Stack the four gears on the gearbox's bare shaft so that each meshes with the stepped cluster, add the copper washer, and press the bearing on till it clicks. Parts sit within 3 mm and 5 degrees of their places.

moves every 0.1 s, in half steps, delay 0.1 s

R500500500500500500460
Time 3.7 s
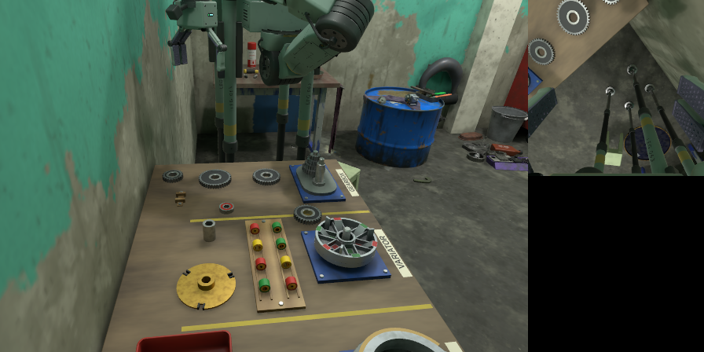C530 R464548474501600495416504553120e543516447

R496514491498502502460
R491534475495502507460
R485554458490504510460
R479568447487506515460
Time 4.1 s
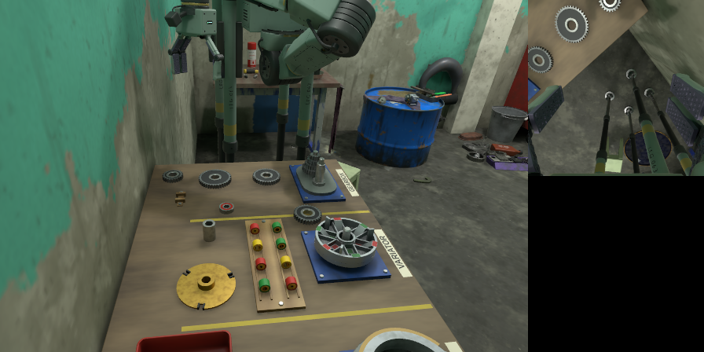C530 R463553470498600492416502554105e545518446

R475576442484508520460
R477578439482508520500e532570487
R477578439482510520500
R475576442482510522500
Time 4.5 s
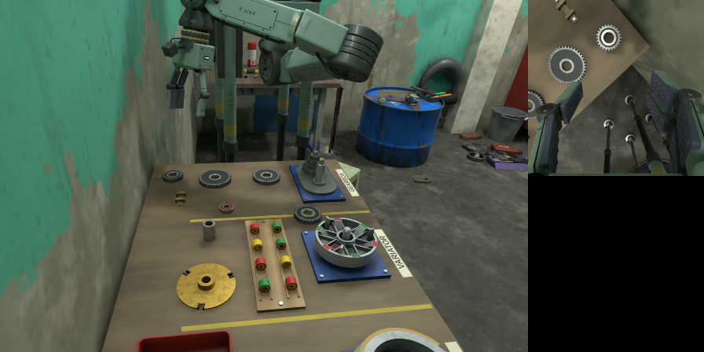C530 R458570457484597481419498559069e550531443

R475576442482508522500
R477576441484506520500
R479566449487506515500
R484550463491504508500
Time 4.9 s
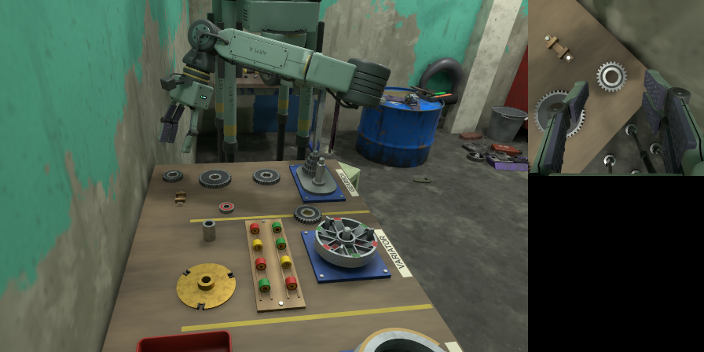C530 R452587445469591471424494564061e558546443

R491532477495502505500
R498512490
hold
hold
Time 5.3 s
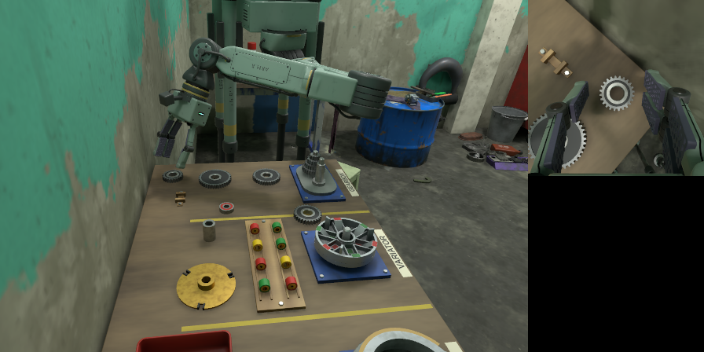C530 R451592441465589469425493566061e560552444

R500504498
R496522499
R494540499
R494544499
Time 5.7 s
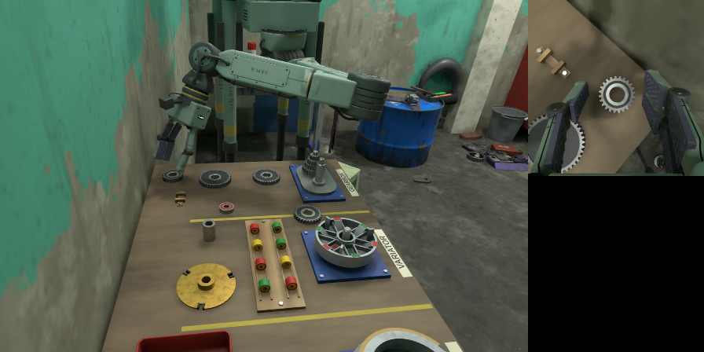C530 R450596440465589469425494566061e559553443

R496536501
R498522500
hold
hold
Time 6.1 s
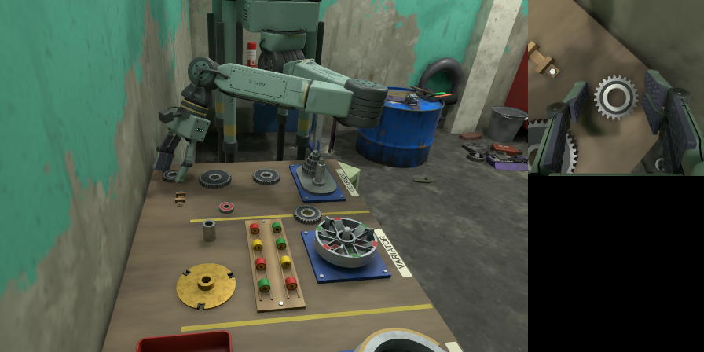C530 R449602440465589469425494566061e559557443

hold
R500500500500500500480
hold
hold
hold
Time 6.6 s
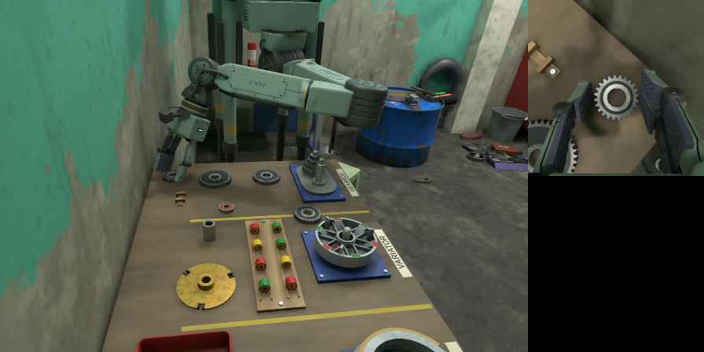C530 R449602440465589469425494566050e559557443

hold
hold
R500500500500500498493
R500500500500500498504
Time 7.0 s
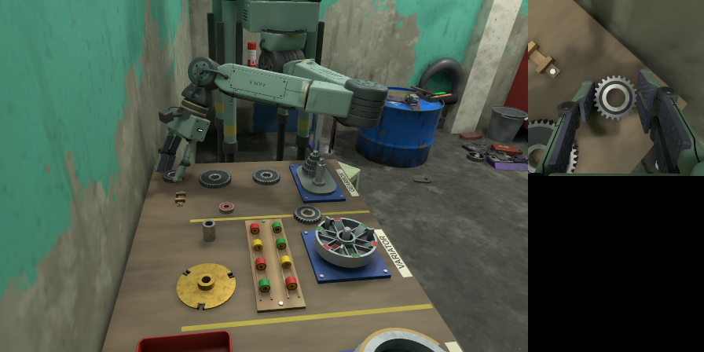C530 R449602440465589469425494566046e559557443

hold
hold
R502484502500498500500
R508458500
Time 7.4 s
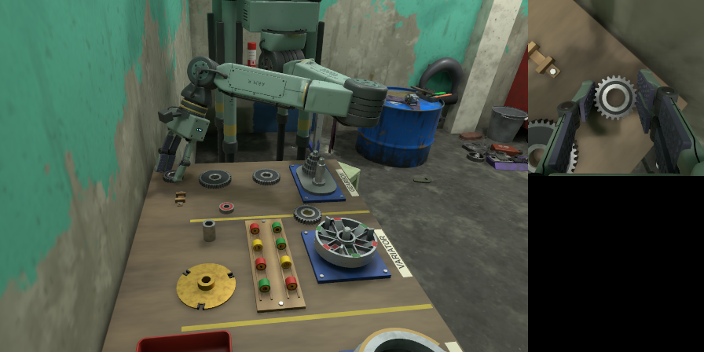C530 R449602440466589469425494566046e558557443

R524438497500494500500e516478509
R552430495500488500500
R574440495500486500500
R590456491500484500500
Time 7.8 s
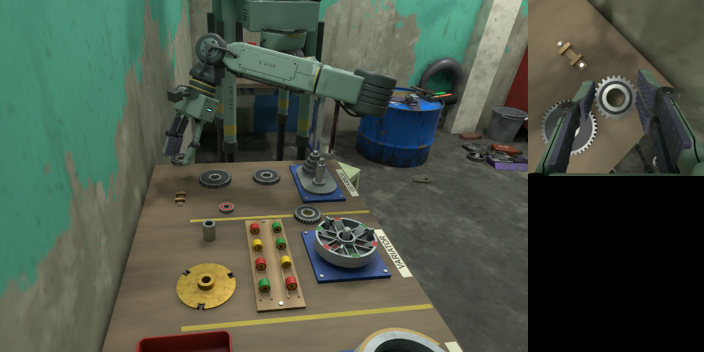C530 R456590440468589467421494561046e563552445

R598470490500484500500
R602476491502482500500
R605478492502480500500
R604480490500480500500
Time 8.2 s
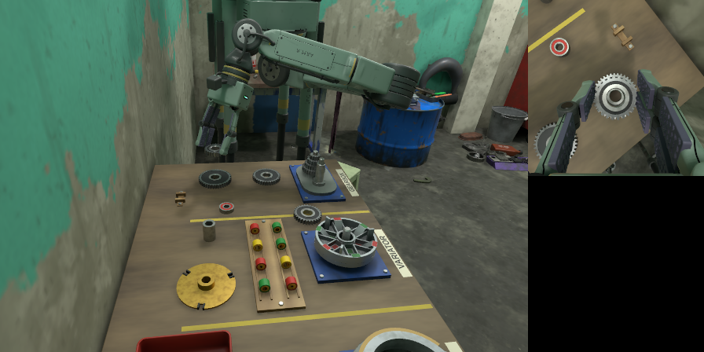C530 R479581438472589463413493550046e581552459

R606478490500480500500e565524586
R602478491500480498500
R602478491500480498500
R604478490500482498500
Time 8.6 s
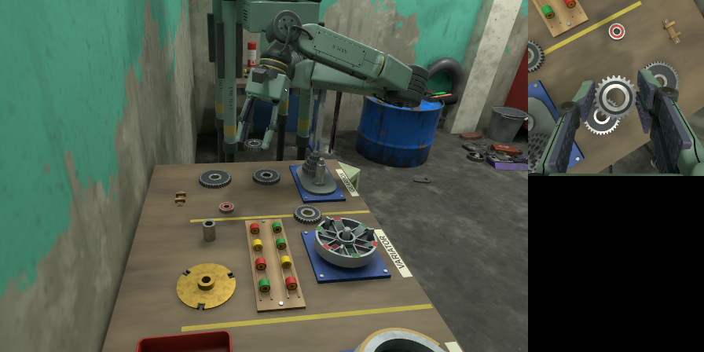C530 R502577436478589459407494536046e596556478

R606478490502482500500
R604480490502482500500
R600488491500482498500
R598502492500484498500e514534568
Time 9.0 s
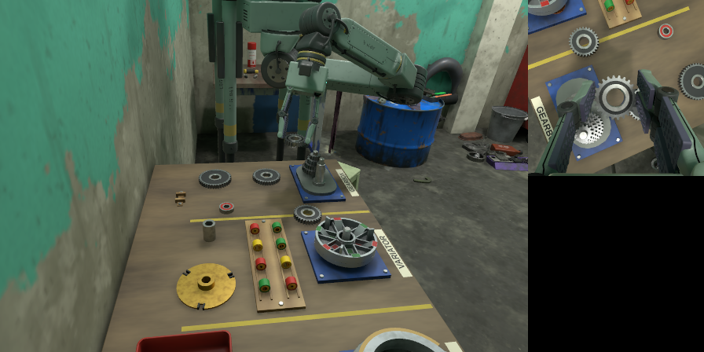C530 R525572434483589457403493524046e604560497

R578520494500488500500
R546538496500492500500
R516534499500496498500
R504518499500498498500
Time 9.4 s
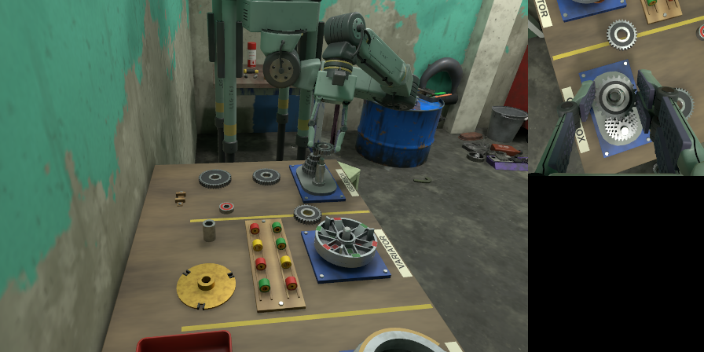C530 R539577433487589456402493516046e606569510

hold
hold
hold
R496510499
R494522499
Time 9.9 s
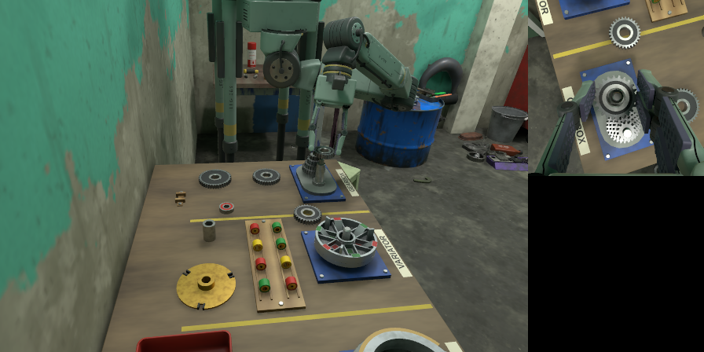C530 R540579433488589456401494515046e606570511

R496528499
R498532500
R500534500
R500536500
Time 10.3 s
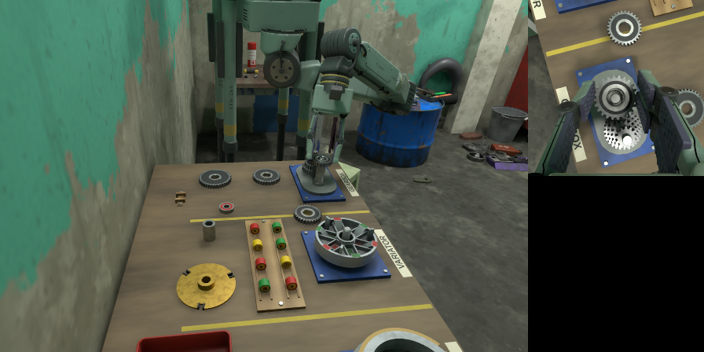C530 R539585433488589456401494515046e605574512

R500536500
R500534500
R498528500
R498524500
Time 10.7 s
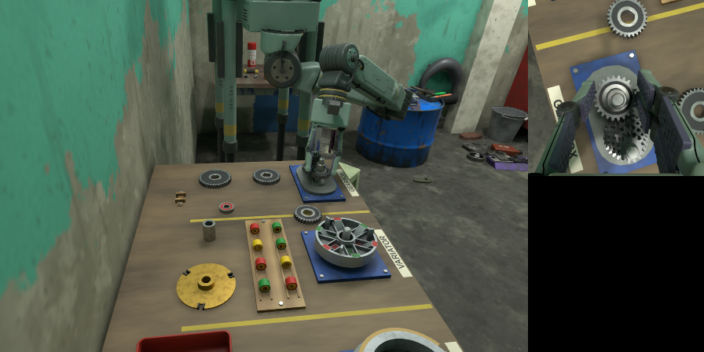C530 R539593433488589456401494515046e604580516

R498514500
hold
hold
R500500500500500500525
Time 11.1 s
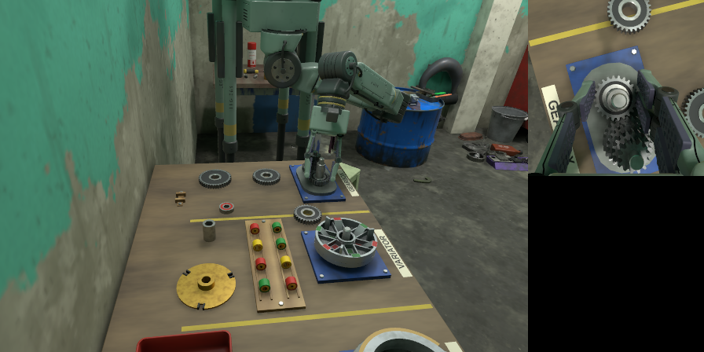C530 R539596433488589455401494515046e604582517

hold
hold
hold
hold
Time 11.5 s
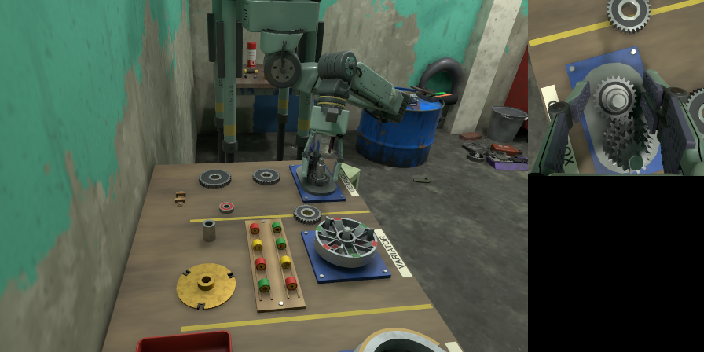C530 R539596433488589455401494515062e604582517

hold
R500496498
R496476489
R490456473500498500500
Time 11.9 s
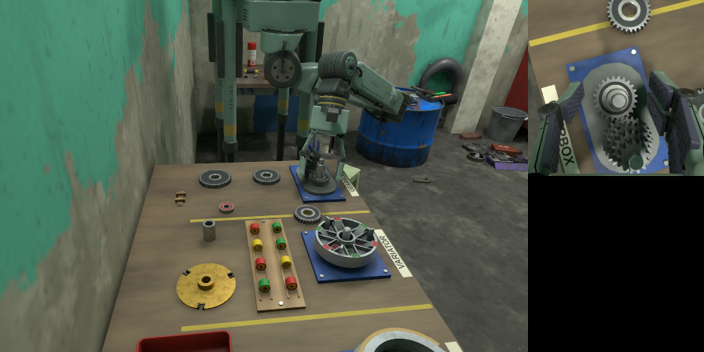C530 R539596433488589455401494515071e604582517

R482460444500494500500
R474476418500488500500e487466401
R470494406498484500500e479474402
R470506406498486500500e476480413
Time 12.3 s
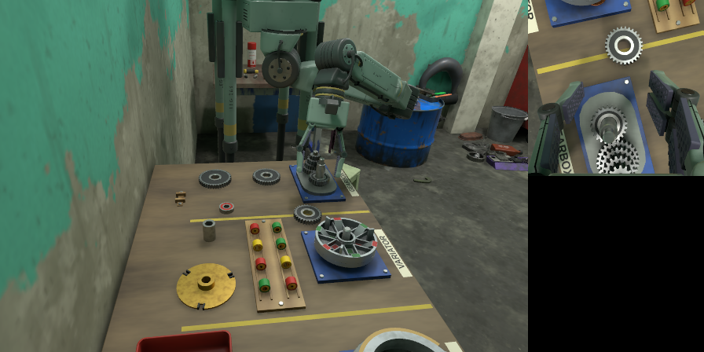C530 R535588421490589455401494510071e603573501

R477518429498490500500
R484526452498494498500
R494518479498496498500
R499506494
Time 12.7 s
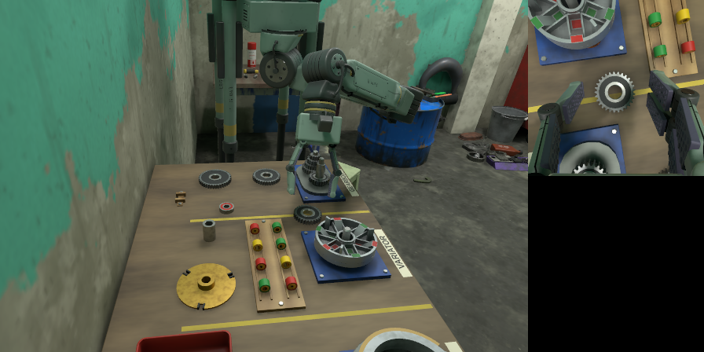C530 R530591405494589454400494502071e599571486

hold
hold
R502514502
R502528502
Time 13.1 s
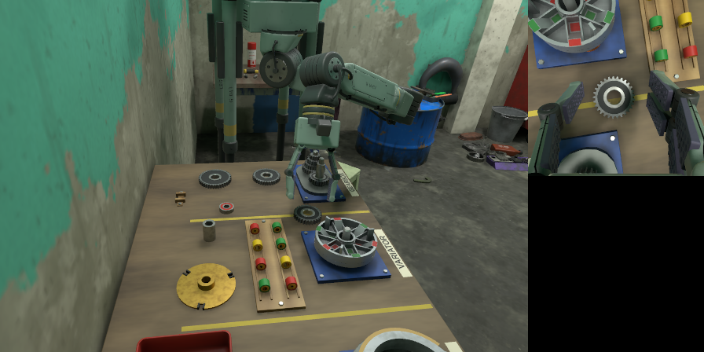C530 R530592404494588454400494501071e598571486

R500536502498502500500
R500536502
R500530502
R500522502
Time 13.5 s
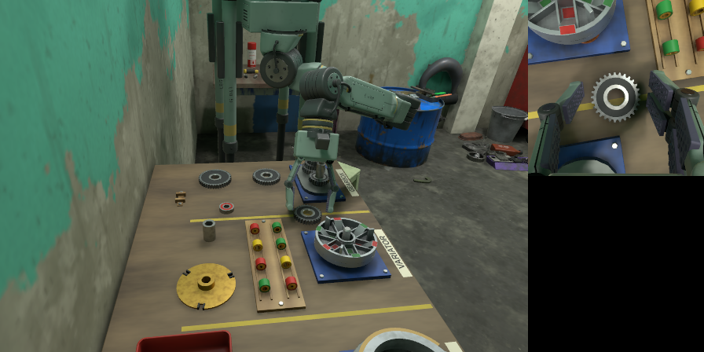C530 R530600405494588453400494502071e599576488

R500514502
hold
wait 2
R500498500500500500480
hold
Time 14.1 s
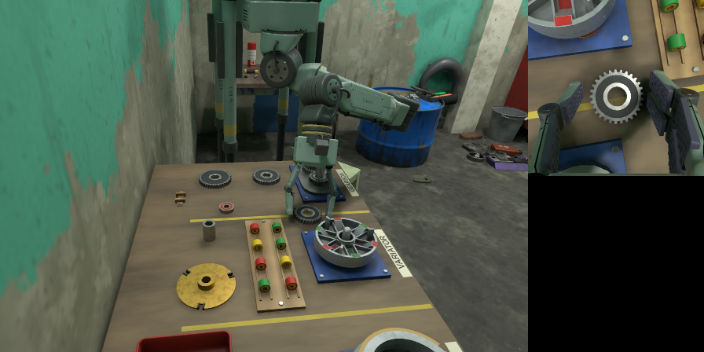C530 R530602405494588453400494502071e599577489

R500500500
hold
hold
hold
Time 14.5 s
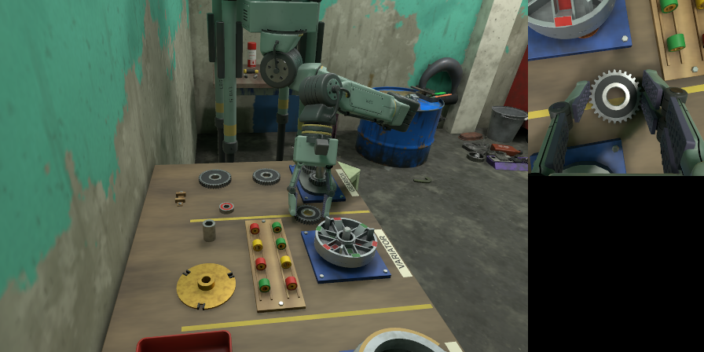C530 R530602405494588453400494502057e599577489

hold
R500500500500500500492
hold
hold
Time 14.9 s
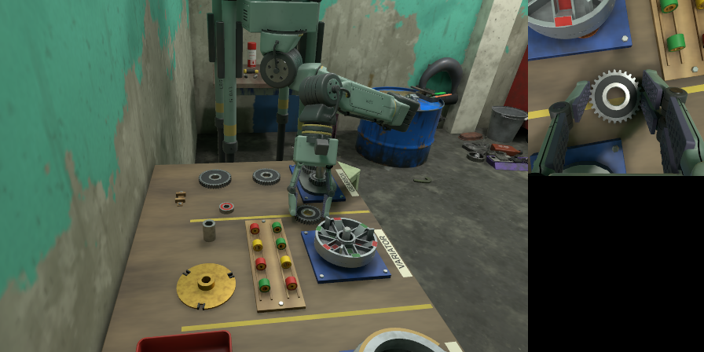C530 R530602405494588453400494502057e599577489

R500488502
R503464505500502500500
R508440521500506500500
R513428542500512500500
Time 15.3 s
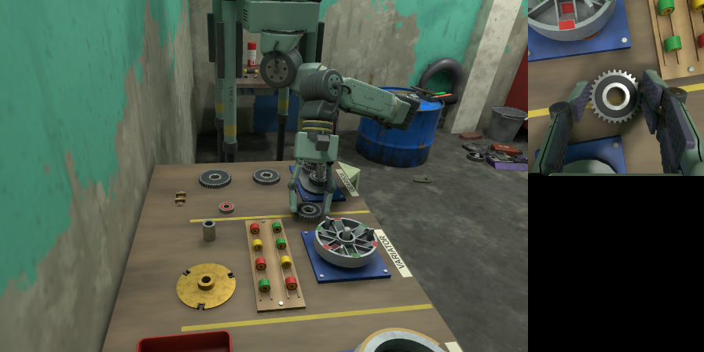C530 R530599405494588453400494503057e599575489

R518430557500516500500
R523436571500520500500
R524444577502520500500e518496557
R524452577502518500500
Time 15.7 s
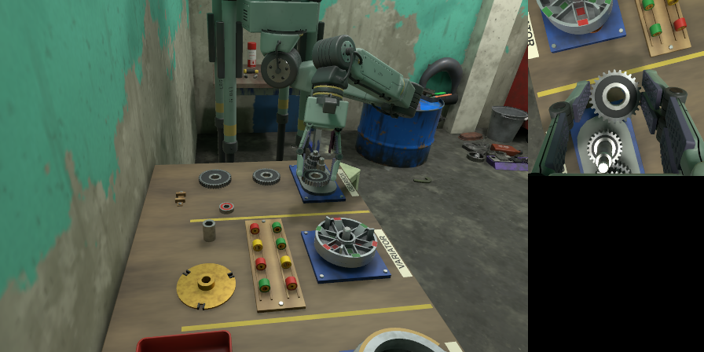C530 R534584418488588453401494515057e603570498

R520472565500514500500
R517500550500508500500
R510514529502504502500
hold
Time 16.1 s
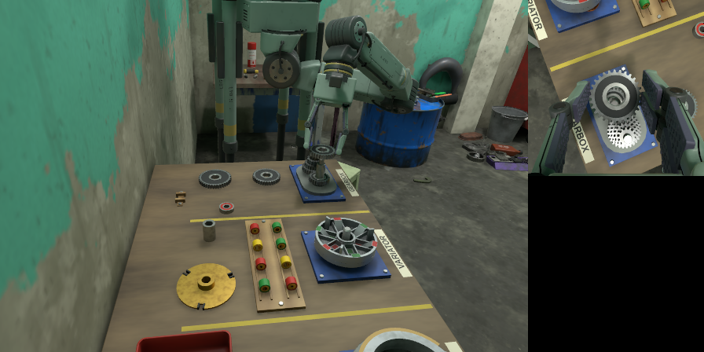C530 R539578432484588455403495525057e606572510

R500502502
hold
hold
R500512502
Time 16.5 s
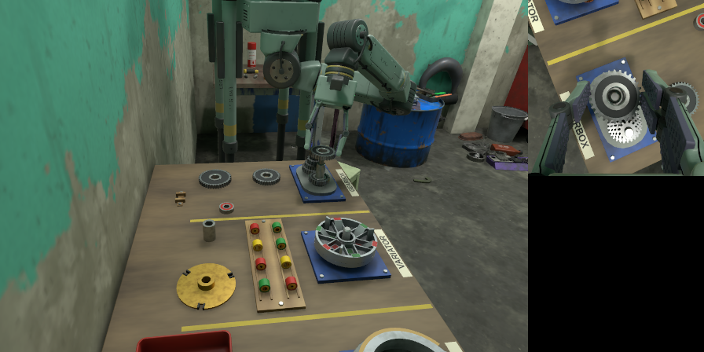C530 R539579433483588456403494525057e606573512

R500524502
R500532502
R500536500
R500538500
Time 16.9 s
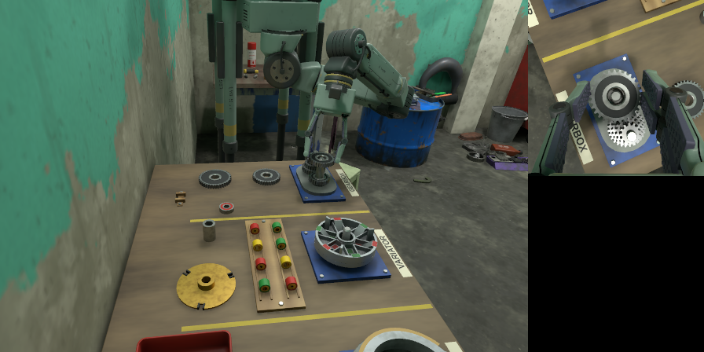C530 R539585433483588456403494525057e605577514

R500536502
R500530502
R500522500
R498512500
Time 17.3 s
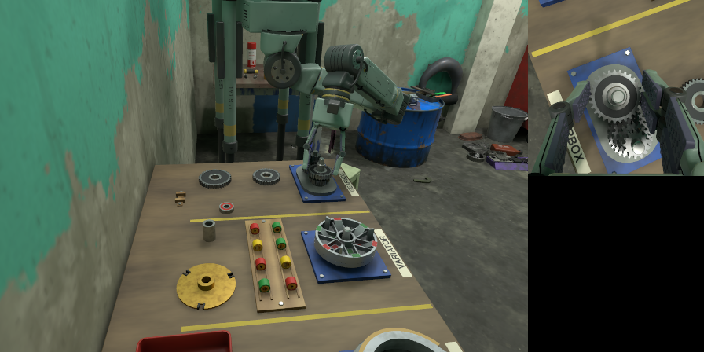C530 R539592433483588456403494525057e604583517

hold
hold
R500500500500500500524
hold
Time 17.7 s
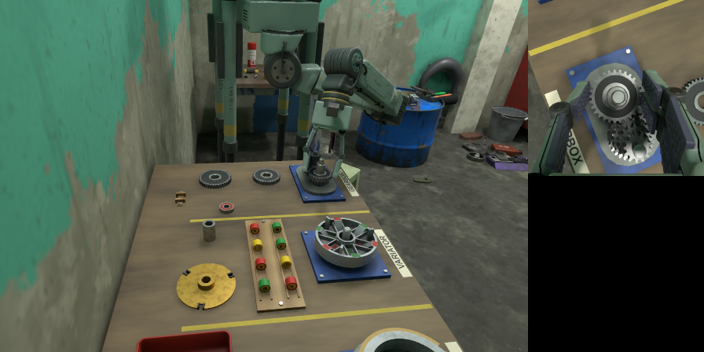C530 R539593433483588456403494525057e603584517

hold
hold
hold
hold
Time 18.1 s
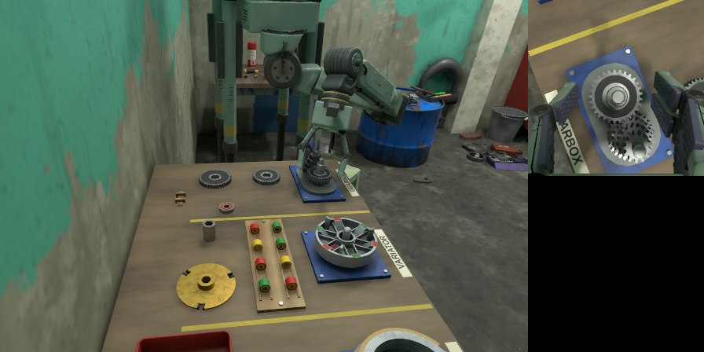C530 R539593433483588456403494525081e603584517

R500496500
R498474500
R494452501500504500500
R481448506500518498500
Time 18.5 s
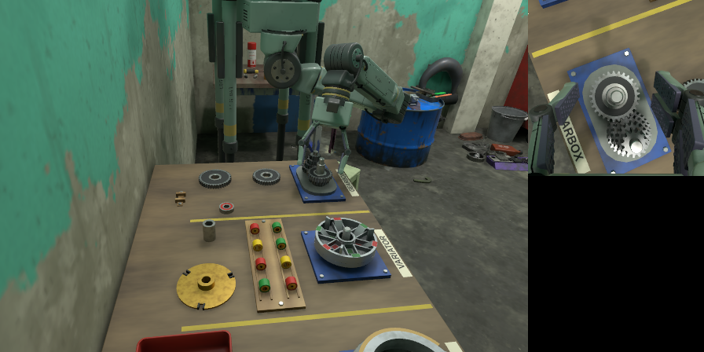C530 R538589433483588456404494526081e604582516

R469456509500530498500
R460470513502534500500
R456486513502534500500
R456498513500536498500
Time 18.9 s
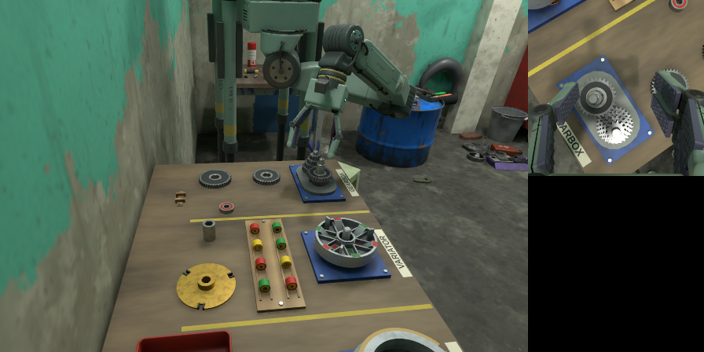C530 R531581436475589461411495546081e605575510

R456506513500536498500
R457510511502534500500e489516468
R457512511502534500500
R456516513500534500500
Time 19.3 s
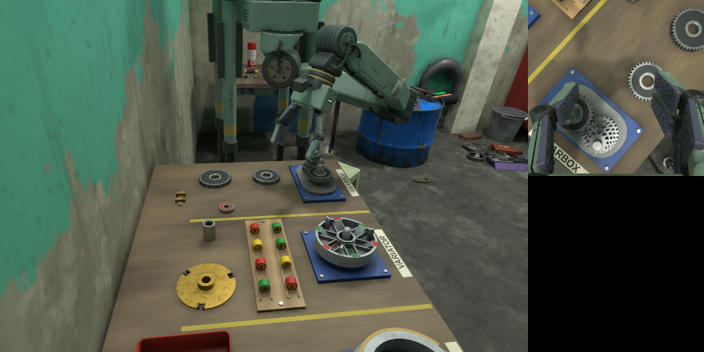C530 R521582439466589470427496568081e603577503

R456518513500534500500
R458522513502536498500
R458526513502534498500
R466534511500526500500
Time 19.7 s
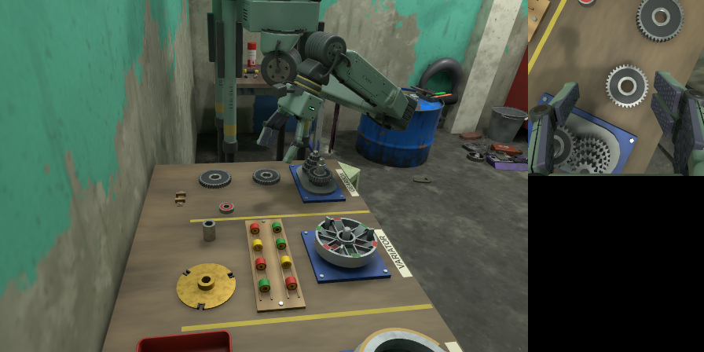C530 R513586441461590479445496583081e601580496

R477536507500518500500
R489522504500510500500
hold
hold
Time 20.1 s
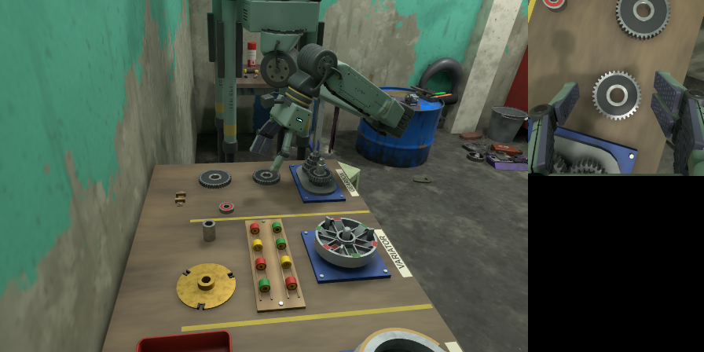C530 R507593443459590485458496591081e598584494

R502500500
R500504500
R498522500
R498540502502500500500
R500544502
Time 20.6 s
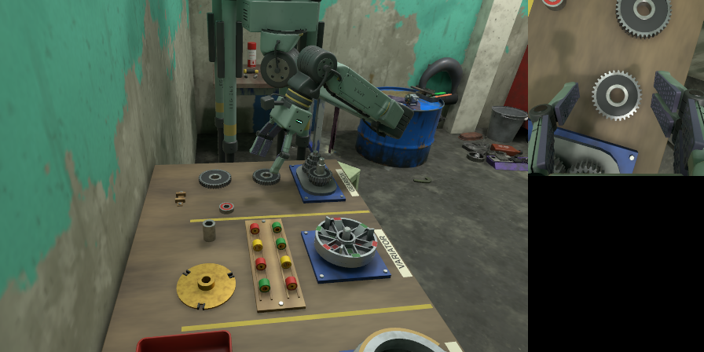C530 R507595443459590485458496591081e598586495

R498538502
R498522502
R500508500500498500500
hold
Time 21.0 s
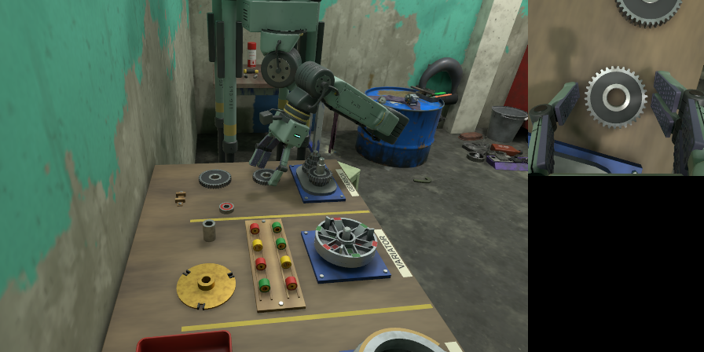C530 R507603443458590486458495591081e597591498

hold
R500498500500500500480
hold
hold
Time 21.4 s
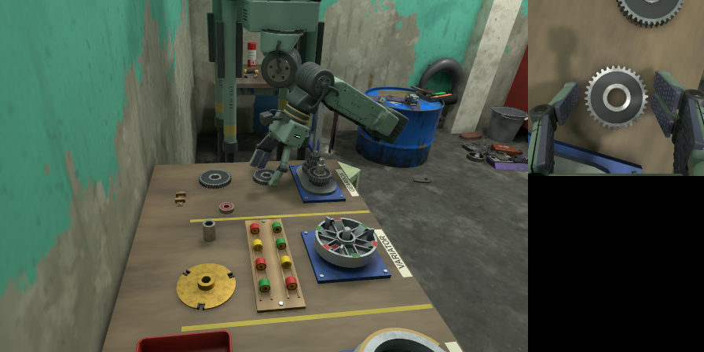C530 R507603443459590485457495590081e597591498

hold
hold
hold
R500500500500500500492
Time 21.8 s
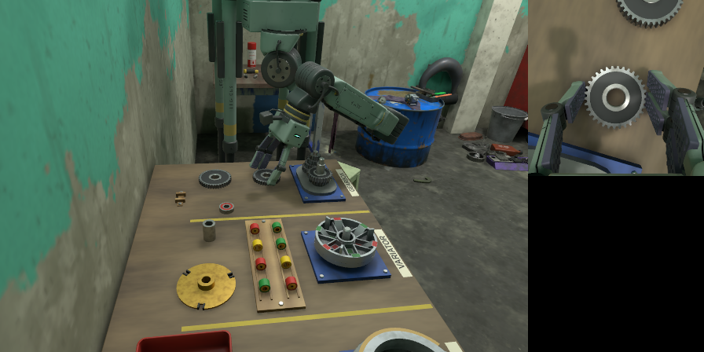C530 R507602443459590485457495590067e597591498

hold
R502496500
R507474496500494500500
R513450495500486500500e507472486
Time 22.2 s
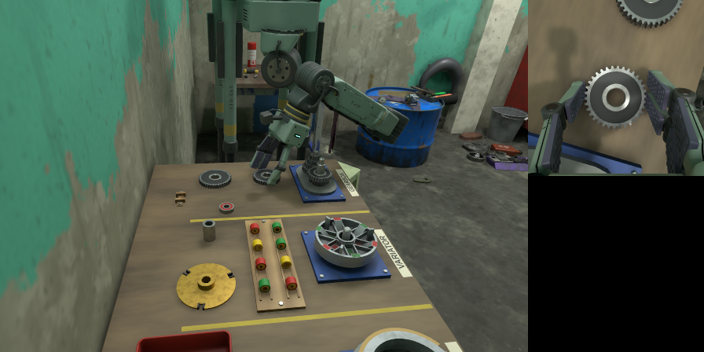C530 R507602443459590485457495590067e597591498

R525442493500478500500
R536444488500468500500
R540454487500464500500
R542462485500462500500
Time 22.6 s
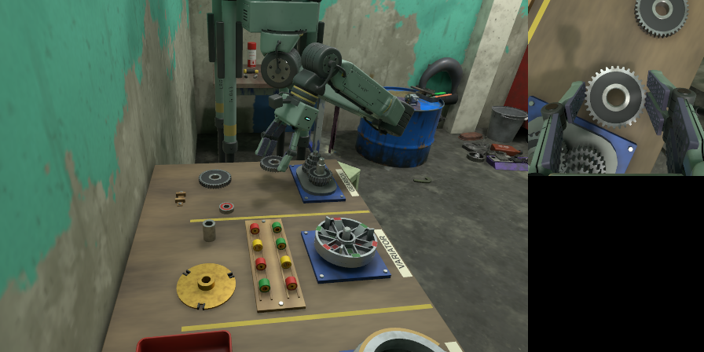C530 R513591441462590479443495582067e600583497

R544468485500462500500
R546470484500462500500
R548470484500464500500
R550470483500464500500
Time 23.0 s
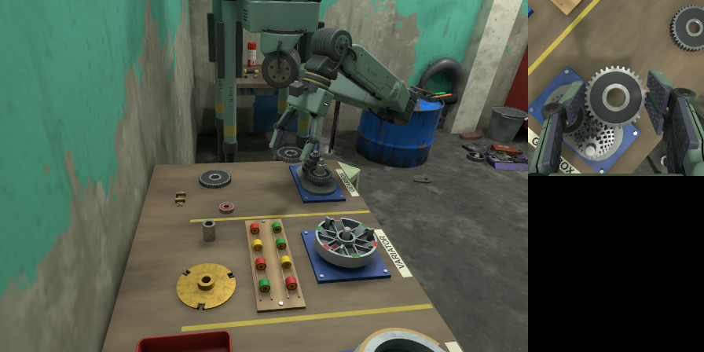C530 R522583438470590468422495562067e603576502

R554470483500462500500
R554476485500464500500
R550494485498470500500
R536512488500482498500
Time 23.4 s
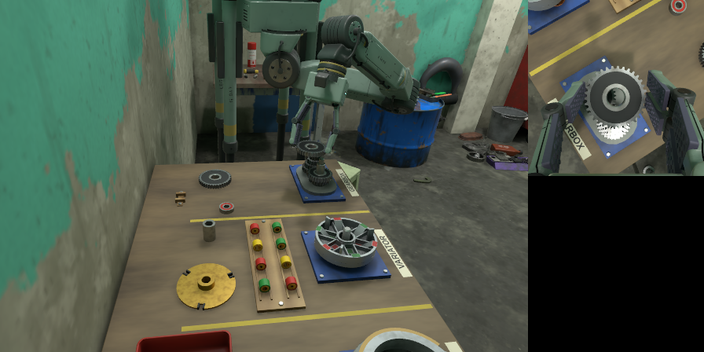C530 R534577434479590461407495537067e605570507

R519512494500490498500
R506504499
hold
hold
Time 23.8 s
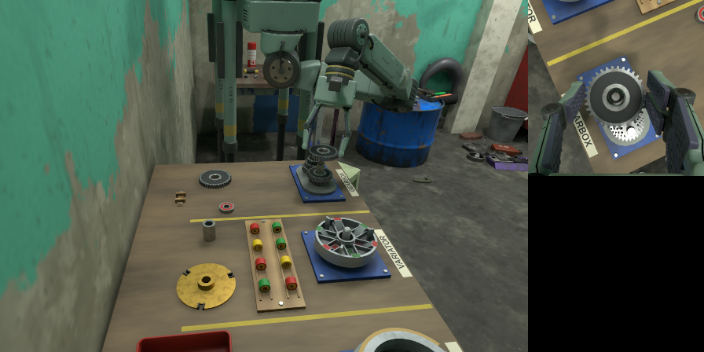C530 R539579433483590459404495529067e606571510

R498508500
R498518500e496522501
R500526500e495528503
R500530500e499524513
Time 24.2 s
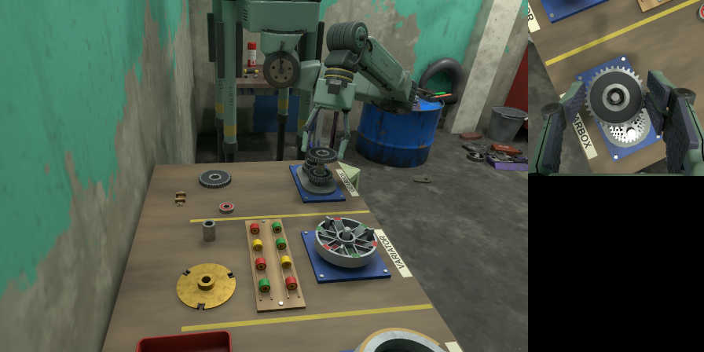C530 R539581433483590459404495529067e605573510

R500530502e497522513
R500528502
R500524500
R500518500
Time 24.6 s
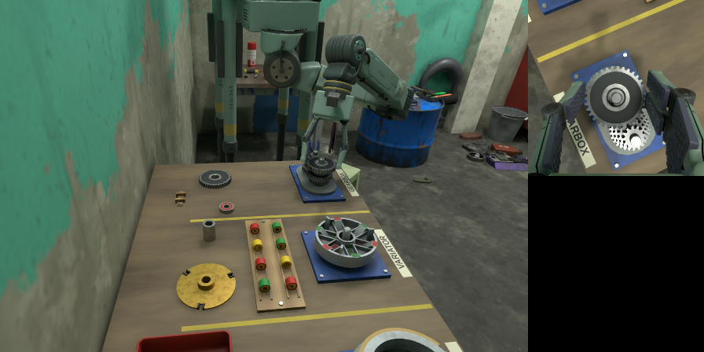C530 R539587433483590459404495529067e604579513

R500508500
hold
hold
R500500500500500500524
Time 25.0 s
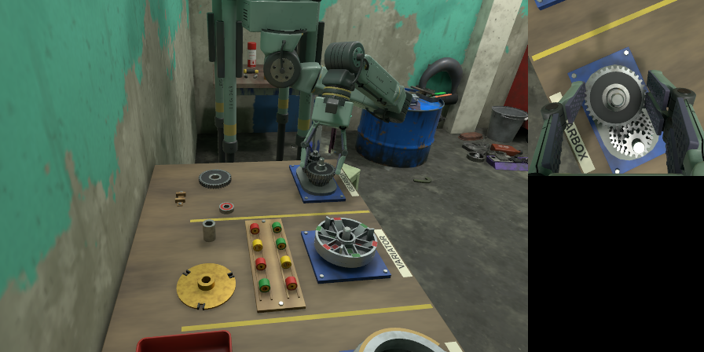C530 R539591433483590459404495529067e604581514

hold
hold
hold
hold
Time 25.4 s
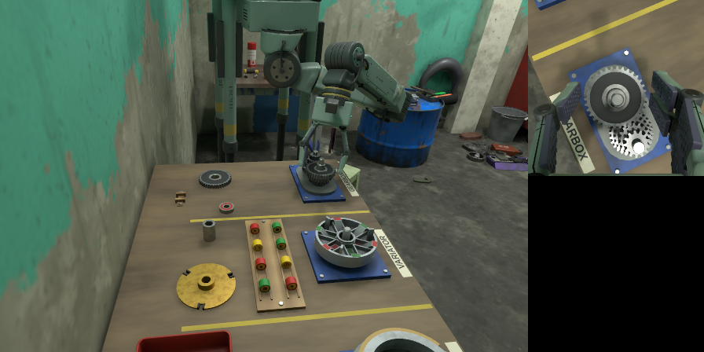C530 R539591433483590459404495529076e604581514

hold
R498496500
R492474502
R482452502502502500500
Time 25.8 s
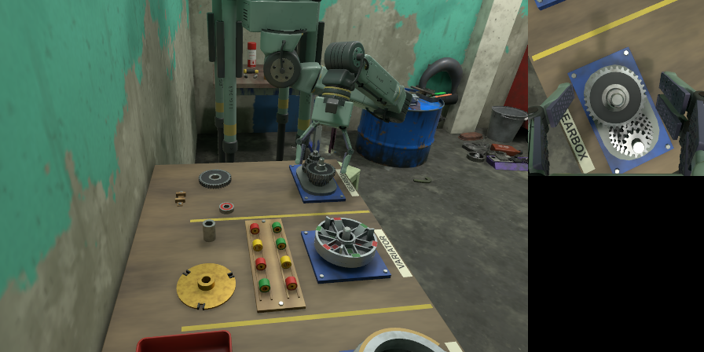C530 R539590433483590459404495529091e604580514

R450456506507508496500
R418474509512514491500e496410415
R402496510516516488500e489398408
R399514513518518490500
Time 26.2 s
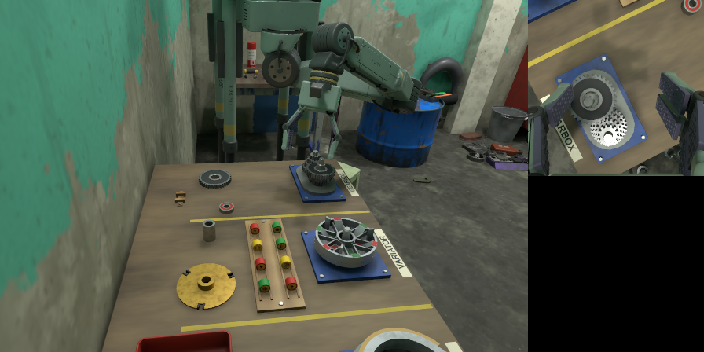C530 R528582434484592465406497534091e604566501

R395522514518520490500
R399522513518518490500
R399522513518518490500
R399524513518520490500
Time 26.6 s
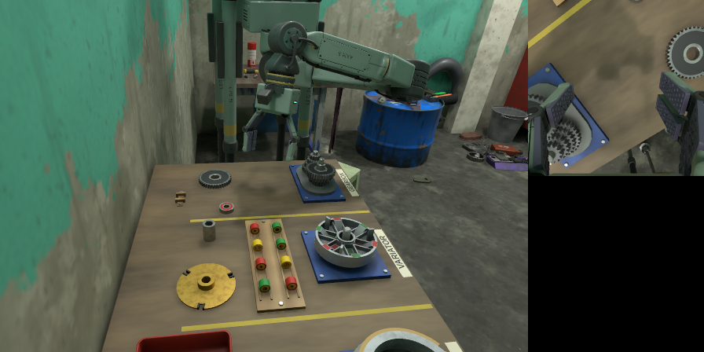C530 R508585437488597478411499545091e595551477

R401524513516520490500
R406524512514516491500
R422524510511510494500e425498434
R450522506506506499500e449512462
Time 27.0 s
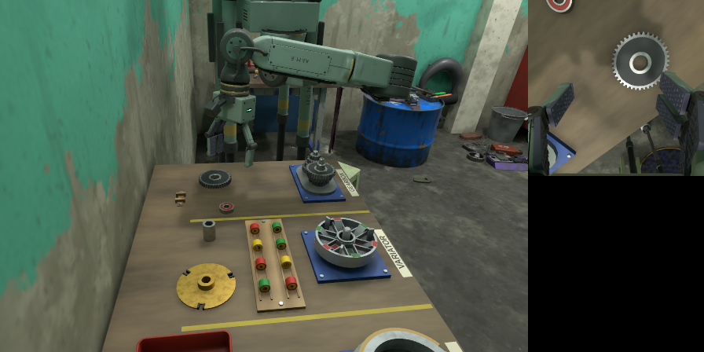C530 R483591440496600494419500558091e574545454

R476514503e478510484
hold
hold
hold
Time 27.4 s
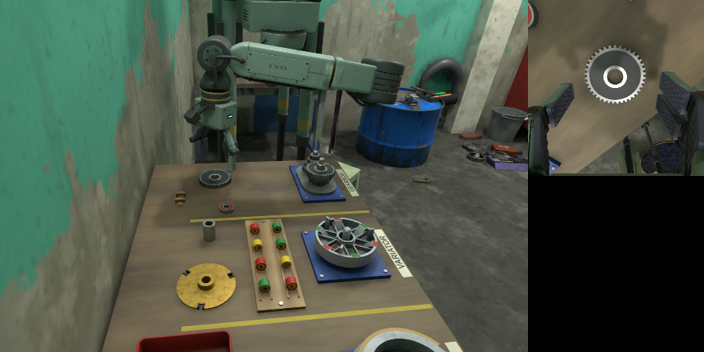C530 R476594441497600497420499560091e568546449

R502520500
R502542500498500500500
R502544500
R502536500
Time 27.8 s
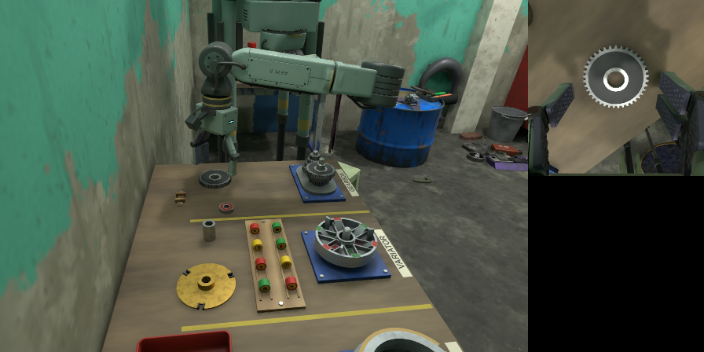C530 R477599441496600496420499560091e568548449

R502522500
hold
hold
hold
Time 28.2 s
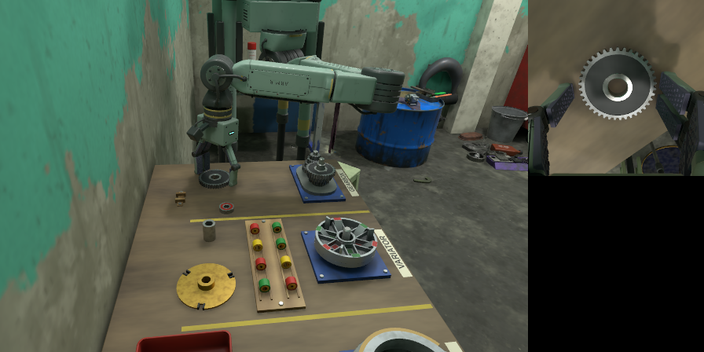C530 R477604441496600496420499560091e569551449

R500500500500500500480
hold
hold
hold
hold
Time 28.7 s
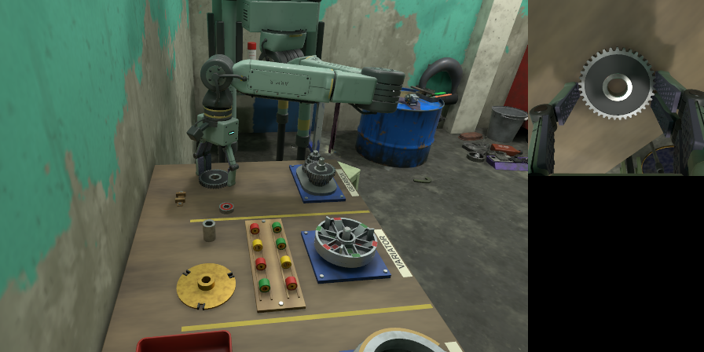C530 R477604441496600496420499560077e569551449

hold
R500500500500500498492
hold
hold
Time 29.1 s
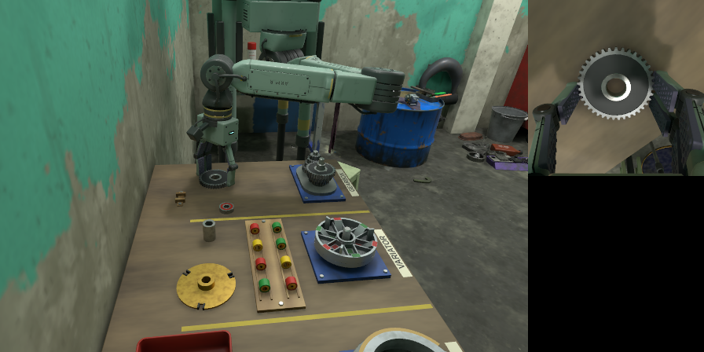C530 R477604441496600496420500560077e569551449

hold
R504484499
R507456496
R524436487500502500500
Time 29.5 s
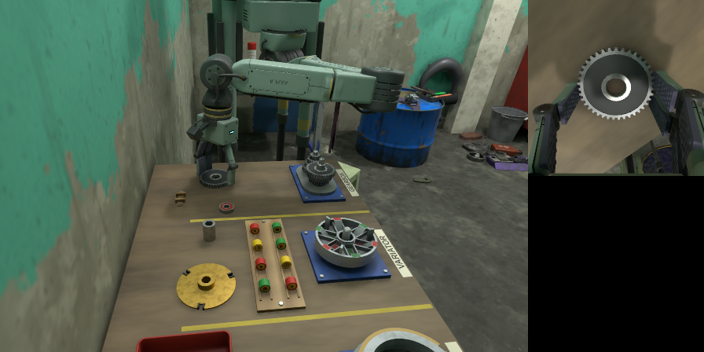C530 R477603441497600496420500560077e569550449

R549430471502506500500
R571444460504506497500
R586464453504506497500e554474552
R592478450502506498500e553474556
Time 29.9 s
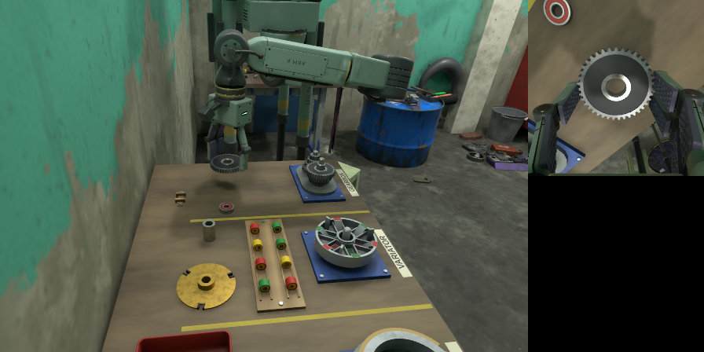C530 R487589435497600497422500563077e576545455

R593482448501506496500e548486551
R595484447501508496500e537470551
R595484447501508496500e533470548
R592482450502508498500e524484538
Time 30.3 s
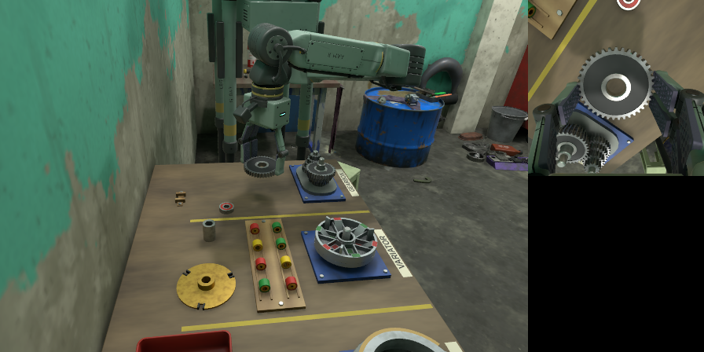C530 R508586423499600500426500567077e586539467

R593482448504508497500e518470535
R593484448503508495500e512470528
R595484447501508496500e508486519
R592486450501508496500
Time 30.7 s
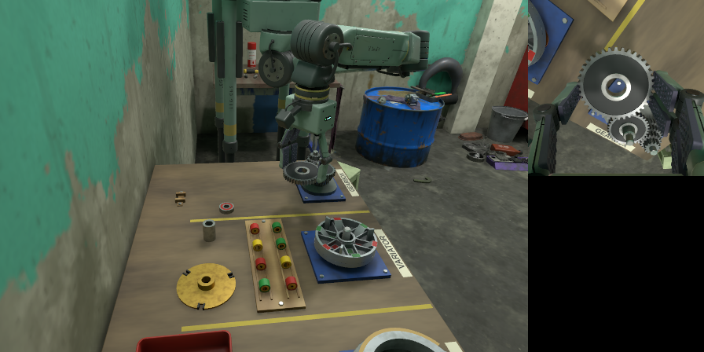C530 R529582412501600502430499571077e590534475

R591484448501508496500
R593492448501508496500
R588508451501506496500e496486501
R577536457501506496500e495490497
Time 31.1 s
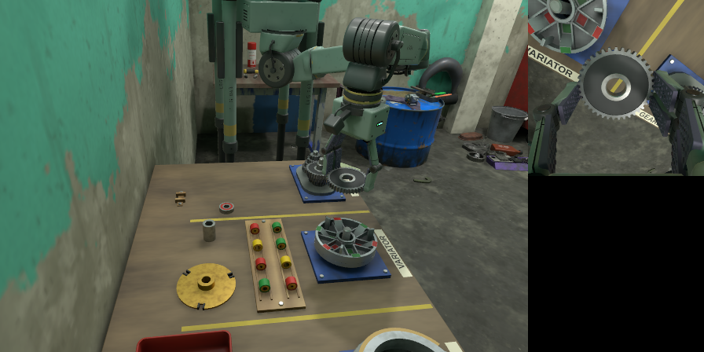C530 R549580401503600504435499576077e591534476

R555566468501506496500
R529580482500506498500
R509568492
R498544500
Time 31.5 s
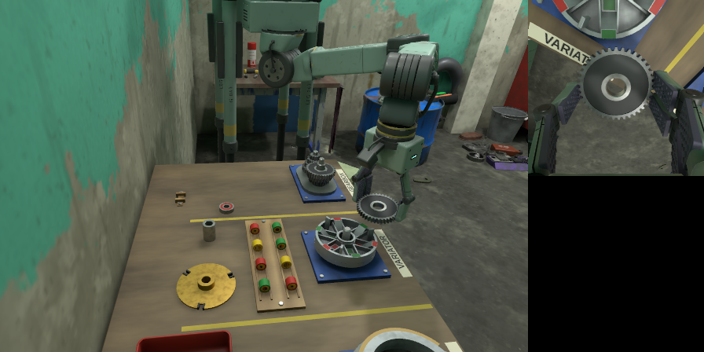C530 R562590394505600505437499578077e591537475

R496518501
hold
hold
hold
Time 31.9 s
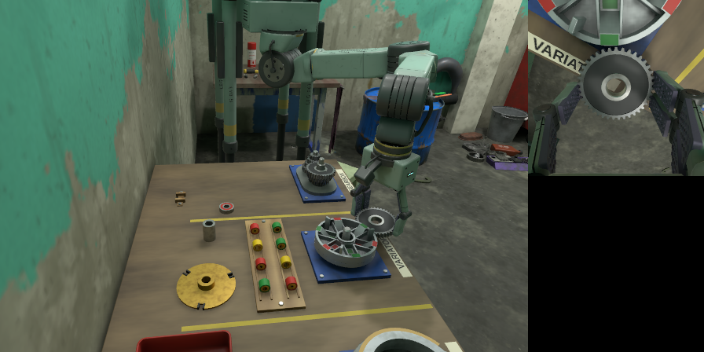C530 R563598394506600504438500579077e592540475

R498502498502500500500
R496506499
R496508501
R498506500
R500504498498498502500
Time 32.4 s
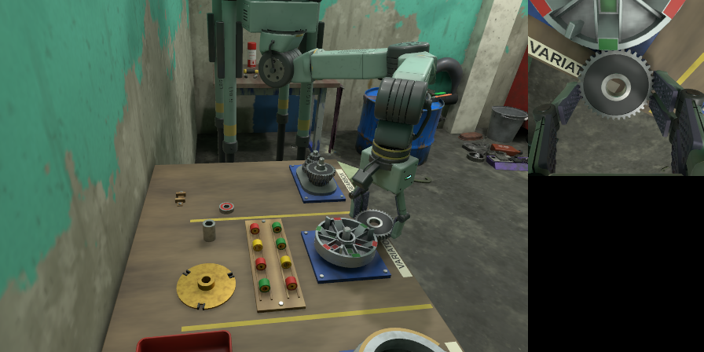C530 R562600393506600505438499579077e592541474

R495502495497498505500
R492500493495500505500
R490500492497500505500
R492500491497500505500
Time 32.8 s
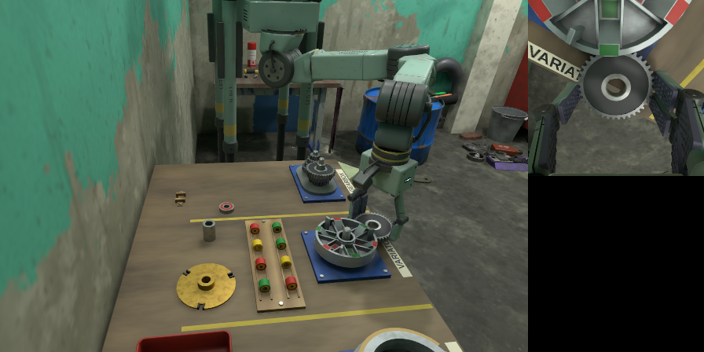C530 R561601392503600503438499578077e592542474

R492500493
R492498493
R490498492498500502500
R490498492
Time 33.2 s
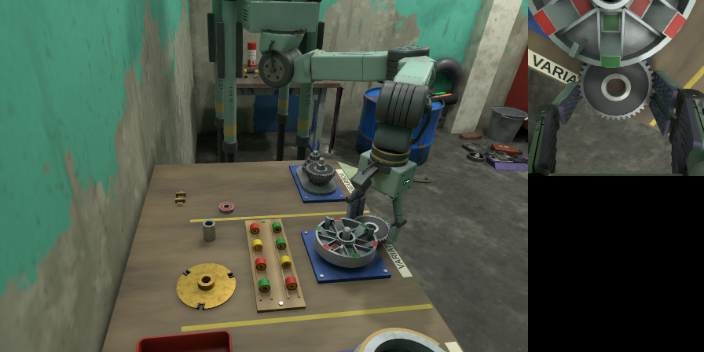C530 R559601391501600502438499578077e592543473

R500498500498500500500
hold
hold
R500498500498502500504
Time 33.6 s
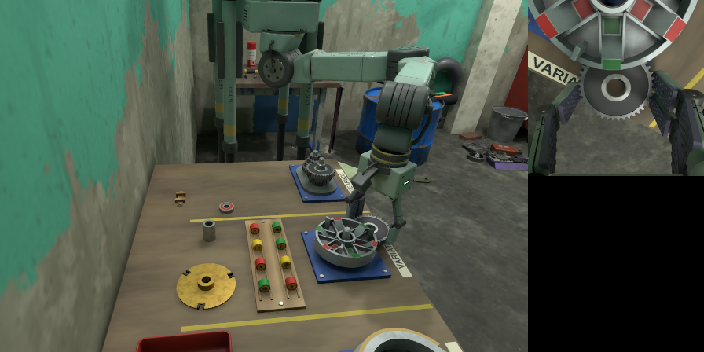C530 R559601391500600503437498578077e592543473

hold
hold
R503498504
R506498507
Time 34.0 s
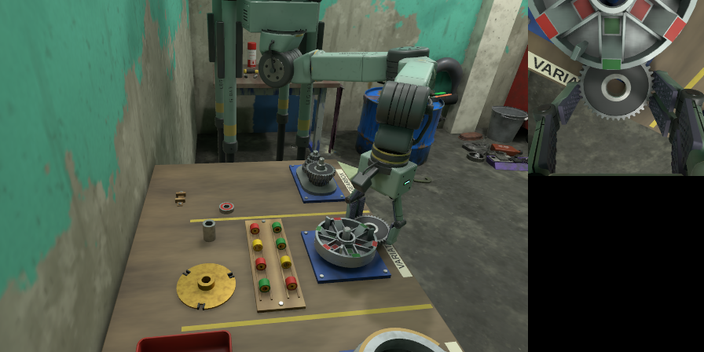C530 R559601391500600502437498578077e592543474

R511496512
R515496515
R520494518500502498500
R513494514498498500500
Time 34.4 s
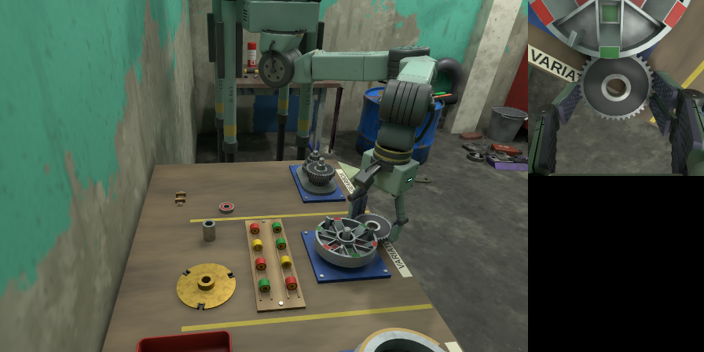C530 R561601393500600501438499578077e593543476

R505496515498484500500
R496494521496472501500
R482494530495466503500
R471496535497464505500
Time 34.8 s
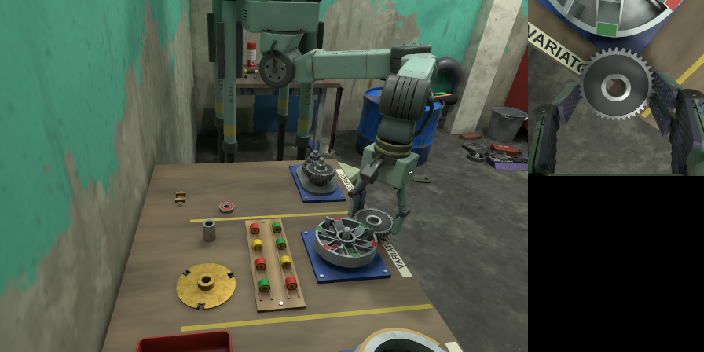C530 R562600396500600499430500571077e596542480

R464498532497462505500
R465498526496464503500
R464500522496464503500
R467502517496462503500
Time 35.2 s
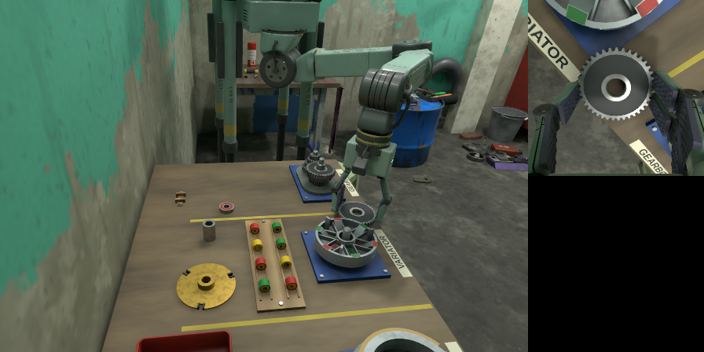C530 R554600403498600495411501546077e598541486

R470502512496462503500
R475504507496462501500
R480504504498464500500
R484504503500464500500
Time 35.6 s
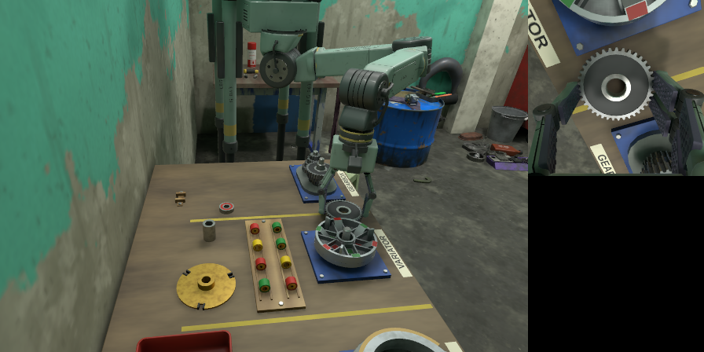C530 R548601406499600491402501518077e598539487

R488506501500462500500
R494506499500464500500
R496506499500464502500
R496506501498466500500
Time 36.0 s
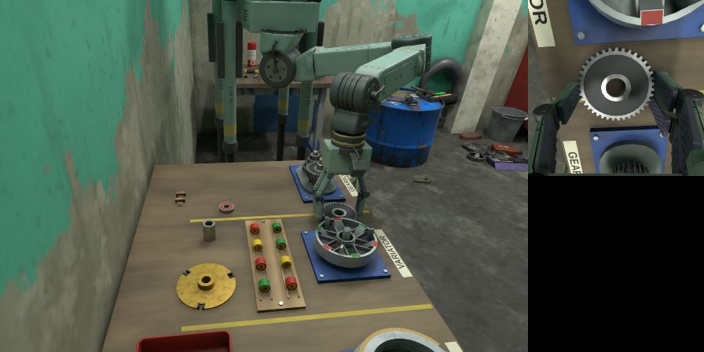C530 R546603406501600492400501493077e597538485

R498504500498478500500
R500500500500492500500
R502500500
hold
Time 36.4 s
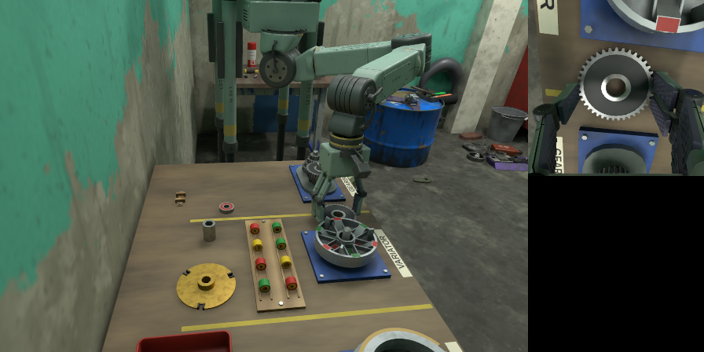C530 R545604406502600492403500476077e597537484

hold
R500500500500500500510
R500500500500500498508
hold
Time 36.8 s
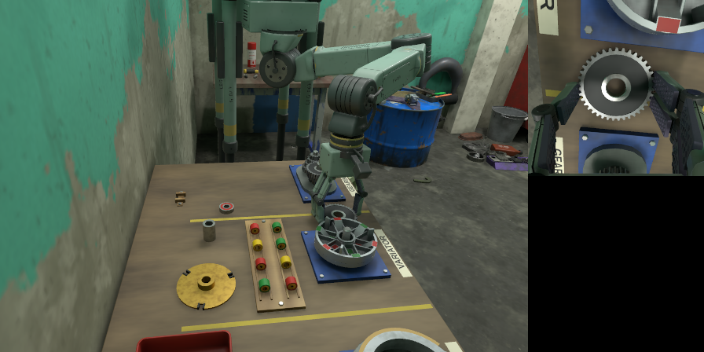C530 R545604406502600492403500476081e597537484

R500500500500500500500
R500500500505500503500
R500498502513500503500
R500498502515500503500
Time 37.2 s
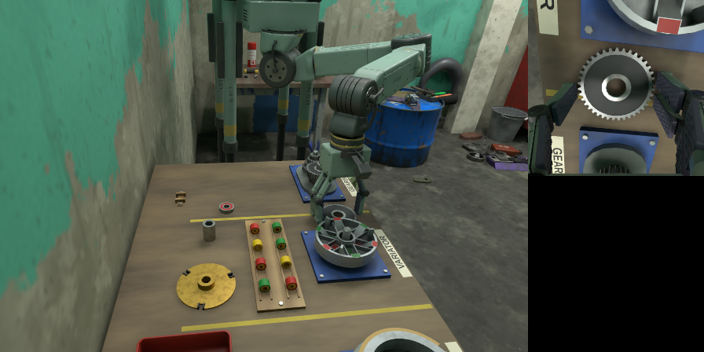C530 R545604406501600494403500476085e596537484

R500498500
hold
hold
hold
R500500500500500500483
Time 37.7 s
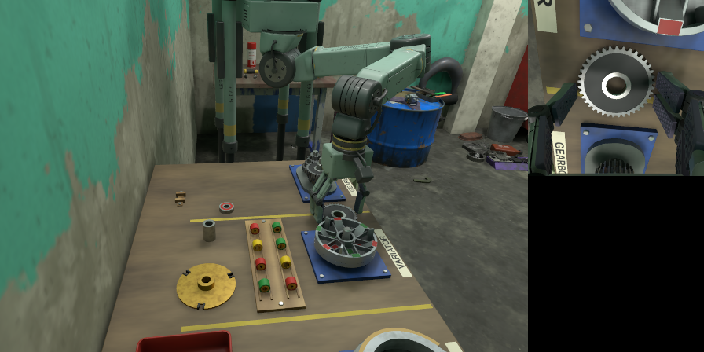C530 R545604406500600499403500476085e595537481

hold
hold
hold
hold
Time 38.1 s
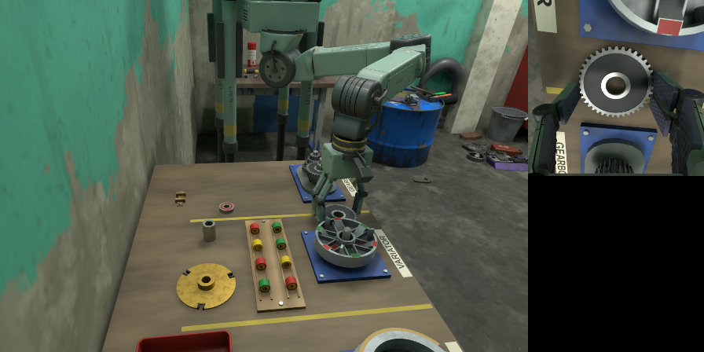C530 R545604406500600499403500476077e595537481

hold
hold
hold
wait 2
R500498500502496500500
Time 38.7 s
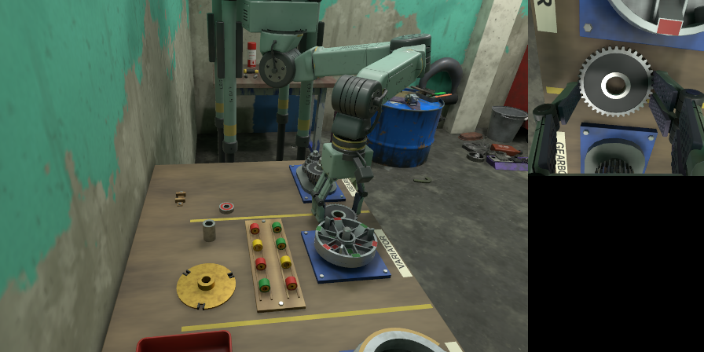C530 R545604406500600499403500476077e595537481

R500494500502490500500
R500488498500486500500
R499486496498486500500e500500500
R499490494500488500500
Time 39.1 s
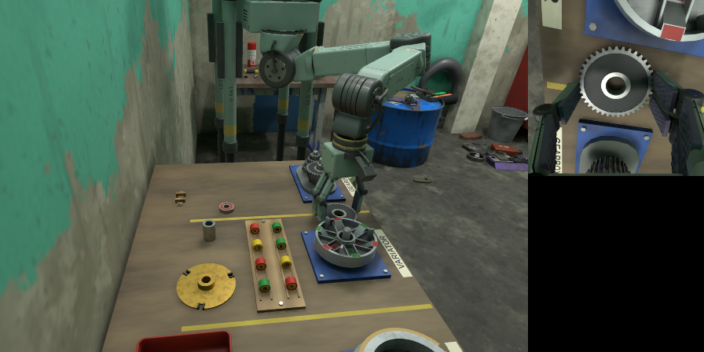C530 R545602406500600500405500468077e595537481

R498492490500490500500
R498494490500492500500
R499496494
hold
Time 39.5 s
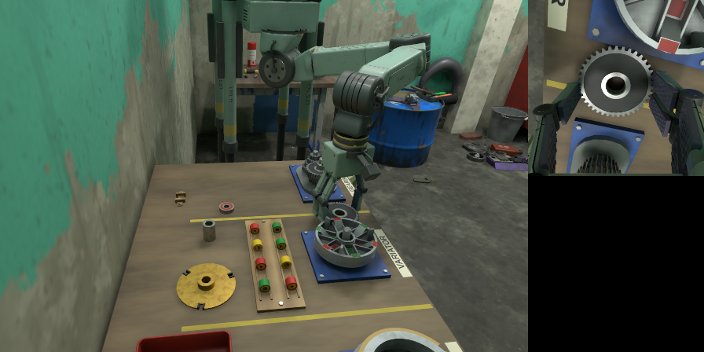C530 R545601404500600500407500462077e594537480

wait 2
R499500496498502500500
R500500492
R500500490
R499498488500500498500
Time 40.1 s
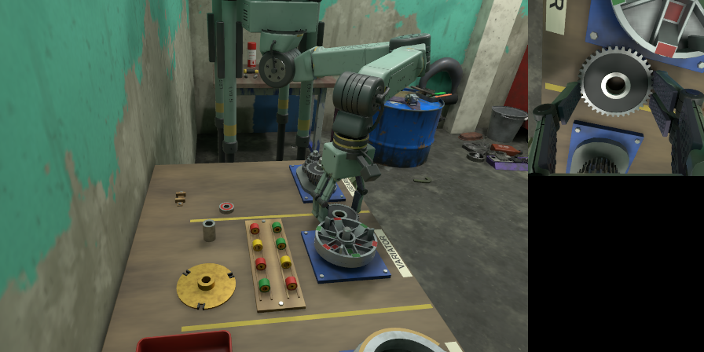C530 R545601403500600500407500463077e594537479

R499498488
R500498490
R498498490498500500500
R498498490498498500500
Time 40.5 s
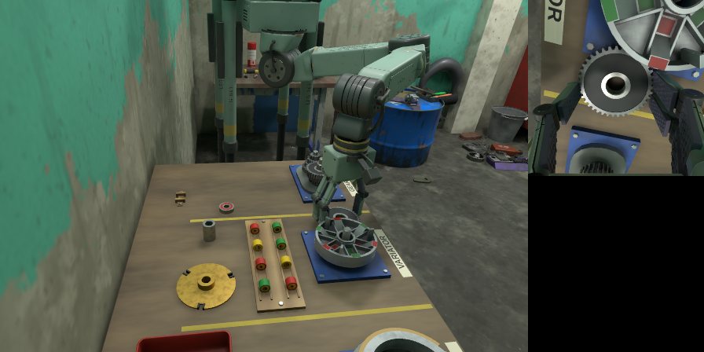C530 R545602400501600500407501463077e593537477

R498498490500496500500
R498498492500506500500
R499498494500520500500
R499498494500528500500
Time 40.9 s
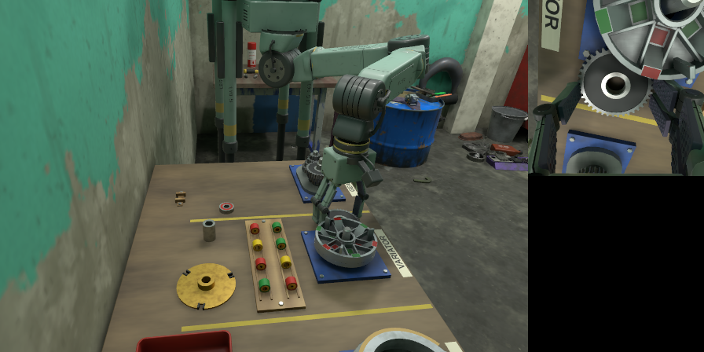C530 R544602398501600499407500463077e592537476

R496498493498530500500
R500498500500500500500
hold
hold
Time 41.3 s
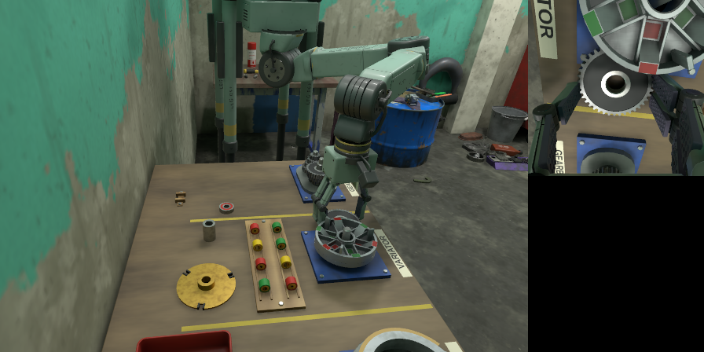C530 R545602399500600500404500473077e592538475

hold
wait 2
R500498500
R498498502
R498498511
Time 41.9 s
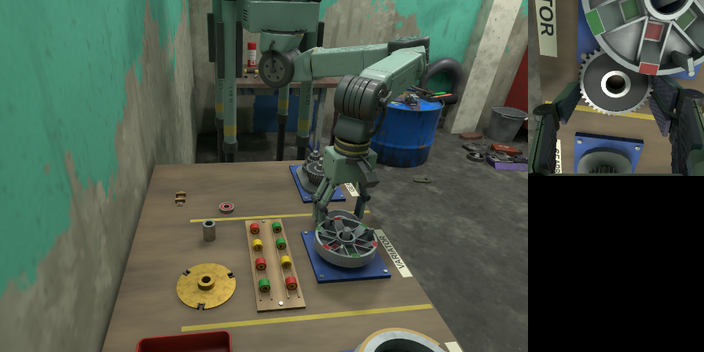C530 R545602399500600500404500471077e592538475

R497498517
R498496521
R497496523
R496494519
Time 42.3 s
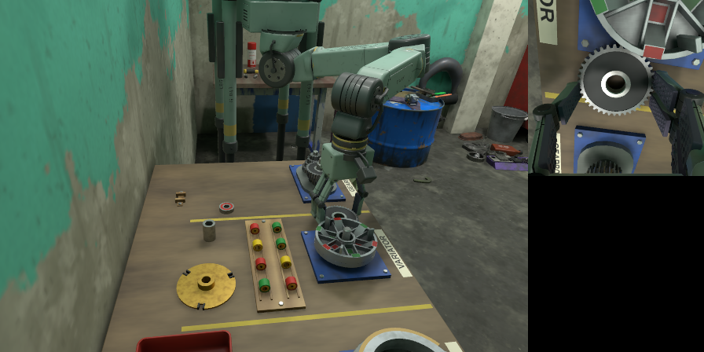C530 R544601402501600500404500471077e593537478

R499492513
R499494506
hold
hold
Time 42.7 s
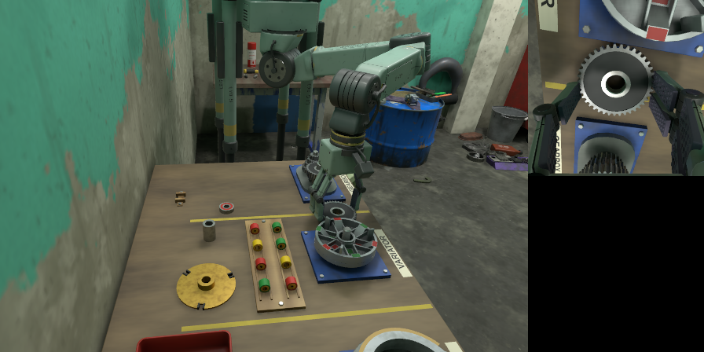C530 R544601405500600500404500471077e594536480

hold
R500476502
R499454506500502500500
R498440519500508500500
R494436532500512500500
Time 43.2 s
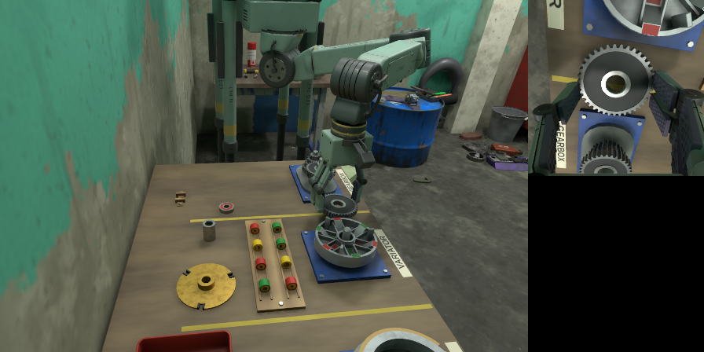C530 R544596405500600500404500472077e594534481

R493442546500516500500
R492452557500518500500
R489462566500518500500
R490472570502516500500
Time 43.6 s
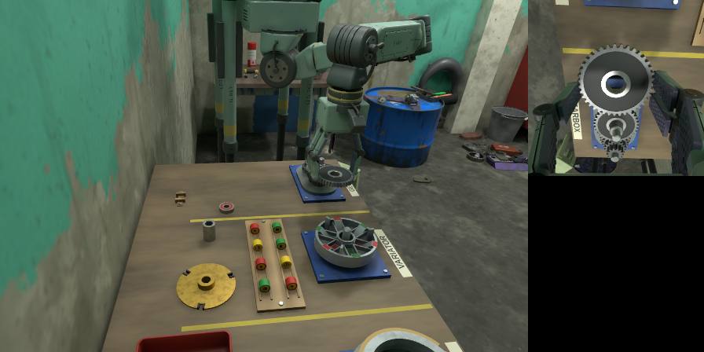C530 R542583417500600499401500485077e596528488

R489476572502516500500
R488482568502514502500
R491496555502510502500
R494510538502506500500e513514522
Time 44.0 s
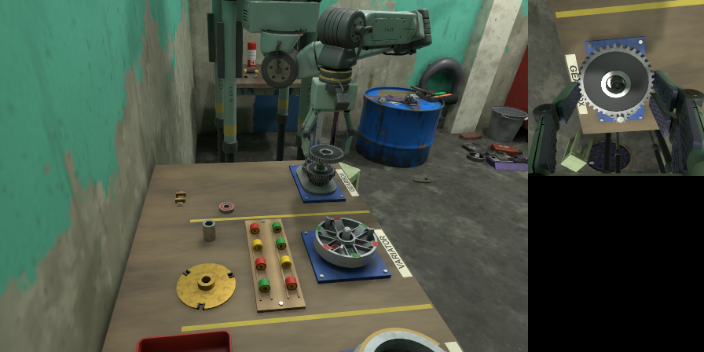C530 R540578430500600499400500495077e599526498

R496508519
R499502506
hold
hold
R500510498
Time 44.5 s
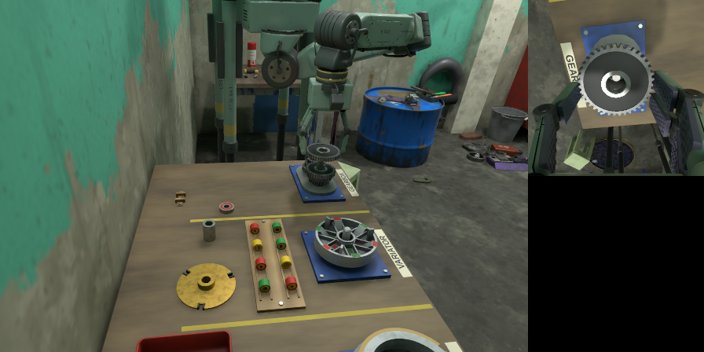C530 R539580436501600500400501498077e600528501

R500522498
R500528500
R500530502
R500526500
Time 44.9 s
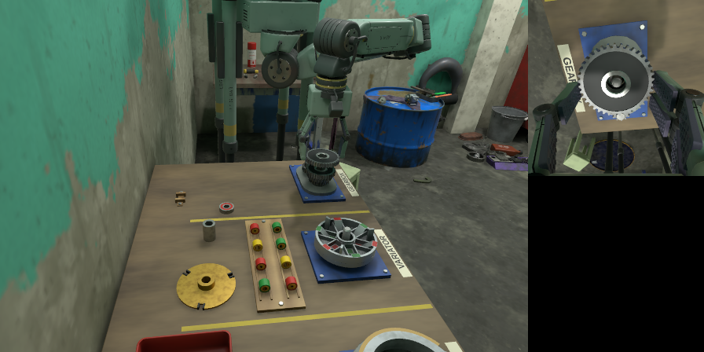C530 R539584435501600500400501498077e601529501

R500520500
R500512500
R500502498498500500500
hold
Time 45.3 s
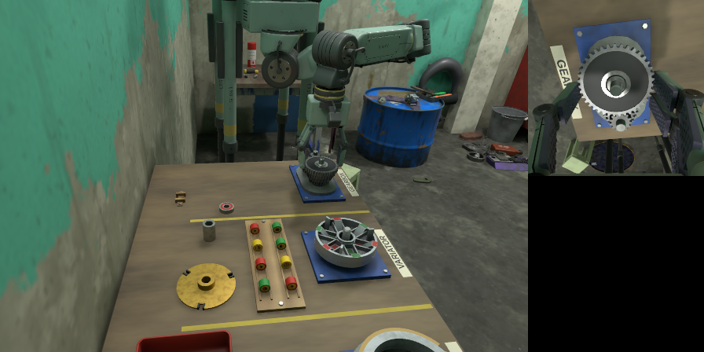C530 R539589436500600500400500498077e601531500

hold
R500500500500500500510
R500500500500500500509
hold
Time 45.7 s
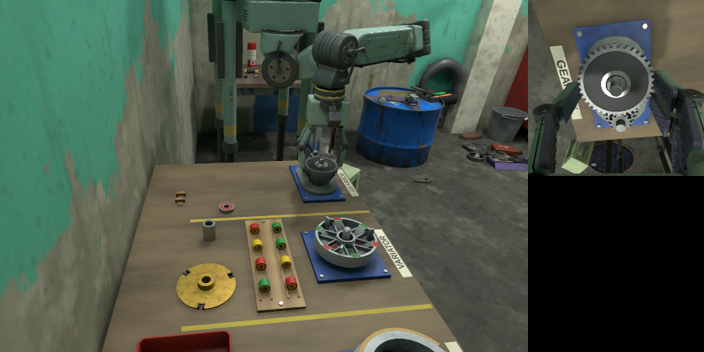C530 R539589436500600500400500498077e601532501

R500500500
hold
hold
R497488496
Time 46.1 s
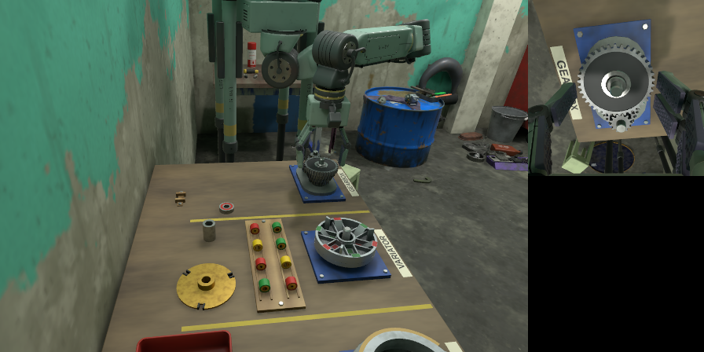C530 R539589436500600500400500498086e601532501

R492464489
R479454470498498498500
R460462445494496499500
R446480428489492498500
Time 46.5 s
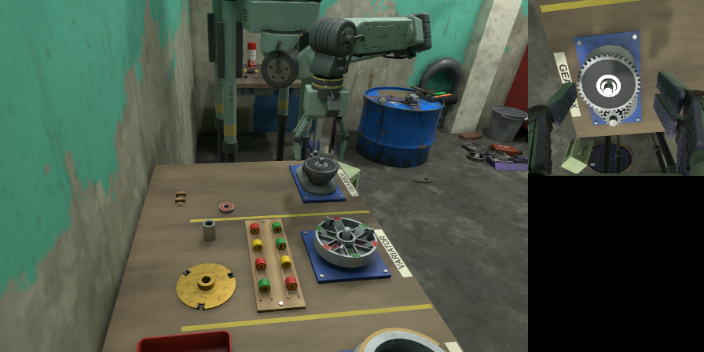C530 R535582431501600498400501497086e599528497

R442496420487490499500
R442504418485490499500e460496425
R442508418485490497500e460524416
R440510417485490497500e456526417
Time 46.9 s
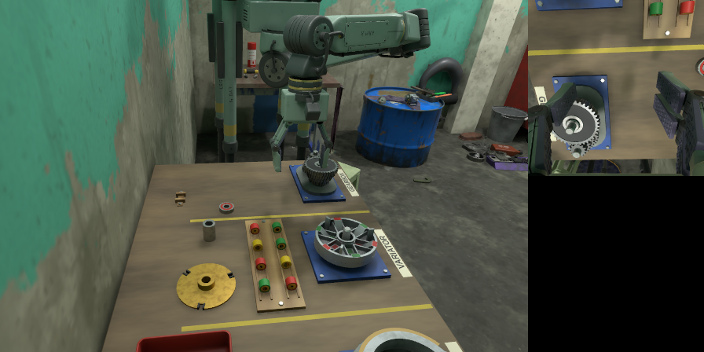C530 R523581413503599489401502489086e590524481

R440510419483488497500e448508429
R438510417483488497500
R440510417483488497500
R441510416483488497500
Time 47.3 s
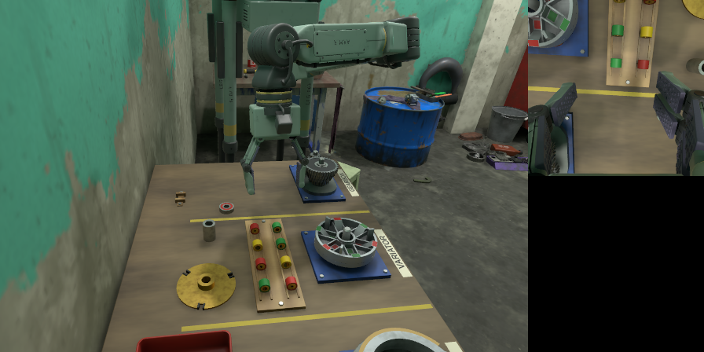C530 R509583395506598479402502481086e579527464

R442508418483490497500
R440508417483490497500
R442510418484490499500
R442510418485490499500
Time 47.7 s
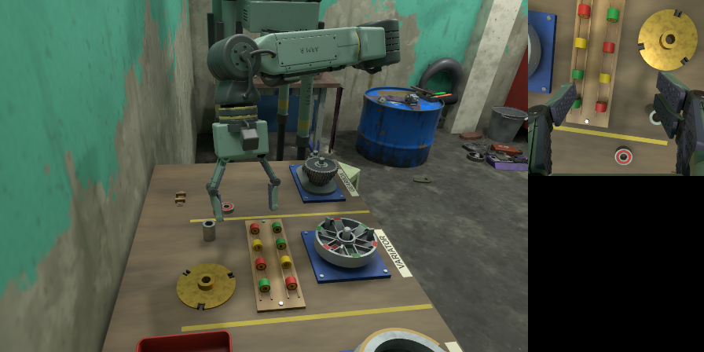C530 R496585377510595469404502472086e564527451

R442508418485492499500
R448508427487494499500
R462508447491496498500
R477504466
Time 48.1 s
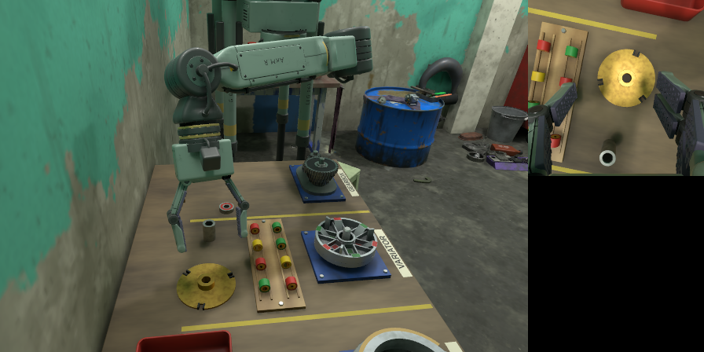C530 R484586361513592463406500467086e547530442

R491502486
R499502496498500500500
hold
hold
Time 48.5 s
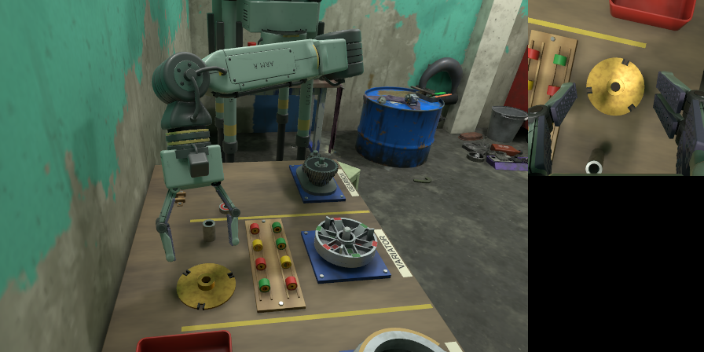C530 R482587358514591461406500466086e542531440

hold
R502512498507500503460
R503526495516500507460
R503536495524500509460
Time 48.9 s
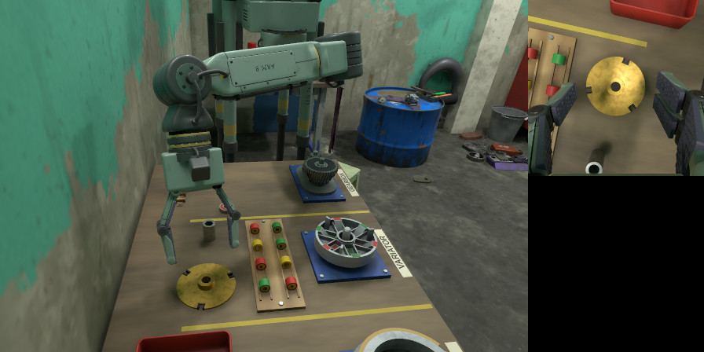C530 R482589357513593464406500466083e542532440

R503542495529500510462
R500542498526500509500
R502540498522500508500
R502532500
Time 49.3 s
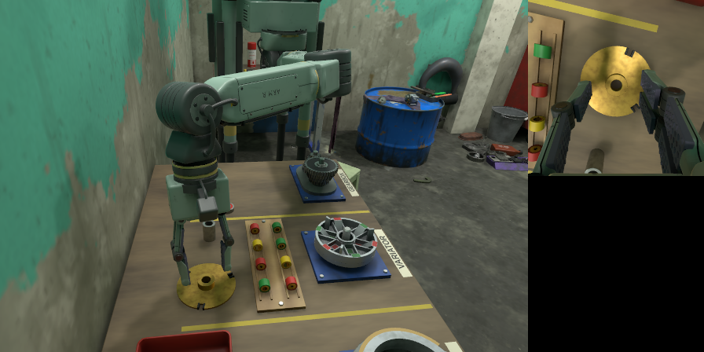C530 R482597356506599484406500466050e537540437

R500524500502500502500
hold
hold
R500500500
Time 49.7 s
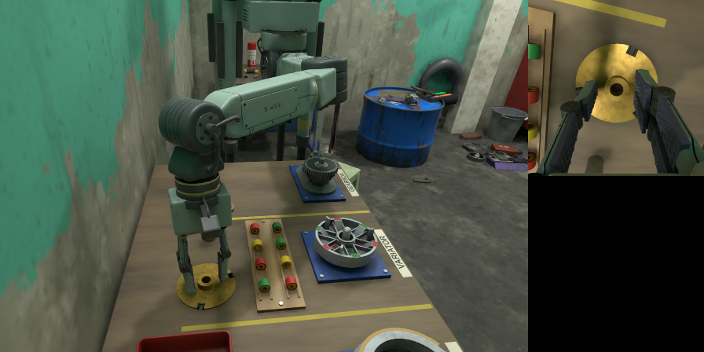C530 R482602356504599487406500466042e535543436

hold
R500500500500500500478
R500502500
hold
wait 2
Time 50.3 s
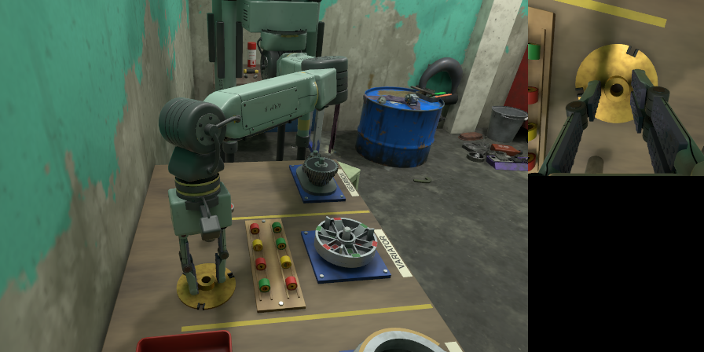C530 R482602356504599487406500466034e535543436

hold
hold
hold
R500498500500500500490
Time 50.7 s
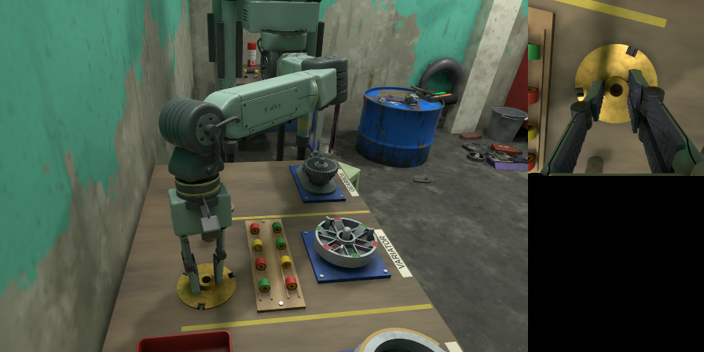C530 R482602356504599487406500466027e535543436

R500494500
R500490500
R500486500
R500490500
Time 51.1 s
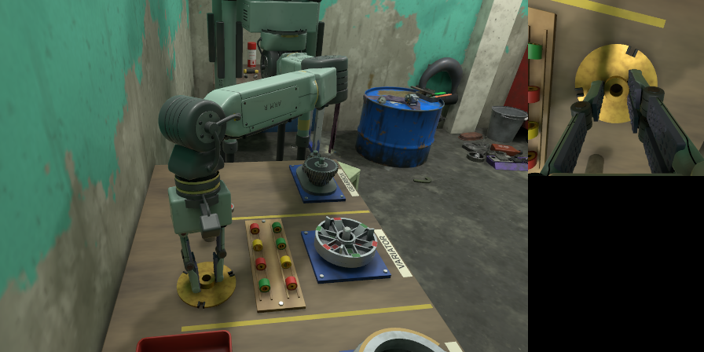C530 R483601356504599487406500466026e535543436

R500494500
hold
hold
hold
R500482500
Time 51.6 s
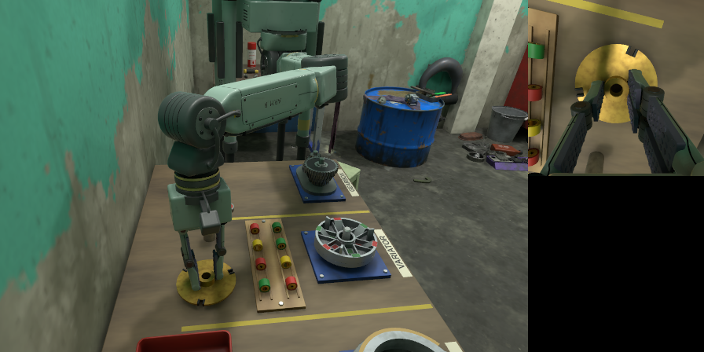C530 R482600356504599487406500466026e535542436

R502464502500498500500
R511452506500488502500
R523452512503478505500
R537462519502472510500
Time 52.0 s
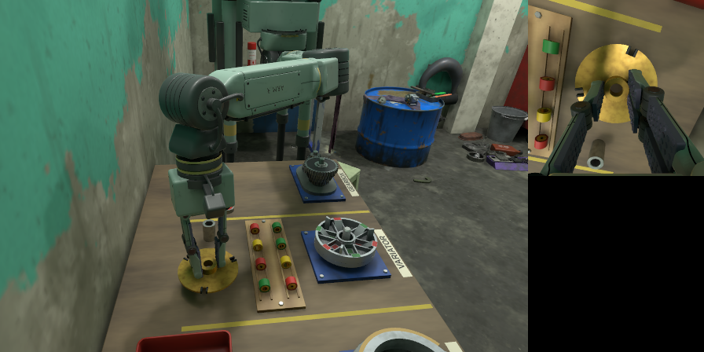C530 R484592357504599487408499460026e535539437

R546478523502470510500
R548490525504466509500
R548496525504466509500
R546498525504466507500
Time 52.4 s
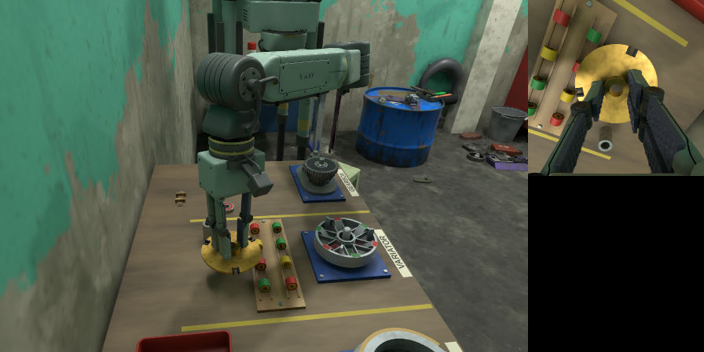C530 R494588362500599489421493439026e546536440

R546496523502466508500
R546496523502468510500
R548496525504466509500
R548498525504466509500
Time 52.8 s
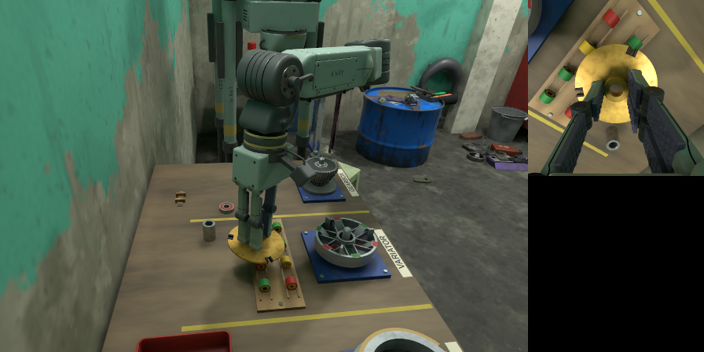C530 R504587367495599490440489421026e558536446

R550502524502468510500
R546514523502474508500
R537524519501478506500
R521528510503488504500
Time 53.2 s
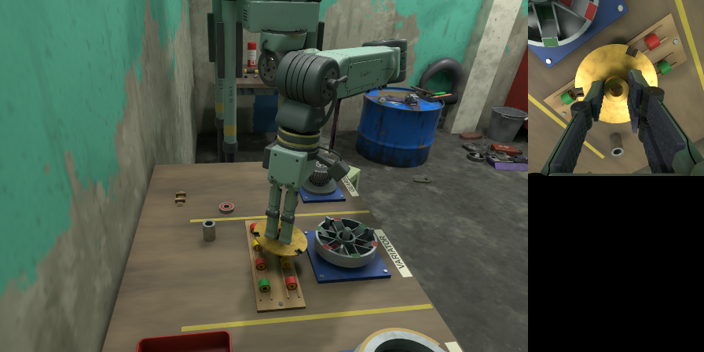C530 R514589372491599490458487410026e570536452

R507524505
R500514502
hold
hold
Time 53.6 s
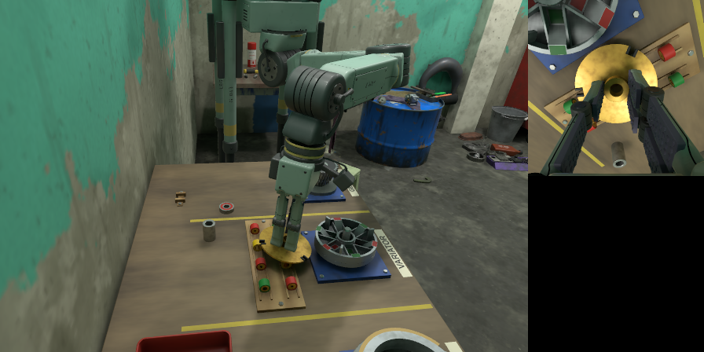C530 R516594374490599491463488408026e573539454

hold
R504500501
R509504502498500500500e509510504
R511506502
R509504502
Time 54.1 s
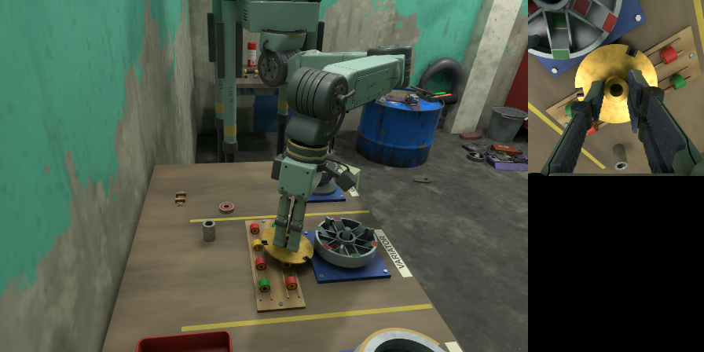C530 R517595374490599490463487408026e574540455

R511502502
R513502501
R512502499
R510502500
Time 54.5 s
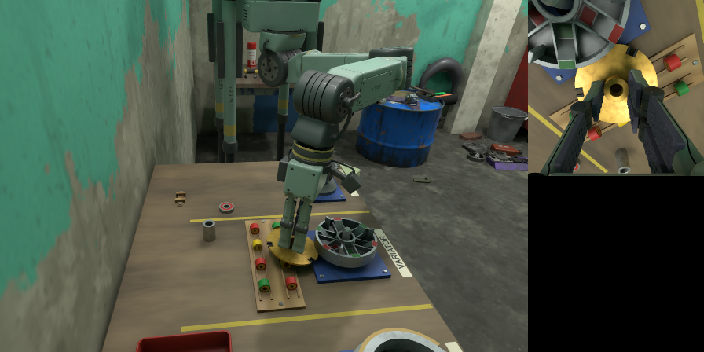C530 R520595374490599490463487408026e575540456

R510502500
R511500502
R511500502
R511500502
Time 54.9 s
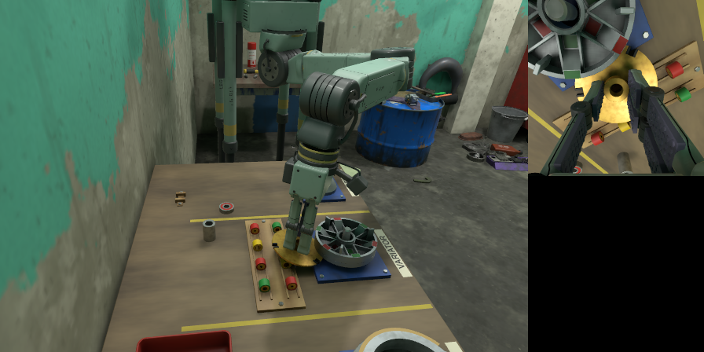C530 R522596374490599490463487408026e576541456

R513502501
R510502500
R504500501500500498500
hold
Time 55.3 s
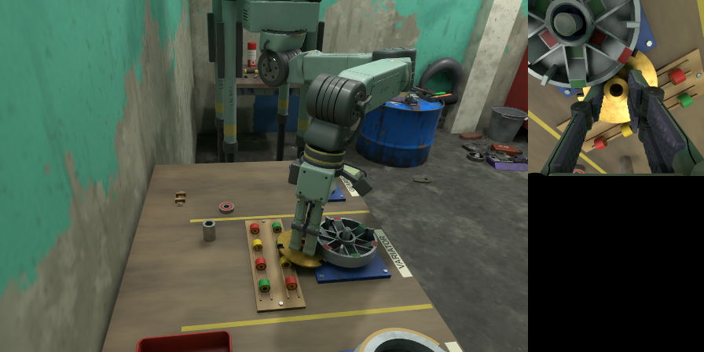C530 R524597374490599490463487408026e577541457

R500498500
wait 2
R500500500
hold
R500502500
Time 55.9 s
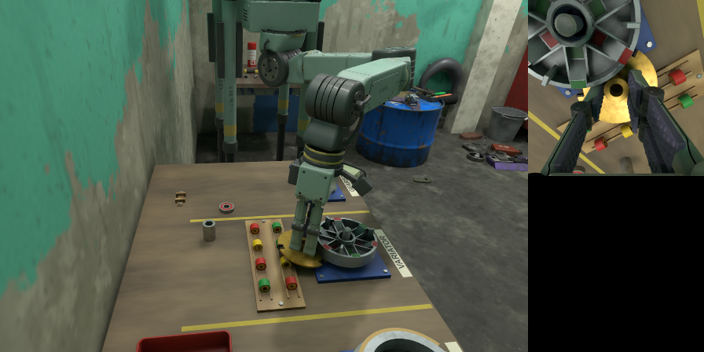C530 R524597374491599490463487408026e577541457

hold
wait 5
R500500500
R500502500
hold
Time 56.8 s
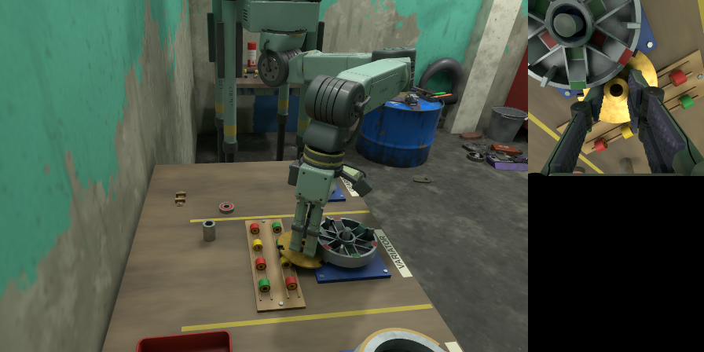C530 R524597374491599490463487408026e577541457

hold
hold
hold
hold
hold
R500500500
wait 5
R501500504
R502500508500500502500
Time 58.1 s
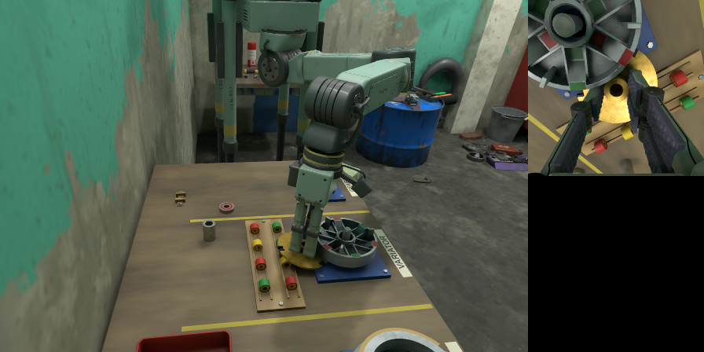C530 R524598374491599490463487408026e577541457

R502500510
R501498512500502502500
R501498512498506500500
R501500512498510498500
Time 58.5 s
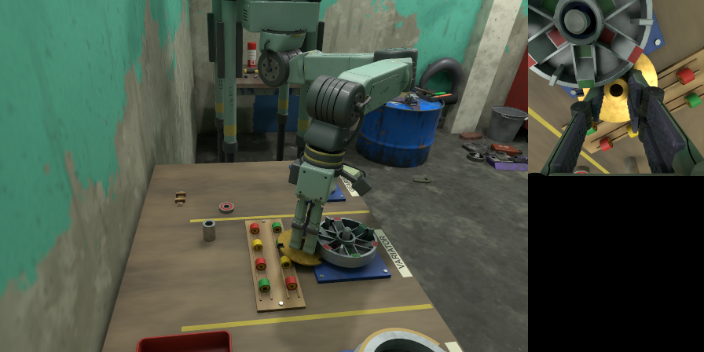C530 R525598377490599490462487409026e579541459

R500500510498510498500
R500500510500510500500
R502498512500510500500
R502498512498510498500
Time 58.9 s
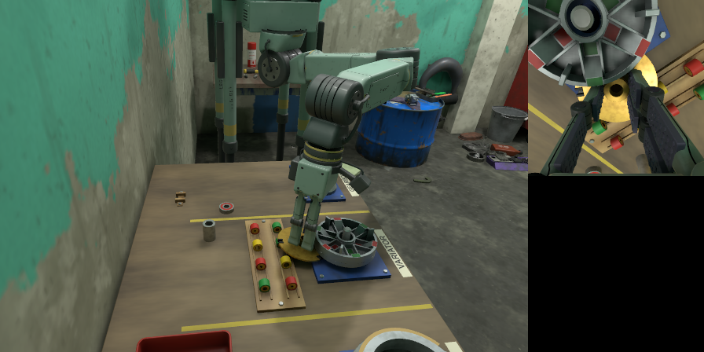C530 R525598379490599489455486412026e581542460

R502500512498510498500
R502500512500508498500
R504500511500508498500
R506500511500510498500
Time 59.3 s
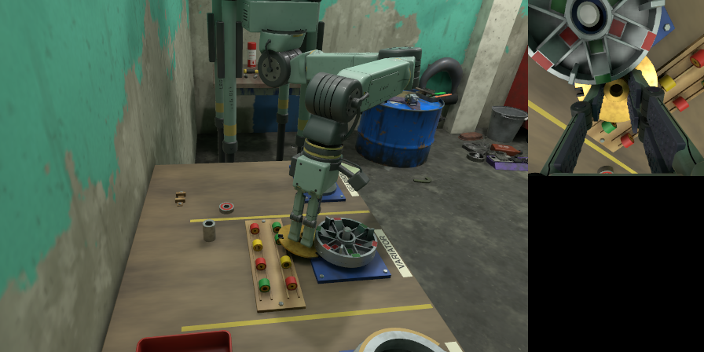C530 R525598381490599489448485416026e582541462

R500498500500500500500
R501500496
hold
hold
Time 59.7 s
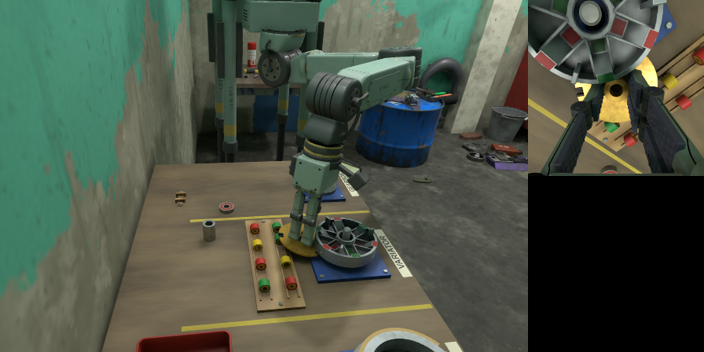C530 R525598382490599489447486416026e583541463

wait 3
R502498498500504502500
R502498500503510505500
R502498500504516507500
R502498500503518505500
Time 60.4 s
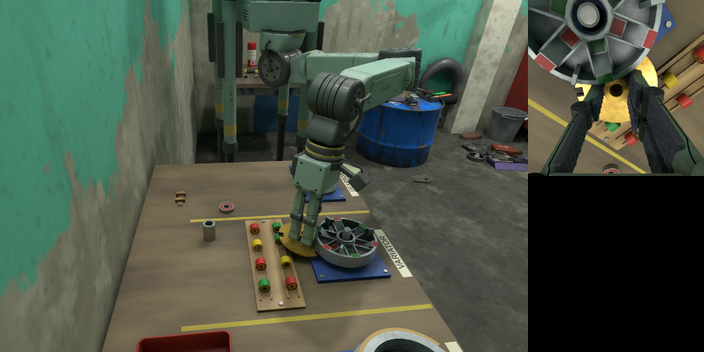C530 R525598382488599491445486418026e583542463

R504498501502512502500
R505500505502508500500
R506498509502506498500
R507498513501506496500
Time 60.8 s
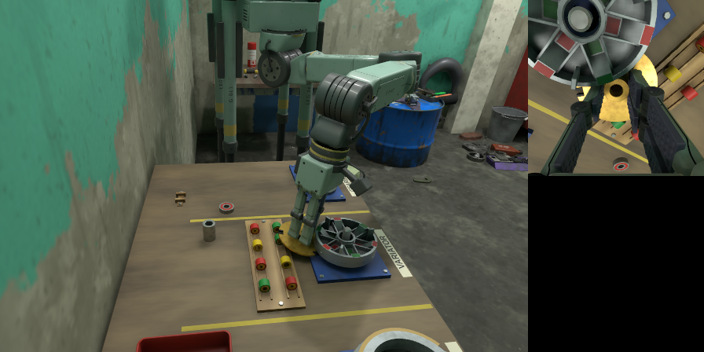C530 R525598382485599494438486423026e583544462

R500498500500500500500
hold
hold
hold
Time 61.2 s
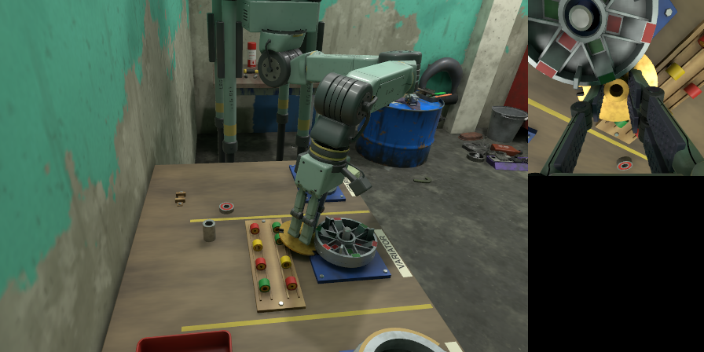C530 R526598383486599495436487424026e583543462

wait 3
R498496500
R494496501
R488494502
R485494505
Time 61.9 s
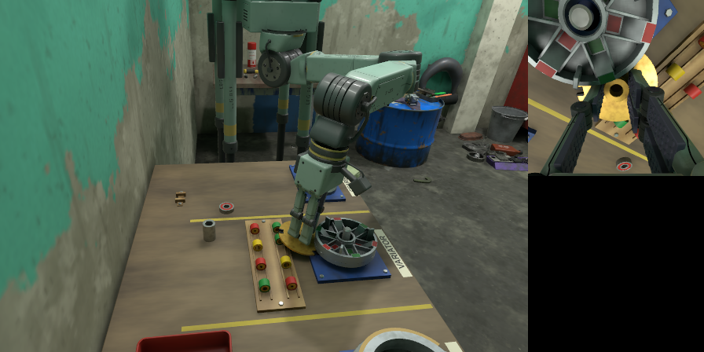C530 R525598383486599495436487424026e583543462

R483492506
R491494504
R490494502
R488496502
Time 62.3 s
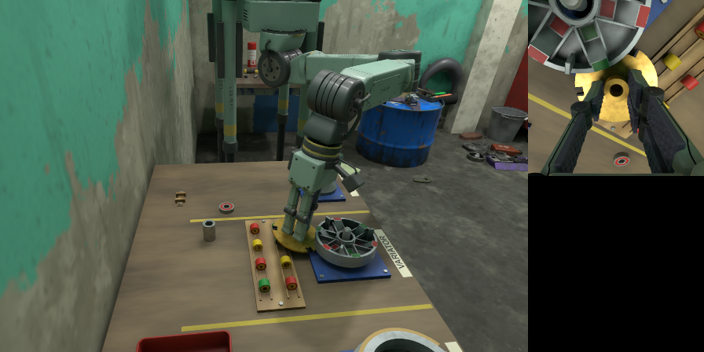C530 R523597384485599494436486424026e582543462

R489496504
R489494504
R490494502
R490496502
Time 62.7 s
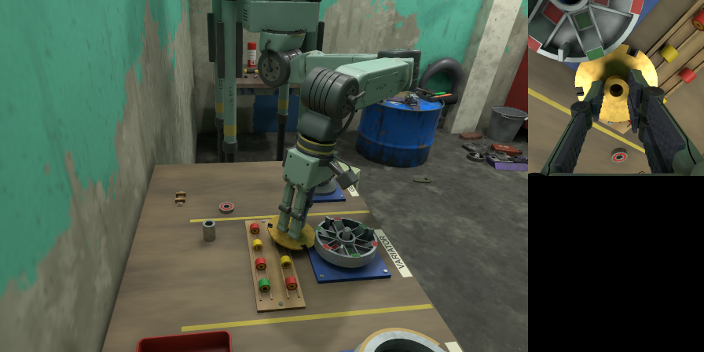C530 R520596385486599494436486424026e582542461

R489496504
R489494504
R491492504
R492494502
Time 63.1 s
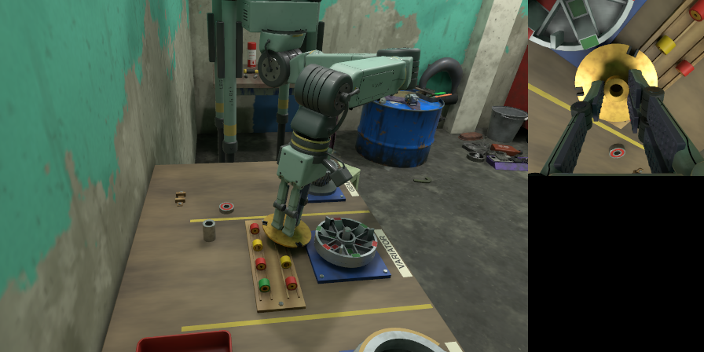C530 R518595385486599494436486424026e581542461

R492494502
hold
hold
R500496502
R500484502504506499500
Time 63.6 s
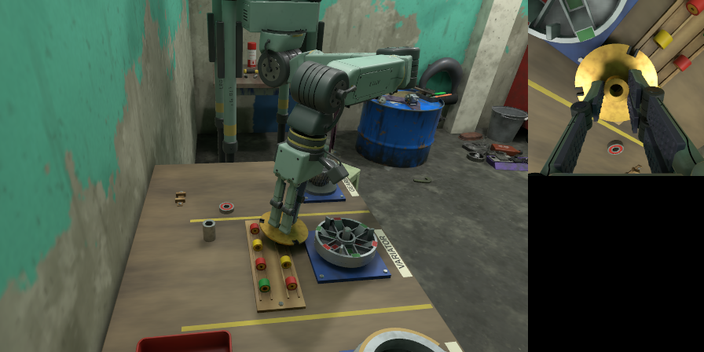C530 R516594386485599495436486424026e580541460

R501470504507516496500
R500470508511524496500
R501478512515530495500
R503484514515532493500
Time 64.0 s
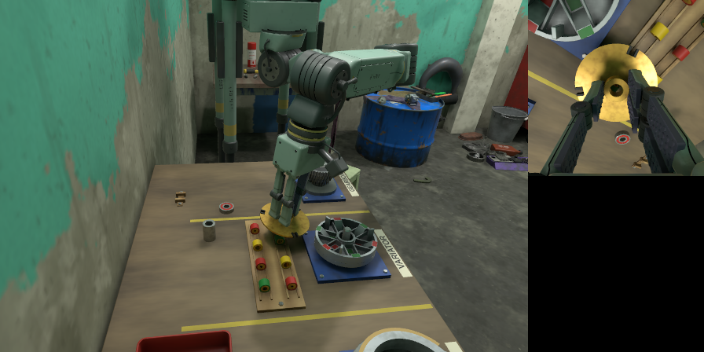C530 R516590387487599501428491431026e578539458

R501488516515534493500
R502492518515534493500
R502494520515532493500e477484487
R502496520515532493500e475474489
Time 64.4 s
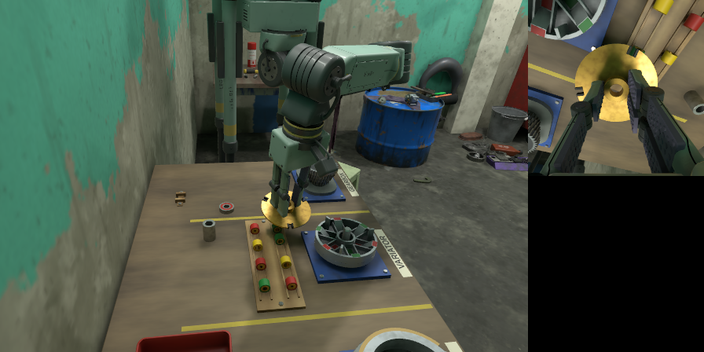C530 R517587390493599514415501448026e572537454

R502496518515532493500e475480487
R501498516515532493500e472486483
R504500518517532494500e471476490
R504500518517534494500e473482489
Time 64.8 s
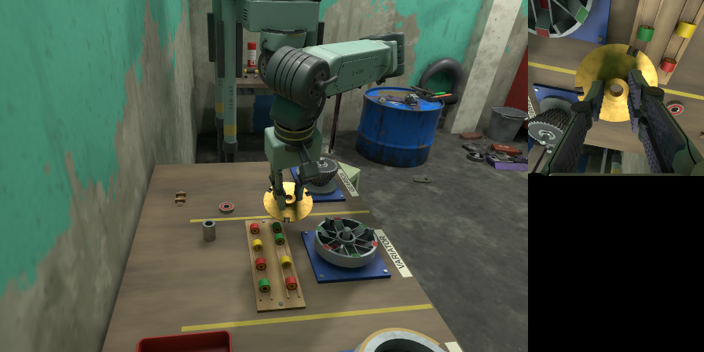C530 R517587394505596527404512474026e567533451

R501498516515532493500e477494488
R501502516515532493500e477494488
R503502516515532493500e474478493
R503500516515532493500e474480493
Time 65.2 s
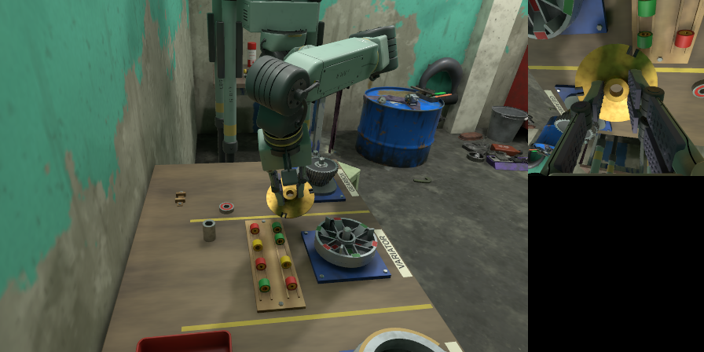C530 R518587398516593535402517498026e561530449

R501502516515532493500
R501504516515532495500e479496490
R503504516515532495500e476480495
R503502516515532493500e476482495
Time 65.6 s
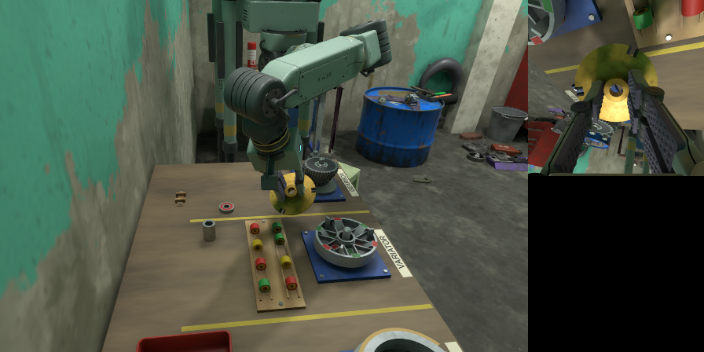C530 R519588402531586540406521528026e556527447

R501502516515532493500e480494494
R501504516515534493500e483494495
R503502516515532493500e481486498
R501502516517532494500e479482498
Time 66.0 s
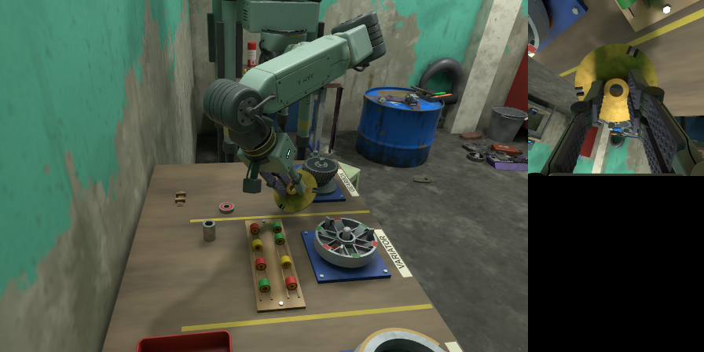C530 R519589405544581540416521550026e552525446

R502504518517532494500e481486498
R502504518515532493500e484486499
R504504518515532493500e486486501
R504504520515532493500e488488501
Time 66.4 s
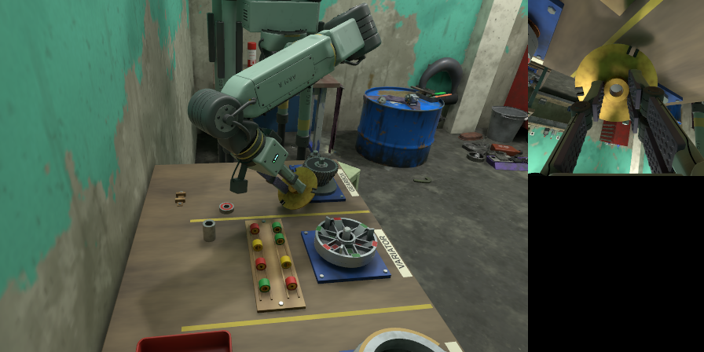C530 R520590409557573537432517571026e548521446

R502506520515530495500e490492500
R501502512509518496500
hold
hold
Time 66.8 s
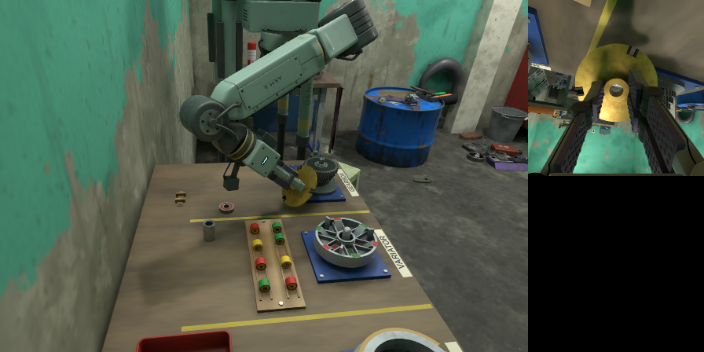C530 R520591413569567529452512587026e546519446

R500500500500500500500
R500498500498498500500
R498486500494486501500
R498472498490472502500e500482508
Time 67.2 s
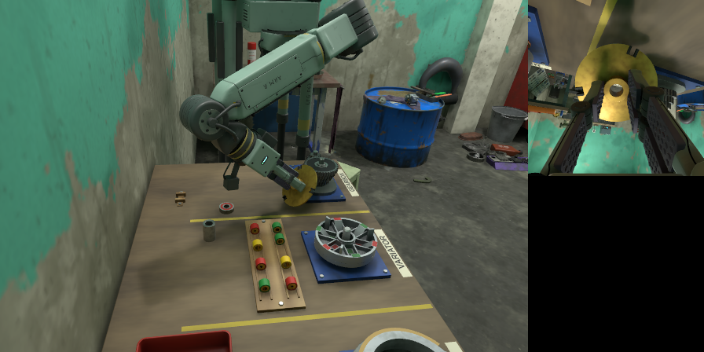C530 R520590413568567530450512586026e546519446

R499470494488466501500e496480509
R498474490488466501500e497486507
R497478484488466501500e496492503
R498482480486466501500
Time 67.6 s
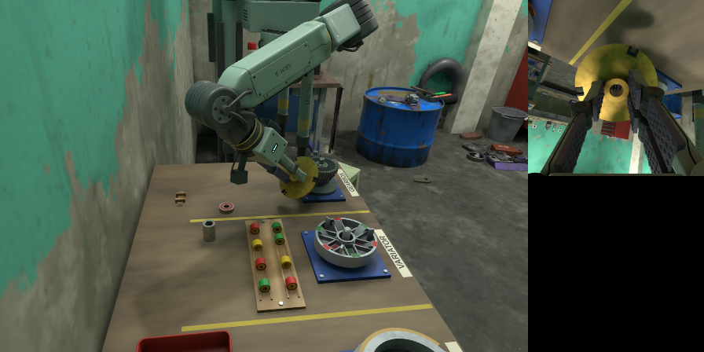C530 R520584411558571540430519569026e546516448

R498488480486466501500
R498490480486466501500
R497492478488466501500
R497494478488466501500
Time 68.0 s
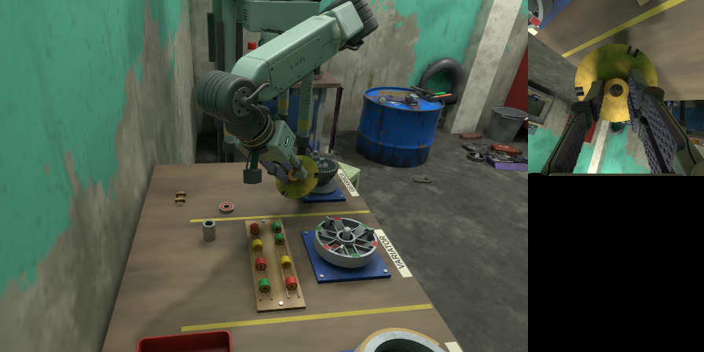C530 R519582406546576546415524546026e546515448

R497496478486466501500
R497498478486466501500
R497500478488466502500
R497500478488466501500
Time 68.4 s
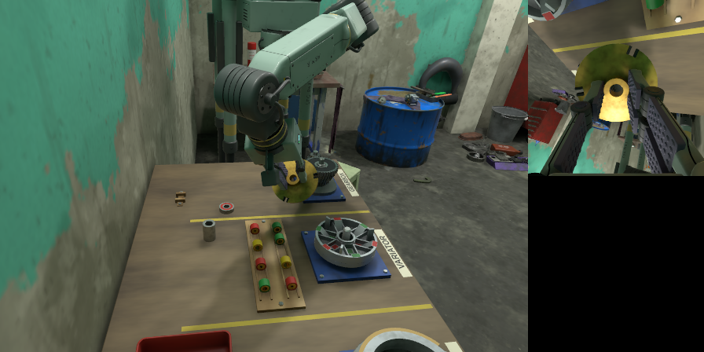C530 R519581401533581549406527519026e546517447

R497498478486468501500
R497498478486466501500
R498500480486466503500
R497502478486466501500
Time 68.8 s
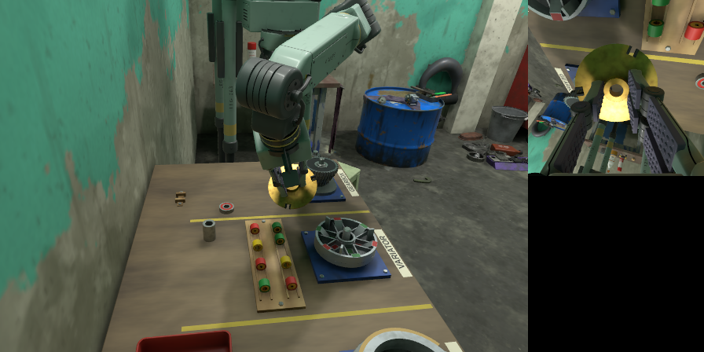C530 R518581397519586547404526491026e547517447

R497500478488466501500
R497500478488466501500
R497502478486466503500e520506506
R497502478486466503500e524510507
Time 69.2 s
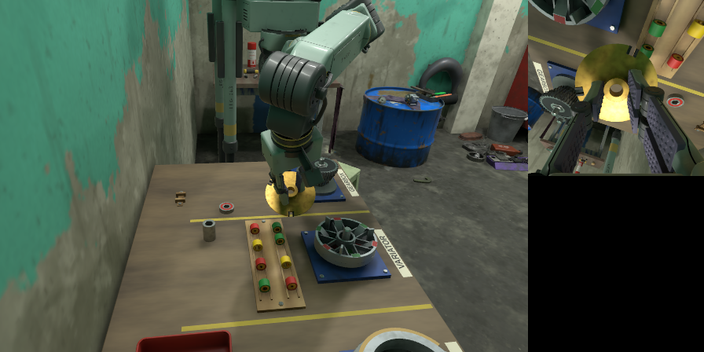C530 R518582392507591542410523464026e550517448

R499502476486466501500
R497504476486466501500e522506508
R497504478488466502500e526512509
R497504478488466502500e528516506
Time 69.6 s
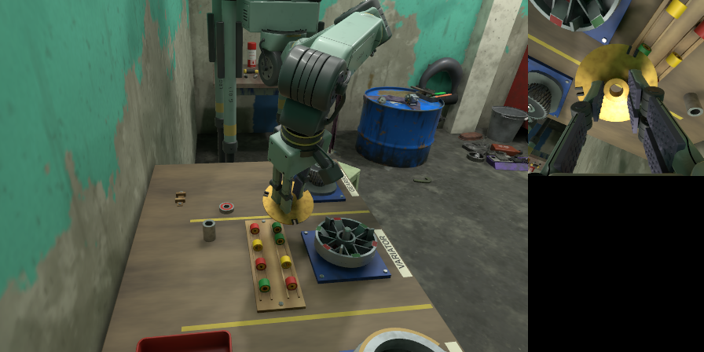C530 R517583387496595532422517440026e554519450

R497504476486466501500e528518506
R497506476486466501500e528520508
R499508476486466503500e526516507
R499510474486466503500e524512509
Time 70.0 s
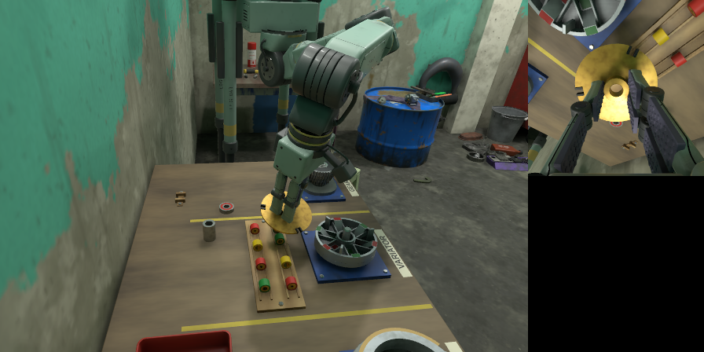C530 R516584381488597520441509420026e560523451

R497512476488466501500e524520507
R499516478488466501500e524518509
R500520480486468503500e523508512
R498524482488470502500
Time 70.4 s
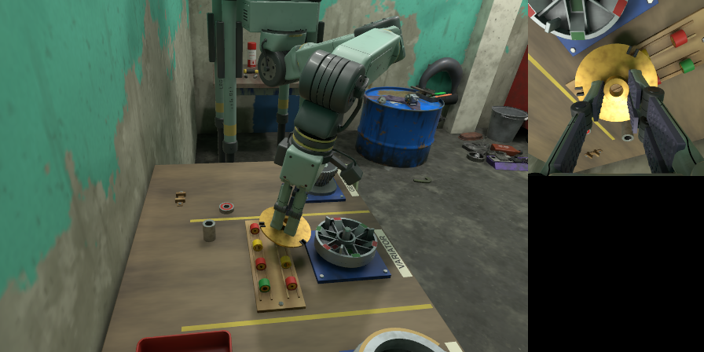C530 R516587377484598508461501408026e565527453

R498526488492482502500
R501524496
R502516500500498500500
hold
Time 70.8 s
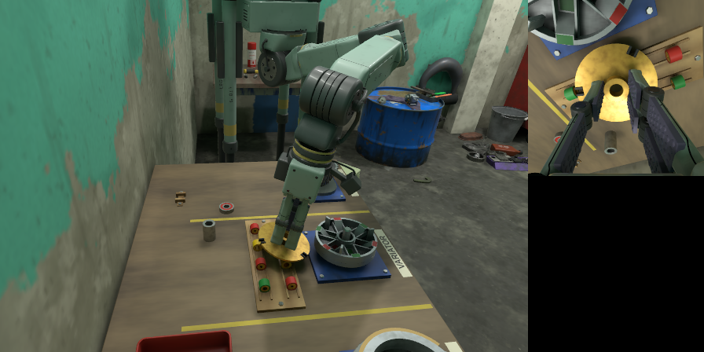C530 R516593374482598500474495403026e568528454

hold
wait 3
R504500499
R508504500
R510506500
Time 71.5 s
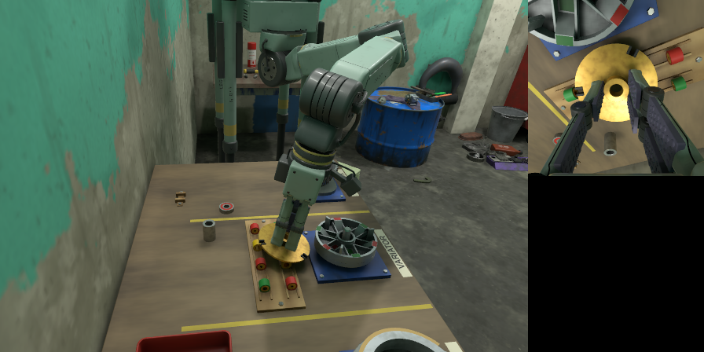C530 R516594374482598500475495403026e568528454

R510504500
R510502500
R511502502
R511504502
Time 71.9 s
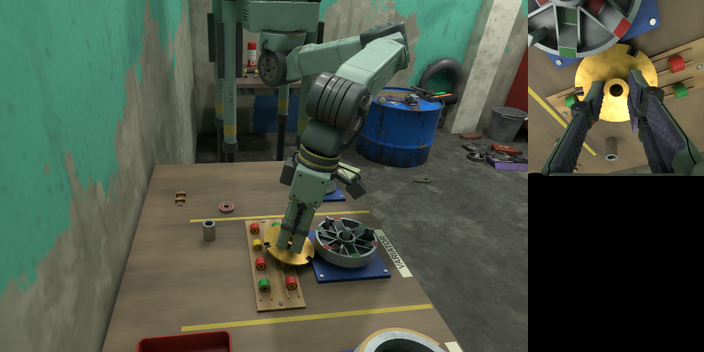C530 R519595374482598500475496403026e569529455

R510502500
R510502500
R511502502502500500500
R511502502
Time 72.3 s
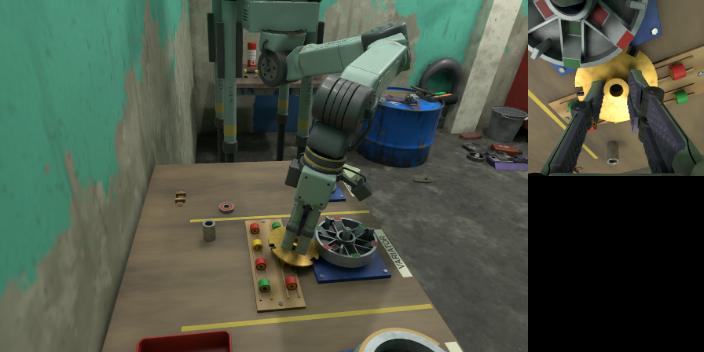C530 R521596374482598500475496403026e571530455

R512502499
R512502499
R511502502500502500500
R509502504
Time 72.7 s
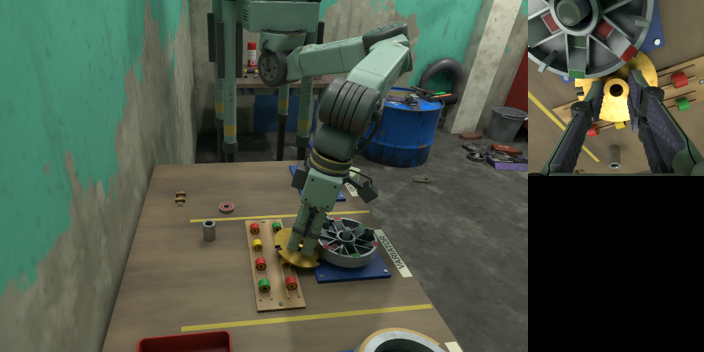C530 R523596374482598501475496403026e571530456

R508502507502506500500
R504500509502510500500
R502498510500514500500
R501498512500516500500
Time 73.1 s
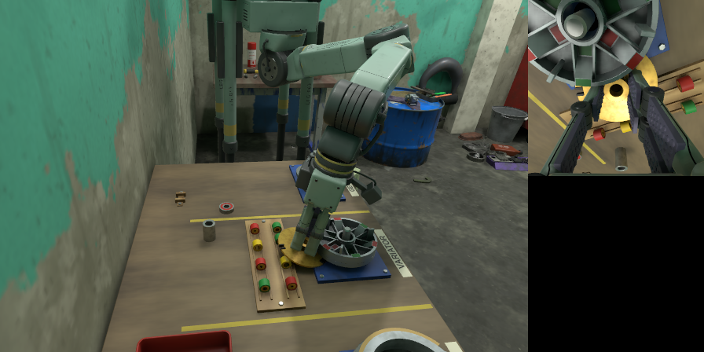C530 R525597375482598503470497405026e572531456

R501498512502516502500
R502500512502518500500
R504500511500518498500
R505500513500518498500
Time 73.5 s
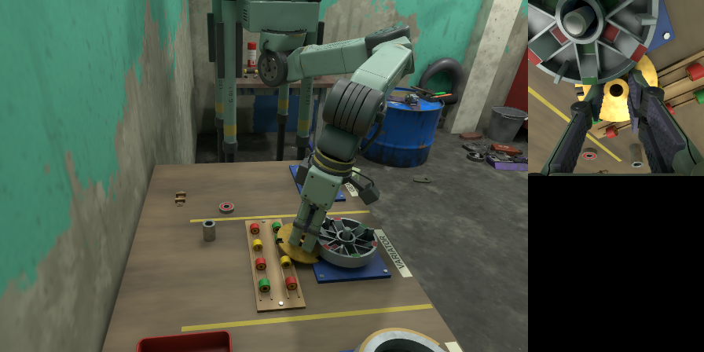C530 R524597378482598505458497409026e573531457

R507500515502518498500
R510502516503518497500
R514502516503518497500
R501498494498494500500
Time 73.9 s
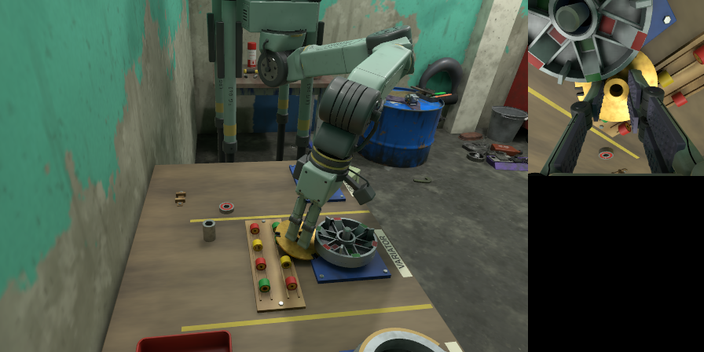C530 R524597380483598507445496416026e574531457

hold
R501500496500494498500
hold
hold
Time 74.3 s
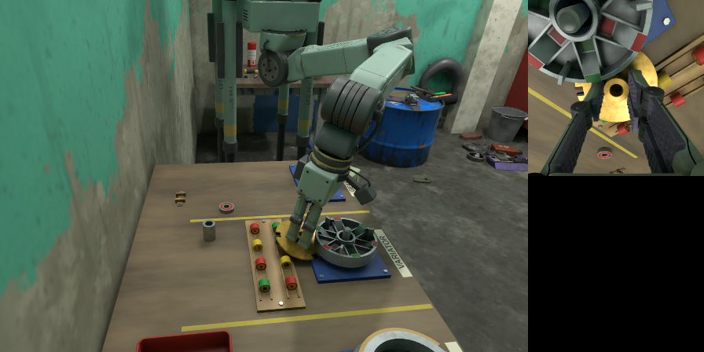C530 R524597379482598506448495415026e574532457

hold
R504500501
R507500503
R509500504
R509500506
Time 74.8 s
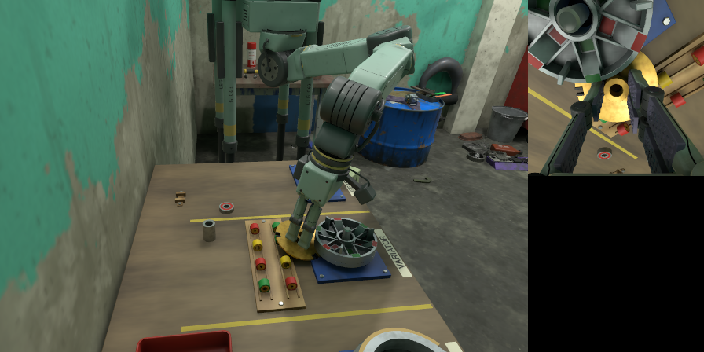C530 R524597379482598505448495415026e574531458

R511502506
R513502505
R516504507
R518504506
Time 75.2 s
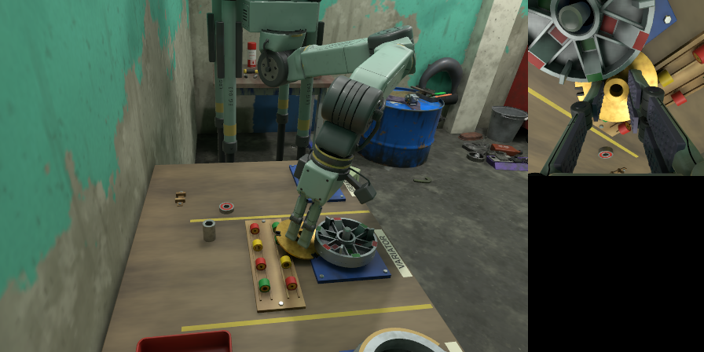C530 R524597380481598505447494415026e575532458

R520504506
R520506508
R522508508
R524508509
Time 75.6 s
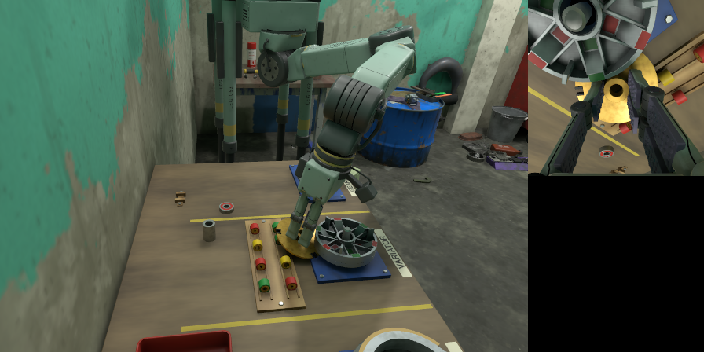C530 R524596380480598504447493415026e576532459

hold
hold
hold
hold
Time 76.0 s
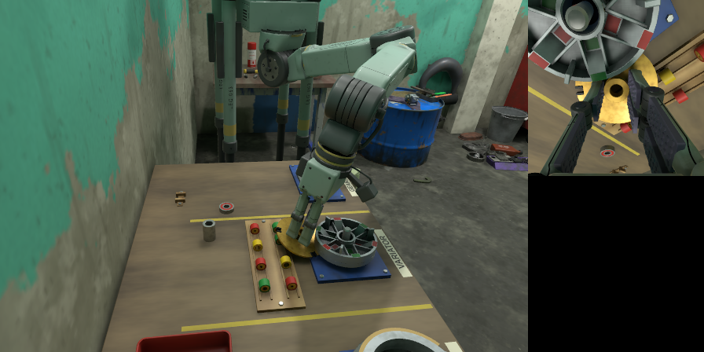C530 R524596381479598504447492416026e577532460

hold
hold
hold
hold
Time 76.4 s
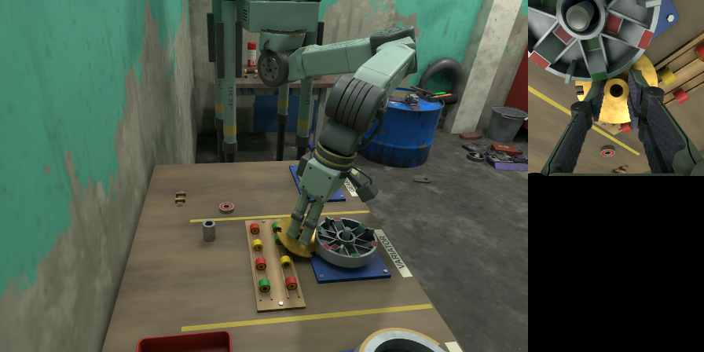C530 R524596381479598504447492416026e577532460

hold
hold
hold
hold
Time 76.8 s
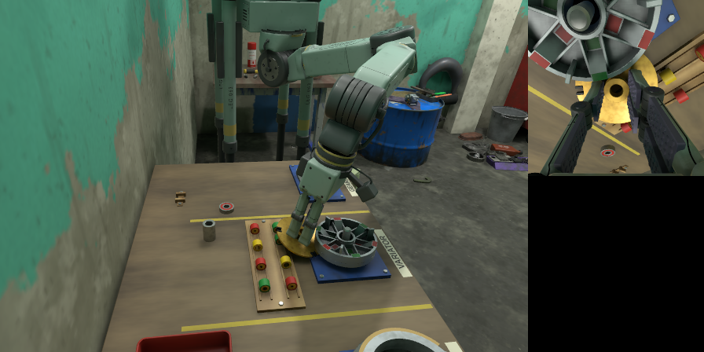C530 R525596381479598504447492415026e577532460

hold
hold
hold
hold
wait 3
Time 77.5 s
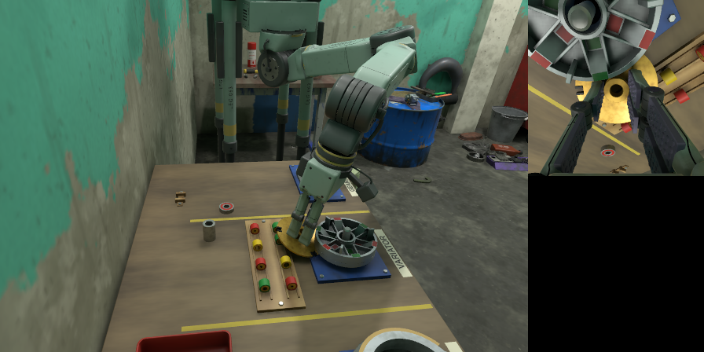C530 R525596381479598504447493415026e577532460

hold
hold
hold
hold
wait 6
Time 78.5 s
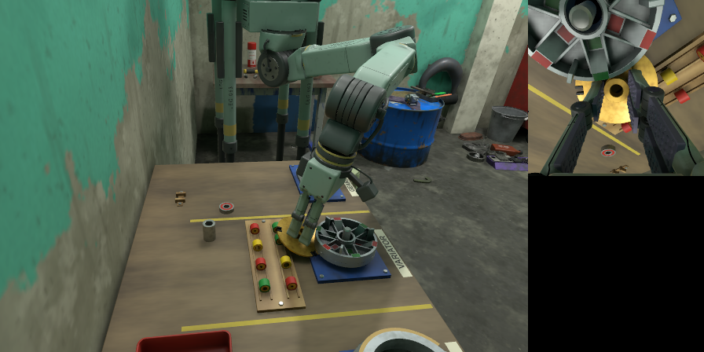C530 R525596381480598504447493415026e577532460

R524508505505498493500
R524510507
R524510509507496492500
R526510509
R526508509506496491500
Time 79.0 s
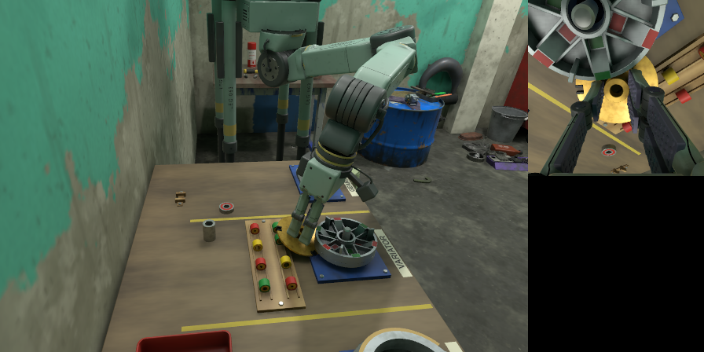C530 R525596382479598505448493415026e577532460

R527510511506494491500
R527510511
R529510510
R529510510507494492500
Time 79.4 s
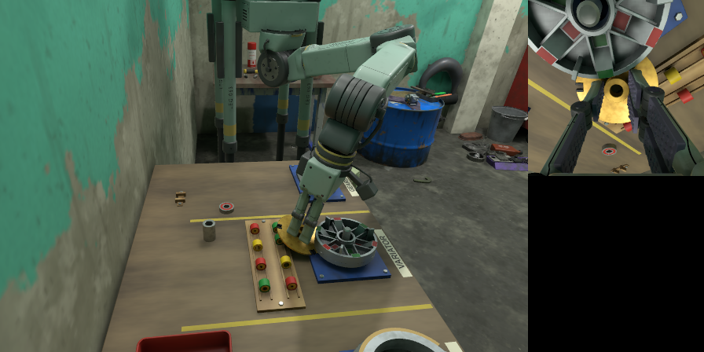C530 R525596382480598505448494415027e577531460

R531512510508494490500
R530512508
R530512508
R530512508506494491500
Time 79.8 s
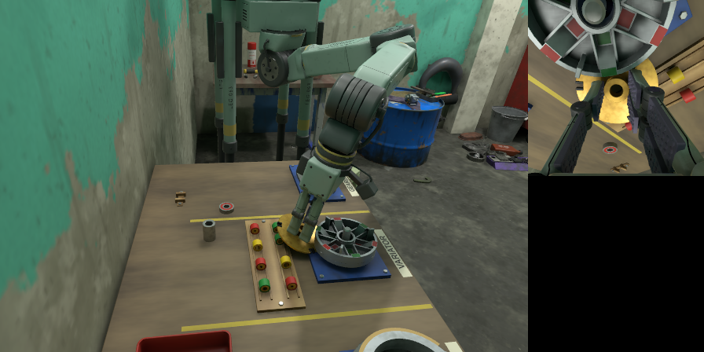C530 R525596383480598507449495414027e577531460

R532512507
R532512507508494490500
R532512507
R532514507506494489500
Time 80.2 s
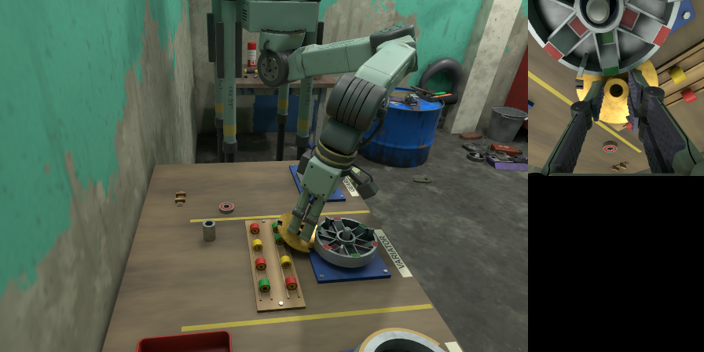C530 R525596383479598508450497413027e577531460

R533514509506494489500
hold
R534514507508494488500
R534514507508492488500
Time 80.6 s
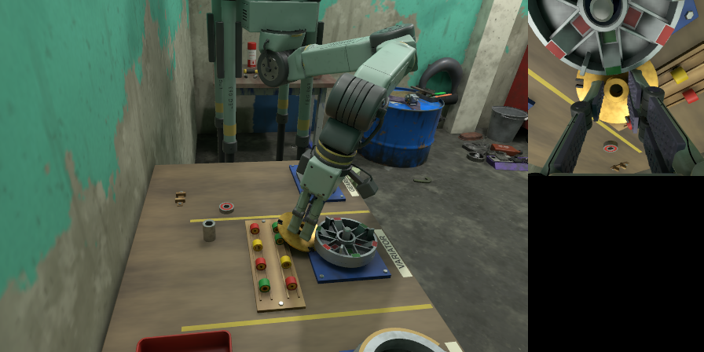C530 R525596384480598508450497413027e577531460

hold
R535514509506494489500
hold
R536514507508494488500
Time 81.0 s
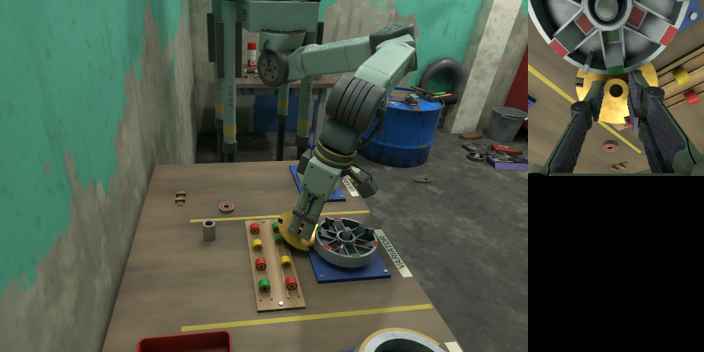C530 R525596384480598509452499412027e576531460

R536514507
R536514507
R537514509505494487500
R537514509507492486500
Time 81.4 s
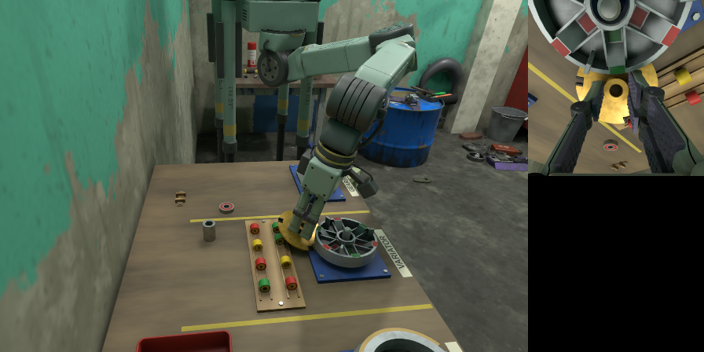C530 R525596385480597511452500412027e576531460

hold
R539514508
R539514508507494486500
hold
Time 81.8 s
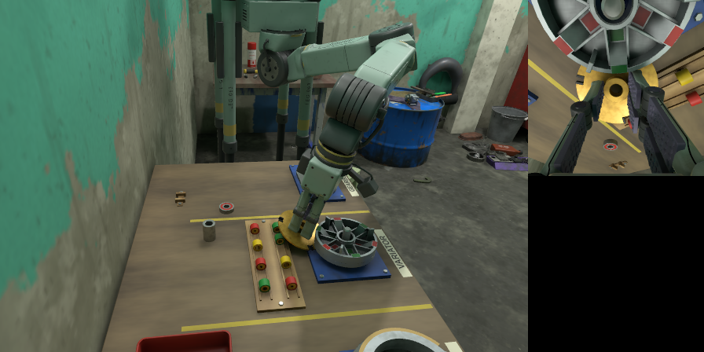C530 R525596385480597511453501411027e576530460

R538516506507492486500
R534514507
hold
R534512507505492495500
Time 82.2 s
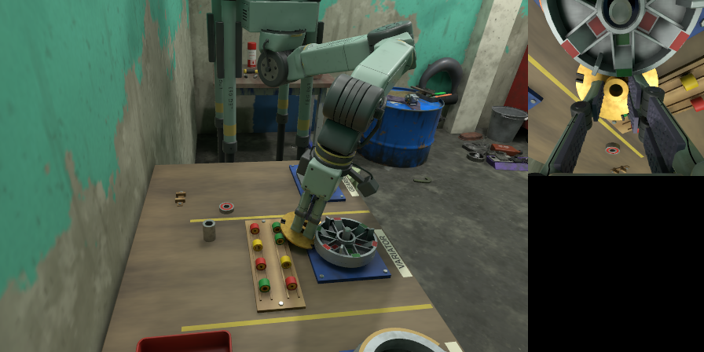C530 R526596386484598513454504411027e575530459

R534512507507490494500
R502500500500500500500
hold
hold
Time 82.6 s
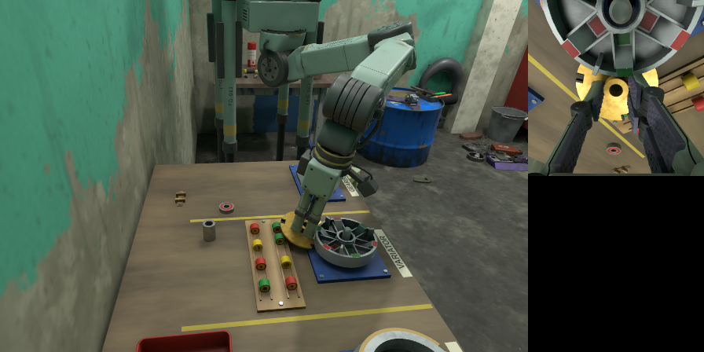C530 R526596386484598513453505412026e575530459

hold
hold
hold
R498498502
R489494506
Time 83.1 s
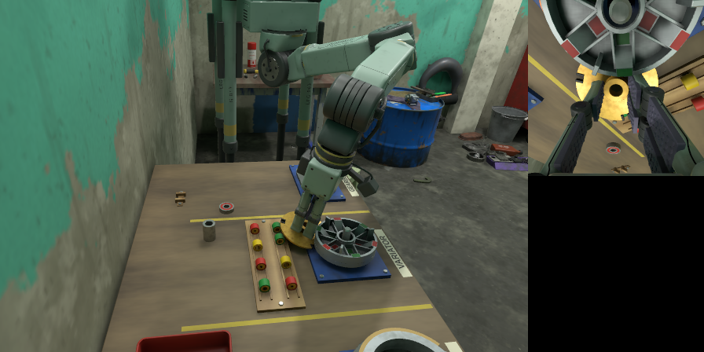C530 R526596386484598513453504412026e575530459

R478490513
R470486514
R462480514
R455476509
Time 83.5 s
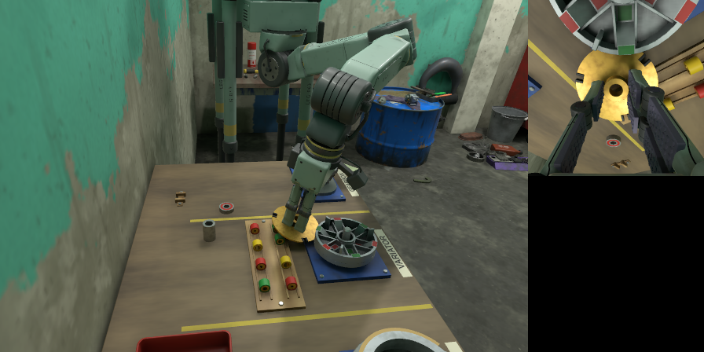C530 R521594388484598513454504411026e575528460

R452470494498504498500
R450468478497508495500e465506471
R447478460494510491500e450514457
R444494448491512488500e435508452
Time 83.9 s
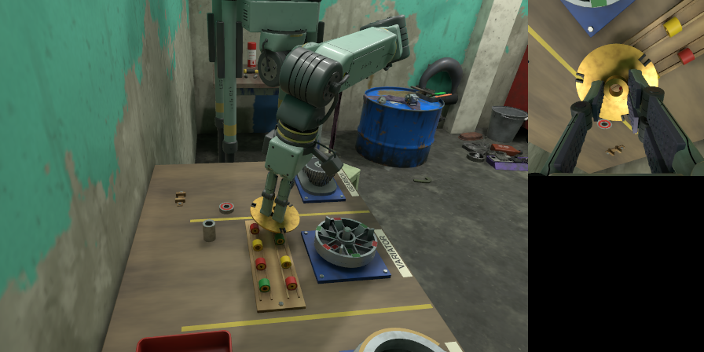C530 R510587386487599512450504413026e569526456

R445502444489514486500
R445504442489516486500
R444504440489516486500
R446504440489516486500
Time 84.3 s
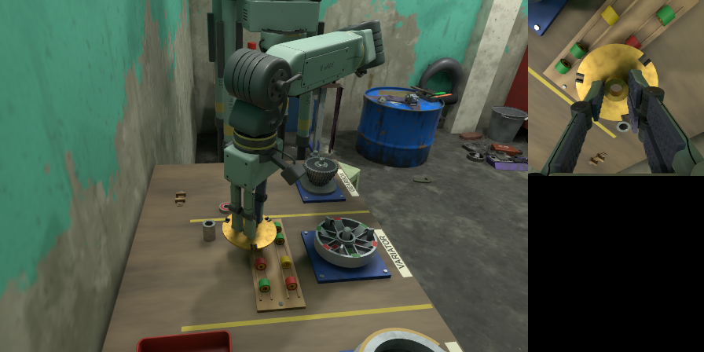C530 R498588373499600506442504419026e553528445

R447504442487516486500
R449506443487516486500
R457510450489512488500
R463518459492510491500
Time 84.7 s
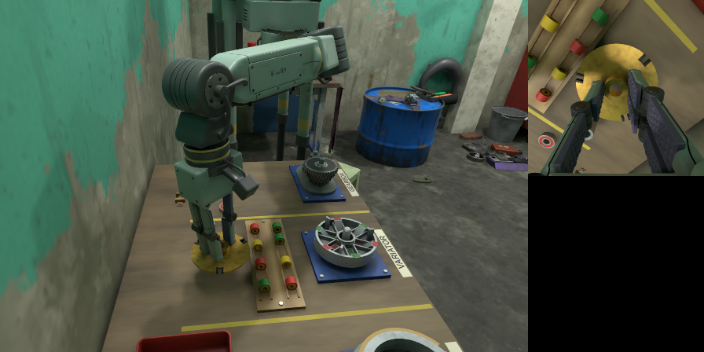C530 R487589361509600497433504426026e533530438

R476530472494508493500
R489538486
R499536494498502498500
R502526500
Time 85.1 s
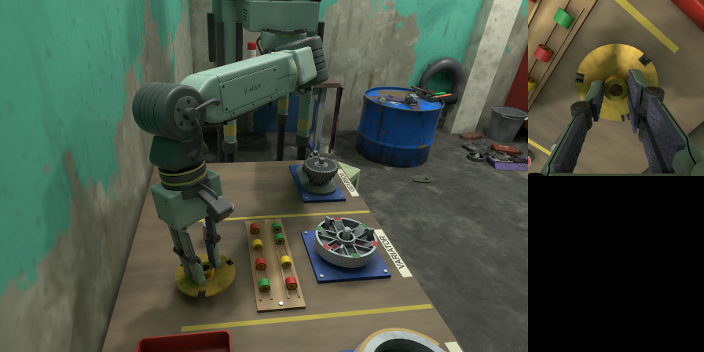C530 R482596356513599494430505429026e523535436

R502514502
hold
hold
hold
R500504498505506505500
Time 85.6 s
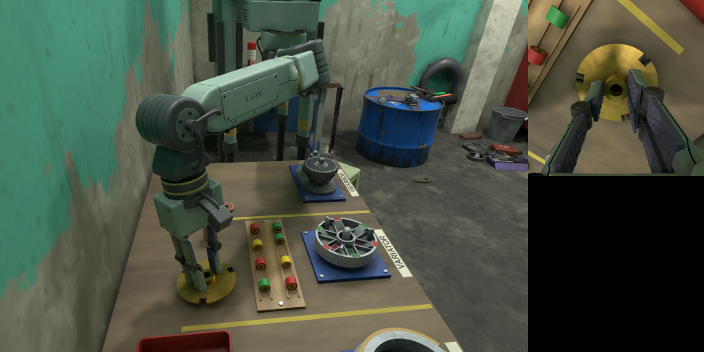C530 R482599356513599493430505429026e524537435

R500510498510512510500
R500510498508510509500
R500508500
hold
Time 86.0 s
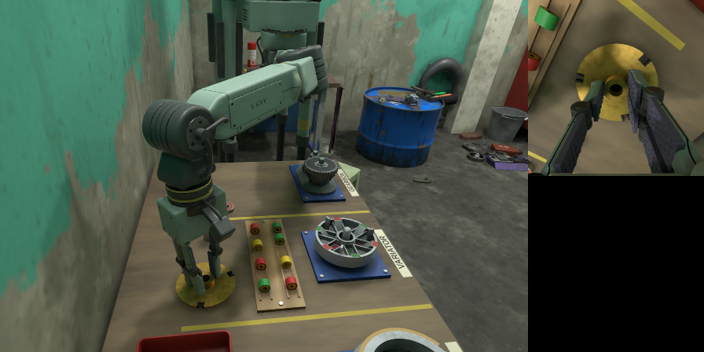C530 R482601356508600498426504433026e523539435

hold
hold
R500500500500500500527
hold
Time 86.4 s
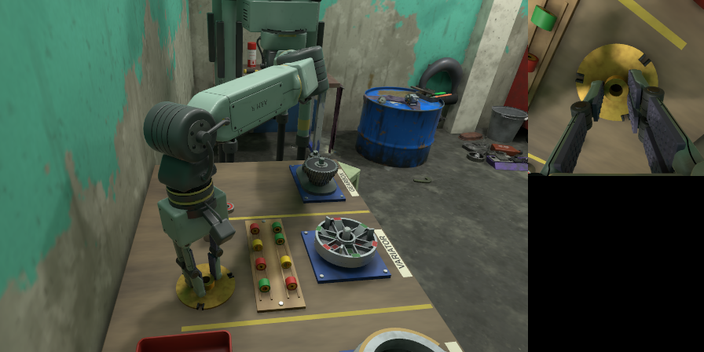C530 R482601356508600498425504434026e523540435

hold
hold
hold
hold
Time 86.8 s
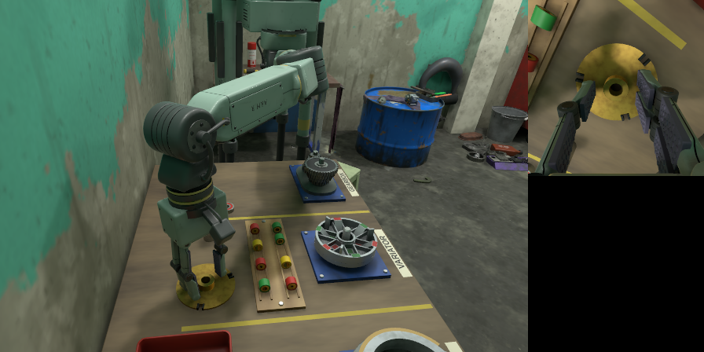C530 R482601356508600498425504434050e523540435

hold
hold
R505488503
R514464509500502500500
R533448522498510498500
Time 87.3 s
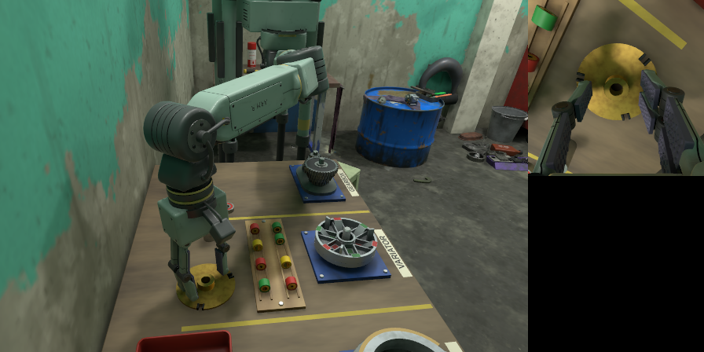C530 R482601356508600498425504434054e524539435

R555450539494522499500
R572460552490530500500
R577472557490532500500
R575482556490534500500e614478556
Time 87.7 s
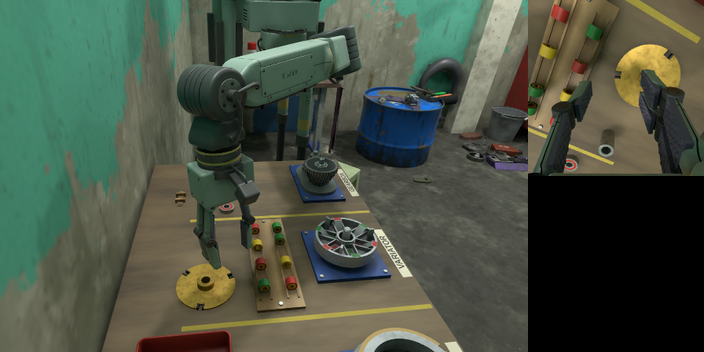C530 R494590364508599491416502446054e543529441

R572484552490536500500e608500557
R570484549490536500500e596502559
R569484547490536500500e590496567
R565484548490534500500e580496569
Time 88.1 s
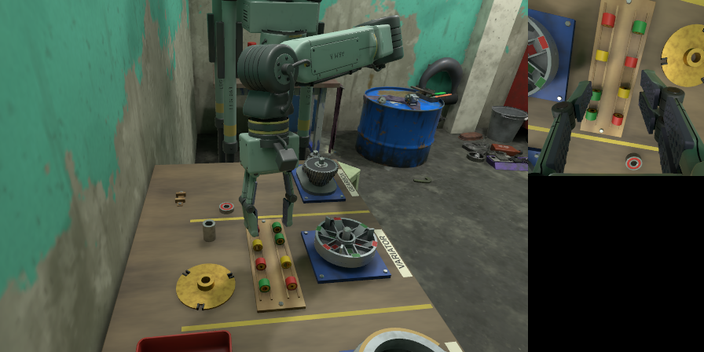C530 R510586375504598481405498470054e567526455

R568484549490534500500
R570484549489536498500
R567484547489536498500
R568486549490534500500
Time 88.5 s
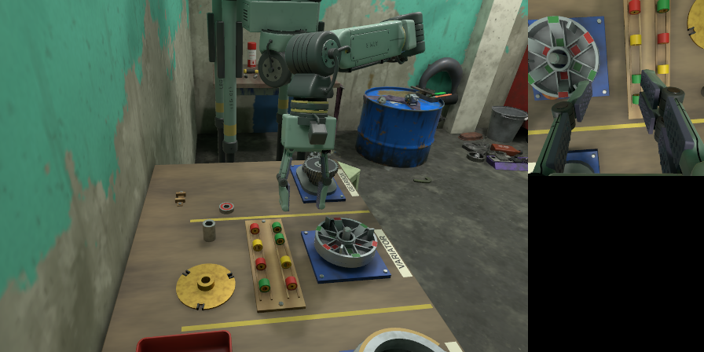C530 R525582386499596471400497497054e585525472

R574488552490534500500
R572506552490534500500
R565534548490532500500
R548552533492526500500
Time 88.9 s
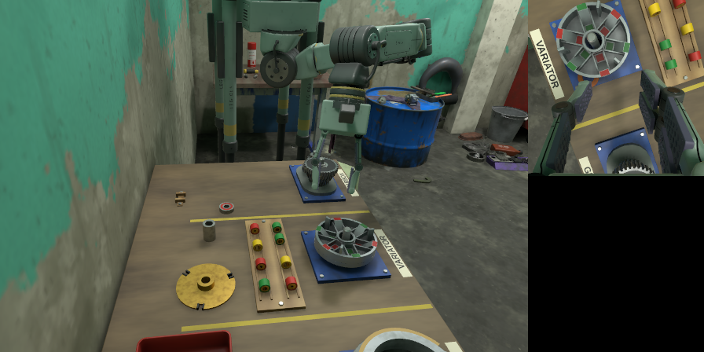C530 R538580396492593465402498520054e599531492

R522556516496518499500
R505542505500510498500
R502518502
R500504500500500500500
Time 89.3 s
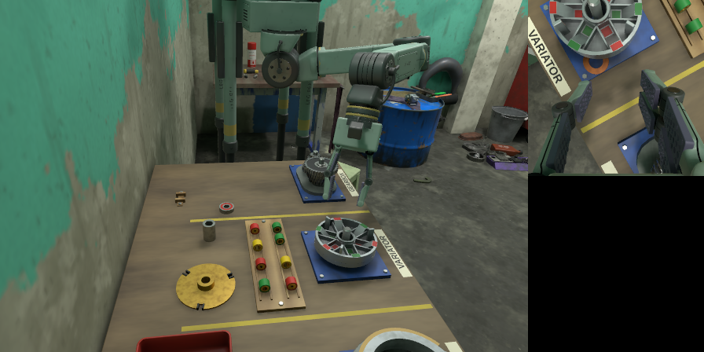C530 R546592402485591462407500537054e604541501

R500500500
hold
R499502494506498499500
R497508484517498494500
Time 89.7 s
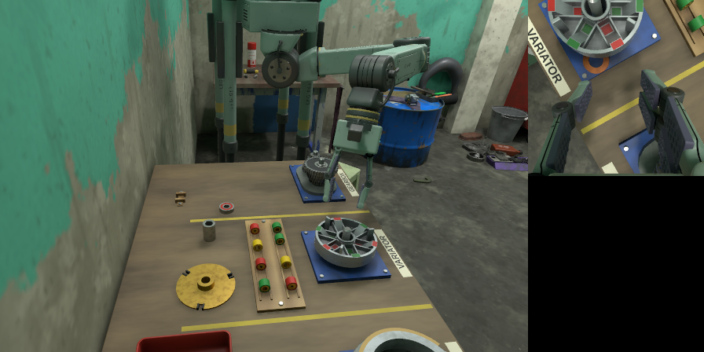C530 R547592402485592463407500537054e604541502

R495514477525496491500
R495516475529496490500
R495514475530496488500
R495516477532496487500
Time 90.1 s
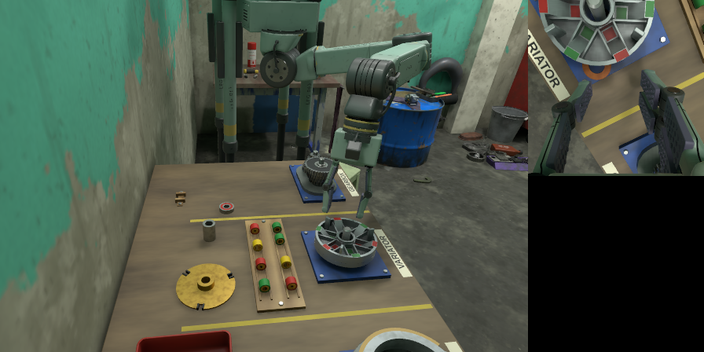C530 R546595398491597478406499535054e599537488

R494520481529496490500
R495524487519496492500
R496524493511498494500
R500520498
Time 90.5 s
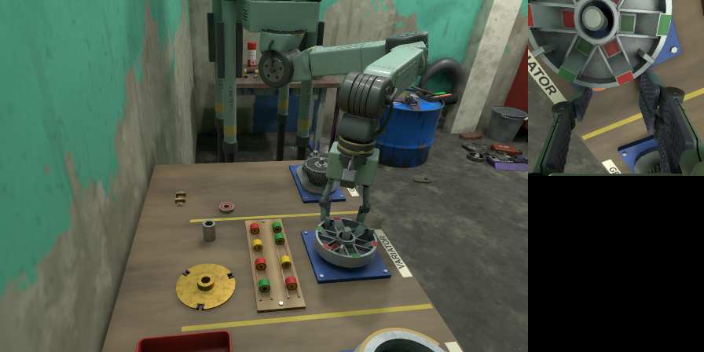C530 R545599393499600498405500532054e590535473

R499514504500500500500
R500508510
R499508516
R498508521
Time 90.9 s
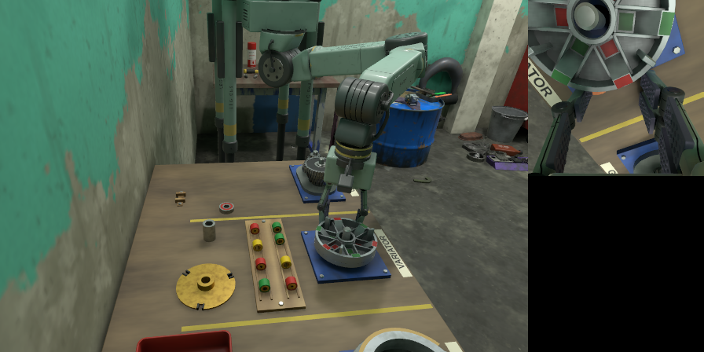C530 R544601394501600499405501532054e589536472

R496508521
R497508517
R499508513
hold
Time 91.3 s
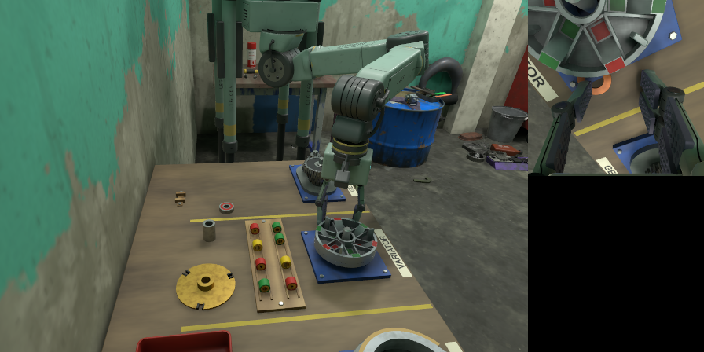C530 R544601397501600499405501532054e591535475

hold
hold
R502506498
R501506494
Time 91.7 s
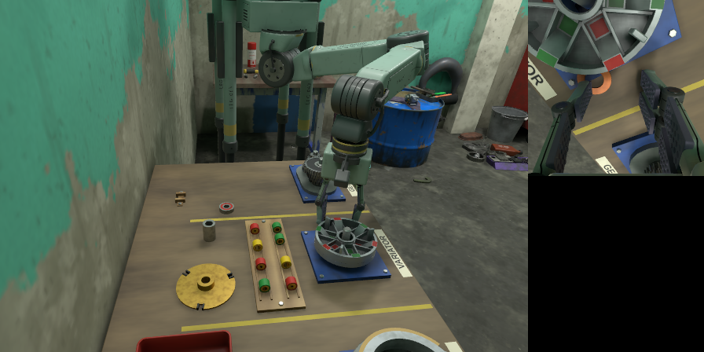C530 R544602398501600499405501532054e591535475

R501500494
R499494494
R498488490
R497486486
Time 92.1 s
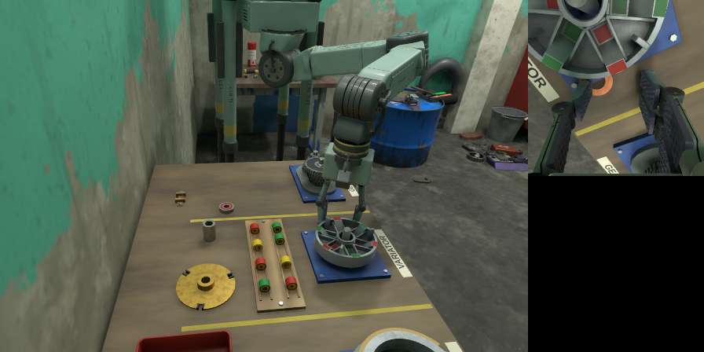C530 R544601397500600500405500532054e590535474

R499498486
R499512488
R498516492
R500514498
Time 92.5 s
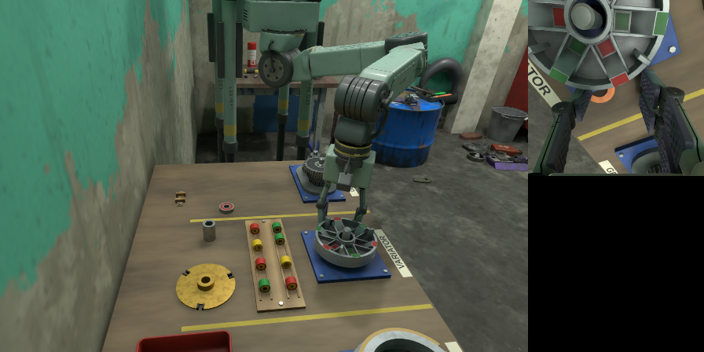C530 R544601394500600500405500532054e589535472

R499508504
R500508510
R499508516
R500508518
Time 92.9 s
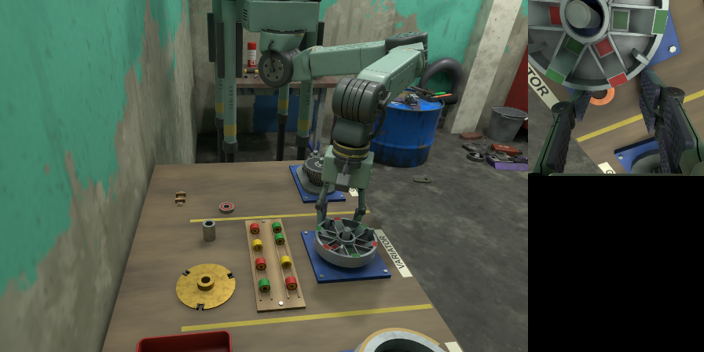C530 R543601395501600499405501532054e589535472

R499508516
R499508513
R500508510
hold
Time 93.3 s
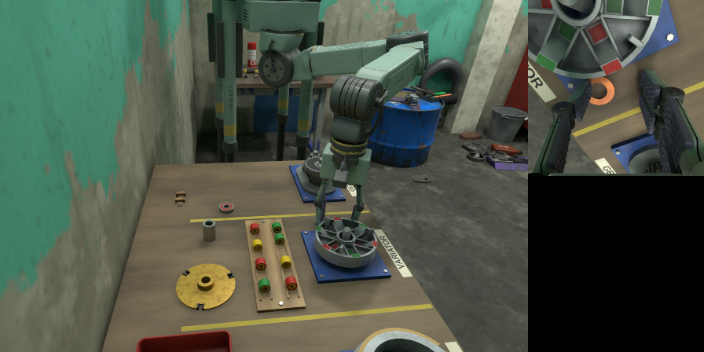C530 R543601398501600499405501532054e590535474

R500508502
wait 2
R500506502
hold
R500504500
R502502500
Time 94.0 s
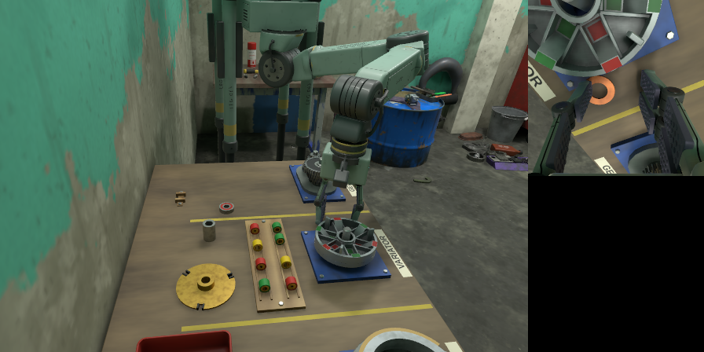C530 R543601398501600499405501532054e591535475

hold
R502500500
R500498500
R500496500
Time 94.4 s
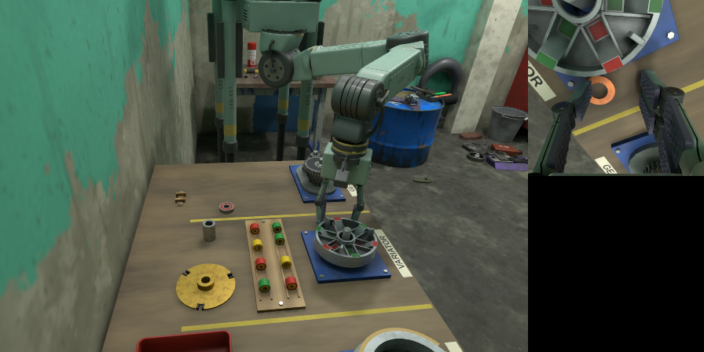C530 R543601398500600500405500532054e591535475

R500490500
R500486500
R504478501500496500500
R506472501500490498500
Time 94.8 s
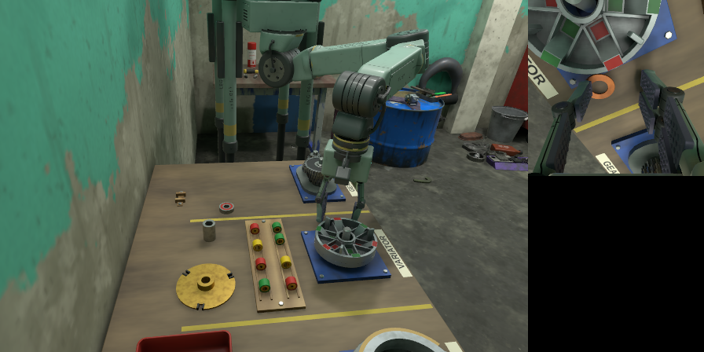C530 R543599398500600500405500532054e590534475

R510474500501480496500
R515482501501472494500
R518490500501472494500
R521492502501476494500
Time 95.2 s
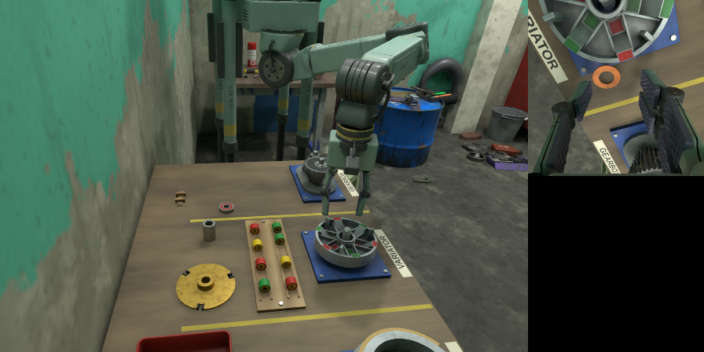C530 R545594398502600500402502521054e590530476

R513496501
R504498501500496498500
hold
hold
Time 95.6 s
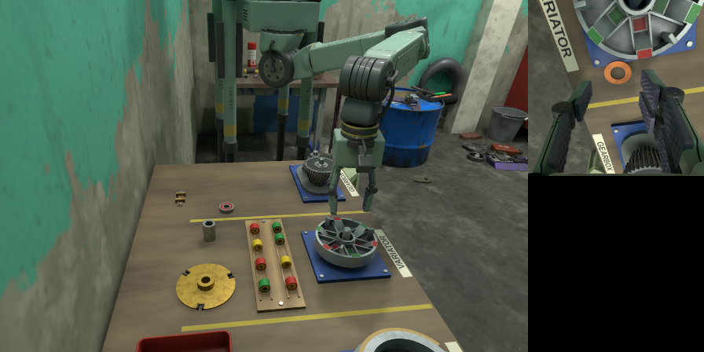C530 R548593398506600501400506508054e589528476

R500522500498504498491
R500542500493508497500
R500546500495506497500
R500538500497502496500
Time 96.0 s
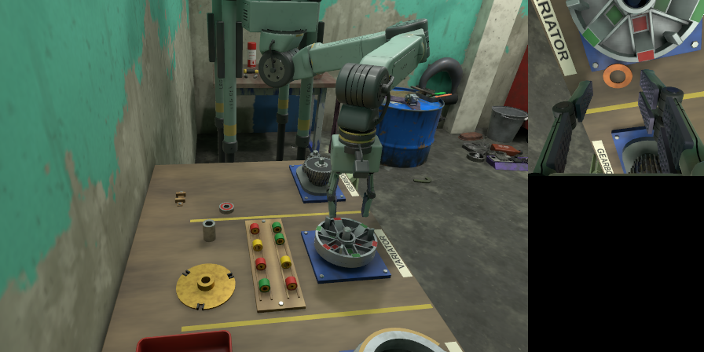C530 R548598398507600498401507510050e590530477

R498522500
hold
hold
R500500500500500502490
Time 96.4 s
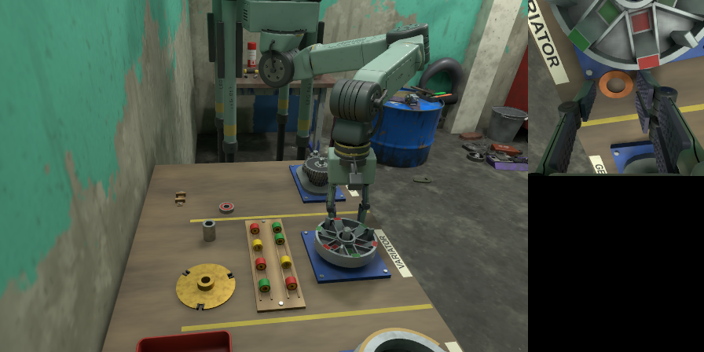C530 R548603398509600497401509511045e590532476

hold
hold
hold
hold
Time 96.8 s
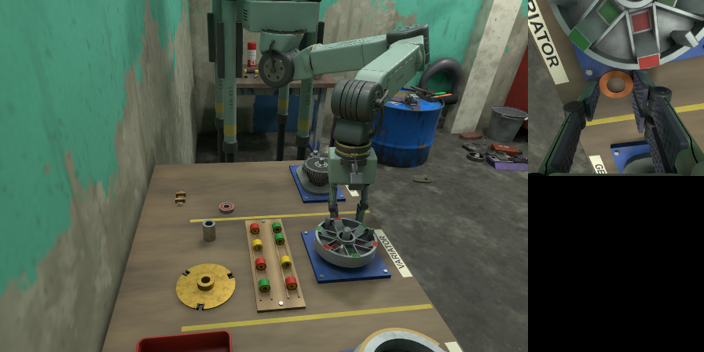C530 R548603398508600497401508511037e591532476

hold
R500480502
R498460509
R494446528500498500500e507480523
R490440547501496504500e512474538
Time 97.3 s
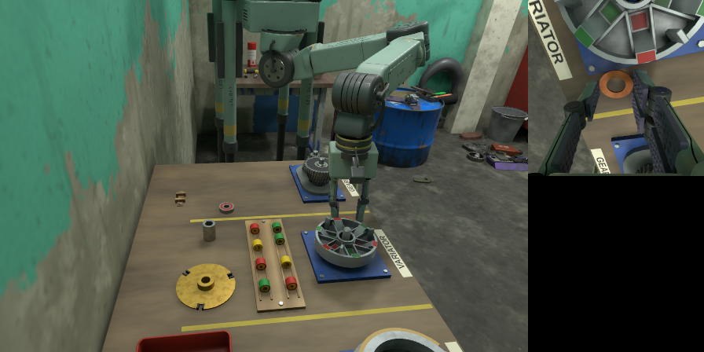C530 R548599399508600497401508511037e591530477

R485444563501494506500e522490546
R480452572501494506500e526508546
R480460578501494506500e523500550
R480464580501494506500e517488554
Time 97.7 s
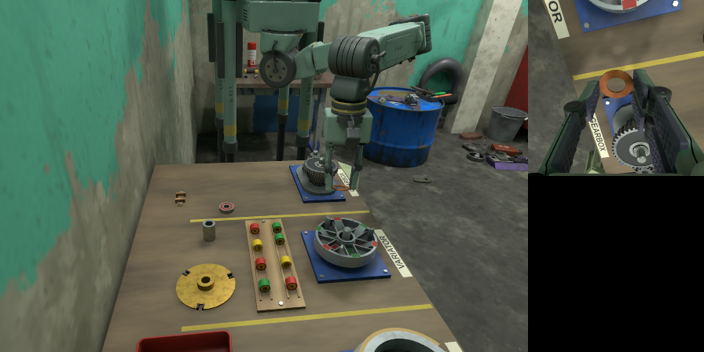C530 R545588410505600497400505508037e595528487

R478466580503494505500e515484554
R481474576503494504500e512488549
R486490558
R488504541502498502500
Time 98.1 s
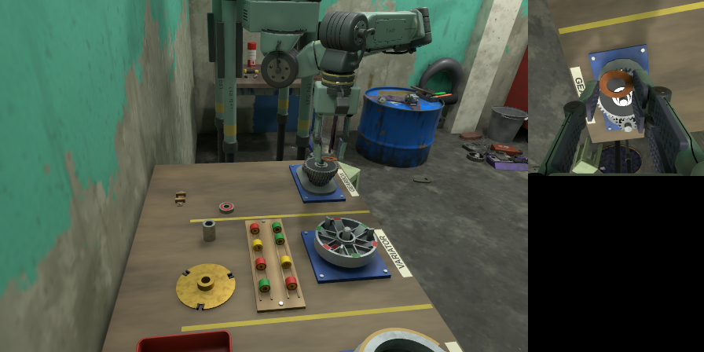C530 R541579429501600497400502503037e599525499

R494506520
hold
R500500500500500502500
hold
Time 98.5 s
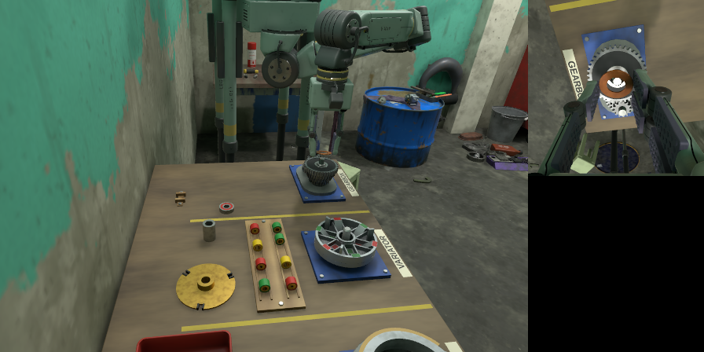C530 R539580434501600498400501502037e599525502

R500502500
R498510502502500500500
R498518502
R498524500502500502500
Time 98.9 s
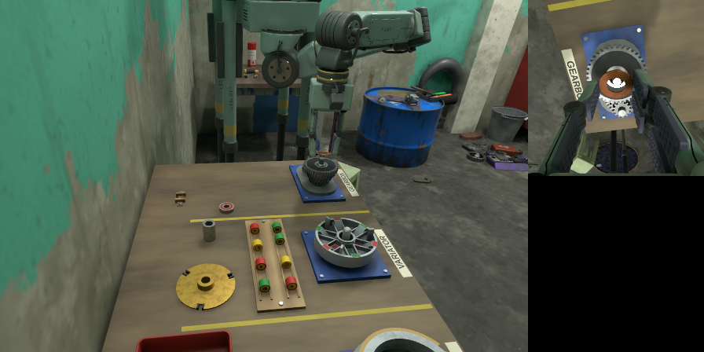C530 R539580434500600498400500502037e600525502

R500526500
R500522500
R500516502502500500500
R500508500
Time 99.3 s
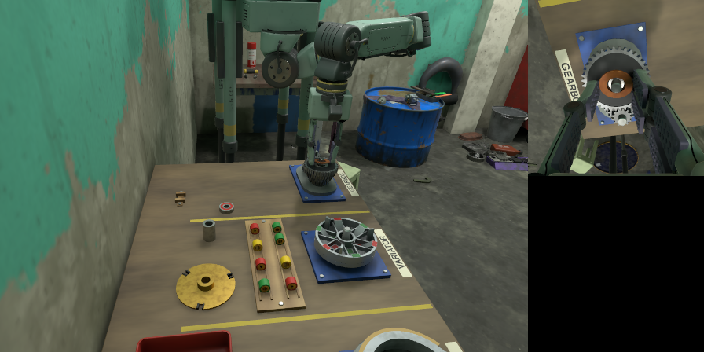C530 R539586435500600500400500502037e600528501

R500502500500500500497
R500502500
hold
hold
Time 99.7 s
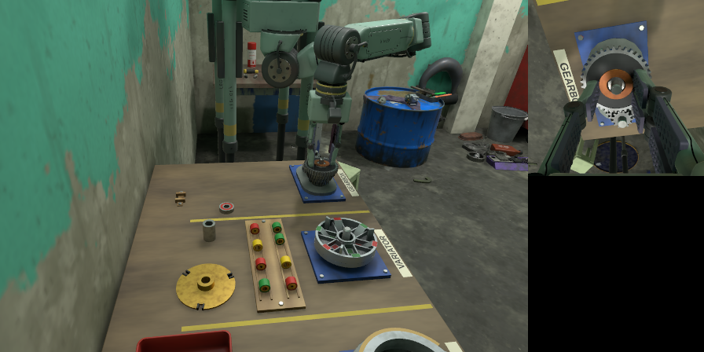C530 R539587435500600500400500502036e600528501

hold
R500502500500500500509
hold
hold
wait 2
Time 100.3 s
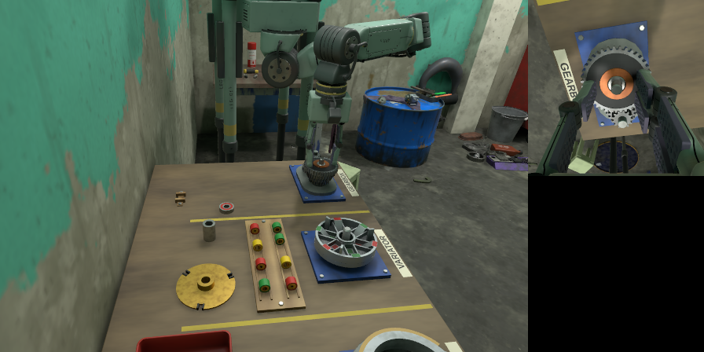C530 R539587435500600500400500502046e600528501

hold
R495490497
R486470493
R464464483495502503500
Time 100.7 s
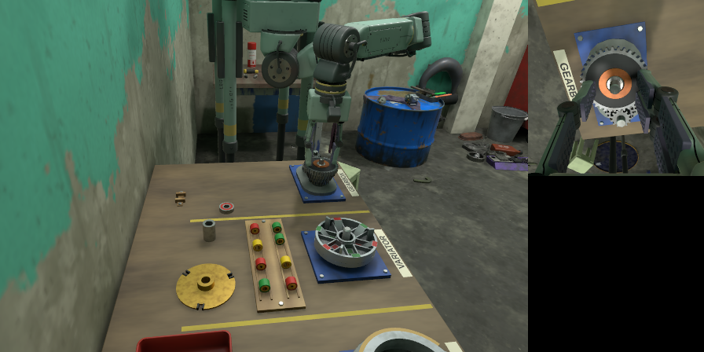C530 R539586435500600500400500502046e600527501

R437480470487506505500
R422498459480508504500
R417510456477508505500
R415516457475510507500
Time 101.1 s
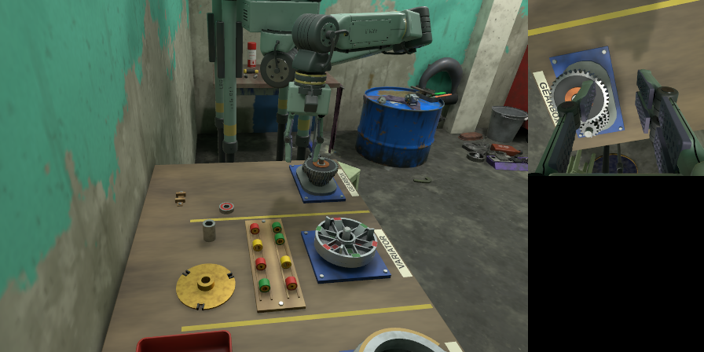C530 R524582427497599489400498506046e596524493

R414518459473510508500
R414520459473510508500
R413520457473510508500
R415520457473510508500e470514443
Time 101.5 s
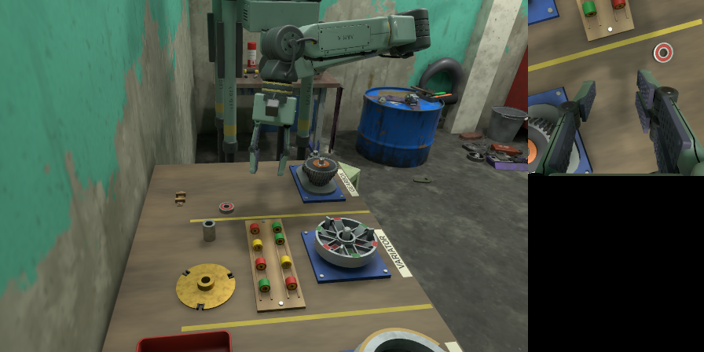C530 R507585419492596473401495514046e591525481

R420520460475510507500
R432522467481508506500
R448522476488504502500
R468516484494502501500
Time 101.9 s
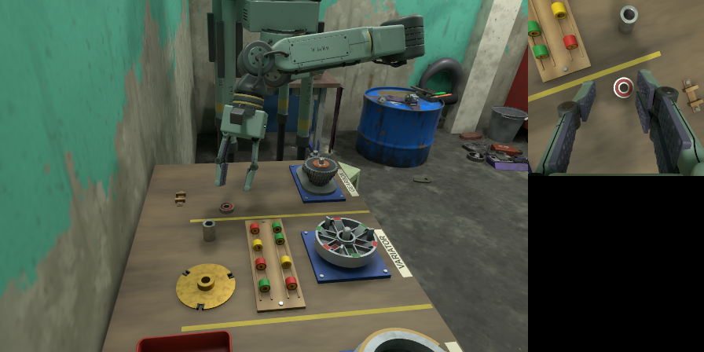C530 R490590410485590458402494521046e583527469

R488508492
R498502498498500502500
hold
hold
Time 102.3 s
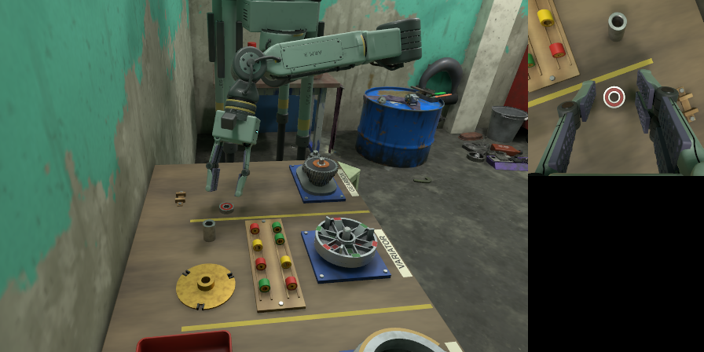C530 R486592408484588456403493522046e580528465

R502522502
R503544504
R500548502
R500538502
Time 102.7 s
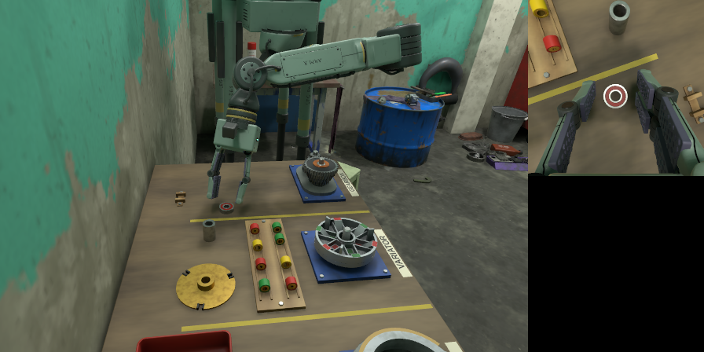C530 R486598409484588456403493522046e581530464

R500520502
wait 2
R500500500
R500500500500500500480
hold
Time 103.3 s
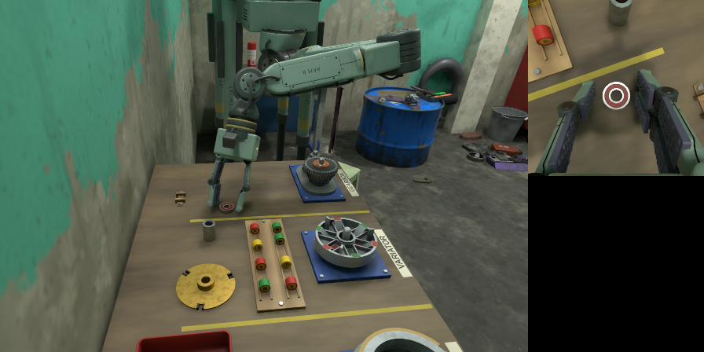C530 R486602409484588455403493522046e581533463

hold
hold
hold
hold
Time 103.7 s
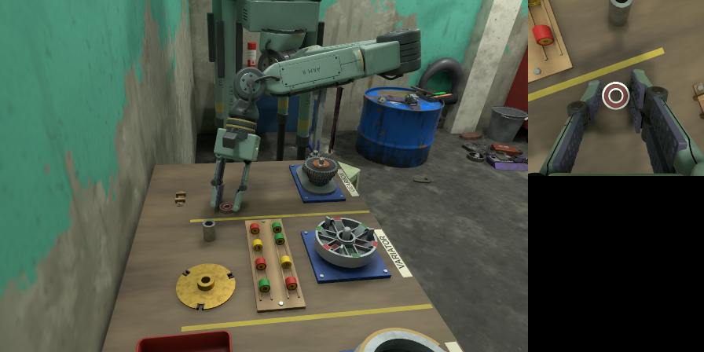C530 R486602409484588455403493522032e581533463

hold
R500500500500500500493
R502496500500500500504
R507476503
R516454507
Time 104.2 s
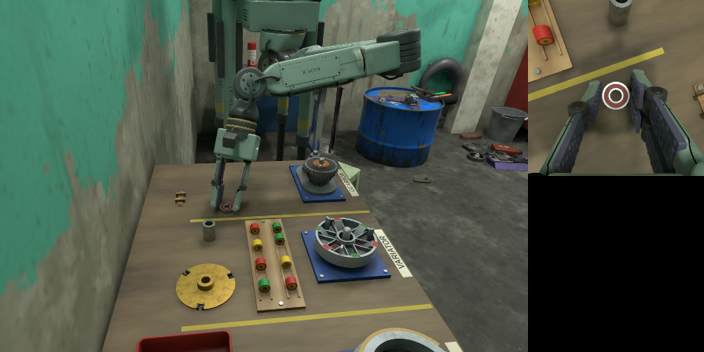C530 R486601409484588455403493522031e581533464

R541444518
R563446530500498500500
R579454536500496500500
R586466539
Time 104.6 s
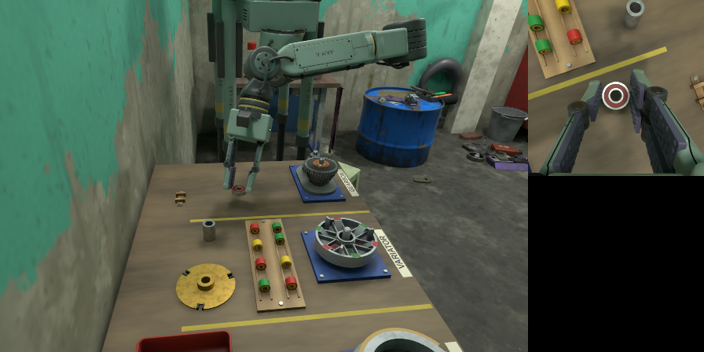C530 R495590413484588455403493521031e588528474

R588474539502496500500
R590476540
R590476540500496498500
R586476539
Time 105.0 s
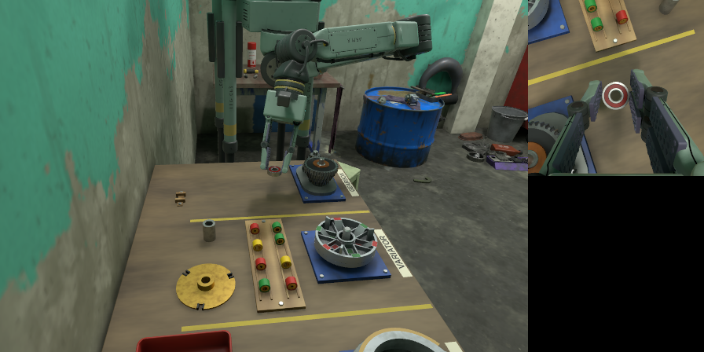C530 R514584422485588455402493519031e600529497

R588476541500496500500
R582480538
R570490530502498500500
R549500520
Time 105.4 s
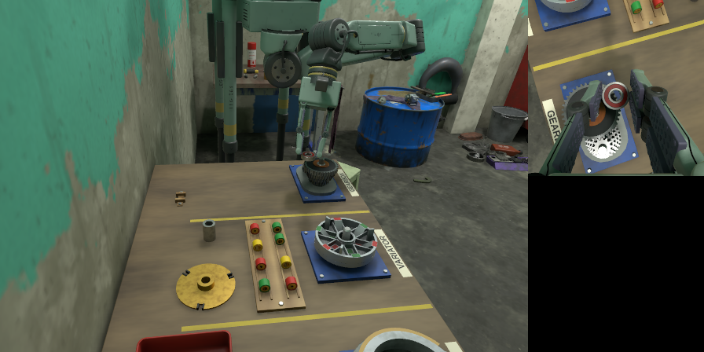C530 R530579429486588454402493517031e605535521

R524502509
R509500502
hold
hold
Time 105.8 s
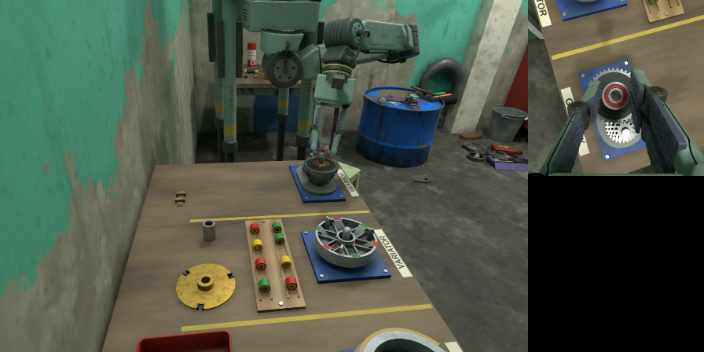C530 R539578433487588455402493516031e606538529

R498512502
R496522503
R498526500
R500522500
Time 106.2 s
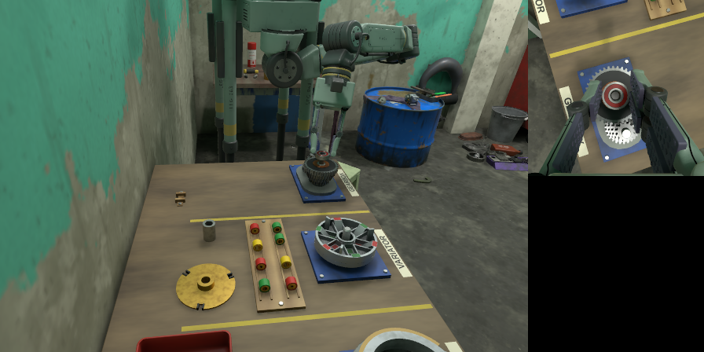C530 R539581433487588455402494516031e606539529

R500512500
hold
hold
R500500500500500500510
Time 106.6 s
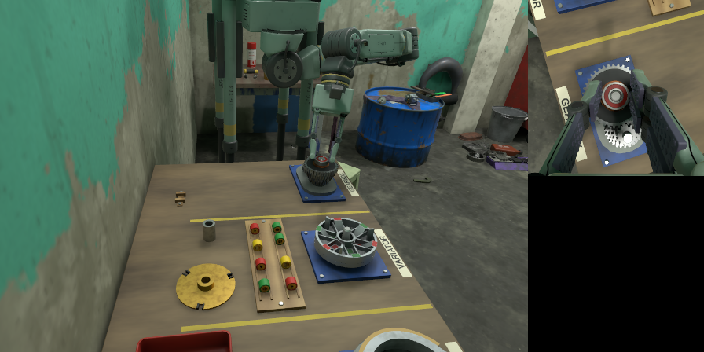C530 R539584433487588455402494516031e606540529

R500500500500500500508
hold
hold
R500498500508500498500
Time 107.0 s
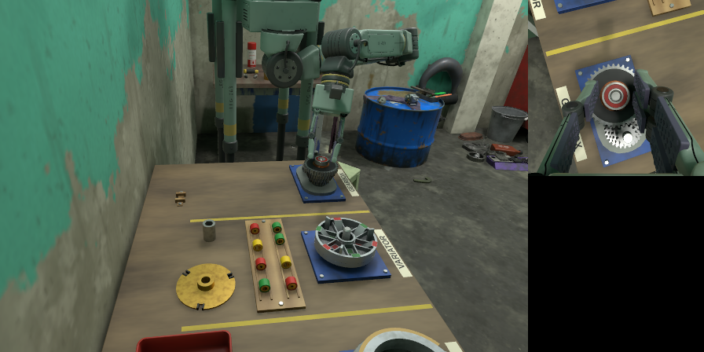C530 R539584433487588455402494516039e606540529

R500496498519500494500
R499494496527500490500
R500494498530500489500
R498496500531502491500
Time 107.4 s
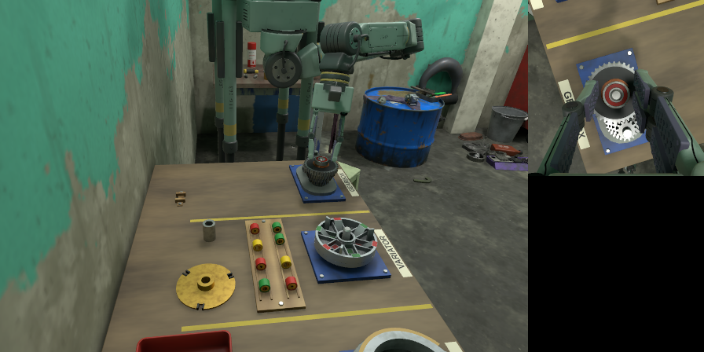C530 R539583433491595469401496515039e605533521

R500496500531502491500
R500498500531500491500
R500500502530500489500e481482437
R500500502523500491500
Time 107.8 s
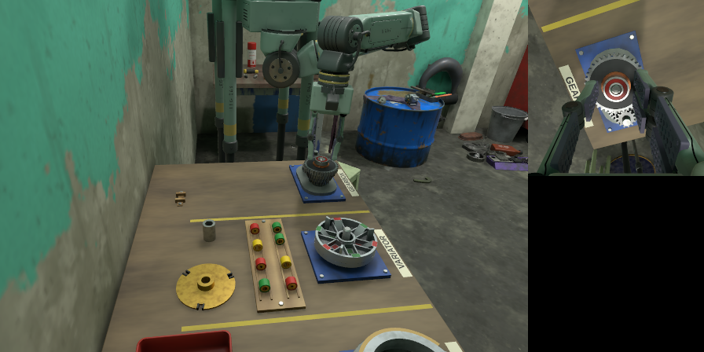C530 R539582433498600492401499516039e601525507

Re495504475
R500498500502500500500
hold
hold
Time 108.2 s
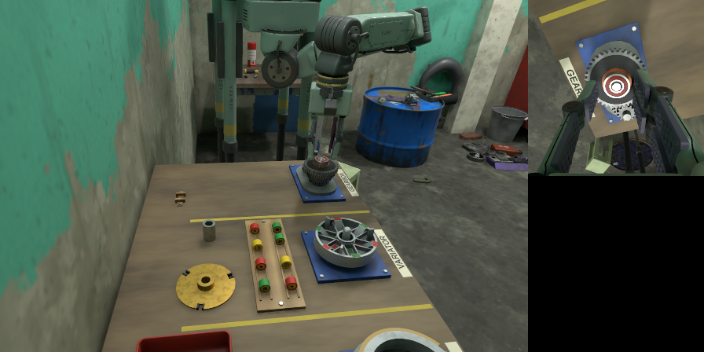C530 R539582433500600500401500516039e599525500

R500500500500500500477
hold
hold
hold
hold
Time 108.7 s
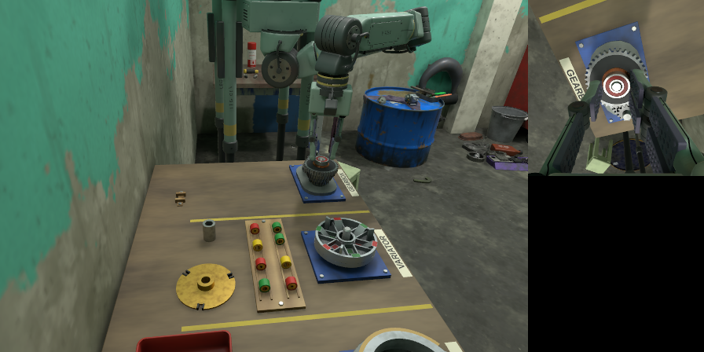C530 R539582433500600500401500516030e599525500

hold
R500504500
R500508500
R500510498
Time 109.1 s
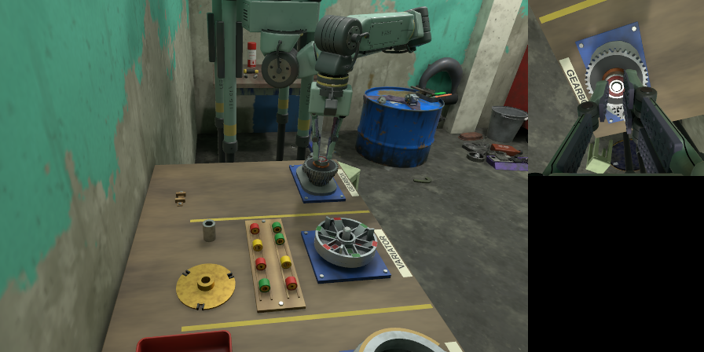C530 R539582433500600500401500516016e599525500

R500512498
R500512500
R500518500
R500524500
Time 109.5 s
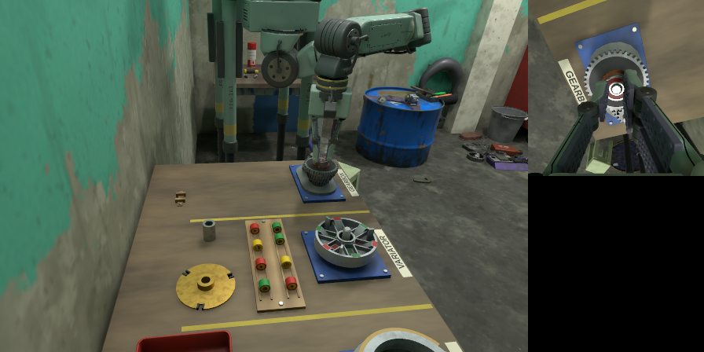C530 R539583433500600500401500516016e599525500

R500528500
R500530500
hold
R500520500
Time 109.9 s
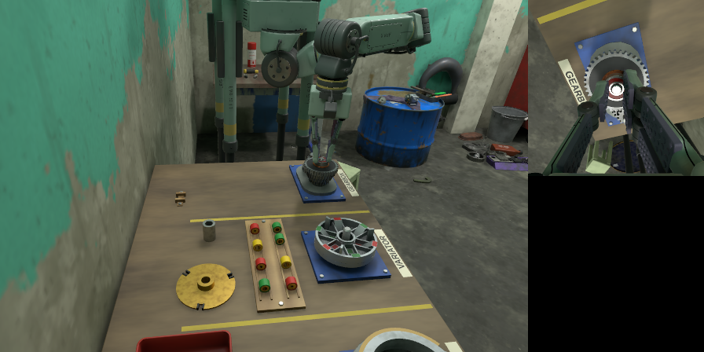C530 R539584433500600500401500516016e599526500

R500498500
R500488500
hold
hold
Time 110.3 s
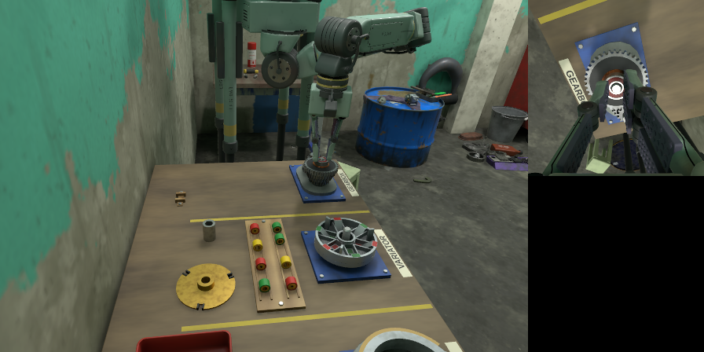C530 R539582433500600500401500516016e599525500

hold
hold
R500474500496500501540
R500448498492500502540
R501428494482500504540
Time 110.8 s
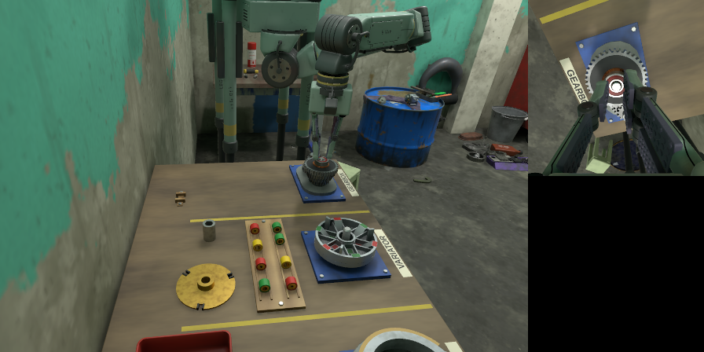C530 R539580433500600499401500516017e599524501

R501422487474500503540
R501432487476500503539
R502448489482500504500
R503474493
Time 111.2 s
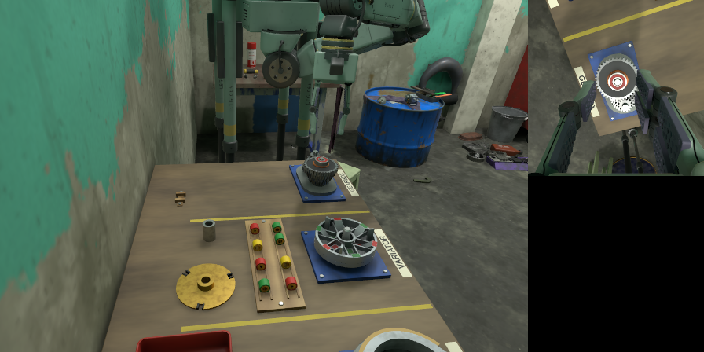C530 R539564431498599483401500516049e599521508

R502492498496500501500
hold
hold
R500500500
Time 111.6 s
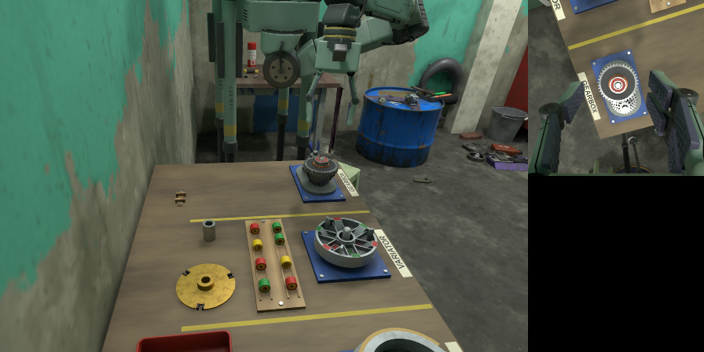C530 R539561430497598479401500516070e599521510

hold
hold
hold
hold
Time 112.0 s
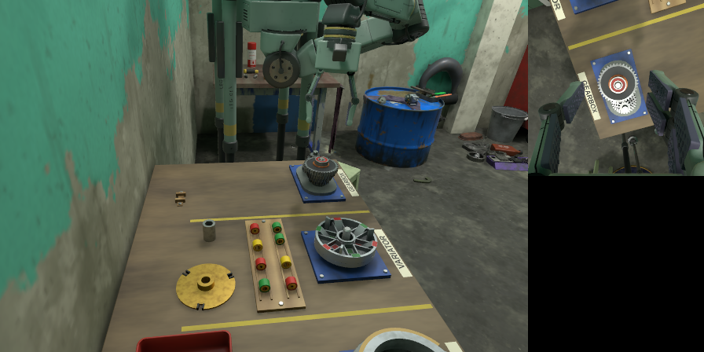C530 R539561430497598479401500516070e599521510

hold
hold
hold
hold
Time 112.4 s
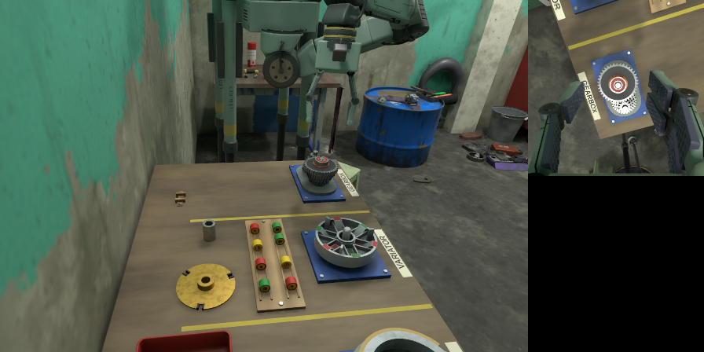C530 R539561430497598479401500516070e599521510

done
